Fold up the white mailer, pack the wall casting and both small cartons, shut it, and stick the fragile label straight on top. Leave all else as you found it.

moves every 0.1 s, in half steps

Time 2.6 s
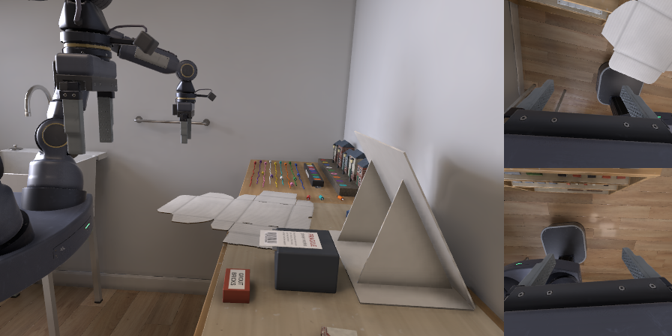C512 R441523383500600500507500400110e363458374 L445543554500600500507500400110e373460534

R498498499 L498498499
B501503499
R497500500 B503510495
B507521489
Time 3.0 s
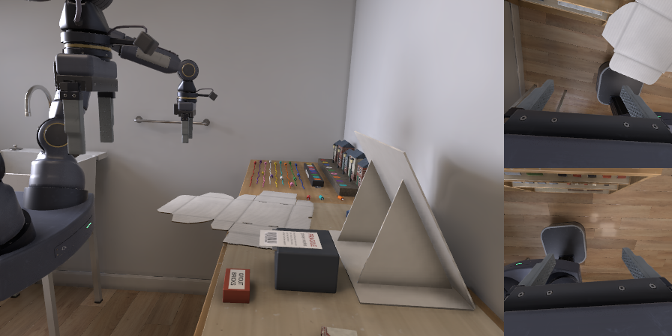C512 R441523384500600500506500400110e363458376 L446542555500600500506500400110e374460535

B511531484
B514540480
L499502504 B516547476
B518553472
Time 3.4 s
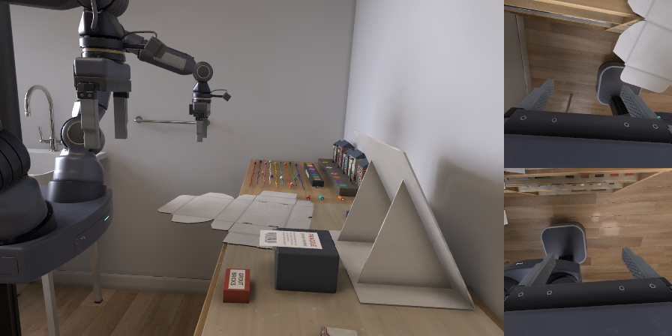C512 R442523398500600500499500400110e364458392 L458542568500600500499500400110e384460551

B520558469
B521560469
B522562468
B522560469
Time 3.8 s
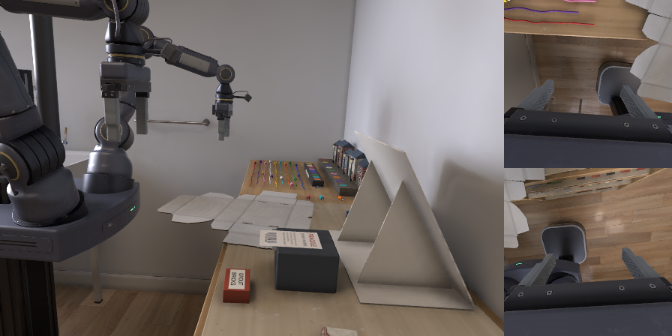C512 R444523417500600500490500401110e366458418 L477543585500600500490500401110e401460574

B521560469
B519555471
B517550474
B515542478
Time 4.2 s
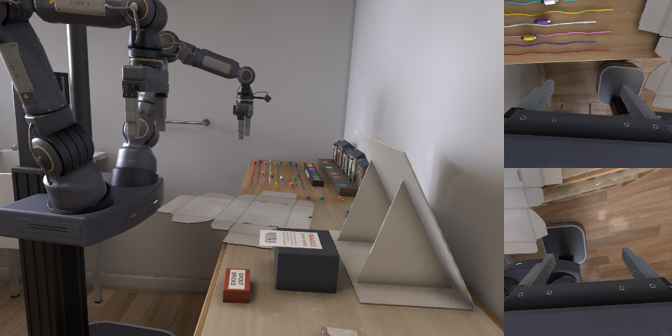C512 R448523434500600500481500402110e370458442 L495543598500600500481500402110e419460594

B511532483
B508524487
B504513493
hold
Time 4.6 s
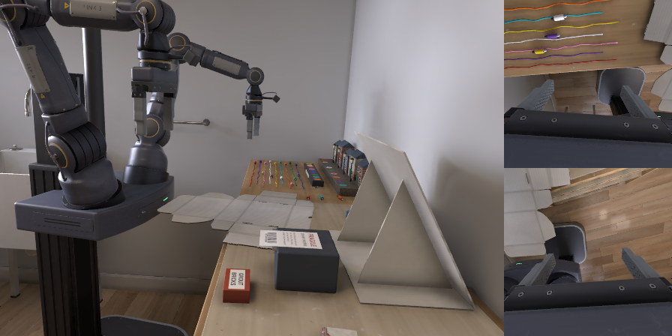C512 R450523439500600500478500402110e373458453 L502543602500600500478500402110e427460603

hold
hold
hold
hold
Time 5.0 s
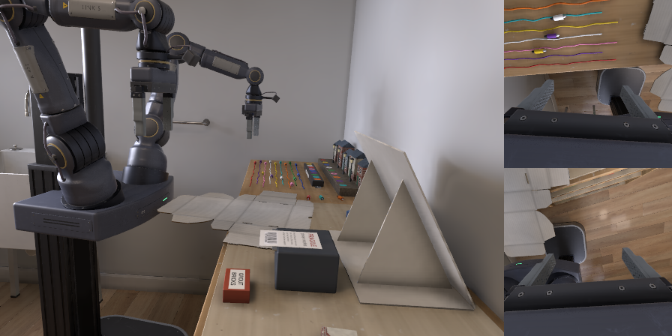C512 R450523439500600500478500402110e373458453 L502543601500600500478500402110e428460603

hold
hold
R534530508505472494497 L470532470471498505489
R572560517507442488493 L443566442442498511478
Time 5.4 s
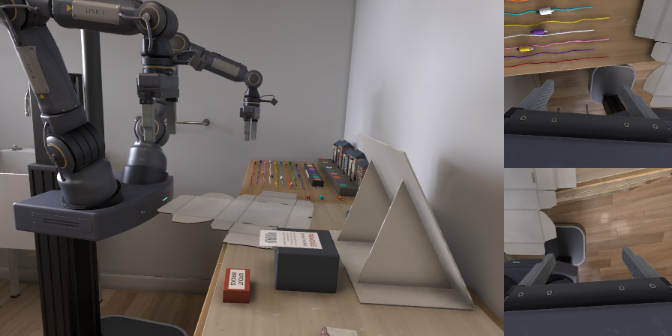C512 R455527440503600503493503400110e375458451 L498548597497599485479485403110e427460603

R587572521508434486500 L435574433432498511500
R587572521509432484490 L435572431429496511471
R583570520509432484500 L436568432430496512500
R584570521509432484497 L437568435430496512488
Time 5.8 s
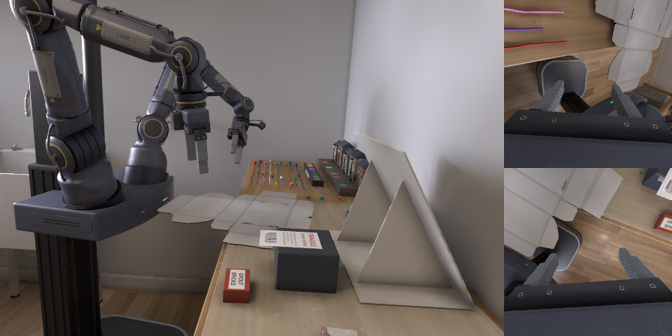C512 R474543445509599513543508410097e392460443 L484564582489577437485437424071e433463607

R584570521510432483500 L437566437430496512500
R583570520509434482496 L437562440432496511489
R582572522508432483500 L435560441432496511500
R582570522509432484497 L439558441432496511488
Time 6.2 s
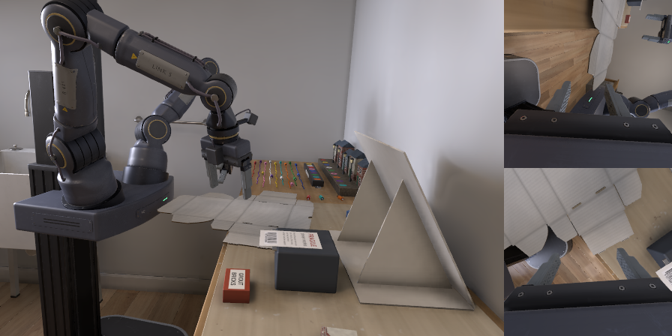C512 R492559450510596525583506444090e412469434 L471578569487535407494406466049e451480619

R583570520509432484500 L443556437437498510500
R576566520509438484500 L447548427446498509492
R546540512506462489500 L458528410466498505500
R513512502 L471510405486500502500
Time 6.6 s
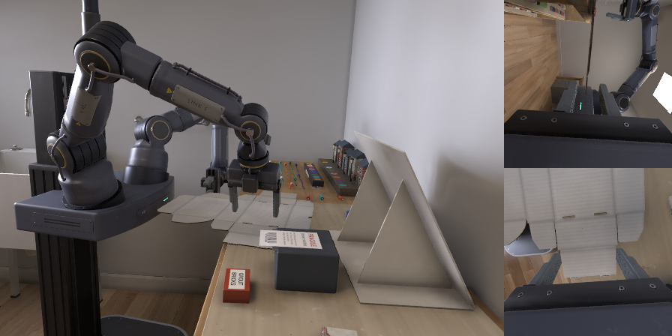C512 R506570453507594534597500477090e429484427 L462586551488500401500400500035e465509631

L484502438
L494502481
L498500499
R498500499500500500500
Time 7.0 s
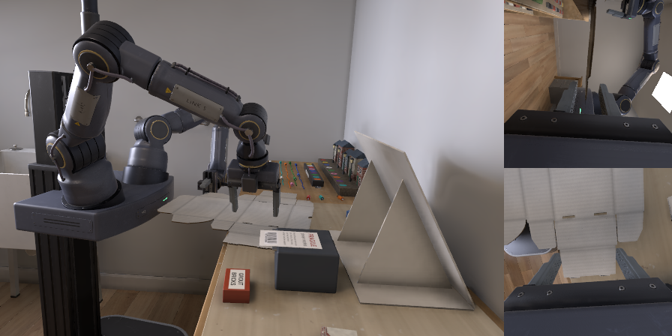C512 R505570453508594533597500477090e429483427 L460586546487500401500400500035e468513630

R498504499 L499500494
R500534500 L495500466
R502562501 L493498450
R500548500 L494498465
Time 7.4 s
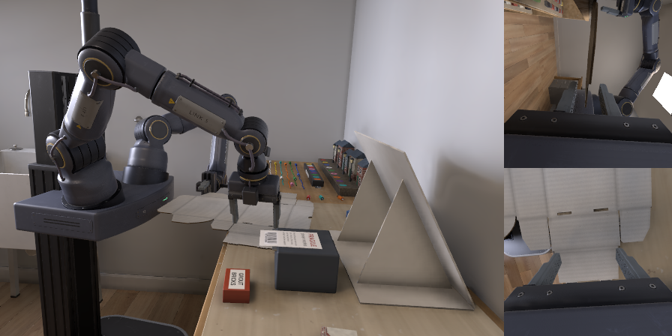C512 R506579453508594534597500477090e432487425 L460587539487500401500400500035e470515629

L497498488
R497500500
hold
hold
hold
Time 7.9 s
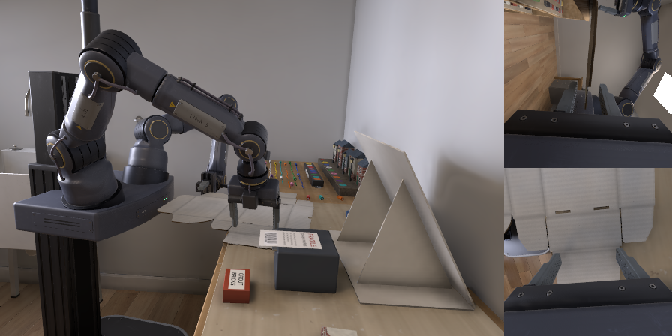C512 R506580453508594533597500477090e432488425 L460586538487500401500400500035e471515628

R497496500
L496498502
hold
L497500500
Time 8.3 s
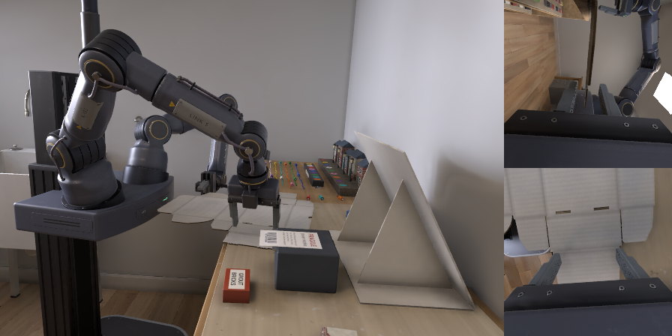C512 R506580453508594533597500477090e432487425 L459586539487500401500400500035e470515628

L498500499
hold
R497508500 L502498494500502500500
R497526500 L511498486500506500500
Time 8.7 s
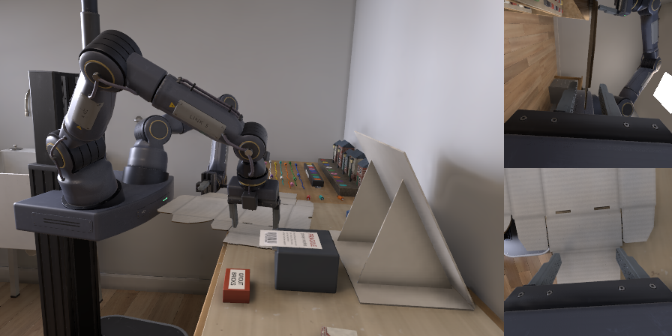C512 R506581453508594533597500477090e433488425 L460586538486500401500400500035e471515628

R497540500 L511500468500508500500
R499542502 L498500446
R500530500498498499500 L490498450
L495498474
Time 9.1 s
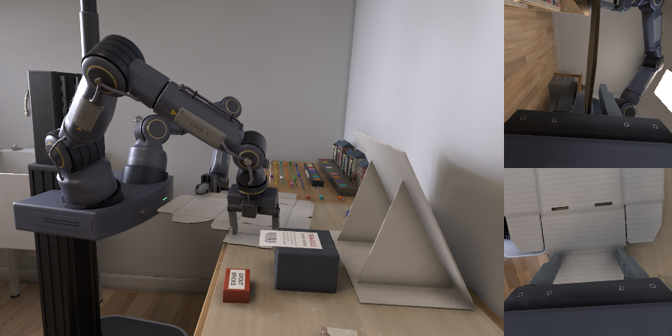C512 R506585453508594533597500477090e435490424 L460586528483500401500400500035e475518624

R498530499
L501500498
L498500499500500500465
hold
L501498498
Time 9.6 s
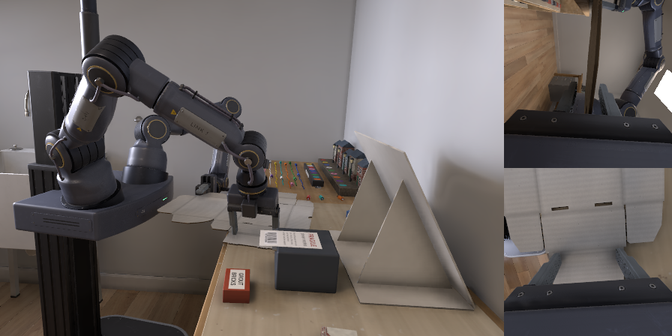C512 R506585453508594533597500477090e435490425 L460587528483500401500400500035e476518623

hold
hold
hold
hold
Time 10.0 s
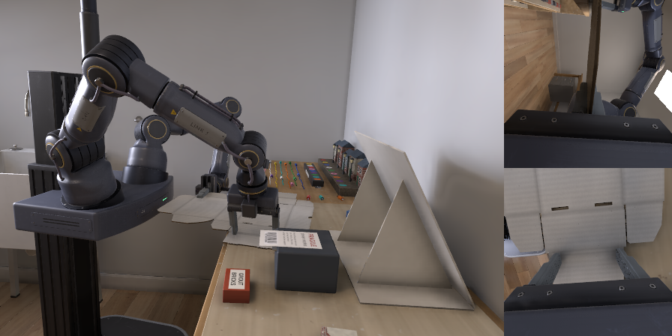C512 R506585453508594533597500477090e435490425 L460586528483500401500400500003e476518623

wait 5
L502500497
hold
hold
L508456496507500528500
L514412495512500557500
R497530500500498500500 L524398491515498566500
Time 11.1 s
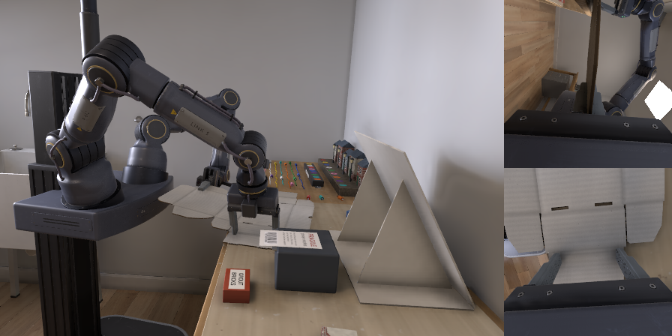C512 R506585453508594533597500477090e435490425 L461577528483502401520402495003e473506620

L537400488514498568500
L554406485514500568500
L563414483512498567500
L574422481512498567500
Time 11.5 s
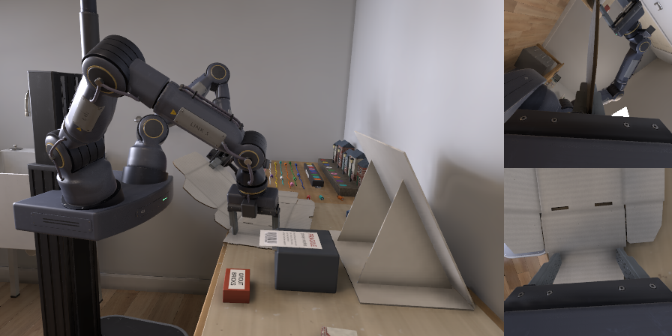C512 R506585453508594533597500476090e435490425 L471557526481505402566426484003e463484611

R497530500 L581432479513498565500
L591442476513498565500
L598454474513498565500
L601470473513498565500
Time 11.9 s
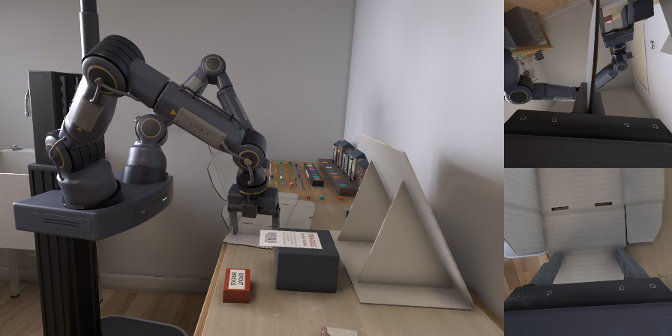C512 R506585453508594533597500476090e435490425 L489545522478506403592469478003e462479604

L606482472515498566500
L603500473515496564500
L605512474515496566500
L601528476515498564500
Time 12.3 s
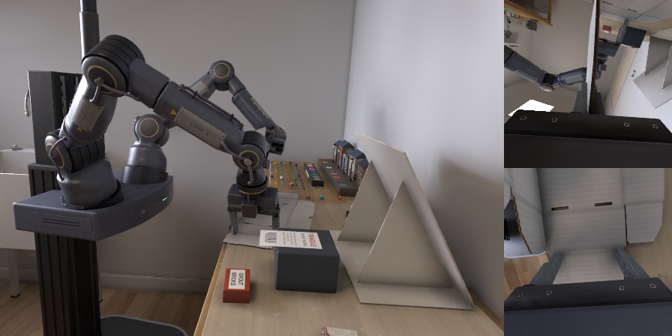C512 R506585453508594533597500476090e435490425 L511543516475506403595521477003e473486596

L598542476515498564500
L591556479515496566500
L586568480516496568500
L573580483515496566500
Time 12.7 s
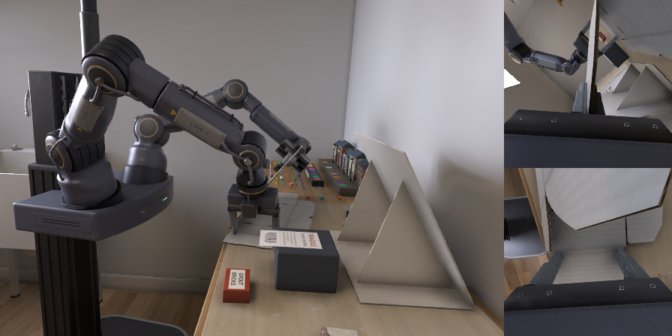C512 R506585453508594533597500476090e434490425 L531552511472505404572567482003e486504586

L561582486514496561500
L535558494509496537500
L506522499502496507500
L475478506495496474500
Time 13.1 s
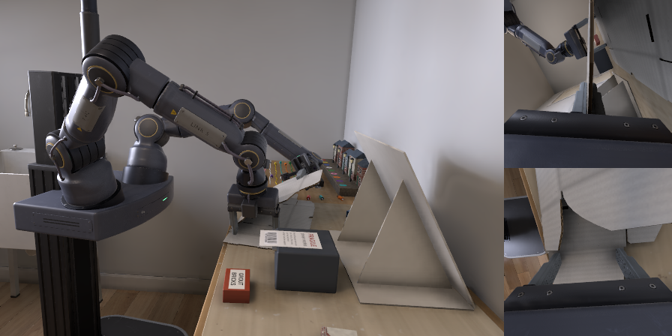C512 R506585453508594533597500476090e434490425 L539562510472503404551585488003e492519581

L449448514489498449500e468408529
L430440517485500436500
L421448518487500435500
L414458520487500435500
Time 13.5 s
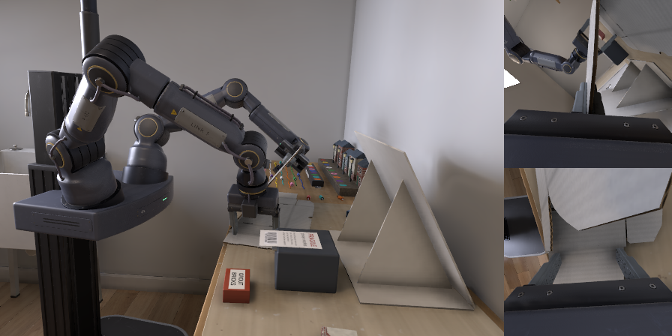C512 R506585453508594533597500477090e435490425 L527549513475504403581555481003e483498588

L407466523487502435500
L405480523488502436500
L402490524488500436500
L402502524488500436500
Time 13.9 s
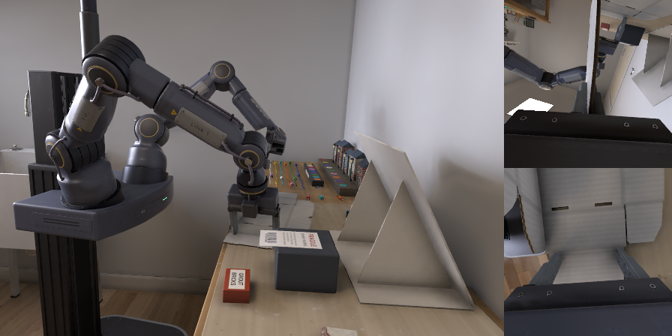C512 R506585453508594533597500477090e435490425 L506542517478505403597508478003e470484598

L412512521489500442517
L446512512495500464500
L482508504
hold
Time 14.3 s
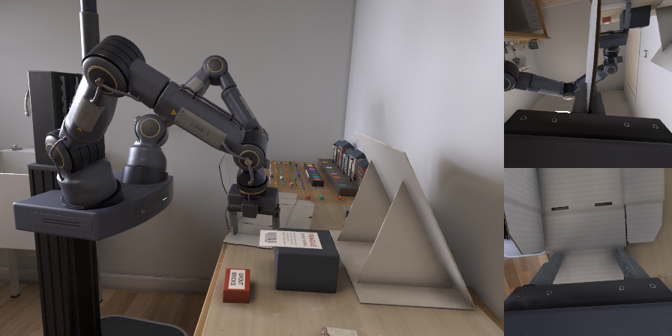C512 R506585453508594533597500477090e435490425 L494543520479505402595479478011e464480602

L500502497503500500500
L498502499
hold
hold
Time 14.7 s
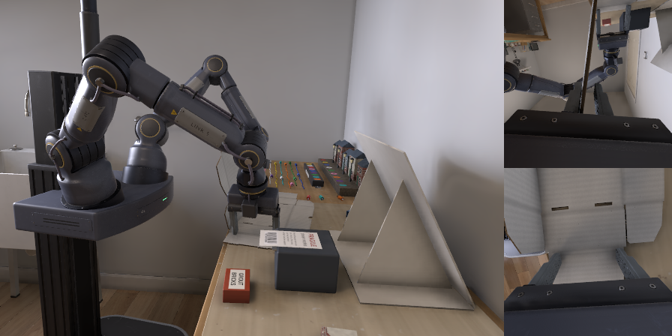C512 R506585453508594533597500477090e435490425 L494544520479506402595479478020e464479602

hold
L505500549499500494507
R497524500500498500488 L512502594498502483517
R499486504 L525508589501512456500
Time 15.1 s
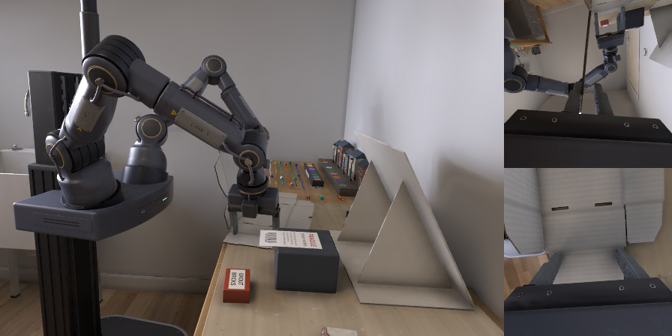C512 R506585453508594533597500477090e435490424 L496544533478507403593470477020e462479606

R501448516500496500468 L538518556506522429525
R506442552498492499500e498478519 L544522528508526413500
R504472584498490499461e518490526 L544524505509528412522
R507494600500490500500 L548526496510530410500
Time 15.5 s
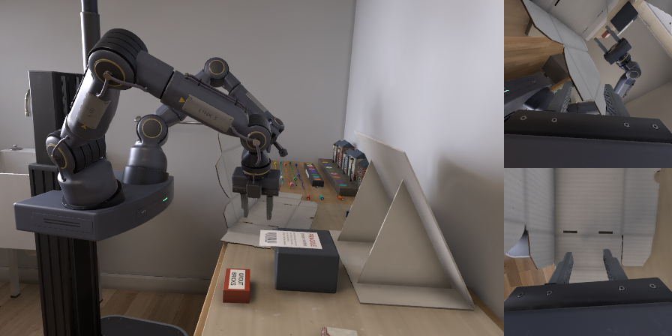C512 R507577466506594533598500482042e435487429 L506549538471531409550424458053e464481606

R510500603500488500470 L550526493510530410510
R508502606501488498500 L551528489511536413500
R508504602501490498475 L548530483513544420513
R506510598500490500500 L545532477516558426500
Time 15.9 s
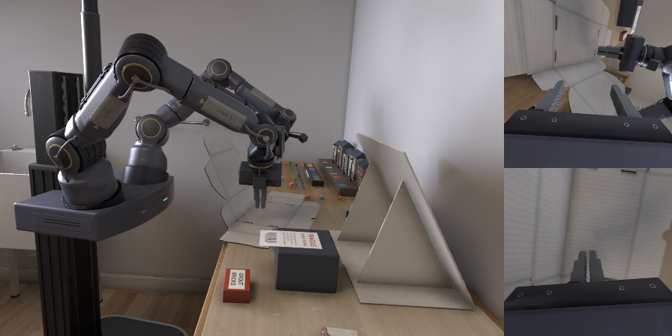C512 R509578489503594534600500491000e443487438 L517556535472557422481418447076e467483602

R508516586500490500500 L543534473520568437513
R504528551 L540534470523572447500
R500538523 L540534467526576449513
R496540505 L540534467527576451500
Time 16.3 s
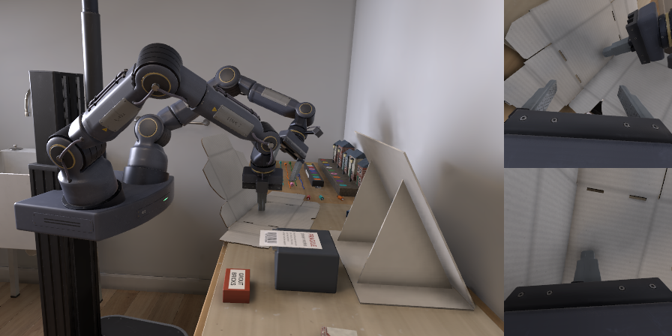C512 R511585499502594534600500494000e450491444 L527563529465581454425446463101e478490587

R496538502500498500500 L541536466527576451509
R497528500 L540540460527574451500
L543548453529574452500
L538558443527570455500
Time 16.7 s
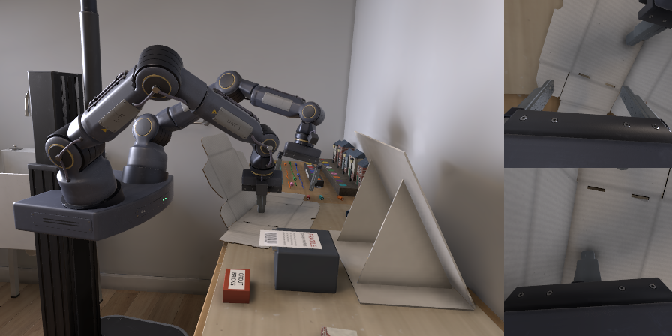C512 R511585499502594534600500495000e451492444 L536572519481598489402482506110e482495567

L529562442522562461500
L516558459515540474500
L504550481506518485500
L500528497502506494500
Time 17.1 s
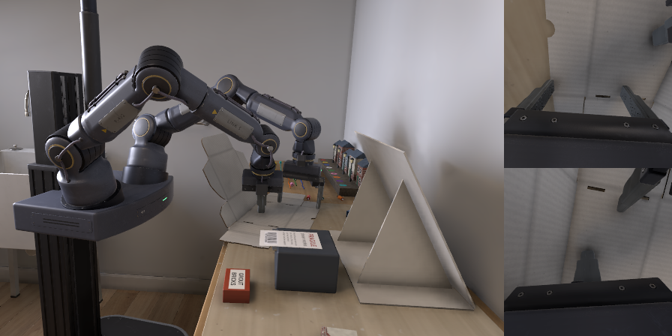C512 R511585499502594534600500495000e451492444 L539584512497600501405497531110e482499556

R497528500500500500500
L500500500
hold
L500502500499500502500
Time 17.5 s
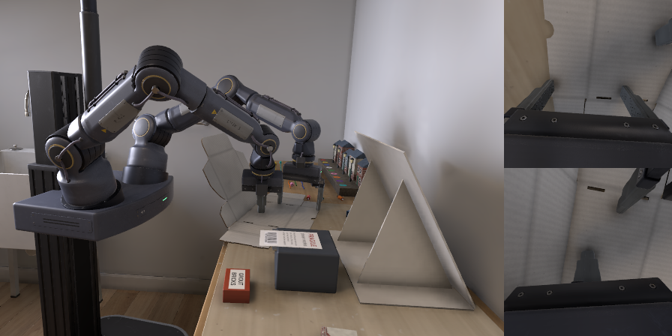C512 R511585499502594534600499495000e451492444 L540585511497600501405497531110e482500555

L509508494499510502500
L517514490500518500500
L506510495500512500500
L492510501
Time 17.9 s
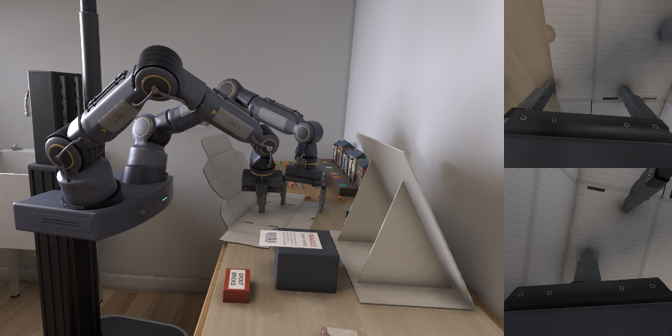C512 R511585499502594534600499495000e451492444 L542586511498600501408497539110e484503554

L489510502
L490506503499502504500
L490502503488502509500
L492498501478500513500
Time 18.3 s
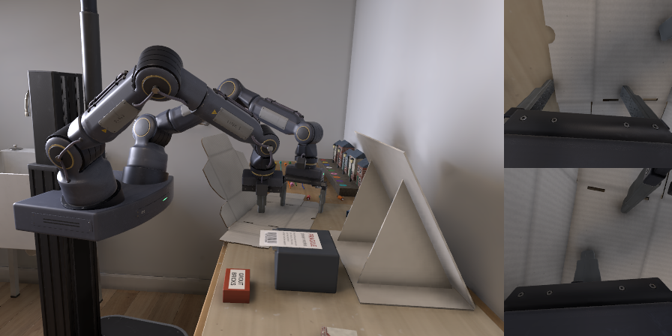C512 R511585499502594534600500495000e451492444 L542586510495600495408498539110e484502556

L492496501472500517500
L490494500472498517500
L488494496482488511500
L488494493494480508500
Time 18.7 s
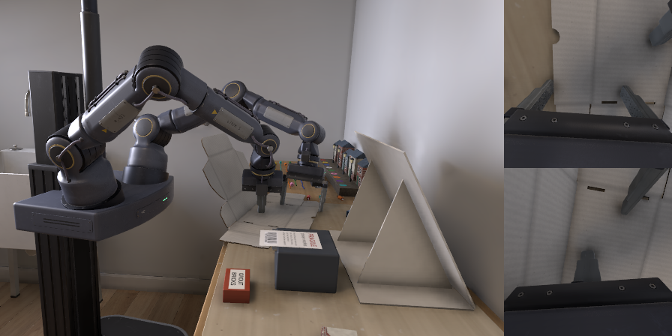C512 R511585499502594534600500495000e451492444 L541585510488597477406496533110e486504564

L489492492498478509500
L490490493500482510500
L491492496501490508500
L491498498502496504500
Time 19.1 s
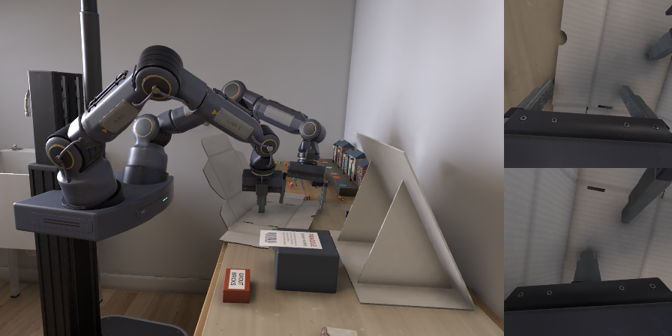C512 R511585499502594534600500495000e451492444 L541584508487596476403492523110e486504564

hold
L492498501
L492496501499500504500
L493486502496500515500
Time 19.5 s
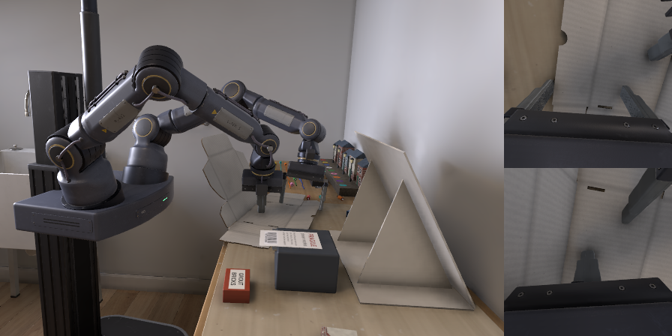C512 R511585499502594534600500495000e451492444 L541583508486596476403491523110e486504564

L493474502491498526500
L492466504488498526500
L490462507487500523490
L483466510486502515500
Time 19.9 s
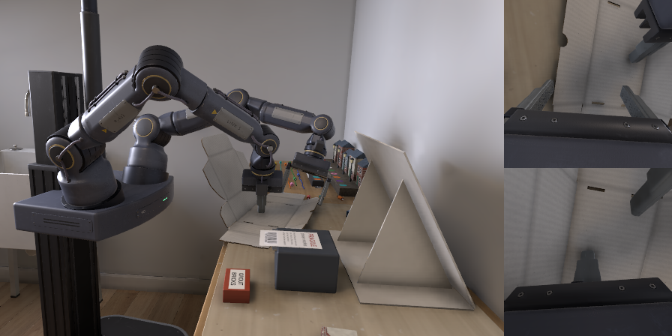C512 R511585499502594534600500495000e451492444 L540576509470590467406477524110e489511563

L480472510487502508460
L479482512487502500500
L480494507485502494464
L484502498483504490500
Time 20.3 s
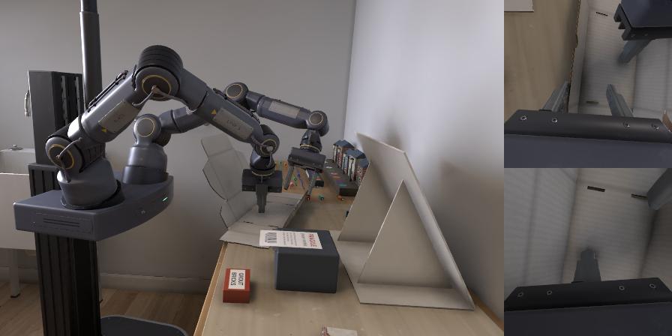C512 R511585499502594534600499495000e451492444 L537573510473586458405484528056e487505572

L485508486484504491474
L484504481488504496500
L482496484493502500489
L473496492496500502500
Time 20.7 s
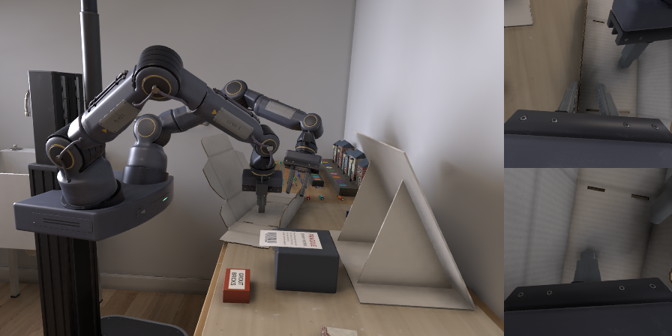C512 R511585499502594534600500495000e451492444 L535574507475584452405490531032e486503576

L463500499
L458510506
L458518509e488480516
L460528510
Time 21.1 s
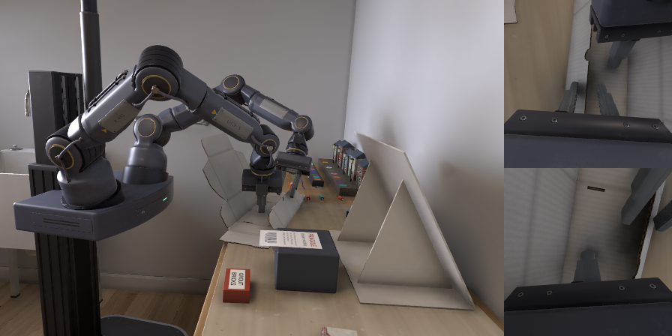C512 R511585499502594534600499495000e451492444 L527576509475584451405490531031e484498580

L467532507
L478524506
L486518502
L505500496
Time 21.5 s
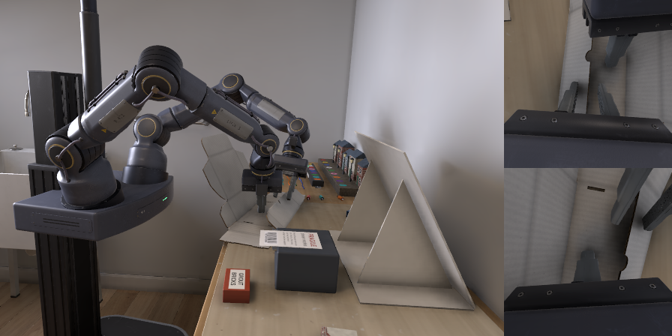C512 R511585499502594534600499495000e451492444 L526578509476583450405492531031e483497582

L526480489
L542468484
L548460483
L546454489
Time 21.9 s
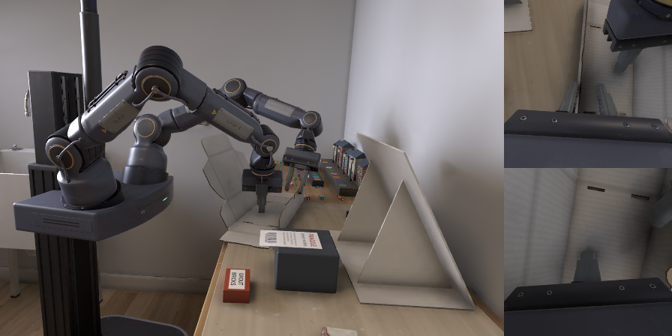C512 R511585499502594534600500495000e451492444 L535570506474583451406489531030e486501576

L544452498500498497470
L547472521498492489500
L551492536497486480500
L535500529496490485500
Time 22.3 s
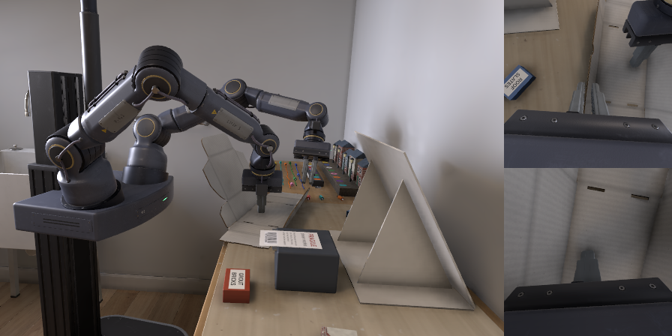C512 R511585499502594534600499495000e451492444 L546565511486585449403499525004e486502575

hold
L500500500
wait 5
L499500502
hold
L499500502
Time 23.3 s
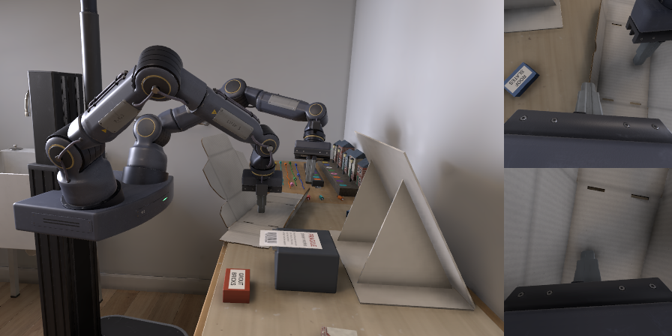C512 R511585499502594534600499495000e451492444 L546565511486584448403500525000e486501577

hold
hold
L527504528503478500500
L551512551506456499500
L551534556506460499500
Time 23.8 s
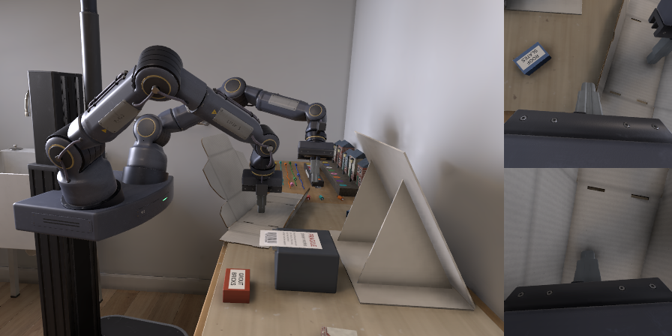C512 R511585499502594534600499495000e451492444 L553567518497586449400500505000e485500579

L536558542503474500500
L521578528503486500500
L504576521
L482540521498500499500
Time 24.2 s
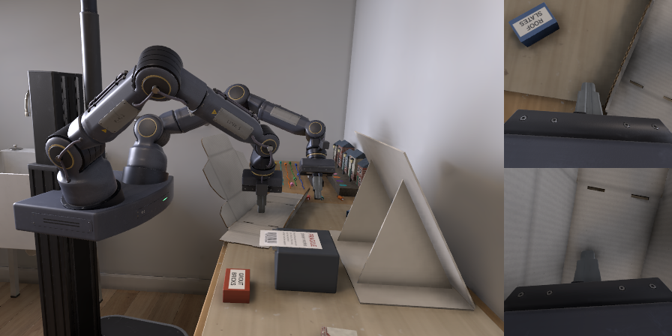C512 R511585499502594534600500495000e451492444 L556583524501587450400499497000e487506582

L459496527494500498500
L446474525493500500500
L442474514492500501500
L442478497490500500500
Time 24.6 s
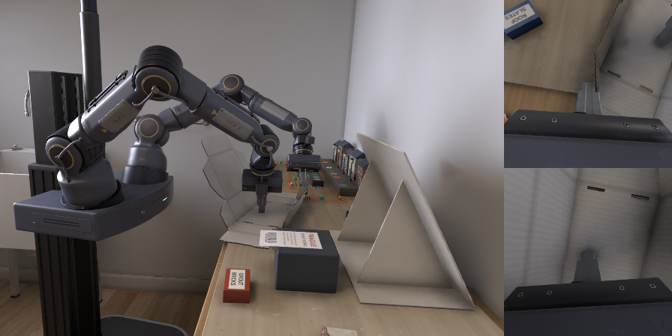C512 R511585499502594534600499495000e451492444 L545578528502583445400500496000e482497592

L443480482488500499500
L451482463487502500500
L465486451487502500500
L483494442486500502500
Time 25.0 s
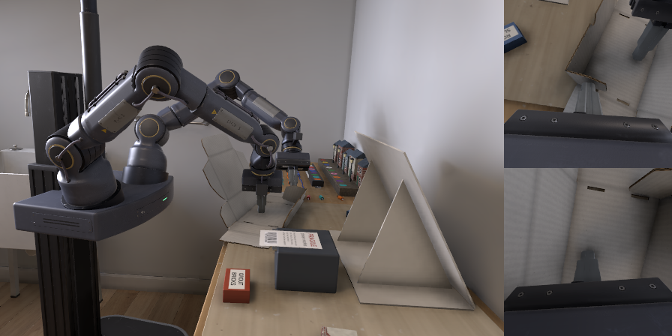C512 R511585499502594534600499495000e451492444 L536575520502578437400500497000e478493596

L497502438484500501500
L513512442486500499500
L525520451486500499500
L519514472490500500500
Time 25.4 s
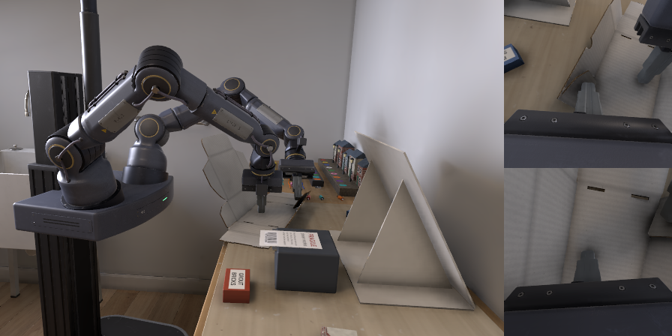C512 R511585499502594534600500495000e451492444 L539578508502571429400500497000e483500593

L505502496497500500500
L489486532508500499500
L483476565517500500500
L498482582520500500500
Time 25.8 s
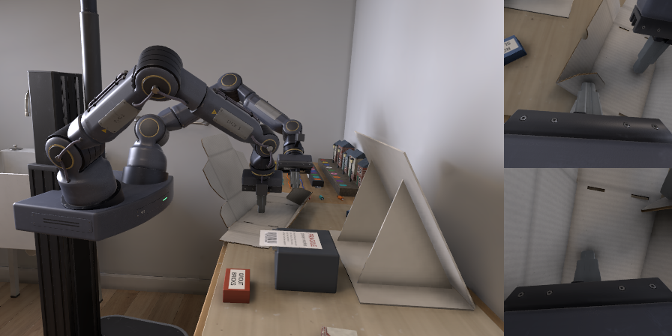C512 R511585499502594534600499495000e451492444 L537575517502576435400500497000e480496595

L513496585514502501500
L486508592496514502500
L446514597479524502500
L420516590477524500500
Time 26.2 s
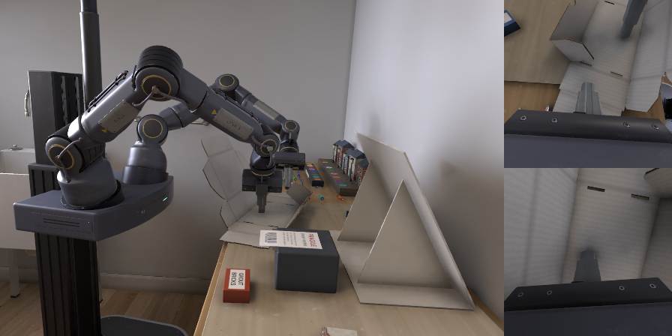C512 R511585499502594534600500495000e451492444 L531577538494572431400500508000e475496607

L406516574484516501500
L396516562492508501500
L391518548
L407524497
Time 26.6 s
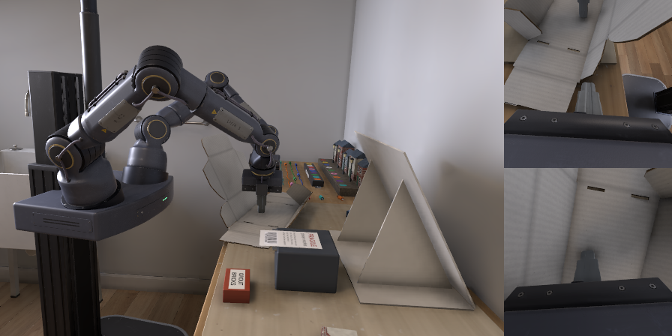C512 R511585499502594534600499495000e451492444 L509581549491568428401500513000e463493622

L432528451500502500500
L485506451500508500500
L529482475500516503500
L548472483502522501500
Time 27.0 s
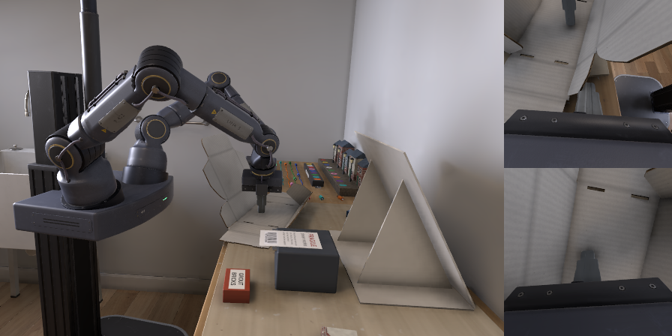C512 R511585499502594534600499495000e451492444 L508581541484568429402500522000e465494620

L545472477500526500500
L539474465500530500500
L525476457500532500500
L510480447500536500500
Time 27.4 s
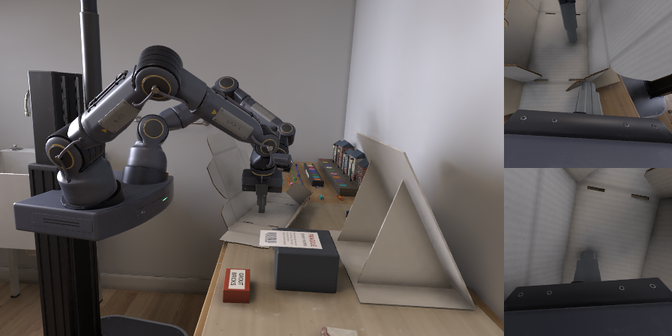C512 R511585499502594534600499495000e451492444 L515575533467568435410499544000e475499611

L495488444498536499500
L478498446498536499500
L463506452500538500500
L452518464500540500500
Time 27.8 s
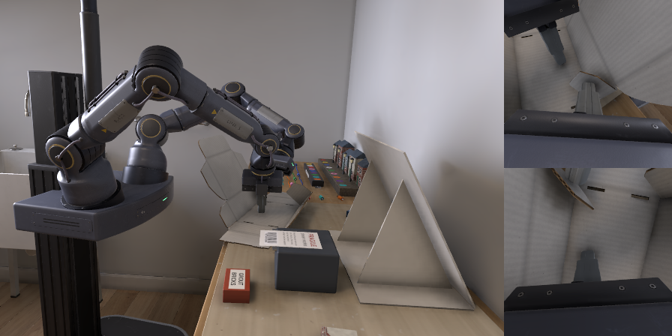C512 R511585499502594534600499495000e451492444 L509576522450568447427500568000e483504600

L451524475500540500500
L468518489500524500500
L493504500500504500500
L524484521500474500500
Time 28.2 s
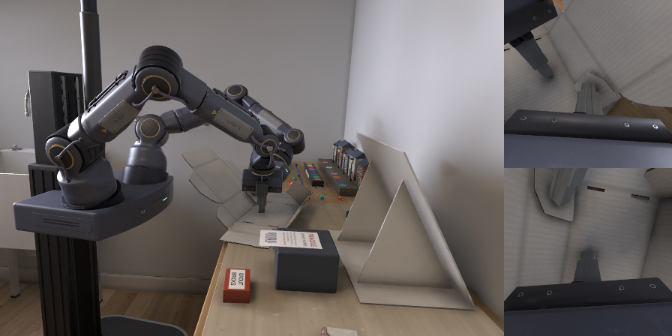C512 R511585499502594534600500495000e451492444 L505578520444568453435500576000e485506595

L549470542500448500500
L546478565500446500500e456460565
L533488575500454500522
L519482554500474500500
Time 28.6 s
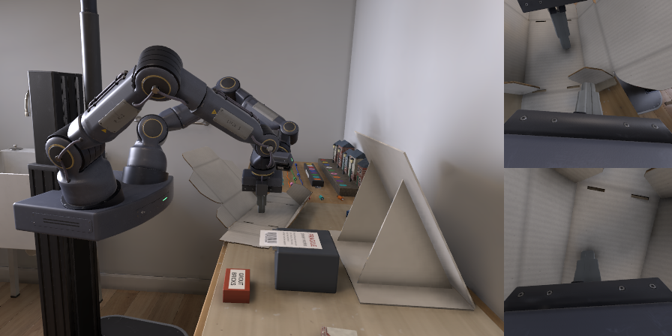C512 R511585499502594534600499495000e451492444 L513574534465568436412500548000e477499608

L509468527503490500540
L509466504512496494540
L513472492523496490540
L519484482536494485540
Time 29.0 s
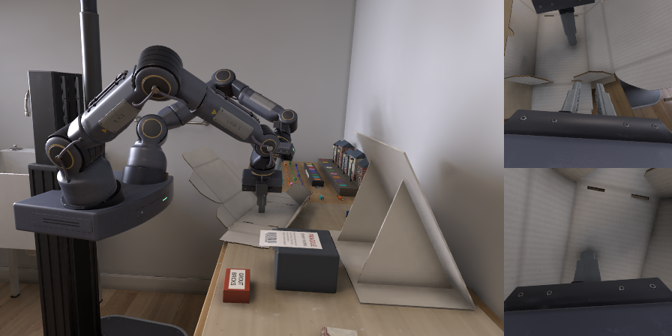C512 R511585499502594534600499495000e451492444 L516567534471577444410499544032e473492606

L523490473548490479540
L525492467557488475540
R498522499 L525494467558488476540
R511488488 L527492468559488475540
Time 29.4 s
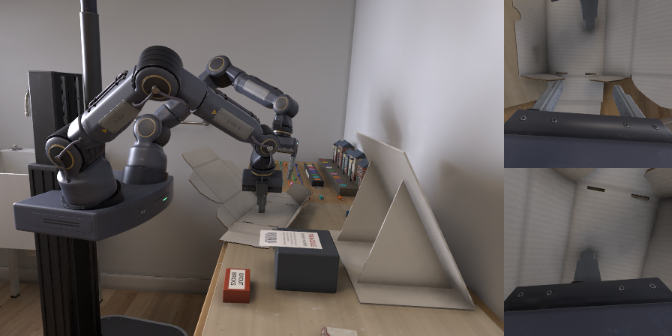C512 R511585499502594534600500495000e451492444 L522566527490597480407498536089e471481588

R525450474500502500500 L525492471555488477527
R533426453503508500500 L512508481532492484500
R532428434504512498500 L499528494510498493476
R534440423504516498500 L498530503
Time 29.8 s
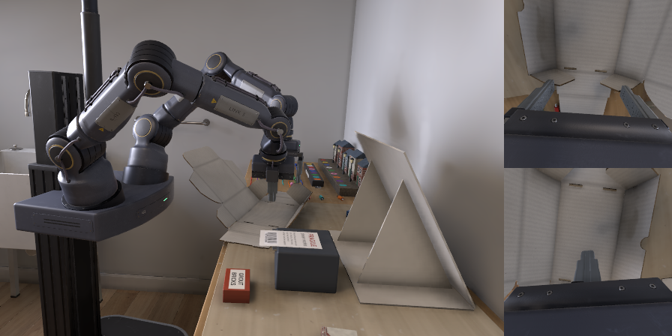C512 R518571487505593536599500488000e447490441 L525568524500600500405500531109e471480573

R534450418503522500500 L499524502500500500460
R532470409503538500500 L500528500500500500460
R528486401501554498500 L500534500498500499460
R522496398500560500500 L499536502498500499460
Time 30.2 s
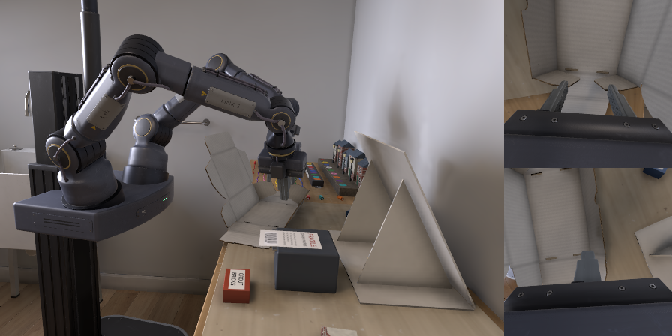C512 R525565466516593534590500457000e442488436 L526570524499600500405499531057e472481572

R520496404500558500500 L496538502498500499460
R512498441500536500500 L499540502498500499473
R503498482498512499500 L496538502
L496530502
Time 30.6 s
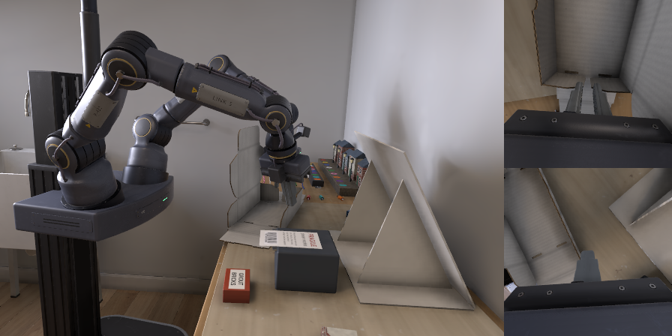C512 R527565456523593529579500438000e439486433 L526573523501600500405501531016e473482572

hold
hold
L495526504
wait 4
R500500503
hold
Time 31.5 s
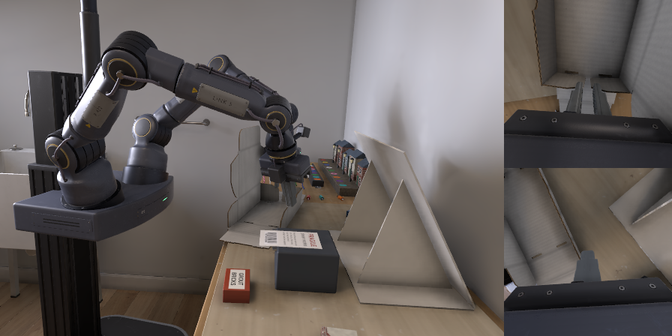C512 R527565456523593529579499439000e439487434 L526573523501600499405501531016e473482572

hold
hold
R511552496
R516598495
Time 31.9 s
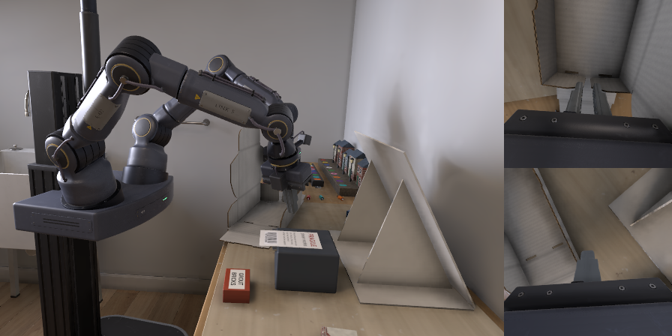C512 R529573455523593529579500439000e441489433 L526573523501600499405501531016e473482572

R487572500504500498500
R452518514506500495500
R436494525510500490500
R442494537513500490500
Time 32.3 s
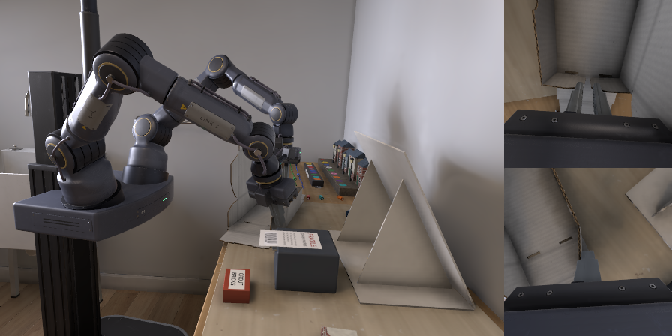C512 R520579459528590535579499438000e437489429 L526573523501600499405501531016e473482572

R457496550516500489500
R476498562516500489500
R496498568517498488500
R519498567518498486500
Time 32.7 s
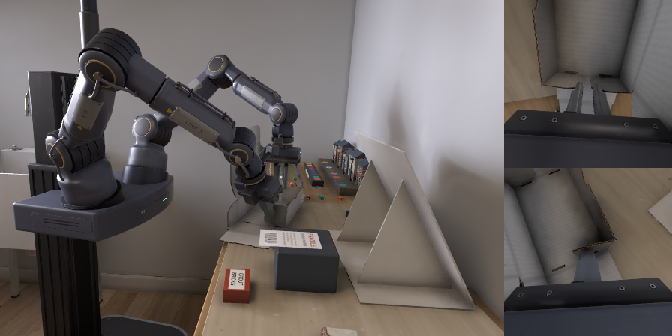C512 R516578472536582545579499439000e433487426 L526573523501600500405501531016e473482572

R541502551518500486500
R553502535517500488500
R536500519510500493500
R508498503
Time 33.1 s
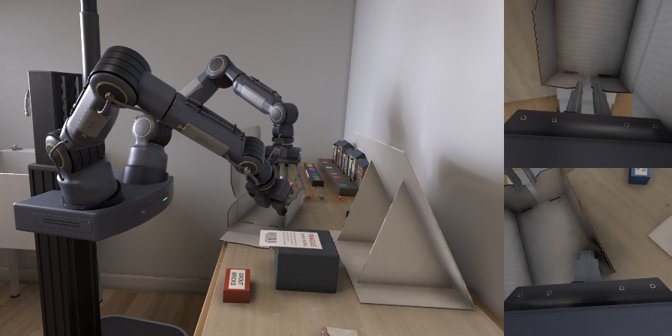C512 R525579478541574553579500438000e438495423 L526573523501600500405501531016e473482572

R469496481491500506500
R443496459482500514500 L495526504
R449496439481500516500
R461500423486498512500
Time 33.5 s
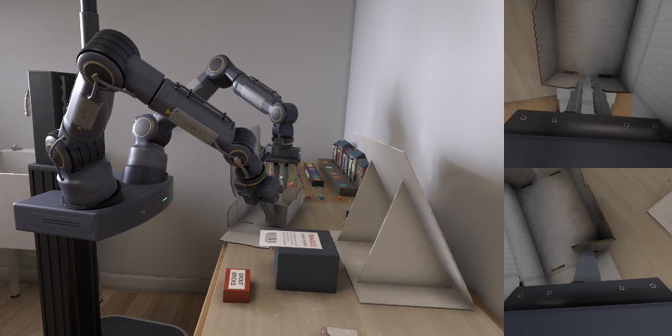C512 R515578468534583544579500439000e432488425 L526573523501600499405501531016e473482572

R449500431507486498500e449508454
R425498446528474483500e424528425
R410496467530476480500e413528429
R404498488521484486500
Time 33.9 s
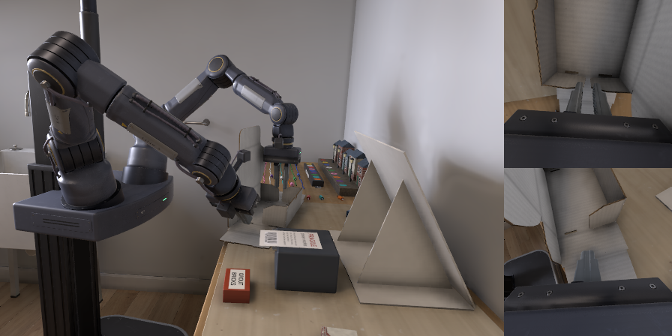C512 R498578458534571562587500451000e417491412 L526573523501600500405501531016e473482572

R398502506512492491500
R407504523
R449506554
R496504575499498502500
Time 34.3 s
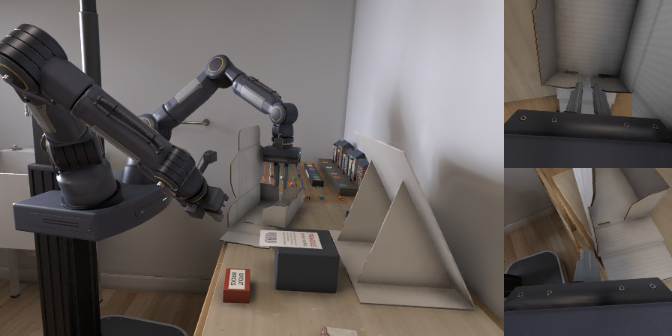C512 R483579465535568565588499453000e404489409 L526573523501600500405501531016e473482572

R532500547499492502500
R552498504500486500500
R562498491502476501500
R562498501502466501500
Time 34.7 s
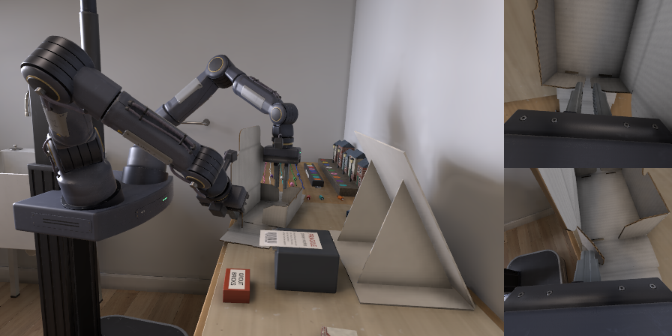C512 R495579468524568569594500467000e416494410 L526573523501600500405501531016e473482572

R554498521501462498500
R545498539502458497500
R532500554504452498500
R516500562504446501500
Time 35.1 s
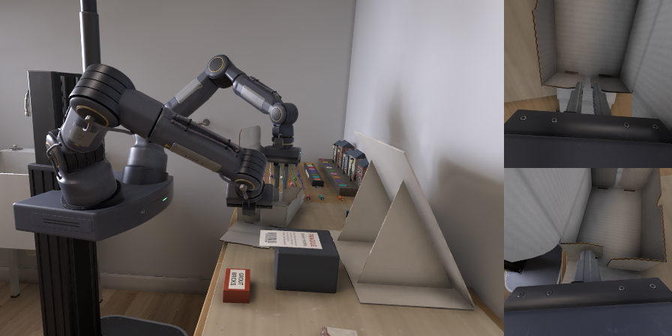C512 R503579477499566575600500501000e433504414 L526573523501600500405501531016e473482572

R493500565506438502500
R475500559507440500500
R479500537504462501500
R493500510500492500500
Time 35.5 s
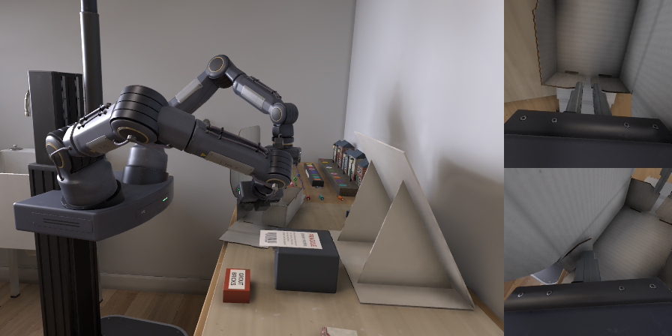C512 R500579486473563572594500535000e447512422 L526573523501600500405501531016e473482572

R508498486498522499500
R518498463496544499500
R514498448496552499500
R504498445496552499500
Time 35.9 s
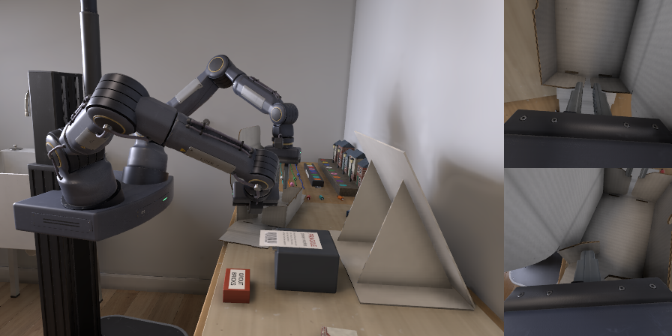C512 R503579478496565576600500505000e439508416 L526573523501600499405501531016e473482572

R491500443494548501500
R479498439490538500520
R478496423465516503500
R484494405436502512540
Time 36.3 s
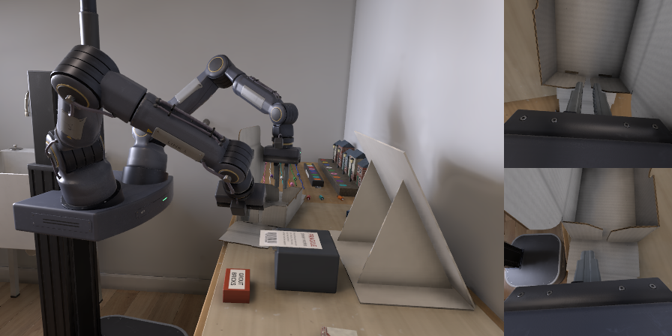C512 R499578462510579561599500484000e426496414 L526573523501600500405501531016e473482572

R495502411425506516500
R501514426427518517540
R501524433431524518540
R498524433437524517538
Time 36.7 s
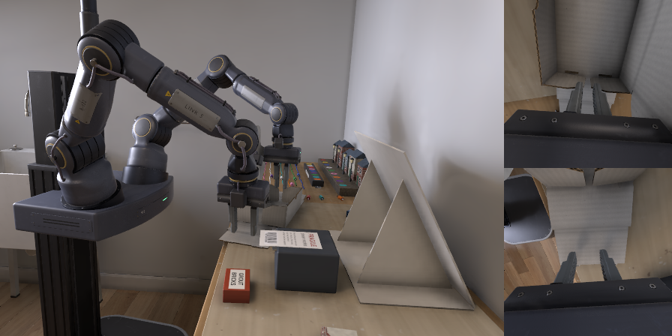C512 R499582445503599512595501470045e431482429 L526573523501600499405501531016e473482572

R495518441459514511500
R491514453482506504500
R492510474
R496502492497500500500
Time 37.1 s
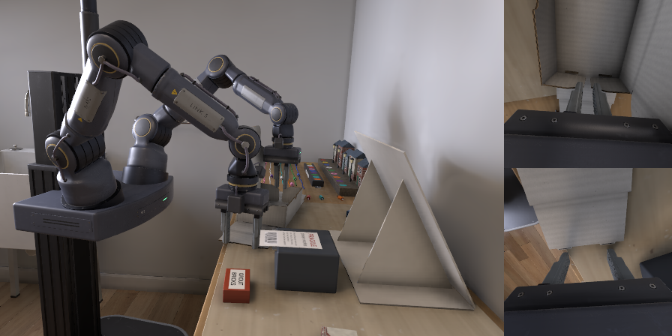C512 R497585437500600499594500465061e433481433 L526573523501600500405501531016e473482572

hold
hold
R498508503
R495516506
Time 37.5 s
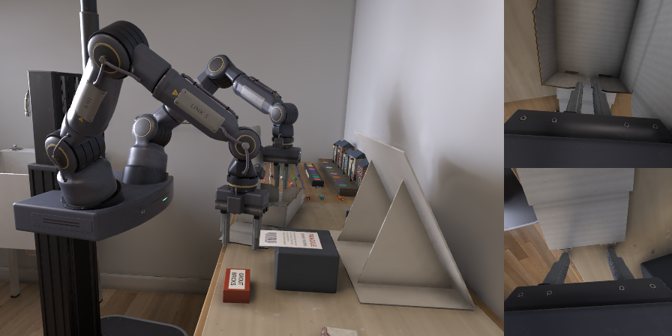C512 R497586437499600498594500465061e434482433 L526573523501600499405501531016e473482572

R498514509
R503504512
hold
R503502510502502501500
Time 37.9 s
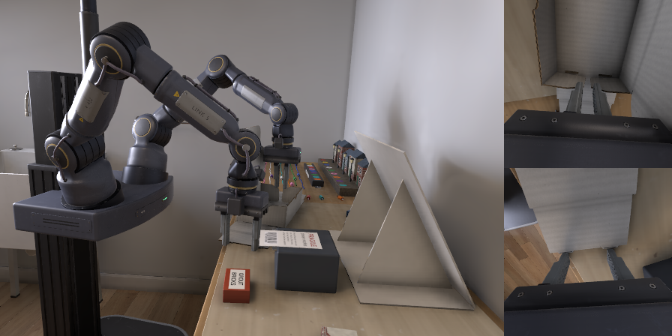C512 R497587438499600498594500465061e435482434 L526573523501600500405501531016e473482572

R502498507503502510500
R502494507507502520500
R501492508509504524500
R504492508512502521500
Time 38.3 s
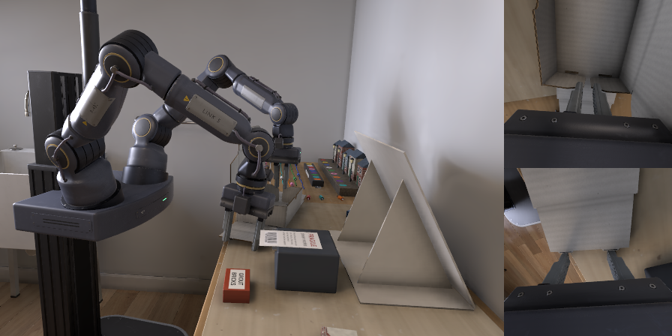C512 R497585438485599502592515465062e439486434 L526573523501600500405501531016e473482572

R504494505520490510500
R503496502530474497500
R506490499538454483500
R507484500541442473492
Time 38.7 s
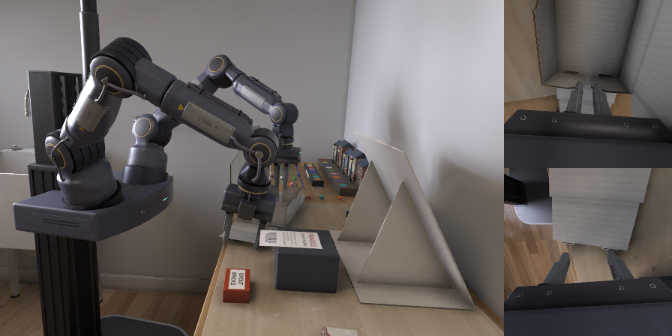C512 R498584436486597521598516492061e437490427 L526573523501600500405501531016e473482572

R508476513538442466500
R508474526533444463484
R507474538526446462500
R505474539519448464490
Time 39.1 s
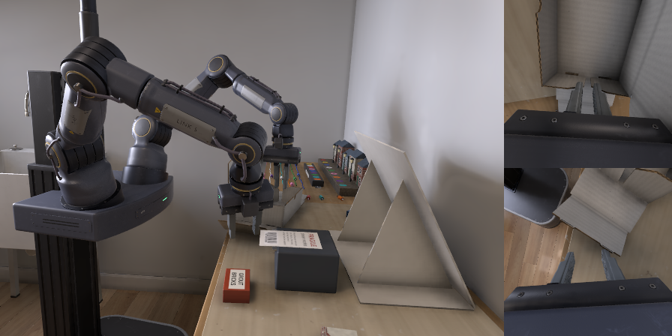C512 R499578440500592538594487532038e428492418 L526573523501600499405501531016e473482572

R507468543510450467500
R507462543500450467500
R508462549494452468500
R507466550495454471509
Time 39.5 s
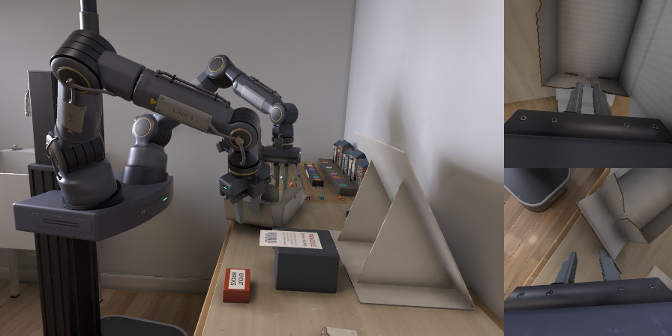C512 R501570449508592539570467563036e424490417 L526573523501600499405501531016e473482572

R509470554496452469500
R511480556497454470520
R517490558499458474500
R521496558501464478523
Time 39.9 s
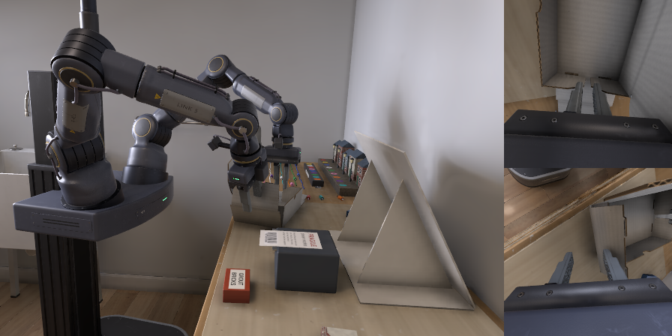C512 R504567461514590542538456582056e424489418 L526573523501600499405501531016e473482572

R521504558502476484500
R519508554503488492494
R515512549505496496500
R513514542507498498488
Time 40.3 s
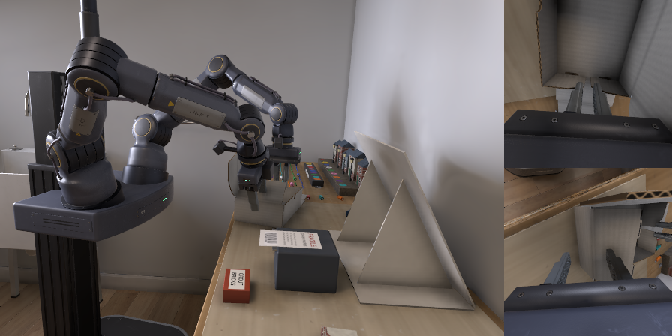C512 R508569471515588546528452583058e429492419 L526573523501600499405501531016e473482572

R511512538
R509510532496500502494
R506514525471500508500
R504518518450500517507
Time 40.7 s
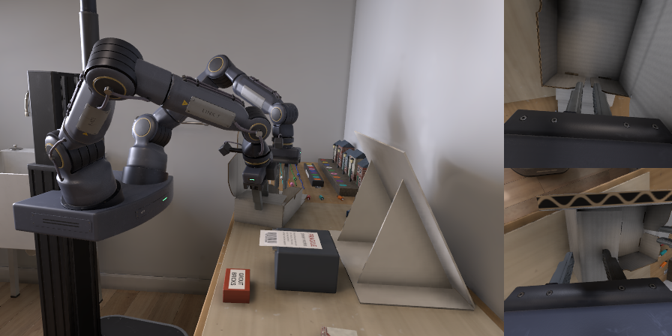C512 R510572477511593535529463589047e435492424 L526573523501600499405501531016e473482572

R503520512446502519500
R502522504451502515505
R500524500462500511500
R501526498475500506490
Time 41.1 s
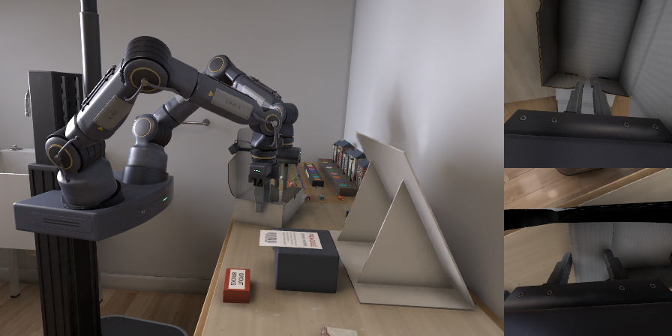C512 R510576478501600503531496595048e446488440 L526573523501600499405501531016e473482572

R499528494486502505500
R498526493496500502487
R496522489500500500500
R496516492501500498490
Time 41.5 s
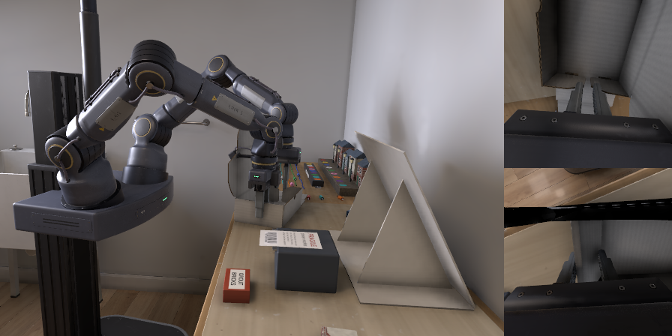C512 R510581476500600499532501595028e448489442 L526573523501600499405501531016e473482572

R496512489500500500481
R494506491500500500474
R494504488
R494502485
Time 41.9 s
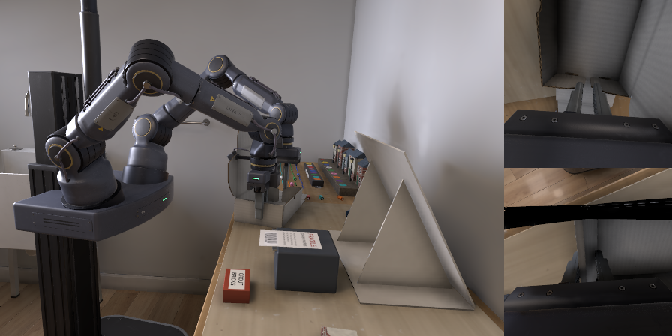C512 R510581475501600502532498595022e447489441 L526573523501600499405501531016e473482572

R494500485
hold
R494498488
R496496489
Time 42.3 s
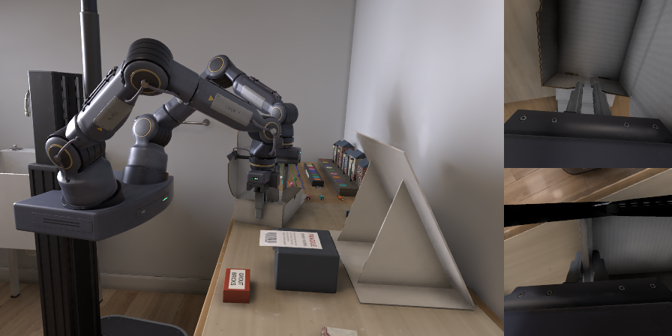C512 R509581474500600502532498595011e446489440 L526573523501600499405501531016e473482572

R498496493
R498496496
R498504496
R498512496
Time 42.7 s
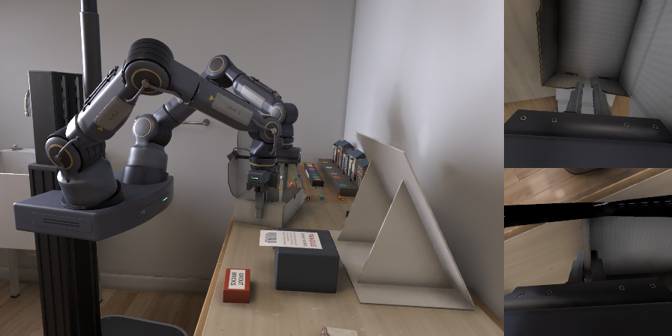C512 R509581474500600500533500595009e446489440 L526573523501600499405501531016e473482572

R498520496
R498526496
R498530496
hold
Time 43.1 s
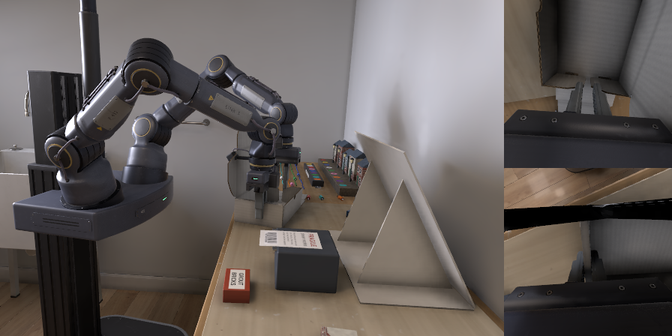C512 R509581474501600500533500594010e447489441 L526573523502600499405502531016e473482572

hold
hold
L505504526502502504516
L514486551502504504534
L522492567500506503500
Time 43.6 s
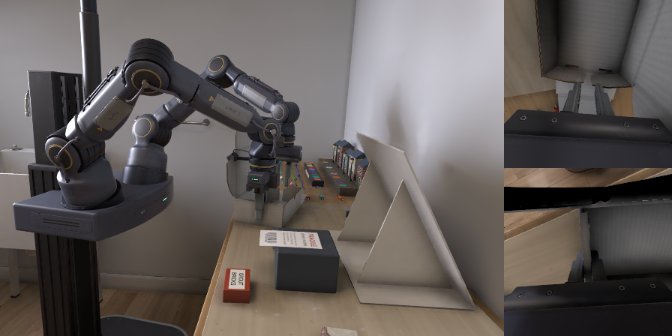C512 R509582474501600500533500594010e447489441 L528572529500600500405500532029e473482575

L527506571500506500528
L529528577
L528544582503498500504
L526548578503494500500
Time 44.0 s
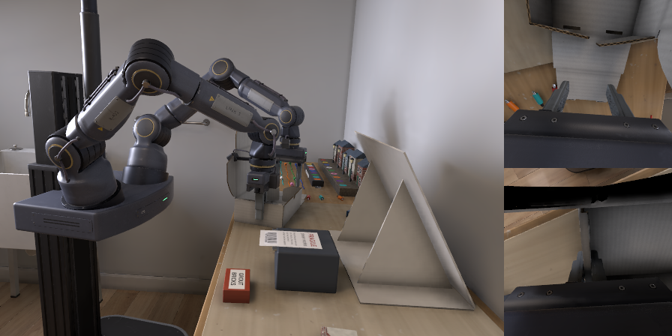C512 R509582474501600499533500595009e447489441 L534577545500600501406500534061e475485582

L527544573
L521530558501498498500
L514518541
L507506520
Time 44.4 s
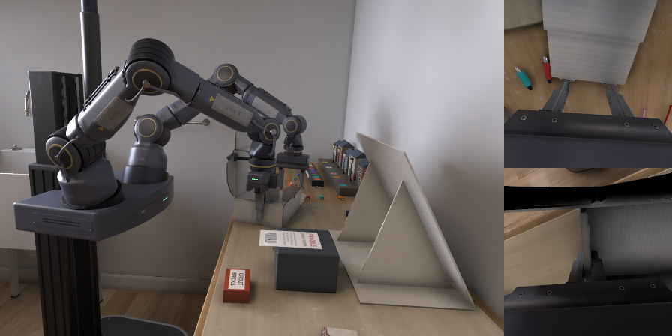C512 R509582474501600499533500595009e447489441 L539585558500600502405500532061e477488587

hold
hold
L498500499
L498502499
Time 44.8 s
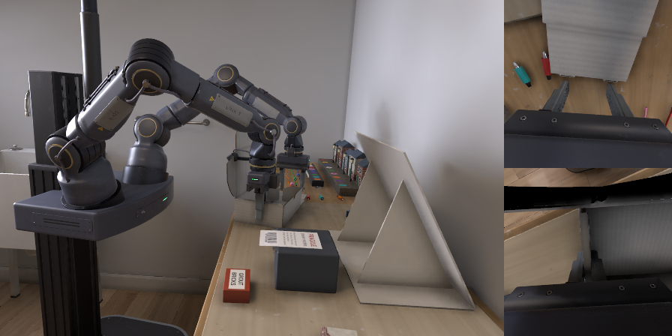C512 R509582474501600499533500595009e447489441 L539585559501600502405500532061e477489588

L497512500
L497520500
L497514498
L496504492500502500500
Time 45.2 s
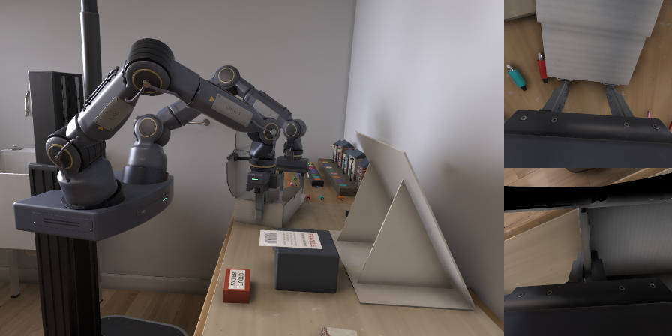C512 R509582474501600499533500595009e447489441 L539588559501600502405500532061e478490587

L497498490502502504500
L498496493503498510500
L498492496504496515500
L499490494507498518500
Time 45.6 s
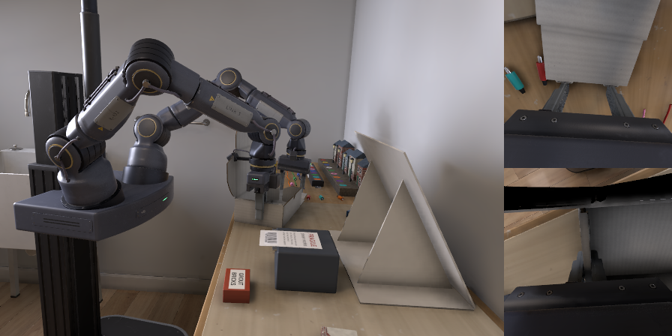C512 R509582474501600499533501595009e447489441 L538587558492600505405491531061e480492585

L499488494509498522500
L499488494504500521500
L501490496491512516500
L504494498473528512500
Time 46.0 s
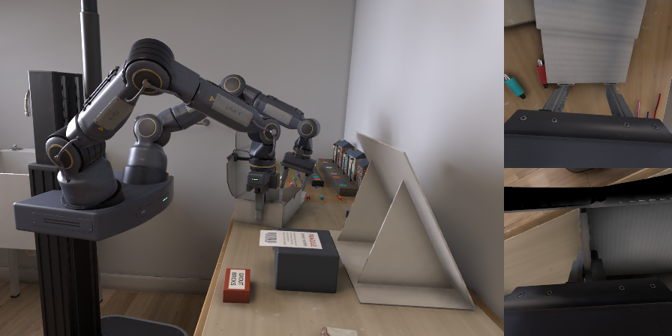C512 R509582474501600499533500595009e447489441 L539585558479598504410479538061e484498582

L506490502461544508500
R497524498 L506480499452556504492
L500474490448558496500
L493476482452554491484
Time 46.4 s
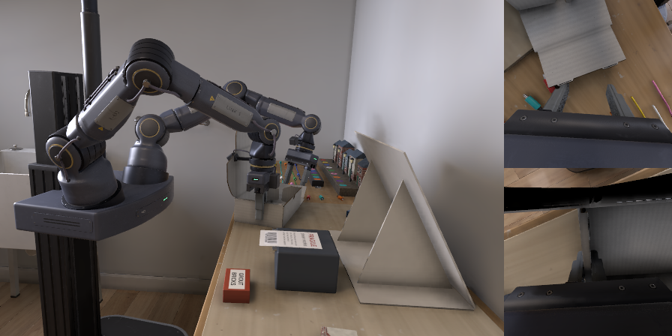C512 R509582474501600499532501595009e447489441 L540581558475595479432499574061e484503593

L487476475458550489500
L483474472465550483476
L481468468474550478500
L479464464481546476500
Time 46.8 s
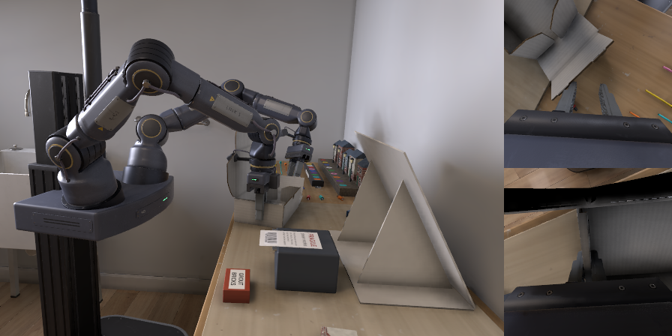C512 R509582474501600499532501595009e447489441 L537575552477591466465526590036e481501601

L475462456483546472500
L474464455486548472509
L473472452487546475500
L473480447484546475520
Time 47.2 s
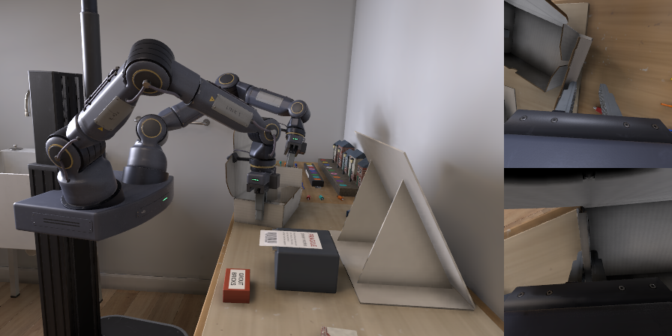C512 R509582473501600499532501595009e447489441 L532568542483591462505539592036e477495603

L475488446483542480500
L479496442485536484519
L481504443490524490500
L481510446492514497494
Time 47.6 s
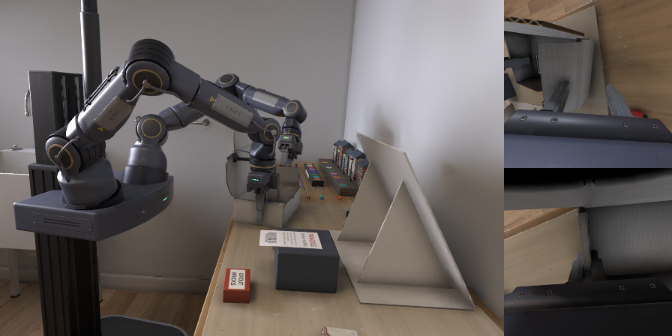C512 R509582473501600499532501595009e447489441 L528567530484589457530546583059e477496603

L483512452492506501500
L483514460492500501488e513522500
L485512464e511518498
L487512470506500499504
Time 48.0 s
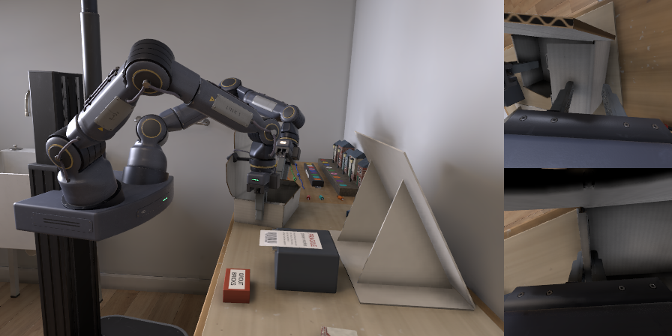C512 R509582473501600499532501595009e447489441 L525570522483587453531550581046e480499602

L490514477530500490500
L492518484550500483507
L496520489553500480500
L498522496546500482500
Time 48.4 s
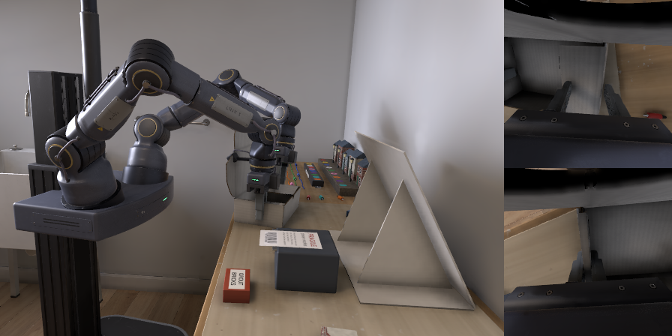C512 R509582473501600499532501595009e447489441 L524574519494599484535517592053e480493587

L500524500536500485500
L502526501526498489490
L501526506
L503526510504500498479
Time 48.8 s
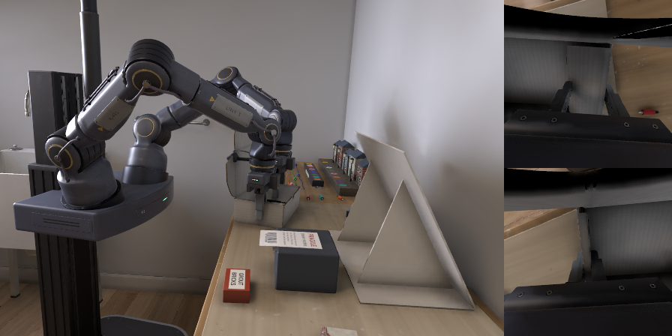C512 R509582473501600499532501595009e447489441 L524579519500600499535501594045e480491578

L505522514
L503516510500500500476
L502510511
L501506508499502502490
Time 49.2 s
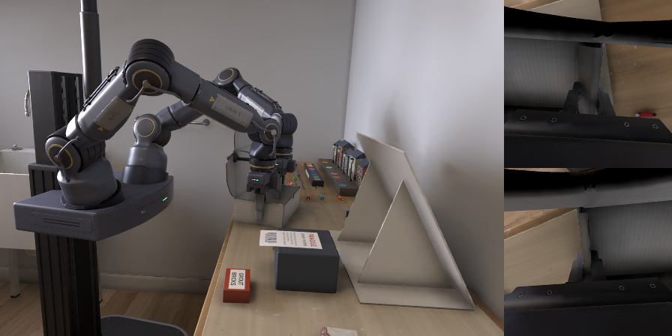C512 R509582473501600499532501595009e447489441 L525581522500600499535501594023e481492579

L503504512500500500490
L504502515503500500490
L504502515504502498490
L505500514504502498500
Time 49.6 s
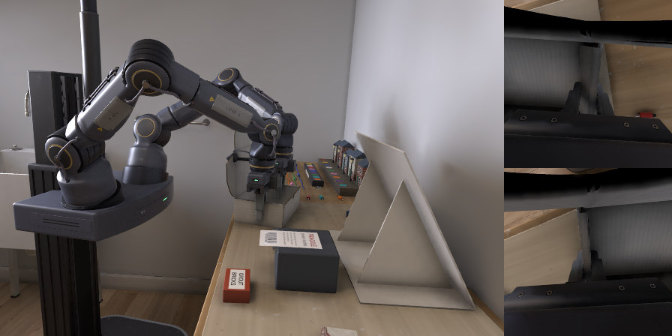C512 R509582473501600500532500595009e447489441 L525581522499600498535502594021e481492580

L503498512
L503496512
L503494512504500498490
L503496510504500498491
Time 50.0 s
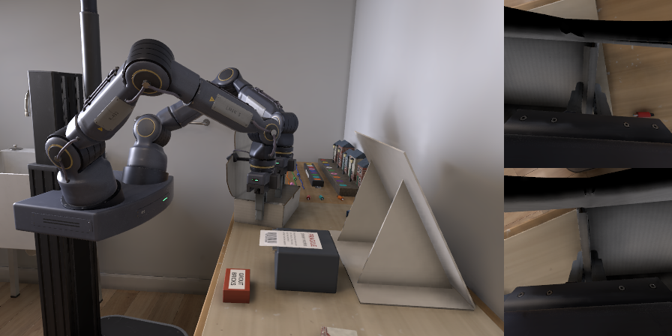C512 R509582473501600499532500595009e447489441 L525580523499600498535502594014e480492580

L501504508504502498492
L502514507504502498493
L501520506501502498495
L501528506501500498495
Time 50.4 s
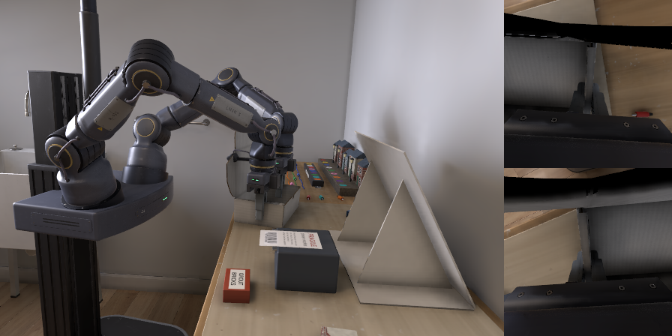C512 R509582474501600499532500595009e447489441 L525581523500600499535501594010e480492580

L501530506503500500495
L501532506
hold
hold
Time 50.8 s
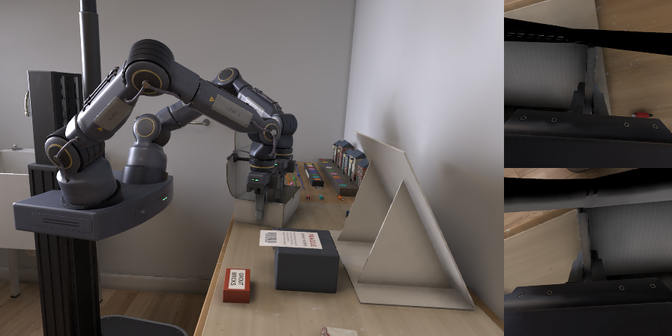C512 R509582474501600499532500595009e447489441 L526582523501600500534500594009e481492580

L499524504
hold
hold
hold
R497522500502500501508 L499524502500500503508
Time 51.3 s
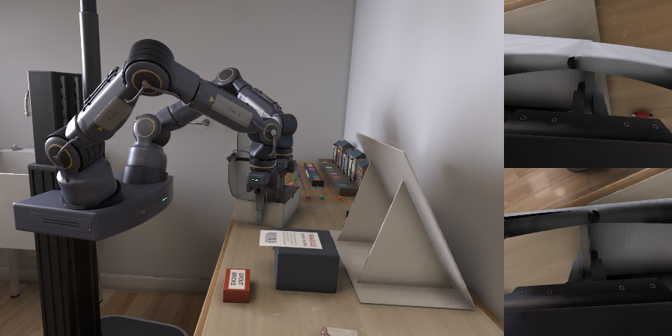C512 R509582474501600499532500595009e447489441 L526582523501600500534500594009e481492579

R499522502502500501517 L499524502500496503517
L499524502499496502500
hold
hold
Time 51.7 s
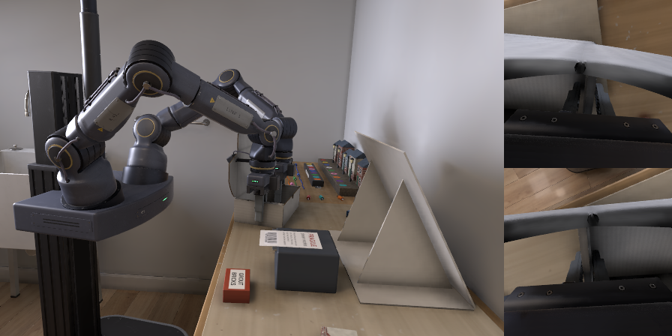C512 R509584474500600499532501595022e448490441 L526585524500600500532500595026e481494579

hold
hold
R494490501 L496492499
R493466502 L497466500
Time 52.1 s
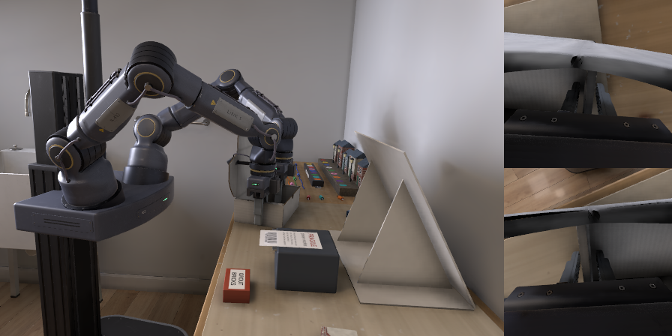C512 R509584474500600500532500595026e447490440 L525584523500600500532500595026e481493580

R492436504 L496434502
R491420506 L492418504
R490424503 L492424501
R494456501 L496456499
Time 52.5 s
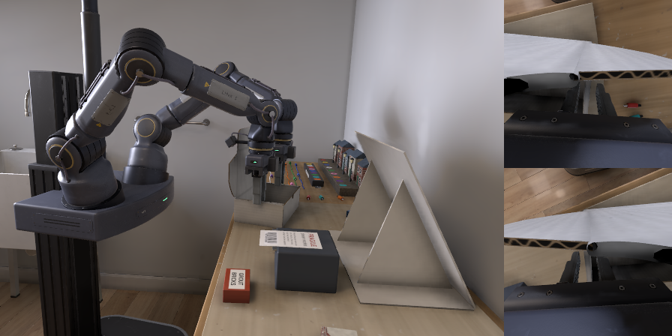C512 R508569474500600500532500595026e441483441 L525569524500600499532500595026e476486581

R497486500 L497488500
hold
R499500502500500500474 L499500502500500500474
hold
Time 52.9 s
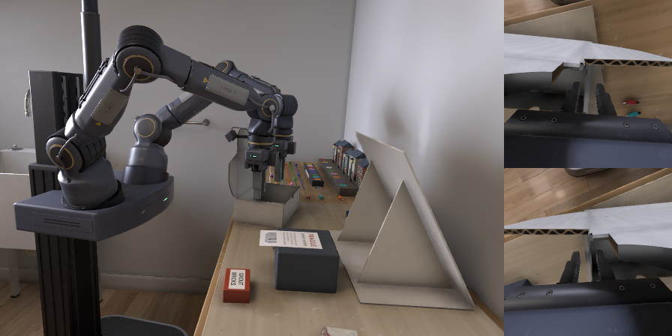C512 R507567474500600500532500595026e441483441 L525567524500600500532500595026e476486581

hold
hold
hold
hold
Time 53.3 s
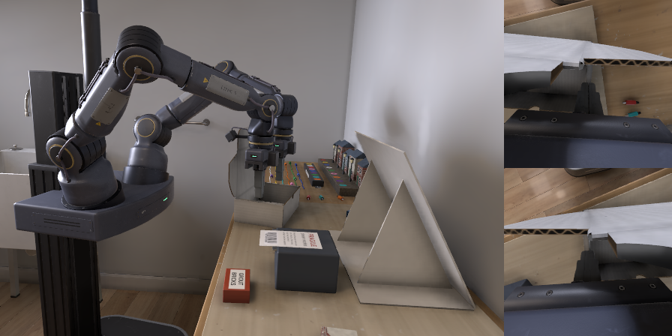C512 R508567474500600500532500595000e441483441 L525567524500600500532500595000e476486581

hold
hold
R497502500 L497502500
R497510500 L497510500
R498520499 L499520502
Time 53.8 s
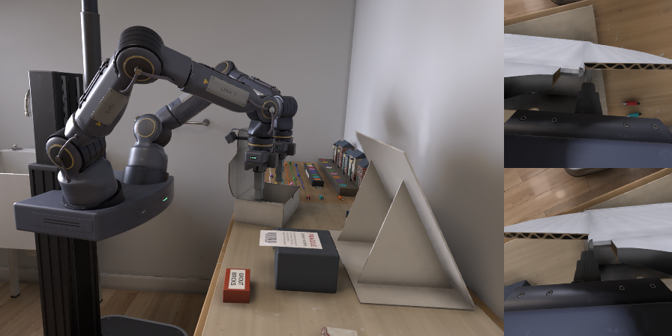C512 R507569474500600500532500595000e441483441 L524569524500600500532500595000e476486581

R498526499 L499526502
R498528499 L497528500
R498526499 L497526500
hold
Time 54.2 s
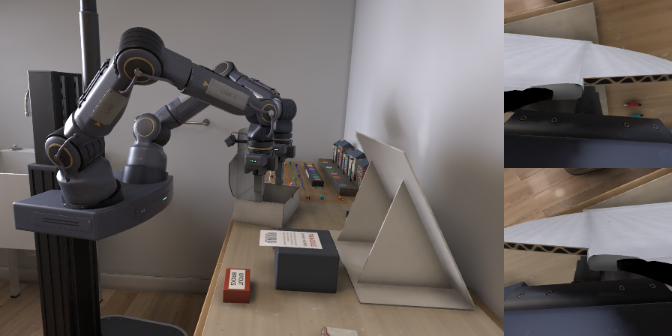C512 R508570475501600500532500595000e442484441 L525570524501600499532501595000e477487581

hold
hold
hold
hold
R497510498499500502521 L499510502502500501521
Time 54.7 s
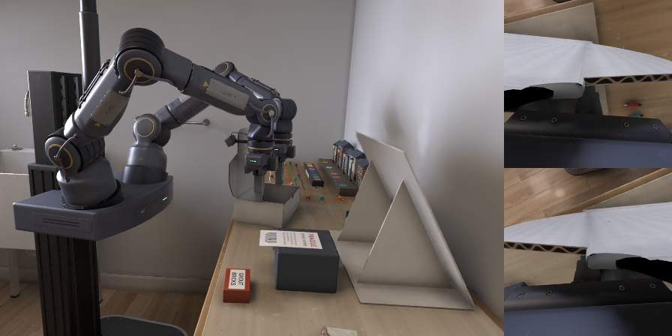C512 R508570475501600500532500595000e443484441 L525570524501600499532500595000e477487581

R496492495499500502528 L499492504502498501531
R495460484 L508460516502490501500
R489432464 L520430533500480500536
R478448430 L539442557498462499500
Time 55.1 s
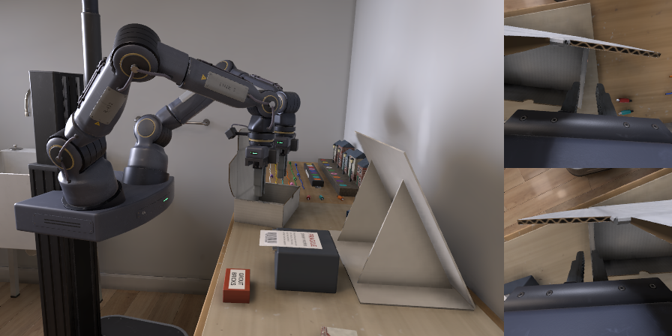C512 R507563470500600500532500595019e438481440 L527563527500600500525500597033e474485582

R473480407 L560474583500446500516
R482498434 L570492593502440501500
R494500478 L566496588500442500500
L541496559500464500500
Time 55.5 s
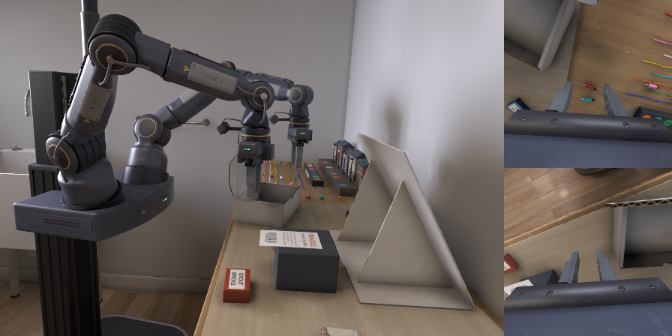C512 R504560457500600500532500595028e432479435 L541559546500600500483500598049e476487587

L513498520500488500500
hold
hold
hold
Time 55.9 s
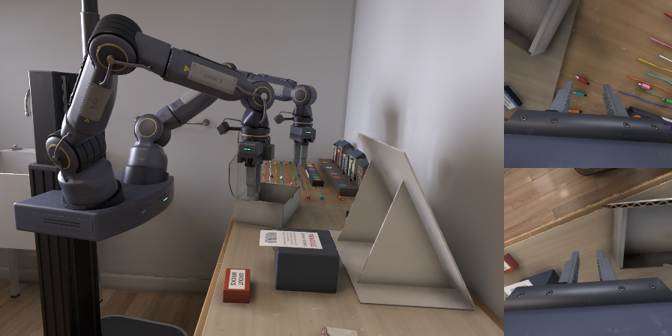C512 R504560457500600500532500595028e432479435 L543559548499600500477500597049e476487587

hold
B504498499
B514493495
B527487489
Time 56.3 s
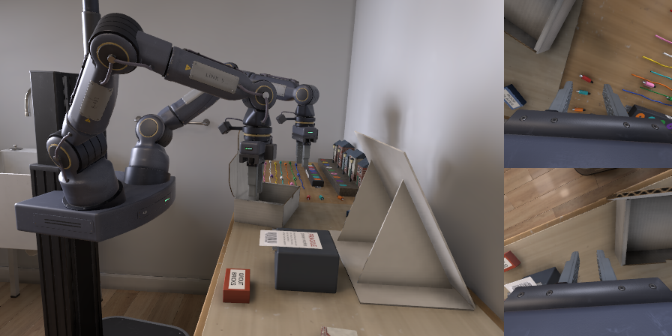C512 R506560454500600499533501594028e433479433 L546558544500600500479500598049e479487584

B539481485
B546477482
B548476481
B543478483
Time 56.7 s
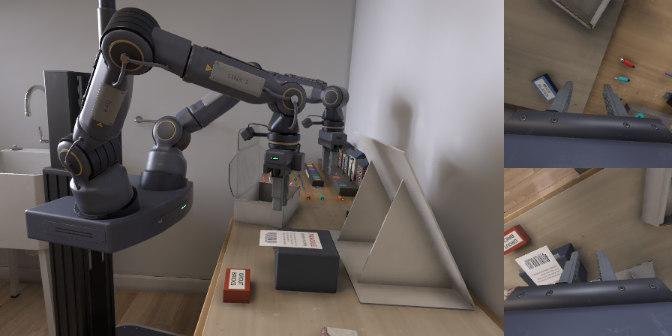C512 R520561432500600500538500593028e445479417 L565559520499600500484500599049e498488566

B536482486
B523489491
B510496496
hold
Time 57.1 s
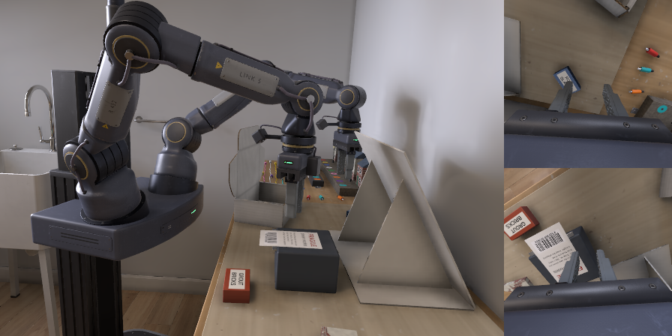C512 R524560423500600500540500592028e450479407 L572559510499600500486500599049e508487555

hold
hold
L501502498
hold
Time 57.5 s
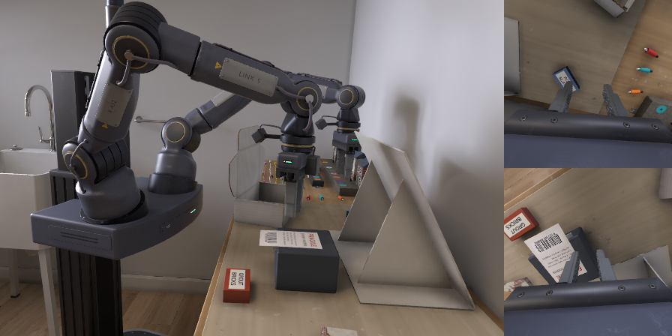C512 R524561424500600500540500592028e451479407 L572559511499600500486500599049e508487555

hold
hold
R472498461500538500508 L526516469500458500515
R446500419500574500516 L551538439500420500522
R432504404501588498500 L547566435501424498500
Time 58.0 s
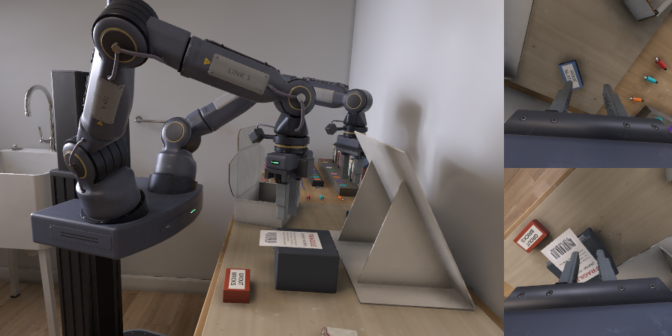C512 R519561415500600499563501578028e445476406 L577563504499600500458500591049e513493547

R428506413500590500524 L534580455500446497500
R422510424500586500500 L516554482500472497500
R422522431500582500514 L502518497
R435548446500566500500
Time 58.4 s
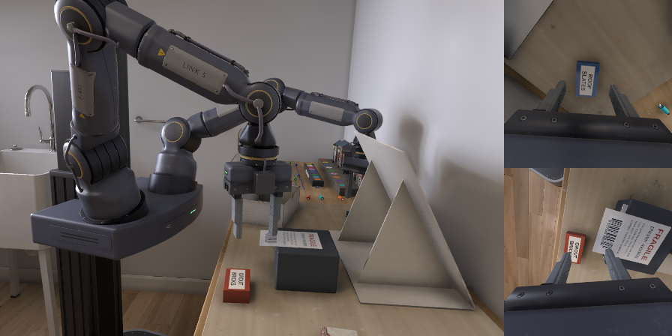C512 R503564397500600500598500522056e432471406 L582574498500600500436500577071e517501540

R456568462500546500500 L498498499500500500500
R479548482500522500500
L499500502
hold
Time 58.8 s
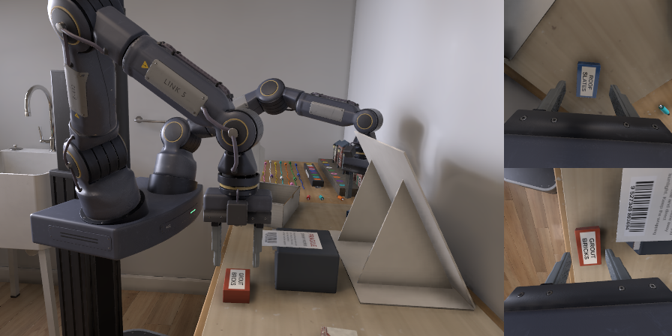C512 R497574392500600500600500500056e432472404 L582574498500600500436500577071e517502539

hold
hold
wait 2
L498498503
hold
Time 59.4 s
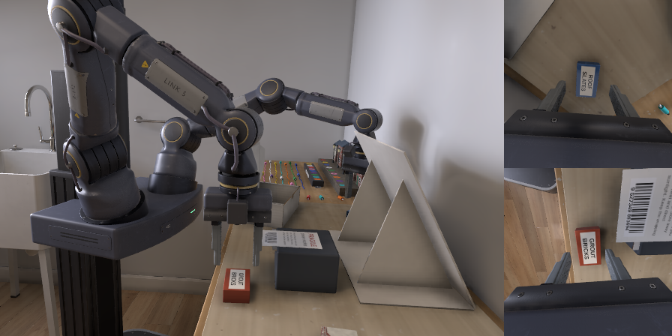C512 R497573392500600500600500501056e432472404 L582574498500600500436500577071e517501540

hold
hold
R500526500 L500526503500500500496
R502552501 L505550504
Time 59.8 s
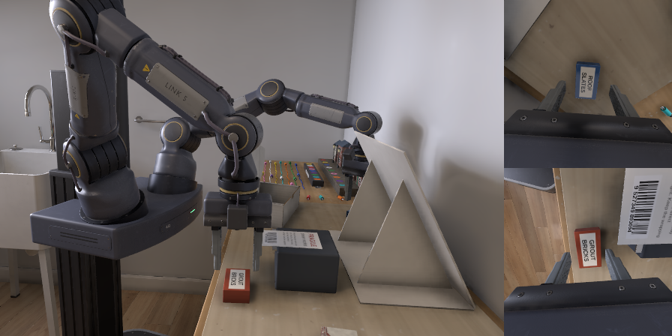C512 R497578392500600500600500501056e433473403 L582578499500600500436500577071e517502540

R502554501 L505552504500500500496
R500538500 L500538503498500499500
R497520500 L498520503
hold
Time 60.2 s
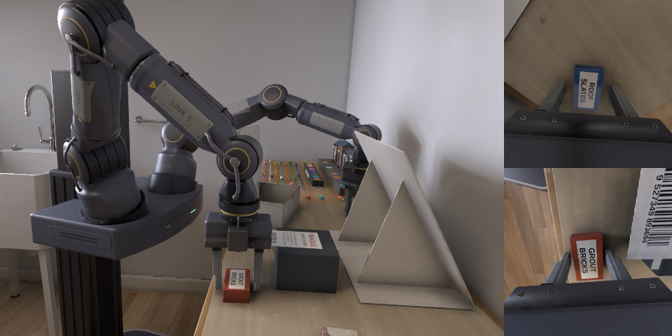C512 R497585392500600500600500501056e437476401 L583585499500600500436500577067e519506540

hold
R499498502500500500496 L497498500500500500496
hold
R499498502500500500496 L497498500500500500496
L499498502500500500496
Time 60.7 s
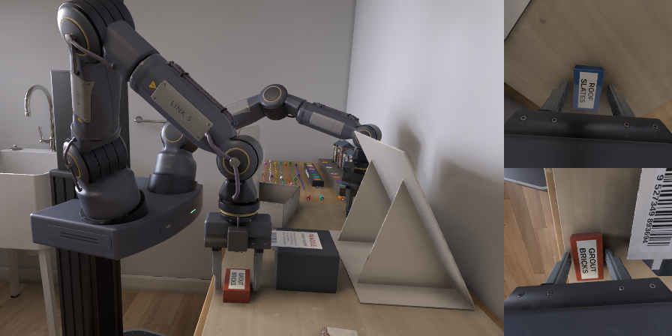C512 R497585392500600500600500501056e437477401 L583585499500600500436500577063e519506540

hold
R499498502500500500496 L499500502500500500496
hold
R499498502500500500496 L497498500500500500496
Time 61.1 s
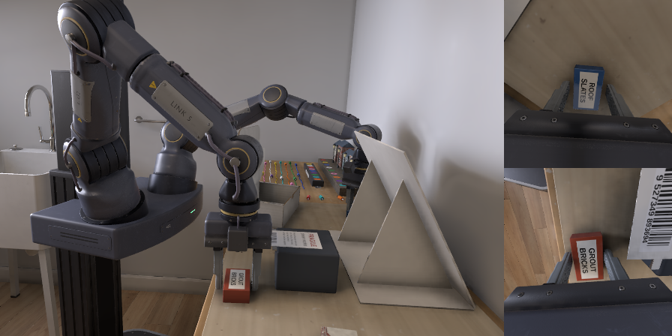C512 R497585392500600500600500501052e437477401 L583586499500600500436500577059e519506540

hold
L499498502500500500496
R499498502500500500496
L499500502500500500496
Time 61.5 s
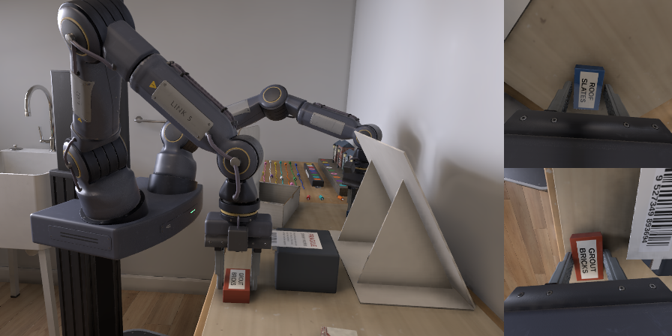C512 R497585392500600500600500501048e437477401 L583585499500600500436500577051e519507539

R499498502500500500496
R499498502500500500496 L497498500498500499496
hold
L498498503500500500496
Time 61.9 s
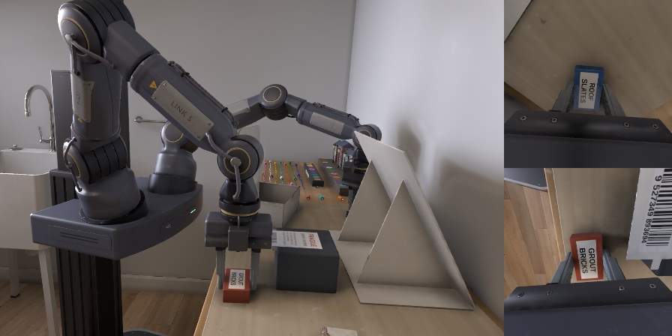C512 R497585392500600500600500501045e437477401 L583585499500600500436501577043e519506540

hold
L499498502500500500496
hold
L499498502500500500496
L497498500500500500505
hold
R497498500498500499505
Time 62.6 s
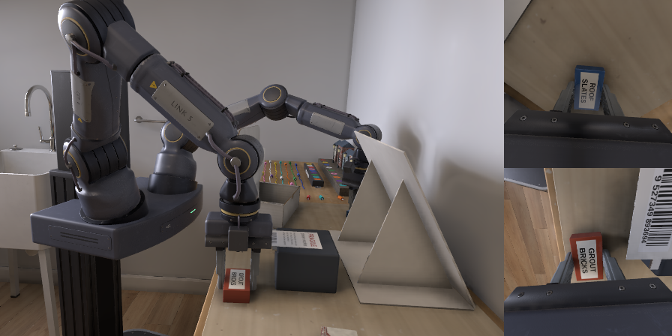C512 R498585392500600500600500501045e437477401 L583585499500600500436500577041e519506540

hold
hold
hold
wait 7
R497446500
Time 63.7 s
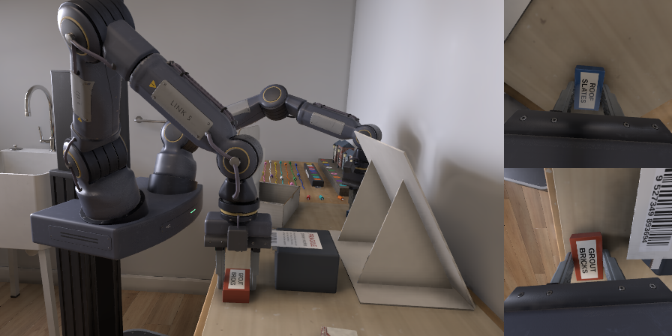C512 R497584392500600500600500501045e437476401 L583585499500600500436500577041e519506540

R498398506500502500500
R505390534500510500500
R510416563502518501500
R517450593500522500500
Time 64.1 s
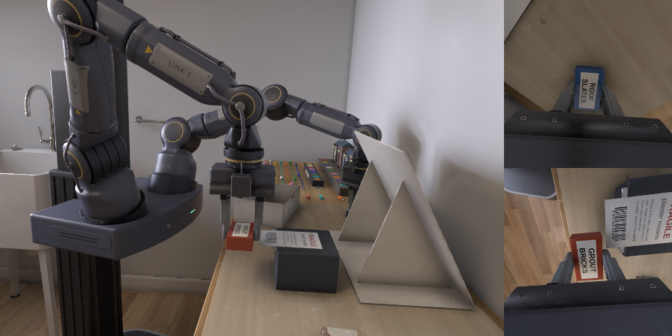C512 R499563401500600500600500491045e429469408 L583585499500600500436500577041e519506540

R520484610500520500500
R522498620500516500500
R521500621500514500500
R521498621500512500500
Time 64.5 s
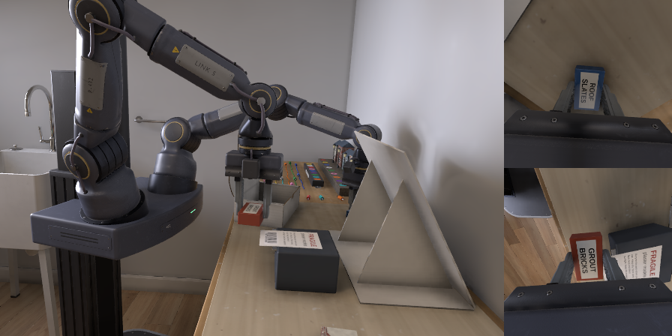C512 R504562427500600499598500479045e435467414 L583585499500600500436500577041e519506540

R523496623502510501500
R523496623502510501500
R521498621501510498500
R521498618501508498500
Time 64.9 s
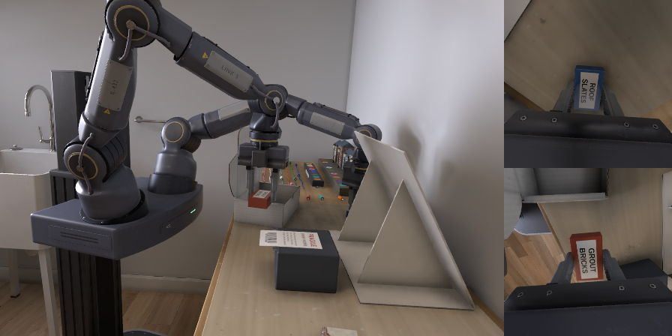C512 R509562454500600500596500472045e445467422 L583585499500600500436500577041e519506540

R521498618500506500500
R522498617500504500500
R521502614501504498500
R517530600
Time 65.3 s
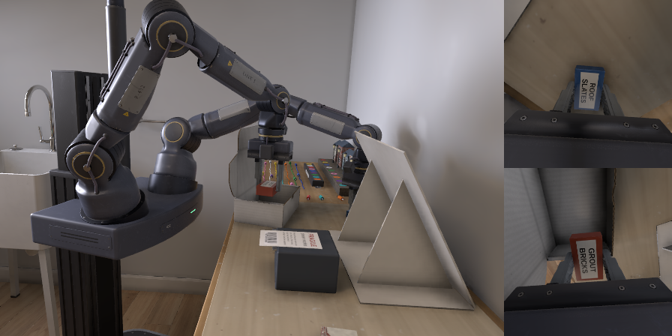C512 R514563480500600500595500469045e457470434 L583585499500600500436500577041e519506540

R512560577501502498500
R507578540
R500580510
R498562496
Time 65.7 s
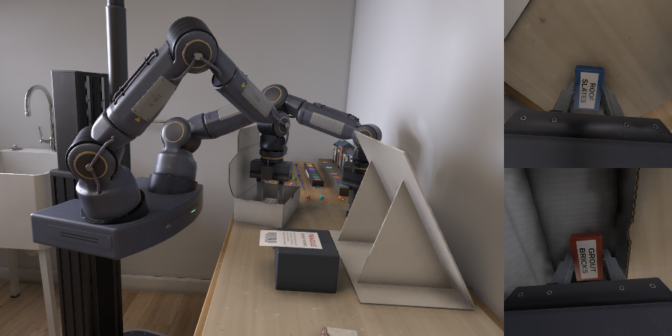C512 R516580488500600500595500468045e468477443 L583585499500600500436500577041e519506540

R498540496500500500512
R497518498
hold
hold
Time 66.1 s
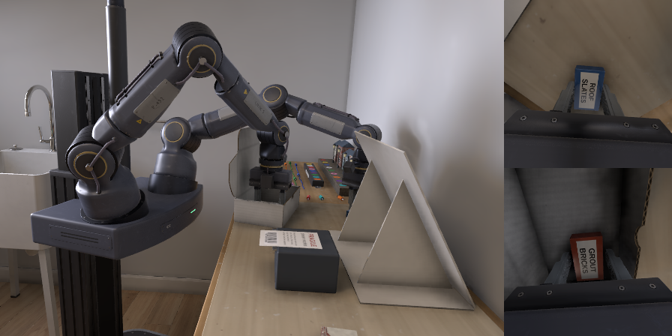C512 R516584487500600500595500468057e470479443 L583585499500600500436500577041e519506540

R498490499 L497490500
R498448499 L497450500
R499406494 L494408498
R500400470 L474398495500494500500
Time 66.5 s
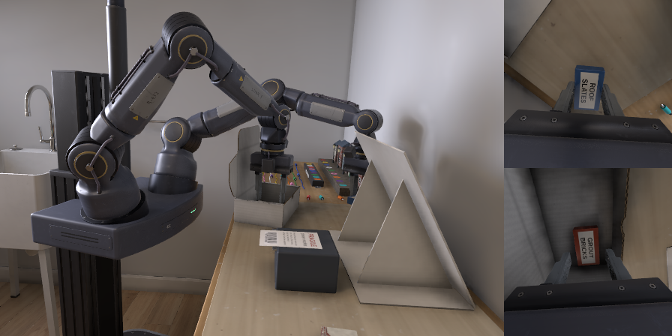C512 R516570486500600500595500468057e465475441 L582572499500600500436500577041e517502540

R505420444497498500504 L448416493500488500500
R511456413495498504500 L421448485500482500500
R514486392493496502506e486504449 L398480483500476500500
R515502381493496502500 L386496481502474501500
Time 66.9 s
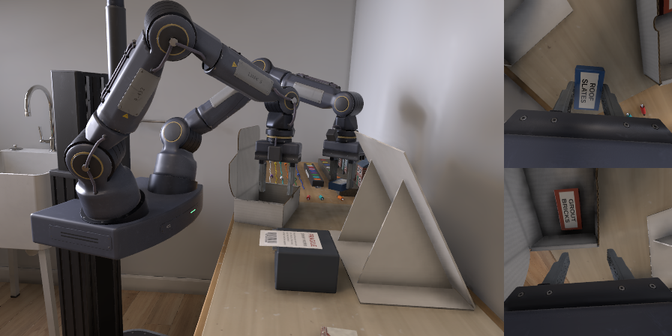C512 R519563466499600496595500470063e459472432 L564563496501600500425501566041e507486545

R513502380493496502503 L384496480500474503500
R512502381493496502500 L386496481499474502500
R514502385492496501503 L389498481500474500500
R515502384492496501500 L389498481500474500500
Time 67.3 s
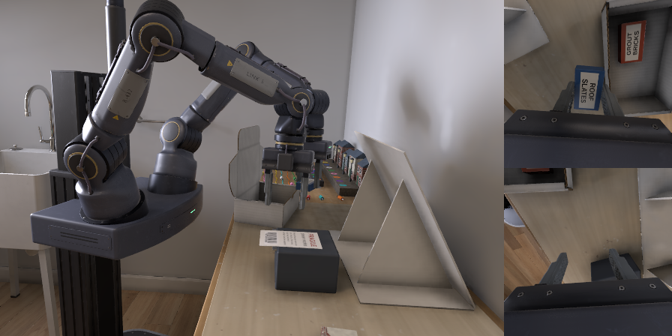C512 R522563440497600491596500473068e456473423 L539563491501600500413501550041e496474548

R514502382493496500500 L388500483500474503500
R514502385494496501500 L392508484500476503500
R515502384493496502504 L400522482500478500500
R514502385492496501500 L438548489500486500500
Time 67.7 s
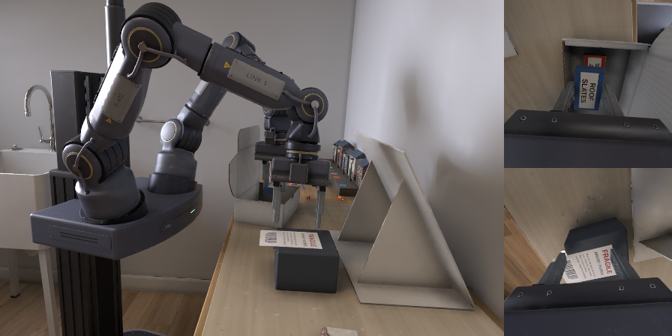C512 R526564414496599486597501476072e455477416 L517567487501600500406501534041e487467547

R515502384492496501503 L474568498499494502500
R517502382492496501500 L493562500499498502500
R515502384493496500500 L499540502500498500512
R513500387493496500500 L499516502
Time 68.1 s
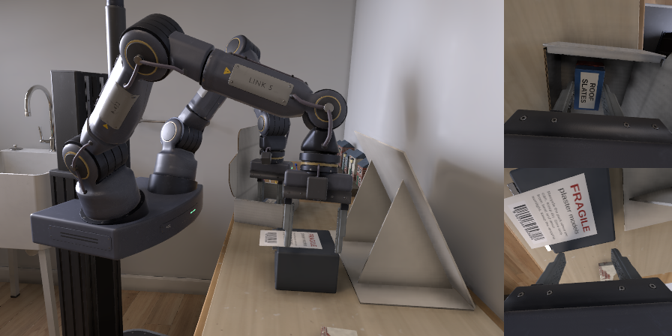C512 R530565388496598481598500479075e457482409 L516579487500600500405500532041e490470543

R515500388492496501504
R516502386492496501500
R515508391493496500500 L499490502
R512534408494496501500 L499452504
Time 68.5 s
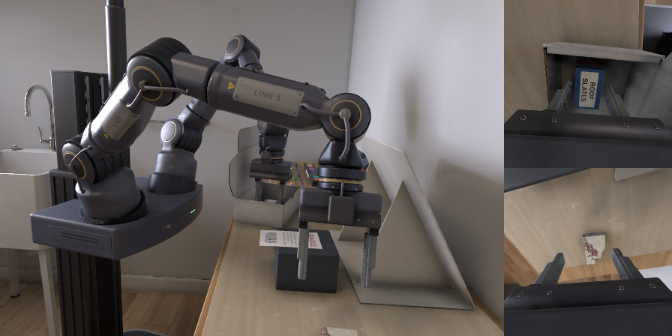C512 R533567363496597476598500482079e462493404 L516577487500600500405500532053e490470543

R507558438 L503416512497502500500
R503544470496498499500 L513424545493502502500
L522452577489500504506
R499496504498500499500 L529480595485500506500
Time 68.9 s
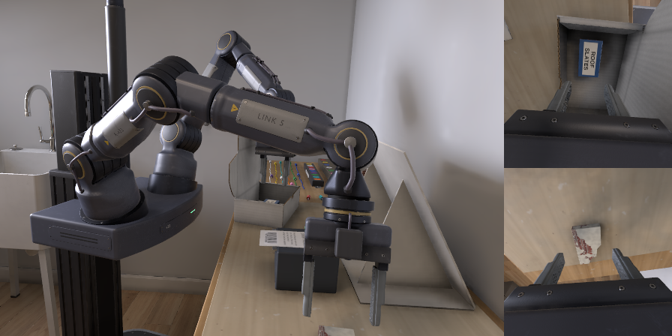C512 R534574356496597474599500484079e465500401 L519563499498600493405500532053e483465556

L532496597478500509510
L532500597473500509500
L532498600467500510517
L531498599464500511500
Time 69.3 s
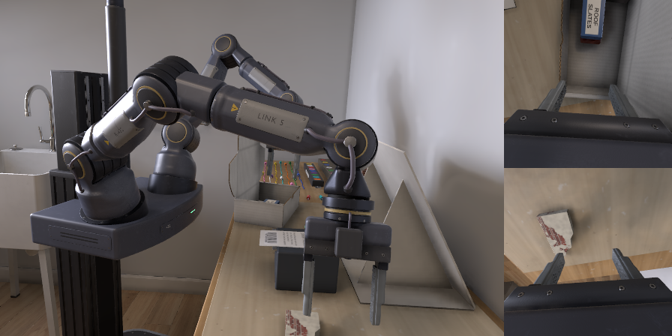C512 R534574356496597474599500483079e465500401 L527563520490595472405500532070e477465572

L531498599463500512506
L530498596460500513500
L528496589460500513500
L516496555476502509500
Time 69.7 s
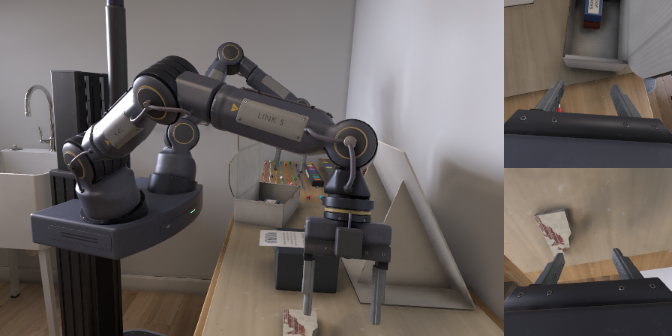C512 R534574357496597474599500483079e465500401 L533562540482582446405500531076e478470582

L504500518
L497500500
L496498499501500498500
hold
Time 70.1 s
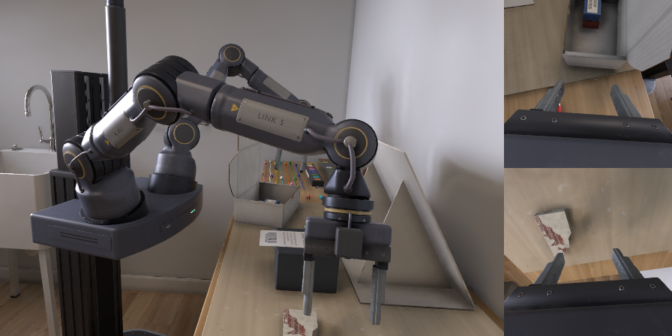C512 R534574357496597474599500483079e465500401 L533562540482582445405500532076e479471584

R494500505
R468504526500496500500
R441512548500490500496
R441522548500490500500
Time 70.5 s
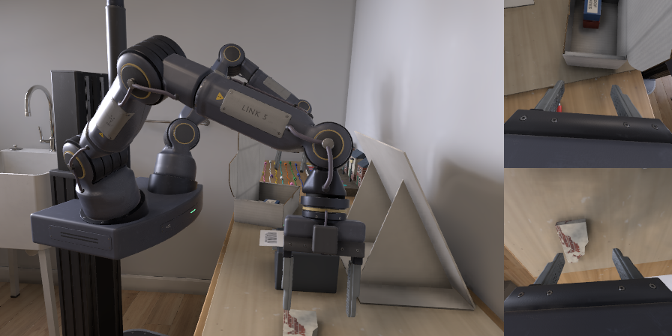C512 R526576364497596474599500488079e459492401 L533562540482582445405500532076e479471584

R459534534500494500496
R480544517
R492542507 L500500500
R496526502502500501496
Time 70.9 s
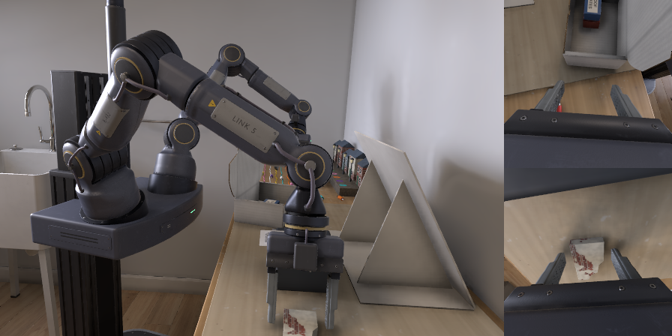C512 R522585367497597474599500490075e457490401 L533562540482582446405500532076e479471584

hold
R500498500501500498496
hold
R498498499498500499496
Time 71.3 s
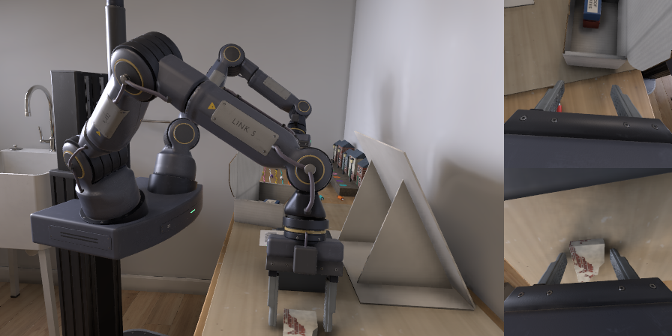C512 R522586367497597475599500490071e457491400 L533562540482582446405500532076e479471584

hold
R499498502500500500496
hold
R497498500500500500496
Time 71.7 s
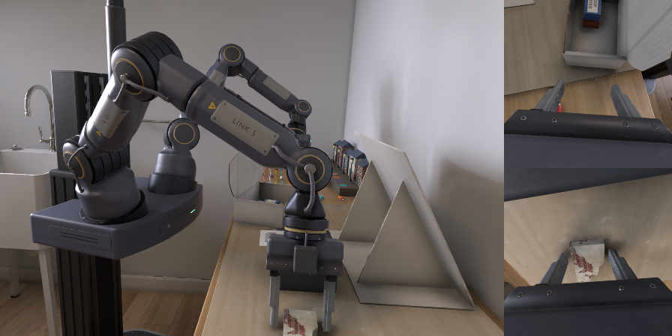C512 R522585367497597474599500490064e457491400 L533562540482582446405500532076e479471584

R497498500
R497498500500500500496
hold
R500500500500500500496
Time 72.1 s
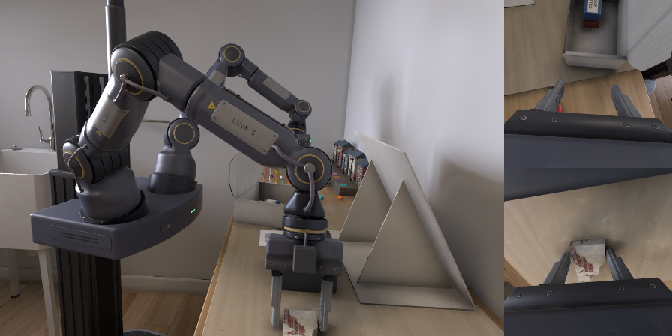C512 R522585367497597474599500490056e457491400 L533562540482582446405500532076e479471584

hold
R497498500500500500496
hold
R497498500500500500496
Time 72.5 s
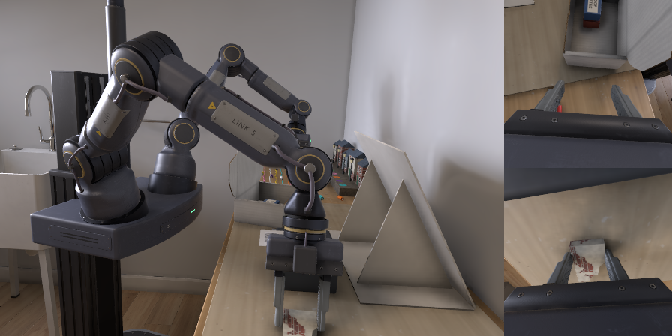C512 R522585367497597474599500490050e457491400 L533562540482582446405500532076e479471584

hold
R500500500500500500496
hold
R499500502500500500496
R497500500500500500505
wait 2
R497446500e484484501
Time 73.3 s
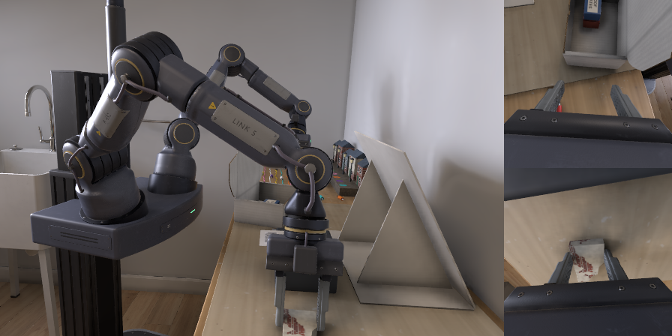C512 R522585367497597475599501490050e457491400 L533563540482582446405500532076e479471584

R498396506500502500500
R499390534498512499500
R499416567500524500500
R499456594500534500500
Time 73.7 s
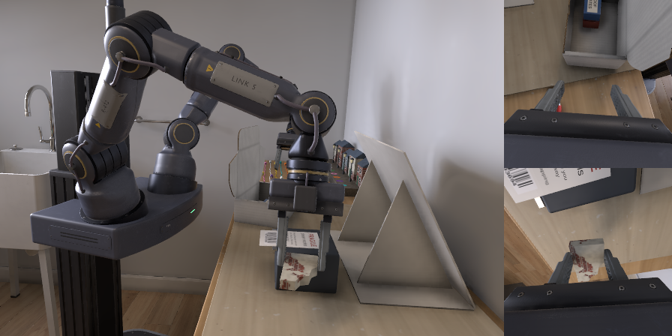C512 R522564377494597475597500477050e453482405 L533562540482582446405500532076e479471584

R499484614500542500500
R497496626502546501500
R497498623502546501500
R499500624500546500500
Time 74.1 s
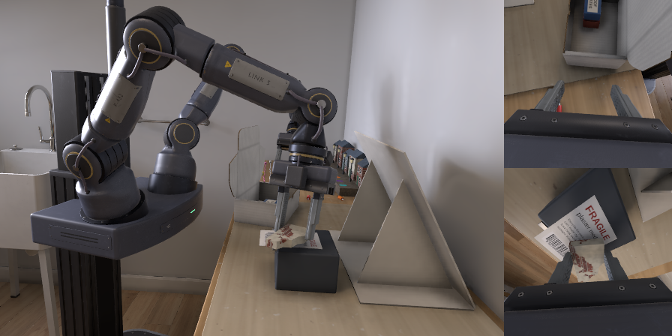C512 R522563404486597478584500446050e457478415 L533562540482582446405500532076e479471584

R499500624500546500500
R499498624500546500500
R499498624500546500500
R500498623501546498500
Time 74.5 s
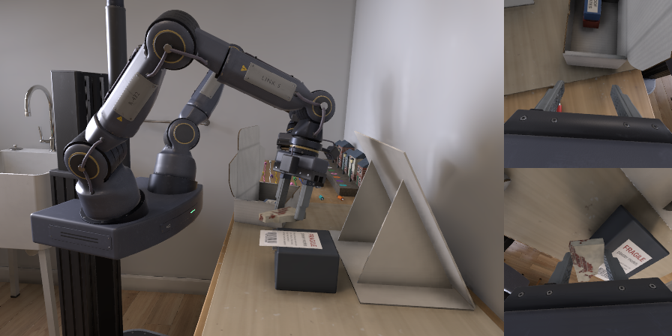C512 R522563432479596484560500420050e462477426 L533562540482582446405500532076e479471584

R500498626503546500500
R500498623502544501500
R500498623500546500500
R500498626501546498500
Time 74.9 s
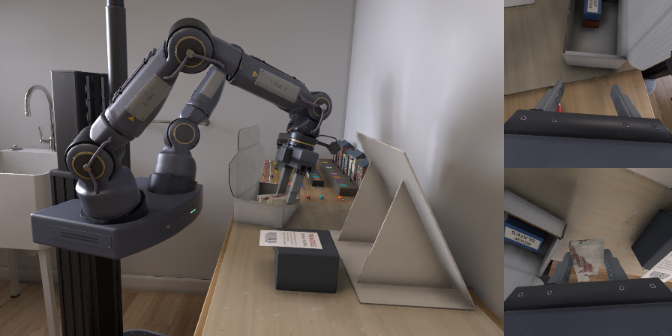C512 R523563459475597492529500404050e468478438 L533563540482582446405500532076e479471584

R500498626501546498500
R500498626500546500500
R500498626500546500500
R500498623501546498500
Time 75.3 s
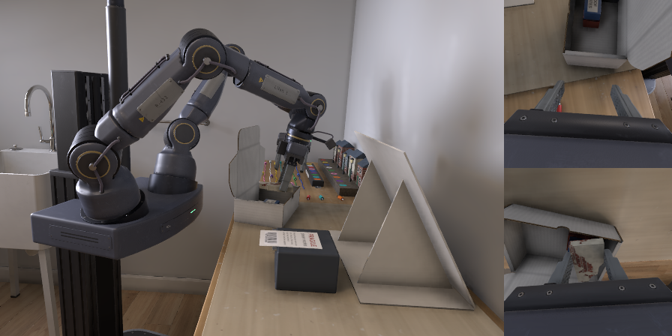C512 R523563488474597501495499400050e472480452 L533563540482582445405500532076e479471584

R501502618501544498500e517520553
R502528604503538500500
R501560581503532500500
R499580544500518500500
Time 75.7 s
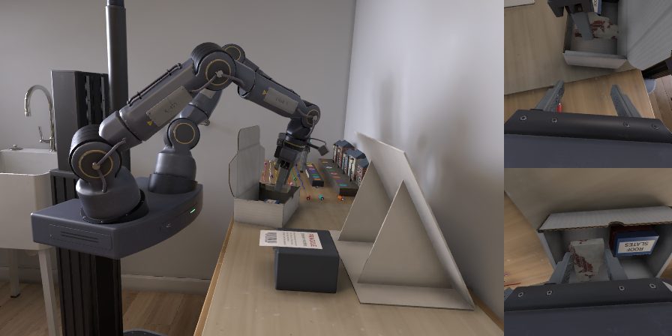C512 R524572509475597508469500405050e476486463 L533563540482582445405500532076e479471584

R498582513500506500500
R498564499
R498540496501500498512
R498518496
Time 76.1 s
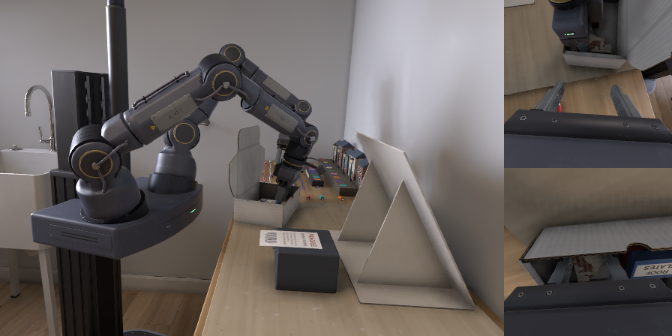C512 R524584509475597508468500405050e480491465 L533562540482582445405500532076e479471584

hold
hold
hold
hold
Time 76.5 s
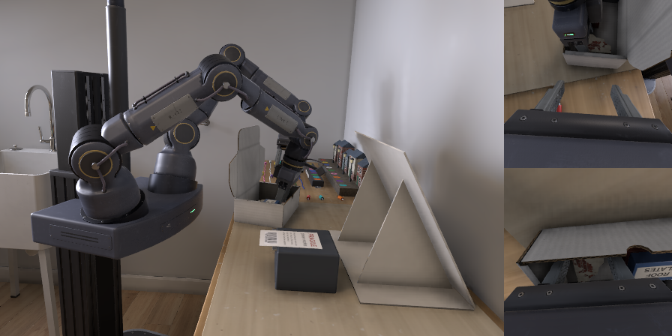C512 R524585509475597509468500405062e480492465 L533563540482582445405500532076e479471584

R497490500 L496498492
R497448500 L487498465
R496404495 L477498437
R487392478500496497500 L471498425
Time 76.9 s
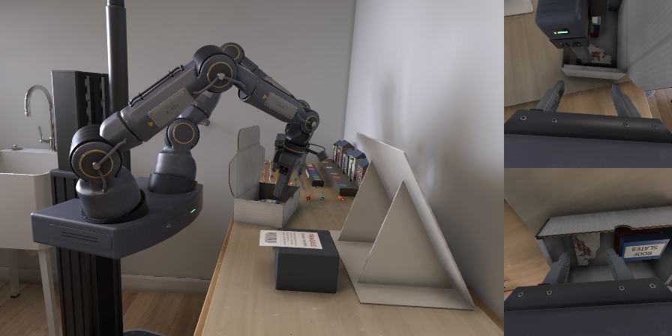C512 R524571508476597509468500405062e477487464 L530563531482582446405500532076e479470582

R475404456499490494500 L473498429
R464428428498486493500 L483498457
R454452405497482490500 L494498485
R450462397498478489500
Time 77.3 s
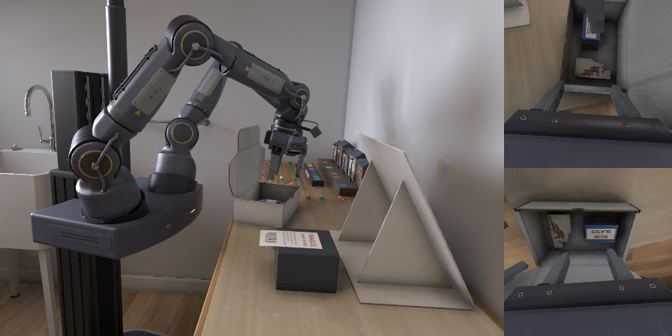C512 R515557491482598505480501402062e465473453 L528563524482582446405500532076e479469580

R449464399498478489500
R449462401499474484500 L497498500
R449460401503464477503
R453462419508448466500
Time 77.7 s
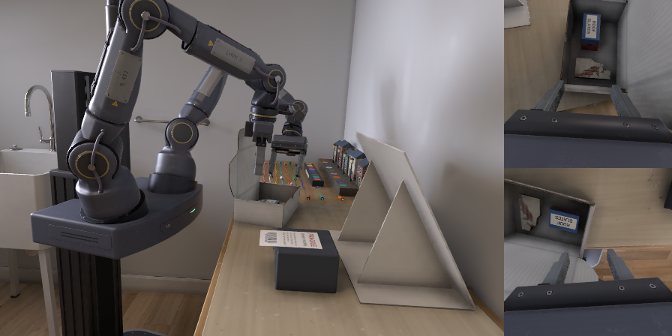C512 R505548470496600504504504400062e445462437 L528563524482582445405500532076e479469580

R457462435515436456500
R459462449518432453500
R463464459519434454500
R471470475523442457500 L498498499
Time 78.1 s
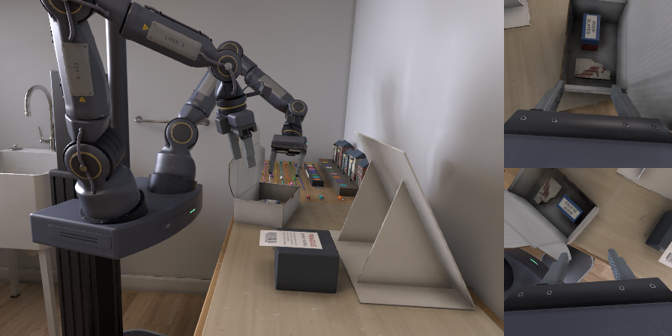C512 R497541460525594524554507416065e415458425 L528562524482582445405500532076e479469580

R476474489529450459500
R478476499532458461503
R483476510537464461500
R486478522543468463500
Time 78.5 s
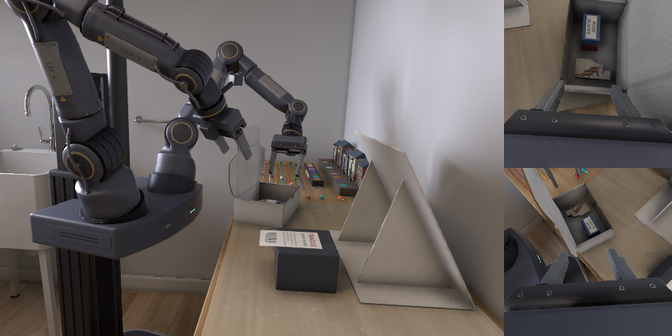C512 R493536461538574556578507437068e400458425 L528562523482582446405500532076e479469580

R488478529549470462503
R488474536557472461500
R487470540565472457500
R487468543571472456500
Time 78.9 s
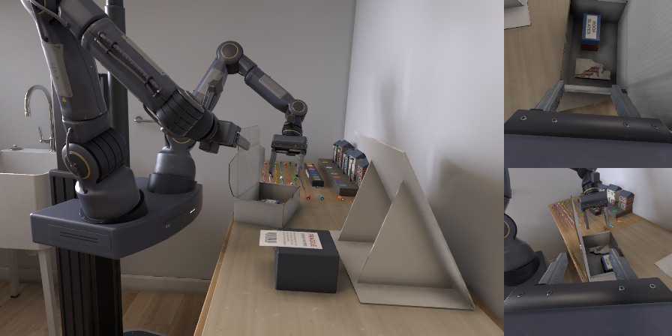C512 R490531469538528588591505459068e409459422 L528562523482582446405500532076e479469580

R488470536566474459500
R493482520539486475500
hold
hold
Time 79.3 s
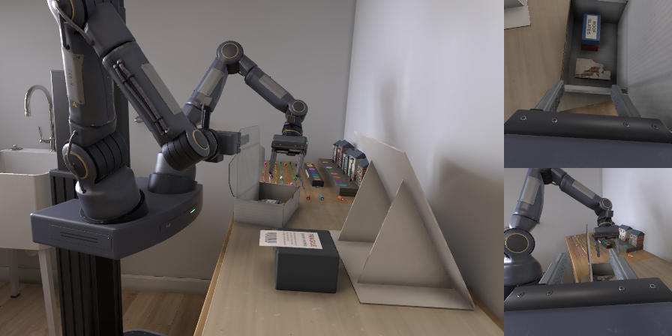C512 R489527472533500595595500467068e425463415 L528562523482582446405500532076e479469580

R496498502
R500500507500500500487 L499506502
R509500532 L502526504
R516500555500500500472 L501546506
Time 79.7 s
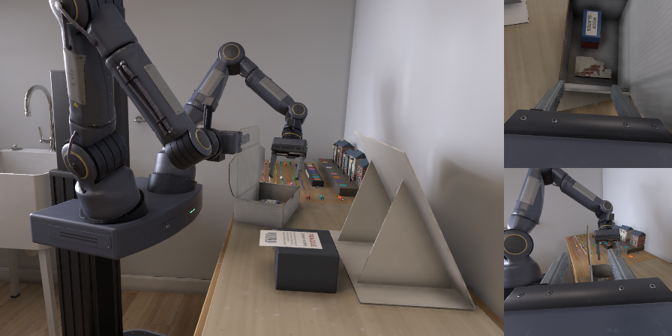C512 R491528477533500595595500467057e426464415 L528566524482582446405500532076e481470580

R521500566 L497548498
R517500558500500500460 L494536488
R506498535500500500460 L494520491
R503500510
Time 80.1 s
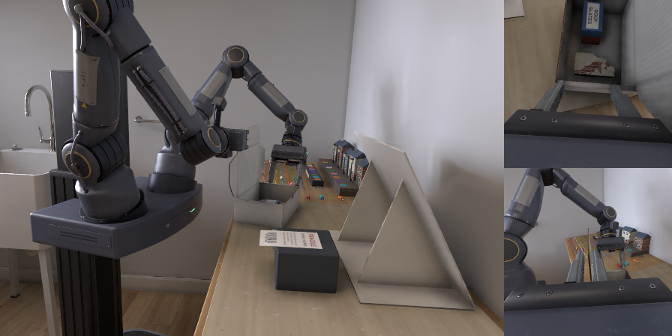C512 R493528487532500595595500468005e432464417 L528571524481581445405500532076e484473581

hold
hold
hold
R502500497501500508500
R512502494512500537500
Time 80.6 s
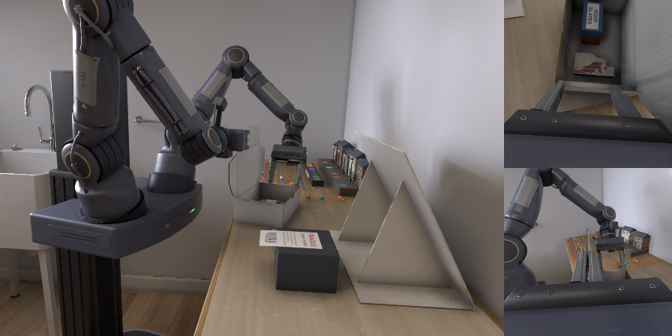C512 R494528487533500595595502467002e432464417 L528571524481581445405500532076e485473581

R523504490522500567500
R526510489528500582500
R523514490529498585500
R520520490529498585500
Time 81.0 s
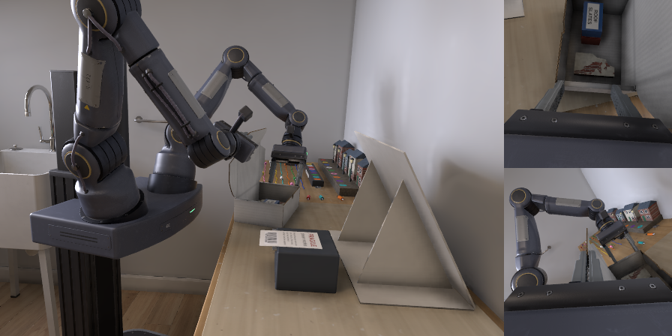C512 R500529485533500594578556473002e436466416 L528571524481581445405500532076e485473581

R517524490530500583500
R513528492528500582500
R510530493529500585500
R506532495528500582500
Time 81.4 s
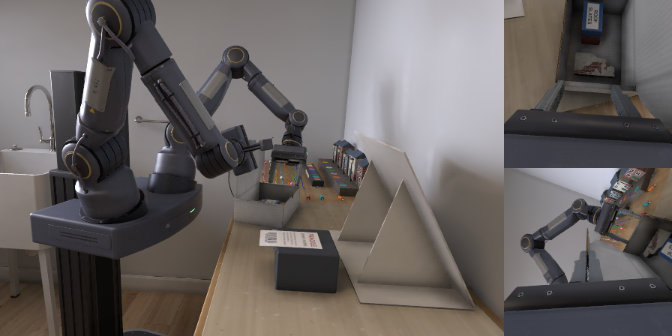C512 R503535484532500595529595490002e443470415 L528571524481581445405500532076e484473581

R502532497529500585500e530516503
R496532499528500582500
R490530500528500582500
R486530502529500585500
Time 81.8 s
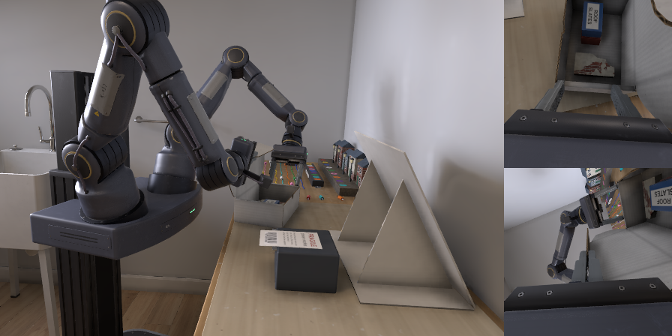C512 R503541484533500595469594511002e449473415 L528571523481581445405500532076e484473581

R483528502529500585500
R479522504528500579500
R482516504522500564500
R497498498502500504500
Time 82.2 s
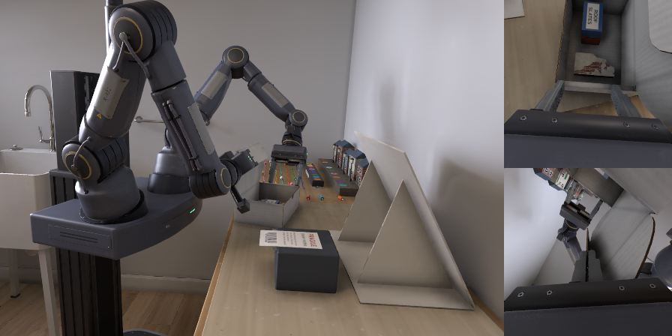C512 R499547485532500595423558526002e452475414 L528571523481581445405500532076e484473581

R513484492481500443500
R517474490473500417500
R516470492469500411500e482484507
R509466494471500413500e478482509
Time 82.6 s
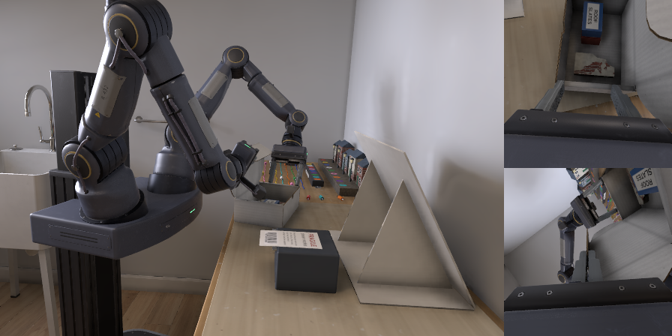C512 R503542484532501595463592512002e449473414 L528571523481581445405500532076e484473581

R506468495473500417518
R501476496482500441500
R500488497492500471500
R498494499497500488500
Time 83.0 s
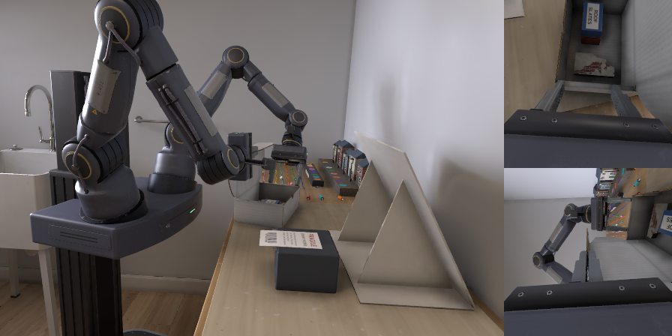C512 R504537484532500595507600497007e445471415 L528571523481581445405500532076e484473581

R498498499
R498500499
hold
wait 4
R500500497
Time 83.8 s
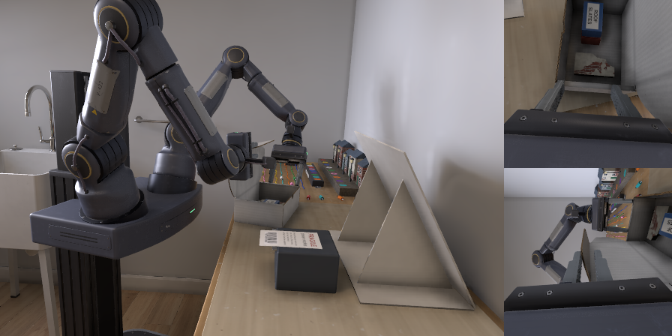C512 R504537483532500595508600497020e445471415 L528571523481581445405500532076e484473581

hold
hold
R496500492500500497507
R482494451494500481500
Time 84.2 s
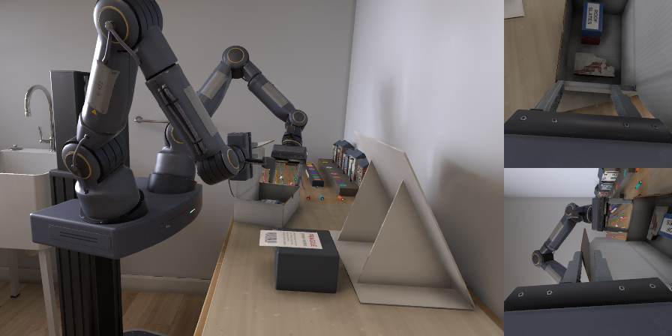C512 R503537483532500595509600497020e445471415 L528571523481581445405500532076e484473581

R466490412485500461514
R456504412472494441500
R454524438462488428506
R459540464454486422500
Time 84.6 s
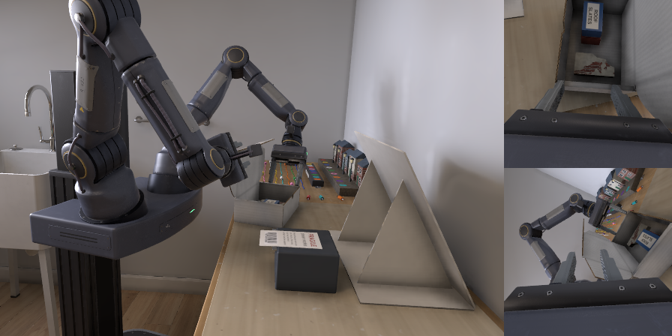C512 R495539466530506595548585480040e436469411 L528571523481581445405500532076e484473581

R463550482449484421506
R467554490448484423500
R465554493450484424507
R446550502455484431500
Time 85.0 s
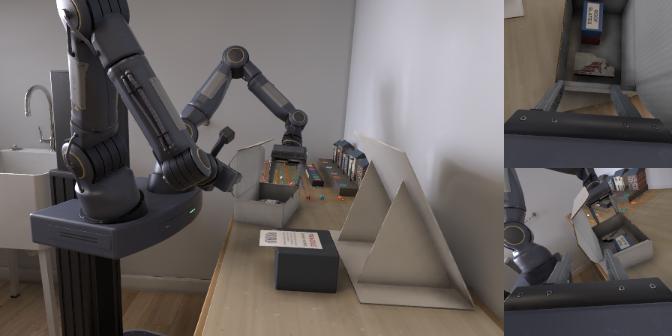C512 R487550463528525593588532465053e431468410 L528571523481581445405500532076e484473581

R431544518462488441500
R447526553477492467500
R476512575491496488500
R515504544
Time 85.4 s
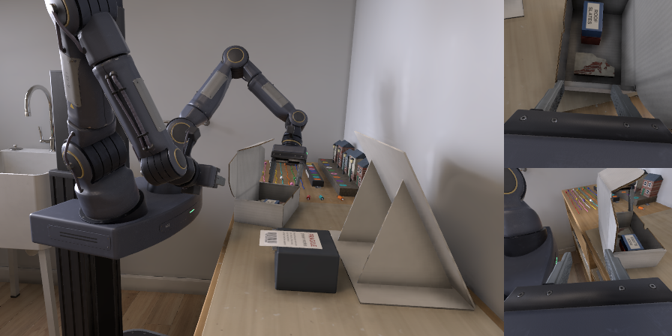C512 R477556473530534589595500468053e427466412 L528571523481581445405500532076e485473581

R545500504500500500503
R559498492e535508504
R559498505
R555498524
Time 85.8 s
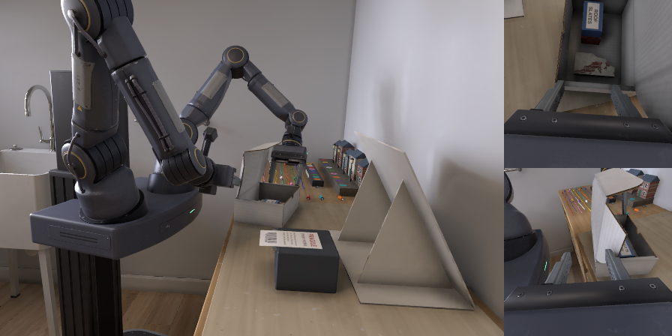C512 R488557474530534589595500468056e434468412 L528571524481581445405500532076e484473581

R547500541500500500497
R535498554
R520498560500502500484
R513500562
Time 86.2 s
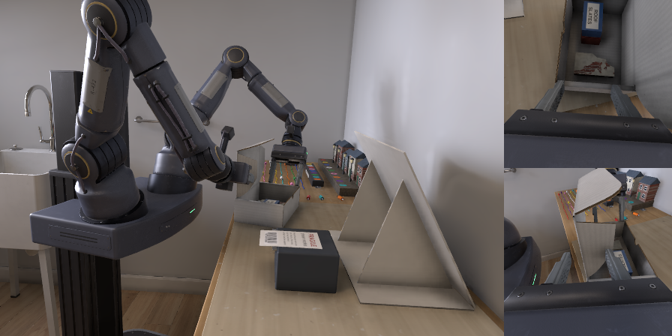C512 R495557484531535589595500467050e441469414 L528571523481581445405500532076e484473581

R510500560501500498460
R507498538501498498469
hold
R500500500500500500500
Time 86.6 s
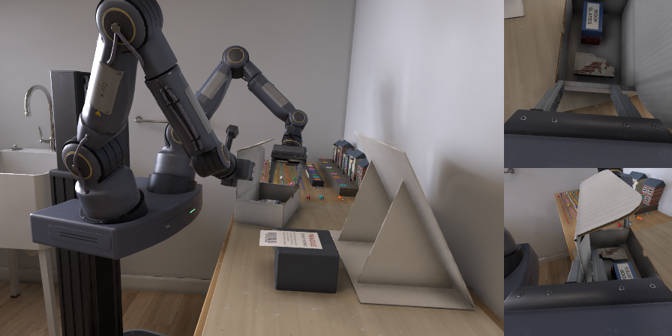C512 R497557493531534589595500468010e446470416 L528571523481581445405500532076e484473581

R497500500500500500540
R497500500500500500540
R497500500500500500540
R498500499500498500540
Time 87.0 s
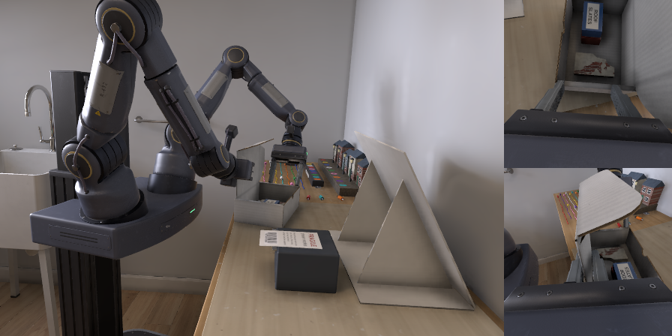C512 R497557493531534589594500467020e445470416 L528571523481581445405500532076e484473581

R498500499500498500540
R500500500500500500540
R500500500500500500528
hold
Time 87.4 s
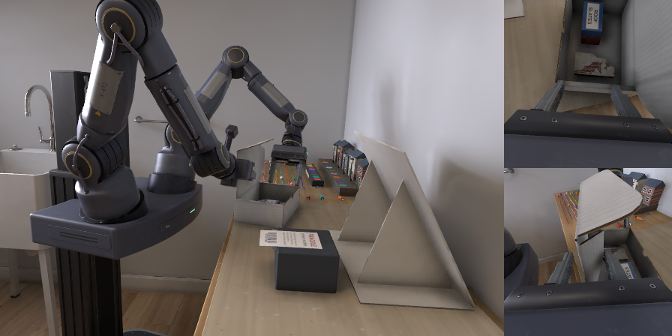C512 R497557493531534589595499468051e446470416 L528571523481581445405500532076e484473581

hold
hold
hold
hold
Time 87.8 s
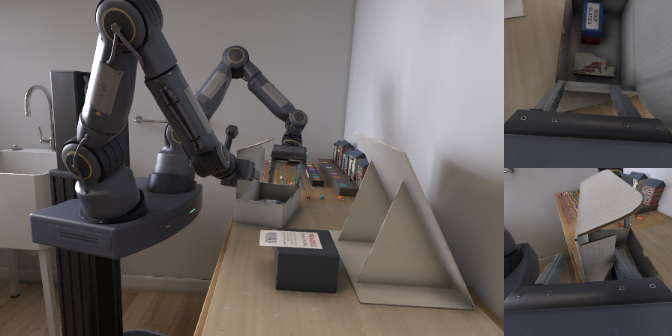C512 R497557493531534589595499468076e446471416 L528571523481581445405500532076e484473581

R513500477 L496518492
R522498451
R506498429 L494518491
R481500416
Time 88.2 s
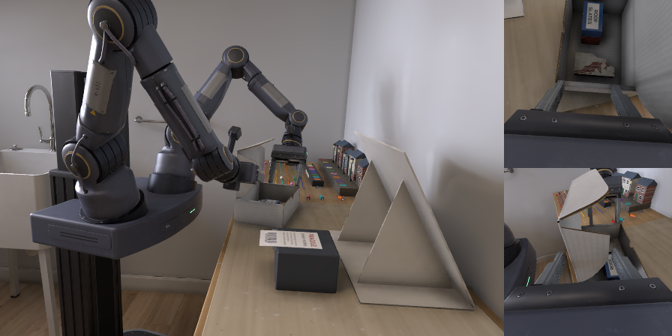C512 R499556481531534589595499468076e443471413 L528571523481581445405500532076e484473581

R474504415
R485510424495500504500 L495514496501500498497
R518520446470500513500 L498484516497500500500
R547530471442498521500 L496454542489500504488
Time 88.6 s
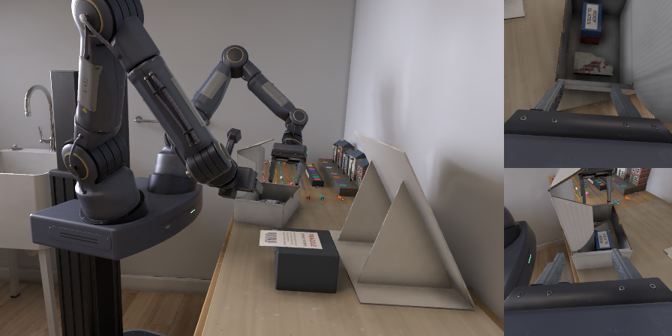C512 R500560466527550582595501468076e437469413 L528568526480580443405500532076e483473581

R556532502430498522500 L475444563470500510500
R552532521436502522500e536476585 L451454571451500515477
R538534526455502513500 L440462573440500520500
R520536523476502505500 L436466572440500520500
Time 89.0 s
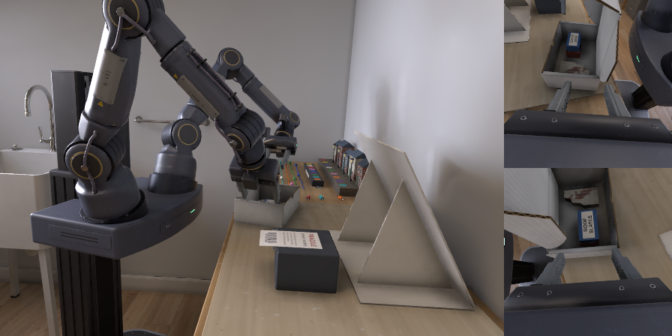C512 R509568470519581556595500468076e443464428 L518558541472552419405500532053e477474590

R508538516 L424478558454500515500
R502532514499500502500 L412490536473500509500
R499520504 L420498490488502506500
R499520504 L442502454496502502503
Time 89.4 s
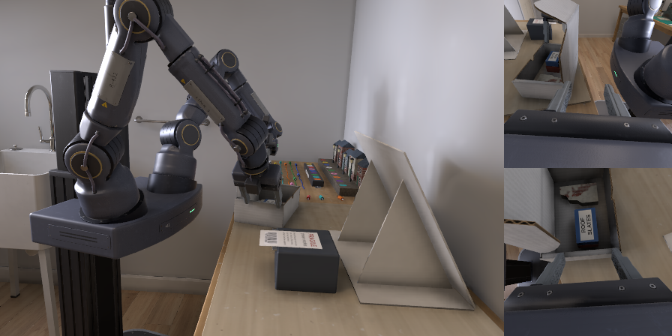C512 R511571472519581555595500467076e448465430 L501556545470534411405500532053e472475595

L491502453
L535500467
L551500469
L544500458500500500503
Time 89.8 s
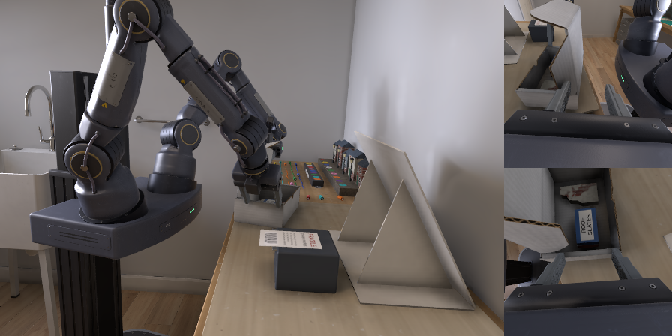C512 R511571472519581555595500467076e448466430 L508557537470534411405500532055e475476594

L529498445
L511498438500500500497
L493498437
L479498439500500500485
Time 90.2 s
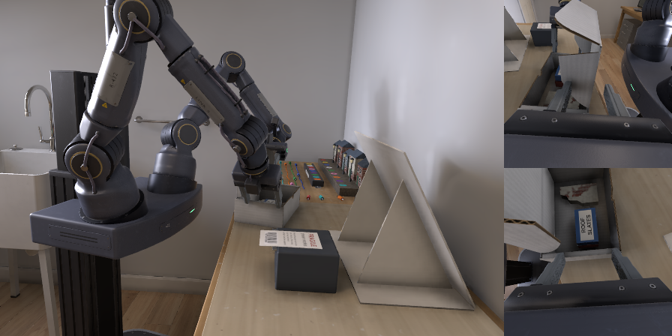C512 R511571472519581555594500467076e448465430 L509556524470534411405500532046e479477593

L470500440
L473500447500500500468
L483498467
hold
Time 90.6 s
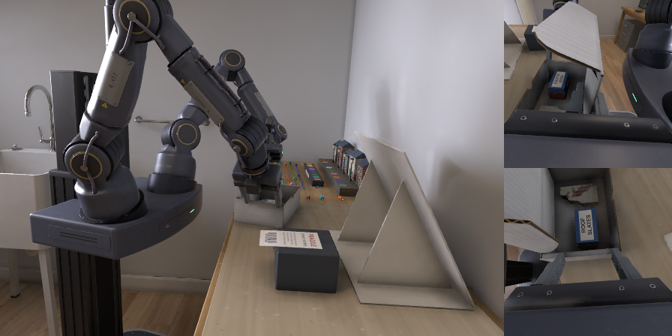C512 R511571472519581555594500467076e448466430 L505556515470534411405500532011e480475591

hold
L498500499500502500540
L498500499500502500540
L497500500500502500540
L497500500500502500540
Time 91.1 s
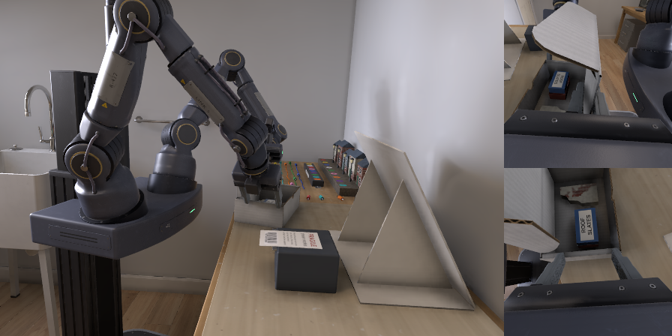C512 R511571472519581555594500467076e448465430 L504556515470534411405500532020e479475590

L500500500500500500540
L500500500500500500540
L500500500500500500540
L500500500500500500540
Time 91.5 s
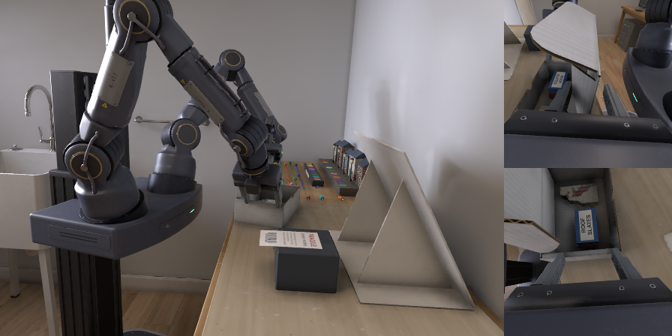C512 R511571472519581555594500467076e448466430 L504557515470534411405500532056e479475590

hold
hold
hold
hold
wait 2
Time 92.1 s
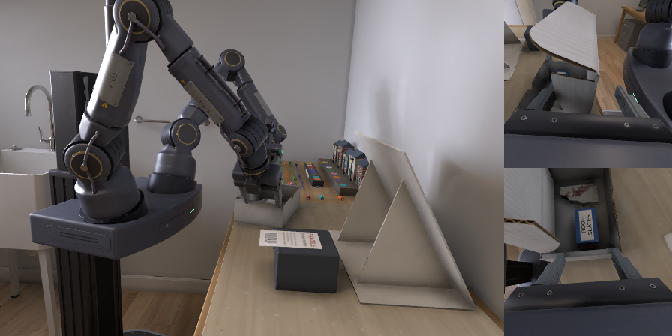C512 R511571472519581555594500467076e448466430 L504557515470534411405500532091e479475591

hold
hold
L501500498
hold
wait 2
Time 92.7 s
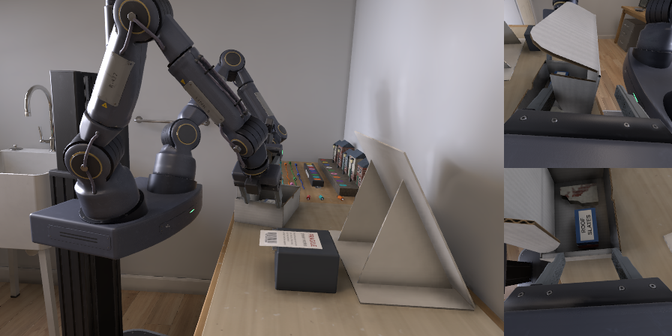C512 R511571472519581555594500467076e448466430 L505557514470534411405500532091e480475590

L529486492
L550472483506500499500
L538458479519502494500
L516446479534500488500
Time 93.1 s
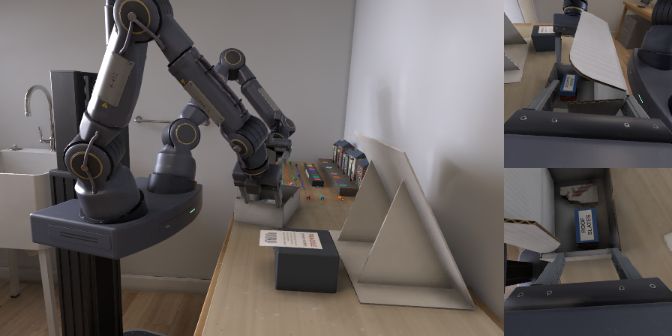C512 R511571472519581555594500467076e447465430 L512551512470541414406500533090e479473587

L502440481541500486500
L502444481538500486487
L527470481524500491500
L554498478508500496485
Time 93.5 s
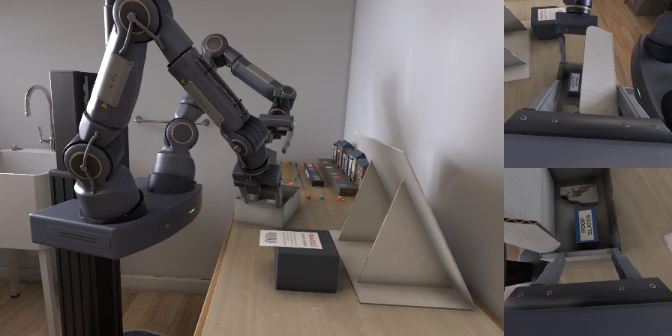C512 R511571472519581555594500467076e448466430 L514541507475564427405500533091e468464580

L567518478500500500500
L563528480
L559540482
L545548487
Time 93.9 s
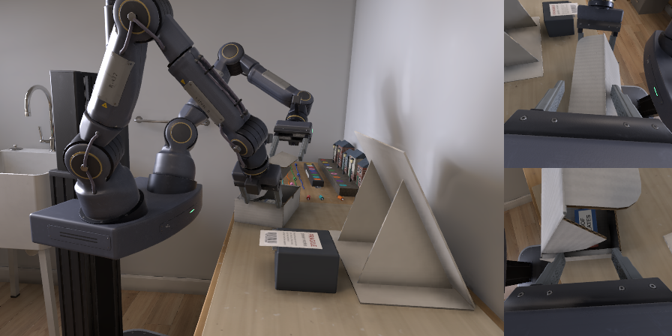C512 R511571472519581555594500467076e448466430 L528546503474564428406500533076e483472580

L511550496
L480548507
L469542511
L473534509
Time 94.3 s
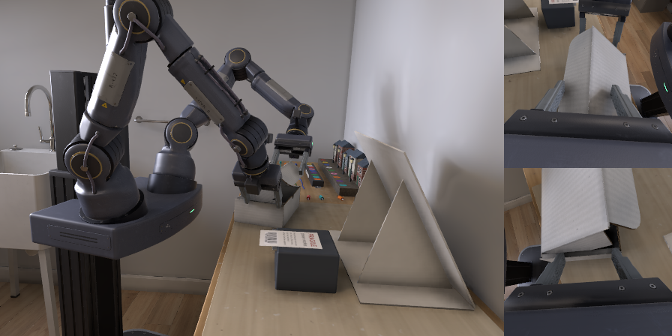C512 R511571472519581555594500467076e448466430 L527556503475564427405500533076e487475581

L478530509
L482526507
L484520505
L488514503
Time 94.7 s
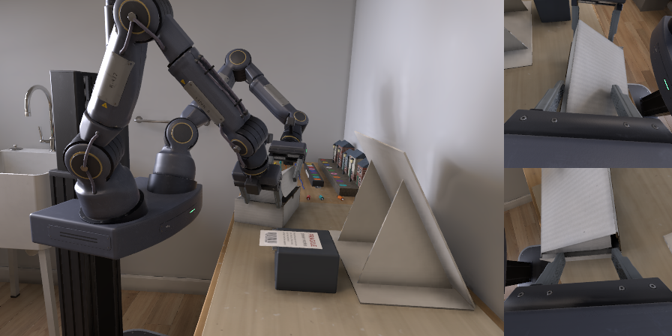C512 R511571472519581555594500467076e448466430 L523561504475564427405500532076e487475582

L496510502
L500512500
L504516498
L508516496
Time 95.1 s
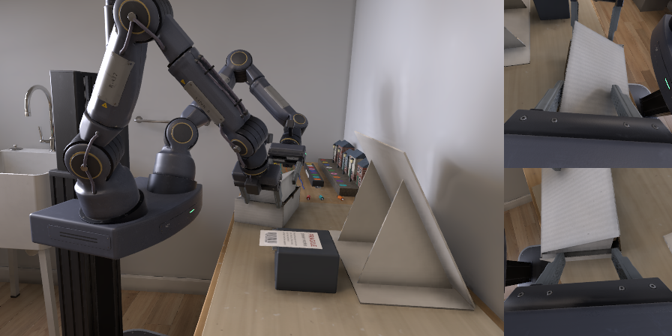C512 R511571472519581555594500467076e448466430 L523563504475564427405499532076e489477582

L511518496
L511518496
L510518497
L507518498
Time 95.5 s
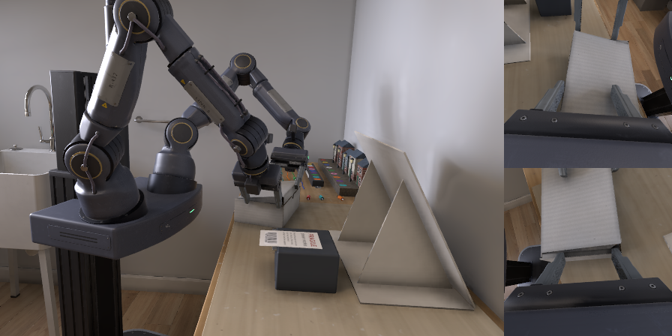C512 R511571472519581555594500467076e448466430 L525567504474564427406499533076e492479582

L504514498
L503510500500500497503
hold
hold
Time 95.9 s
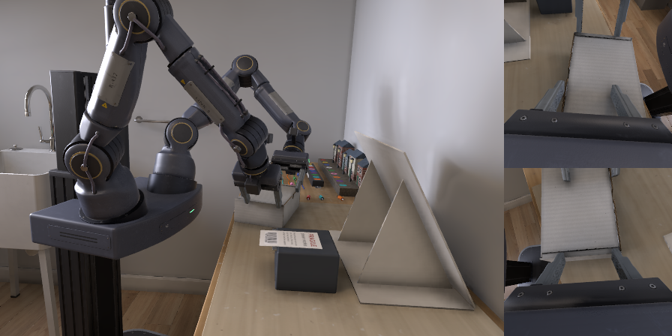C512 R511571472519581555594500467076e448466430 L526569504475564427406500533079e493480582

hold
hold
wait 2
R477494470508510513497 L503464500501500498487
R454474438519522527491 L506432499504500498465
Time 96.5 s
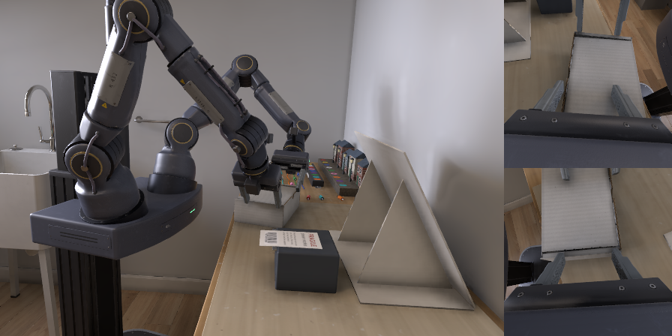C512 R509570470517581556593505465076e446465428 L526567504475564428405499533079e492479582

R436470419534534541500 L502438497505500496500
R431484412544544551485 L502466497505500496460
R444492405549548557500e511524453 L508482499505500496460
R463494399551548559490 L510486500506500499460
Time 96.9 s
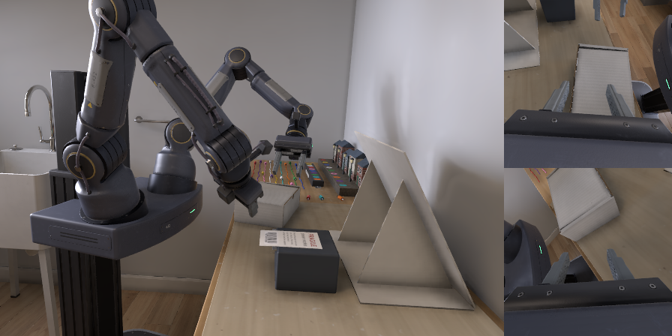C512 R497566451511566575570549447061e442467419 L528557503476568430405500532053e487474580

R476494392551548559500 L510486500506500499460
R486494389549548557494 L507486500507500498461
R492494388549548557500
R500494387549548557496
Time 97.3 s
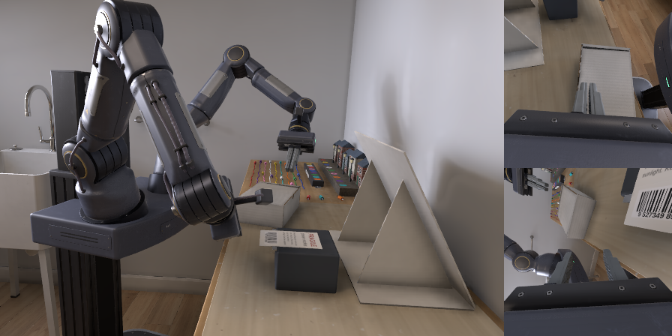C512 R493565426519540590519588457049e448478406 L530554503477571433405500532000e486473578

R519494389546544552500
R535496391541540546495
R546498389541540546500e500574440
R546498402534536541500e483566442
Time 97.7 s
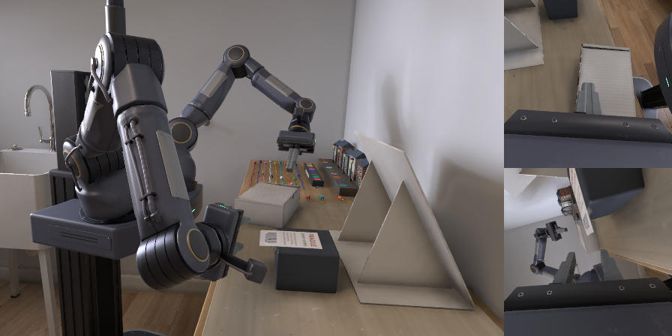C512 R500564402536520591474596489040e451494393 L530555503477571433405500532000e486473578

R530496437522524524500e487540465
R512496481e497514488 L499498502
R504498501502502501500
hold
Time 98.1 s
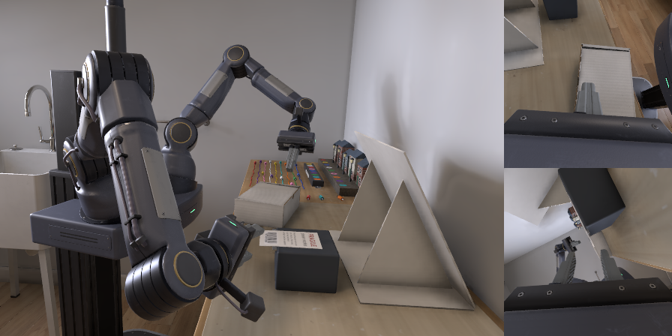C512 R504564394543516589462593502040e449499388 L530554503477571433405500532000e486473578

hold
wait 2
R498498503
R499498504 L496500502
R499498504
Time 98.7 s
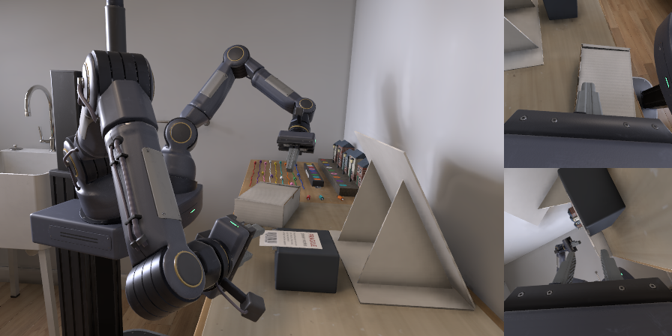C512 R504564394543516589462593502040e449499389 L530555503477571433405500532000e486473578

hold
hold
R507502518
R516504535
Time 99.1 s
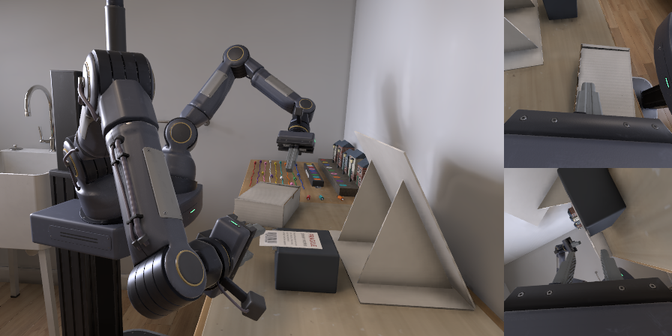C512 R505564395544516589462593502040e449498389 L530555503477571433405500532000e486473578

R519504542
R515504539
R507504523
hold
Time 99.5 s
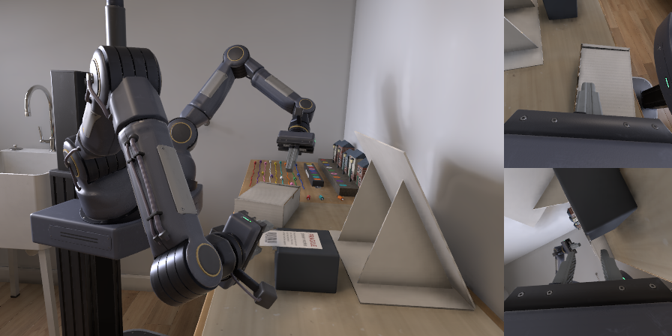C512 R508565403544516589462593502040e451496391 L530555504477571433405500532000e486473578

hold
R499498502498500499460
R499498502
R499498502500500500500
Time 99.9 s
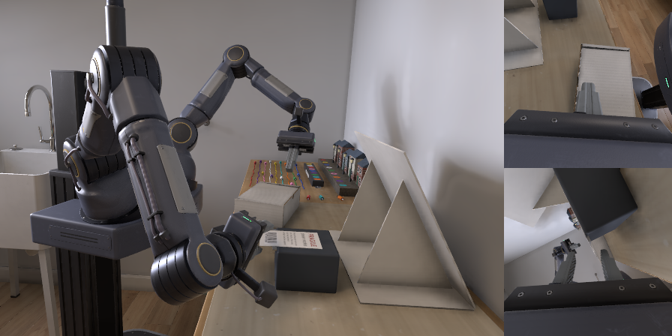C512 R509565403544516589463593502038e451496391 L530555503477571433405500532000e486473578

hold
hold
hold
hold
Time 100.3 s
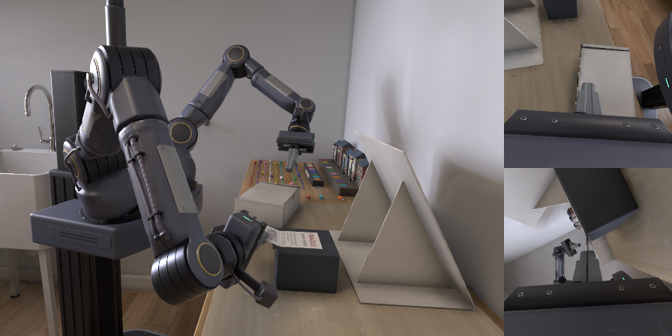C512 R509565403544515589463593502000e451496391 L530555504477571433405500532000e486473578

hold
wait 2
R500486500
R504470501
R507460500
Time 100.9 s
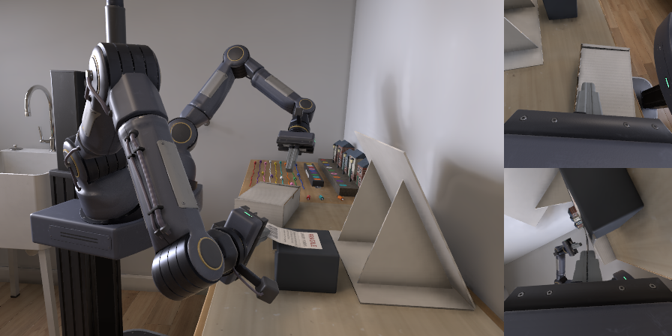C512 R509562403543516589463593502000e450495392 L530555503477571433405500532000e486473578

R506458505
R501448528500502497500
R495442559499506494500
R491464588499508492500
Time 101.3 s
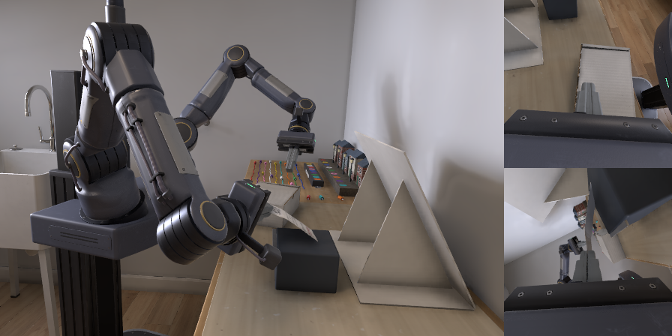C512 R510551409546515588464593502000e446485397 L530555503477571433405500532000e486473578

R489494607498508489500e482454537
R489508614498510489500e490466533
R489510617496510489500
R489508614496510489500
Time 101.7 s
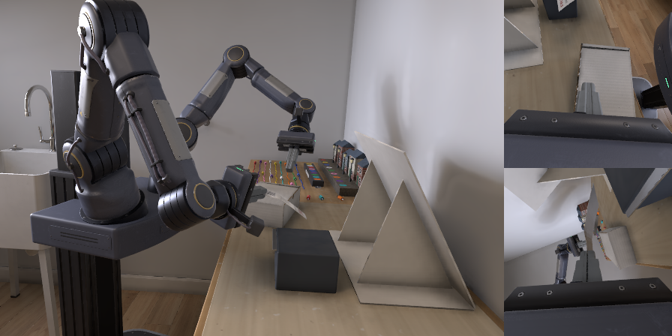C512 R508552434553513584473596503000e442476404 L530555504477571433405500533000e486473578

R487510616498510489500
R487510613498510489500
R489508614497508490500
R486508618497508490500
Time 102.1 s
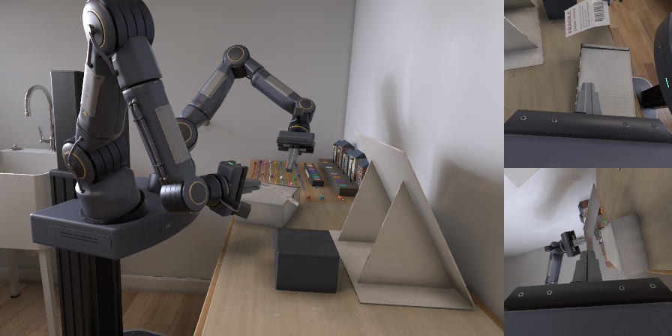C512 R506554459560509579481598503000e444475408 L530555504477571433405500532000e486473578

R487510616498510489500e553516523
R490508613497510488500e569524532
R489508614497510488500 L497500498
R488516599497510490500 L489512484
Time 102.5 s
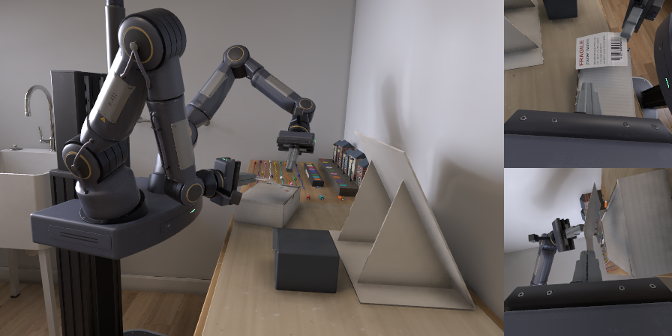C512 R503556485567505574490599503000e458480414 L530555503477571433405500532000e486473578

R490526580498508493500 L480526467
R494536548499504494500 L476532459
R498538516 L477530460
R500526500 L484518475
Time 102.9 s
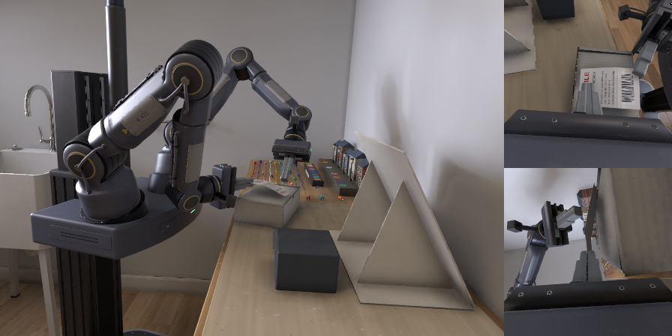C512 R502563496569503572493600502000e474492421 L526561496477571433405500532000e490475576

R498508499 L492504491
hold
hold
hold
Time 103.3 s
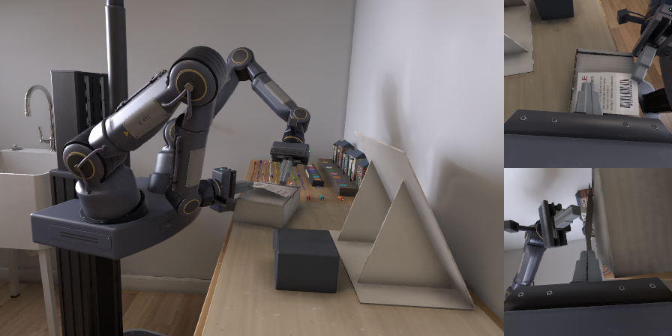C512 R502565496569503572493600502000e475493421 L525562495477571433405500532000e490475576

hold
R498498499
R498498496 L498498499
hold
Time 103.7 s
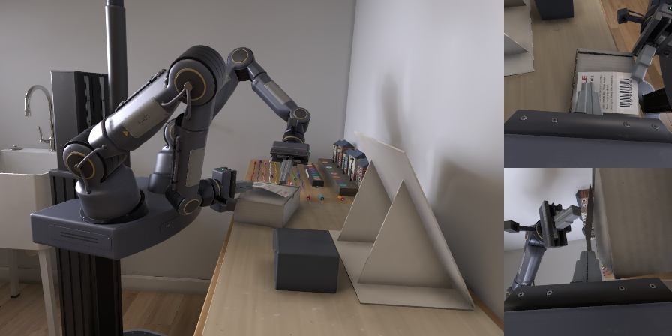C512 R502564496569503572493600502000e474493421 L525562495477571433405500532000e490475576

hold
hold
L498518499
L498536499
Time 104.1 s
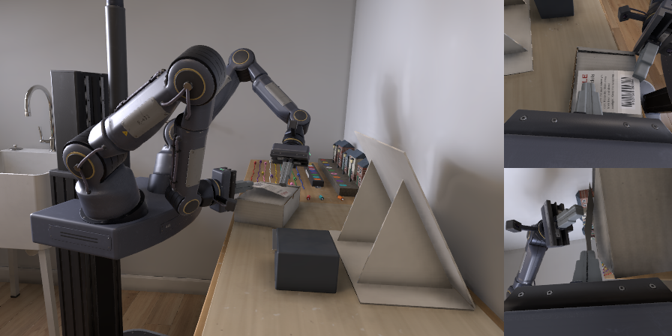C512 R502564496569503572493600502000e474493421 L525565494477571433405500533000e491476576

L497544500
L497538500
L497522500
hold
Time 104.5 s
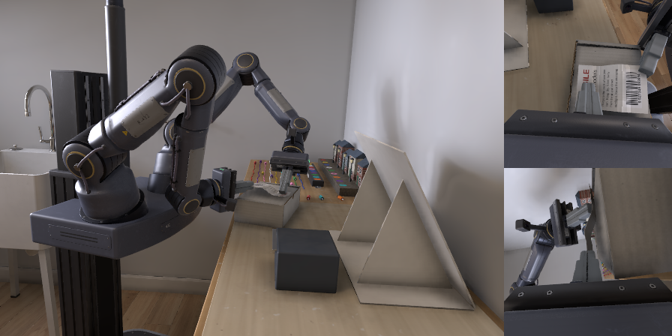C512 R502564496569503572493600502000e475493421 L525569494477570432405500533000e495479576

hold
R497498500500500500513
hold
hold
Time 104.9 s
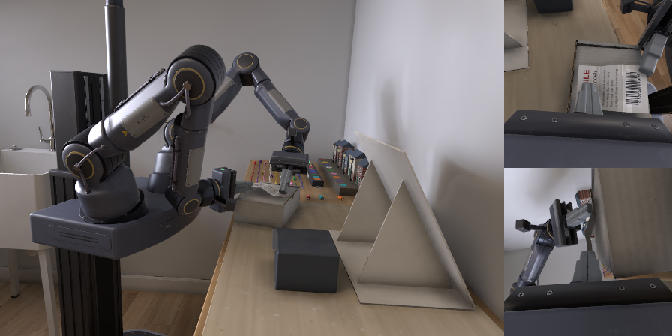C512 R502565496569503572493600502002e474493421 L525569494476570432406500533000e495479576

hold
hold
hold
R497498500 L496518502
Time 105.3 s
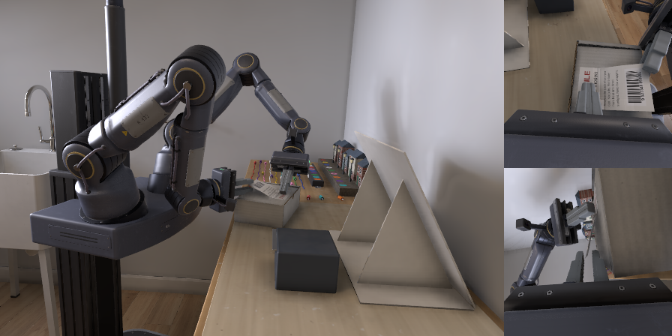C512 R502564496569503572493600502013e474493421 L525569494477570432405500532000e495479576

R484498501
R470498503
R466500502
R468492499500500500508
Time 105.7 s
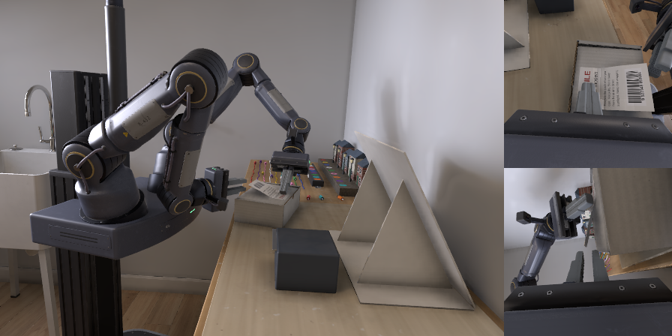C512 R496564496569503572493600502013e475494421 L525569494477569432405500532000e495479576

R480456487
R494422468501500498528 L495514504
R509418442 L493500502
R520428420500500500532 L488482503
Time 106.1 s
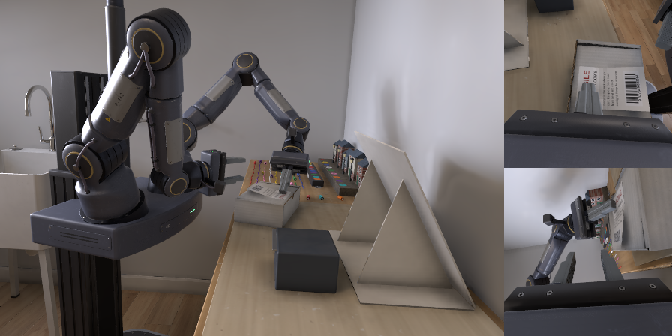C512 R497550487570503572493600503048e458478417 L525569495477570433405500532000e495479576

R526432409 L462474511
R523438417 L434480521
R513462452 L451502518
R504486485500500500500 L482518507
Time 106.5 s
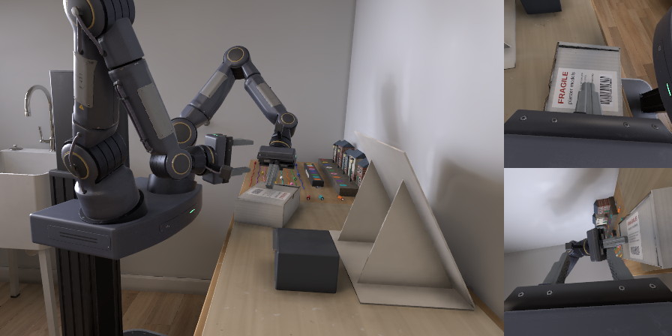C512 R501539473569503572493600502061e433466415 L515567498477571433405500532000e487474579

L499524502
L497522500
L497514500
L497512500
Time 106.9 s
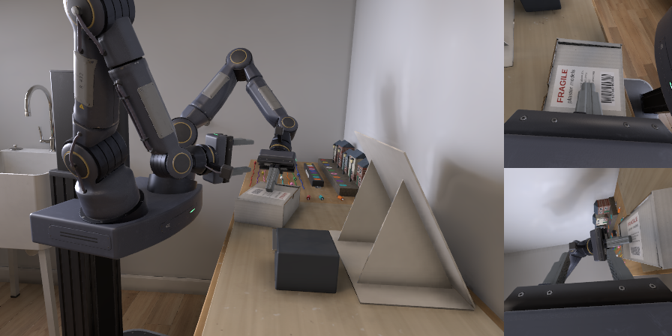C512 R501539473569503572493600502061e433466415 L515569498477570432405500533000e489475579

L497498500
R500500500 L493486502
L463478512
L436482522
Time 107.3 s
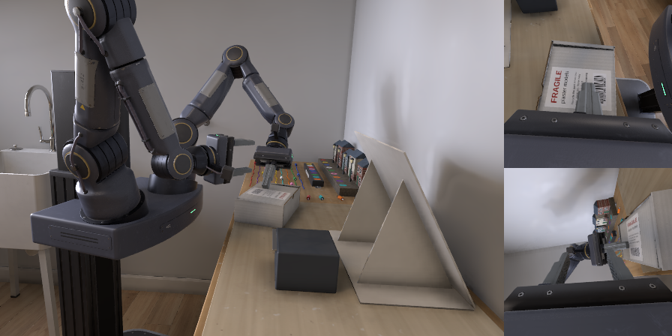C512 R501539473569503572493600502061e433466415 L510566499477571433405500533000e485473579

L451500518
L484518505
L498524499
L500518500
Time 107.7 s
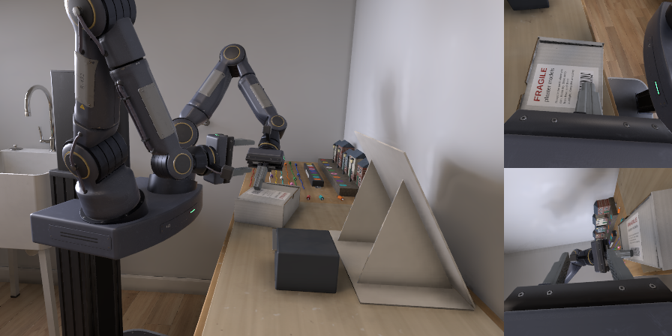C512 R501539473569503572493600502061e433466415 L506568501477570433405500533000e482472581

L497514500
hold
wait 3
R499498502
R500498503
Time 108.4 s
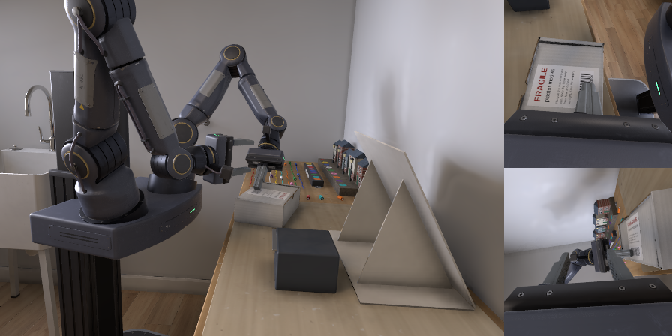C512 R501539473569503572493600502061e433466415 L506568501477570432405500533000e483472581

hold
hold
hold
R496494482 L500470517503500500510
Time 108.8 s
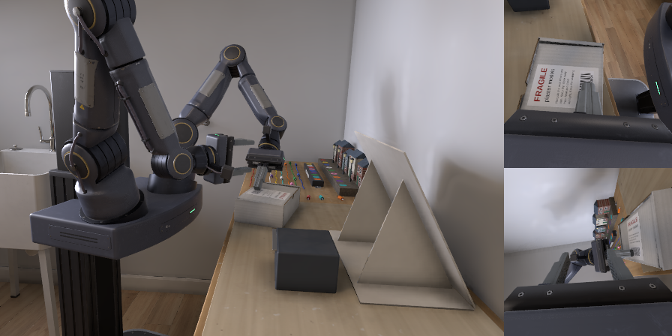C512 R501539472569503572493600502061e433466415 L506568501477570432405500533000e483472581

R495490461 L503430535503500500529
R491486453 L508418556
R492486454 L510432576500500500540
R495488454 L515440586500500500535
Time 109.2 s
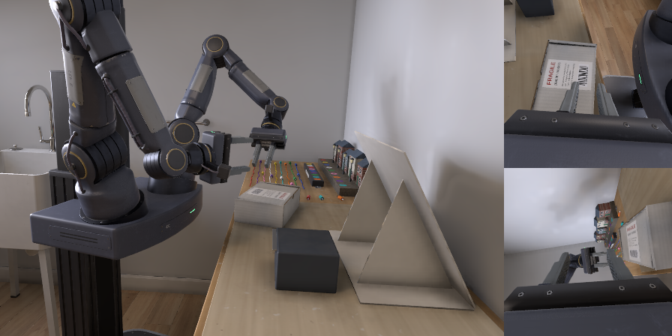C512 R500537462569503572493600502061e426464414 L509552515477570433405500532036e467464581

R494488455 L515442586500500500540
R494488455 L515442586500502500527
R494490458 L513446582
R497494475 L507468550
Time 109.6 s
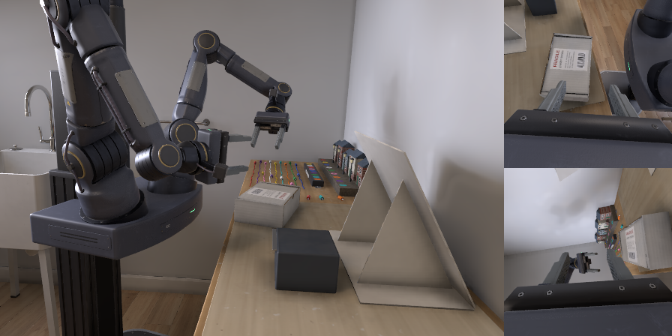C512 R499534453569503572493600502061e422463414 L512541532477571433405500533070e458461580

L501488518
R498498499
hold
hold
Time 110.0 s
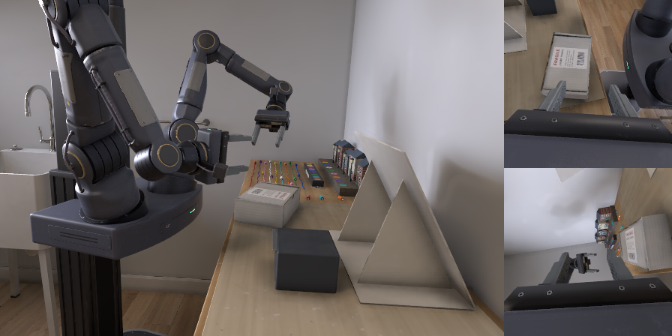C512 R499534452569503572493600502061e422463414 L512540533477571433406500533070e458461580

hold
hold
hold
hold
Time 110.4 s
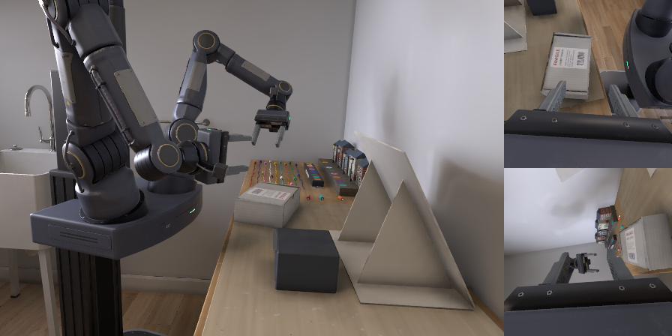C512 R499534452569503572493600502061e422463414 L512540533477571433406500533070e458461580

done
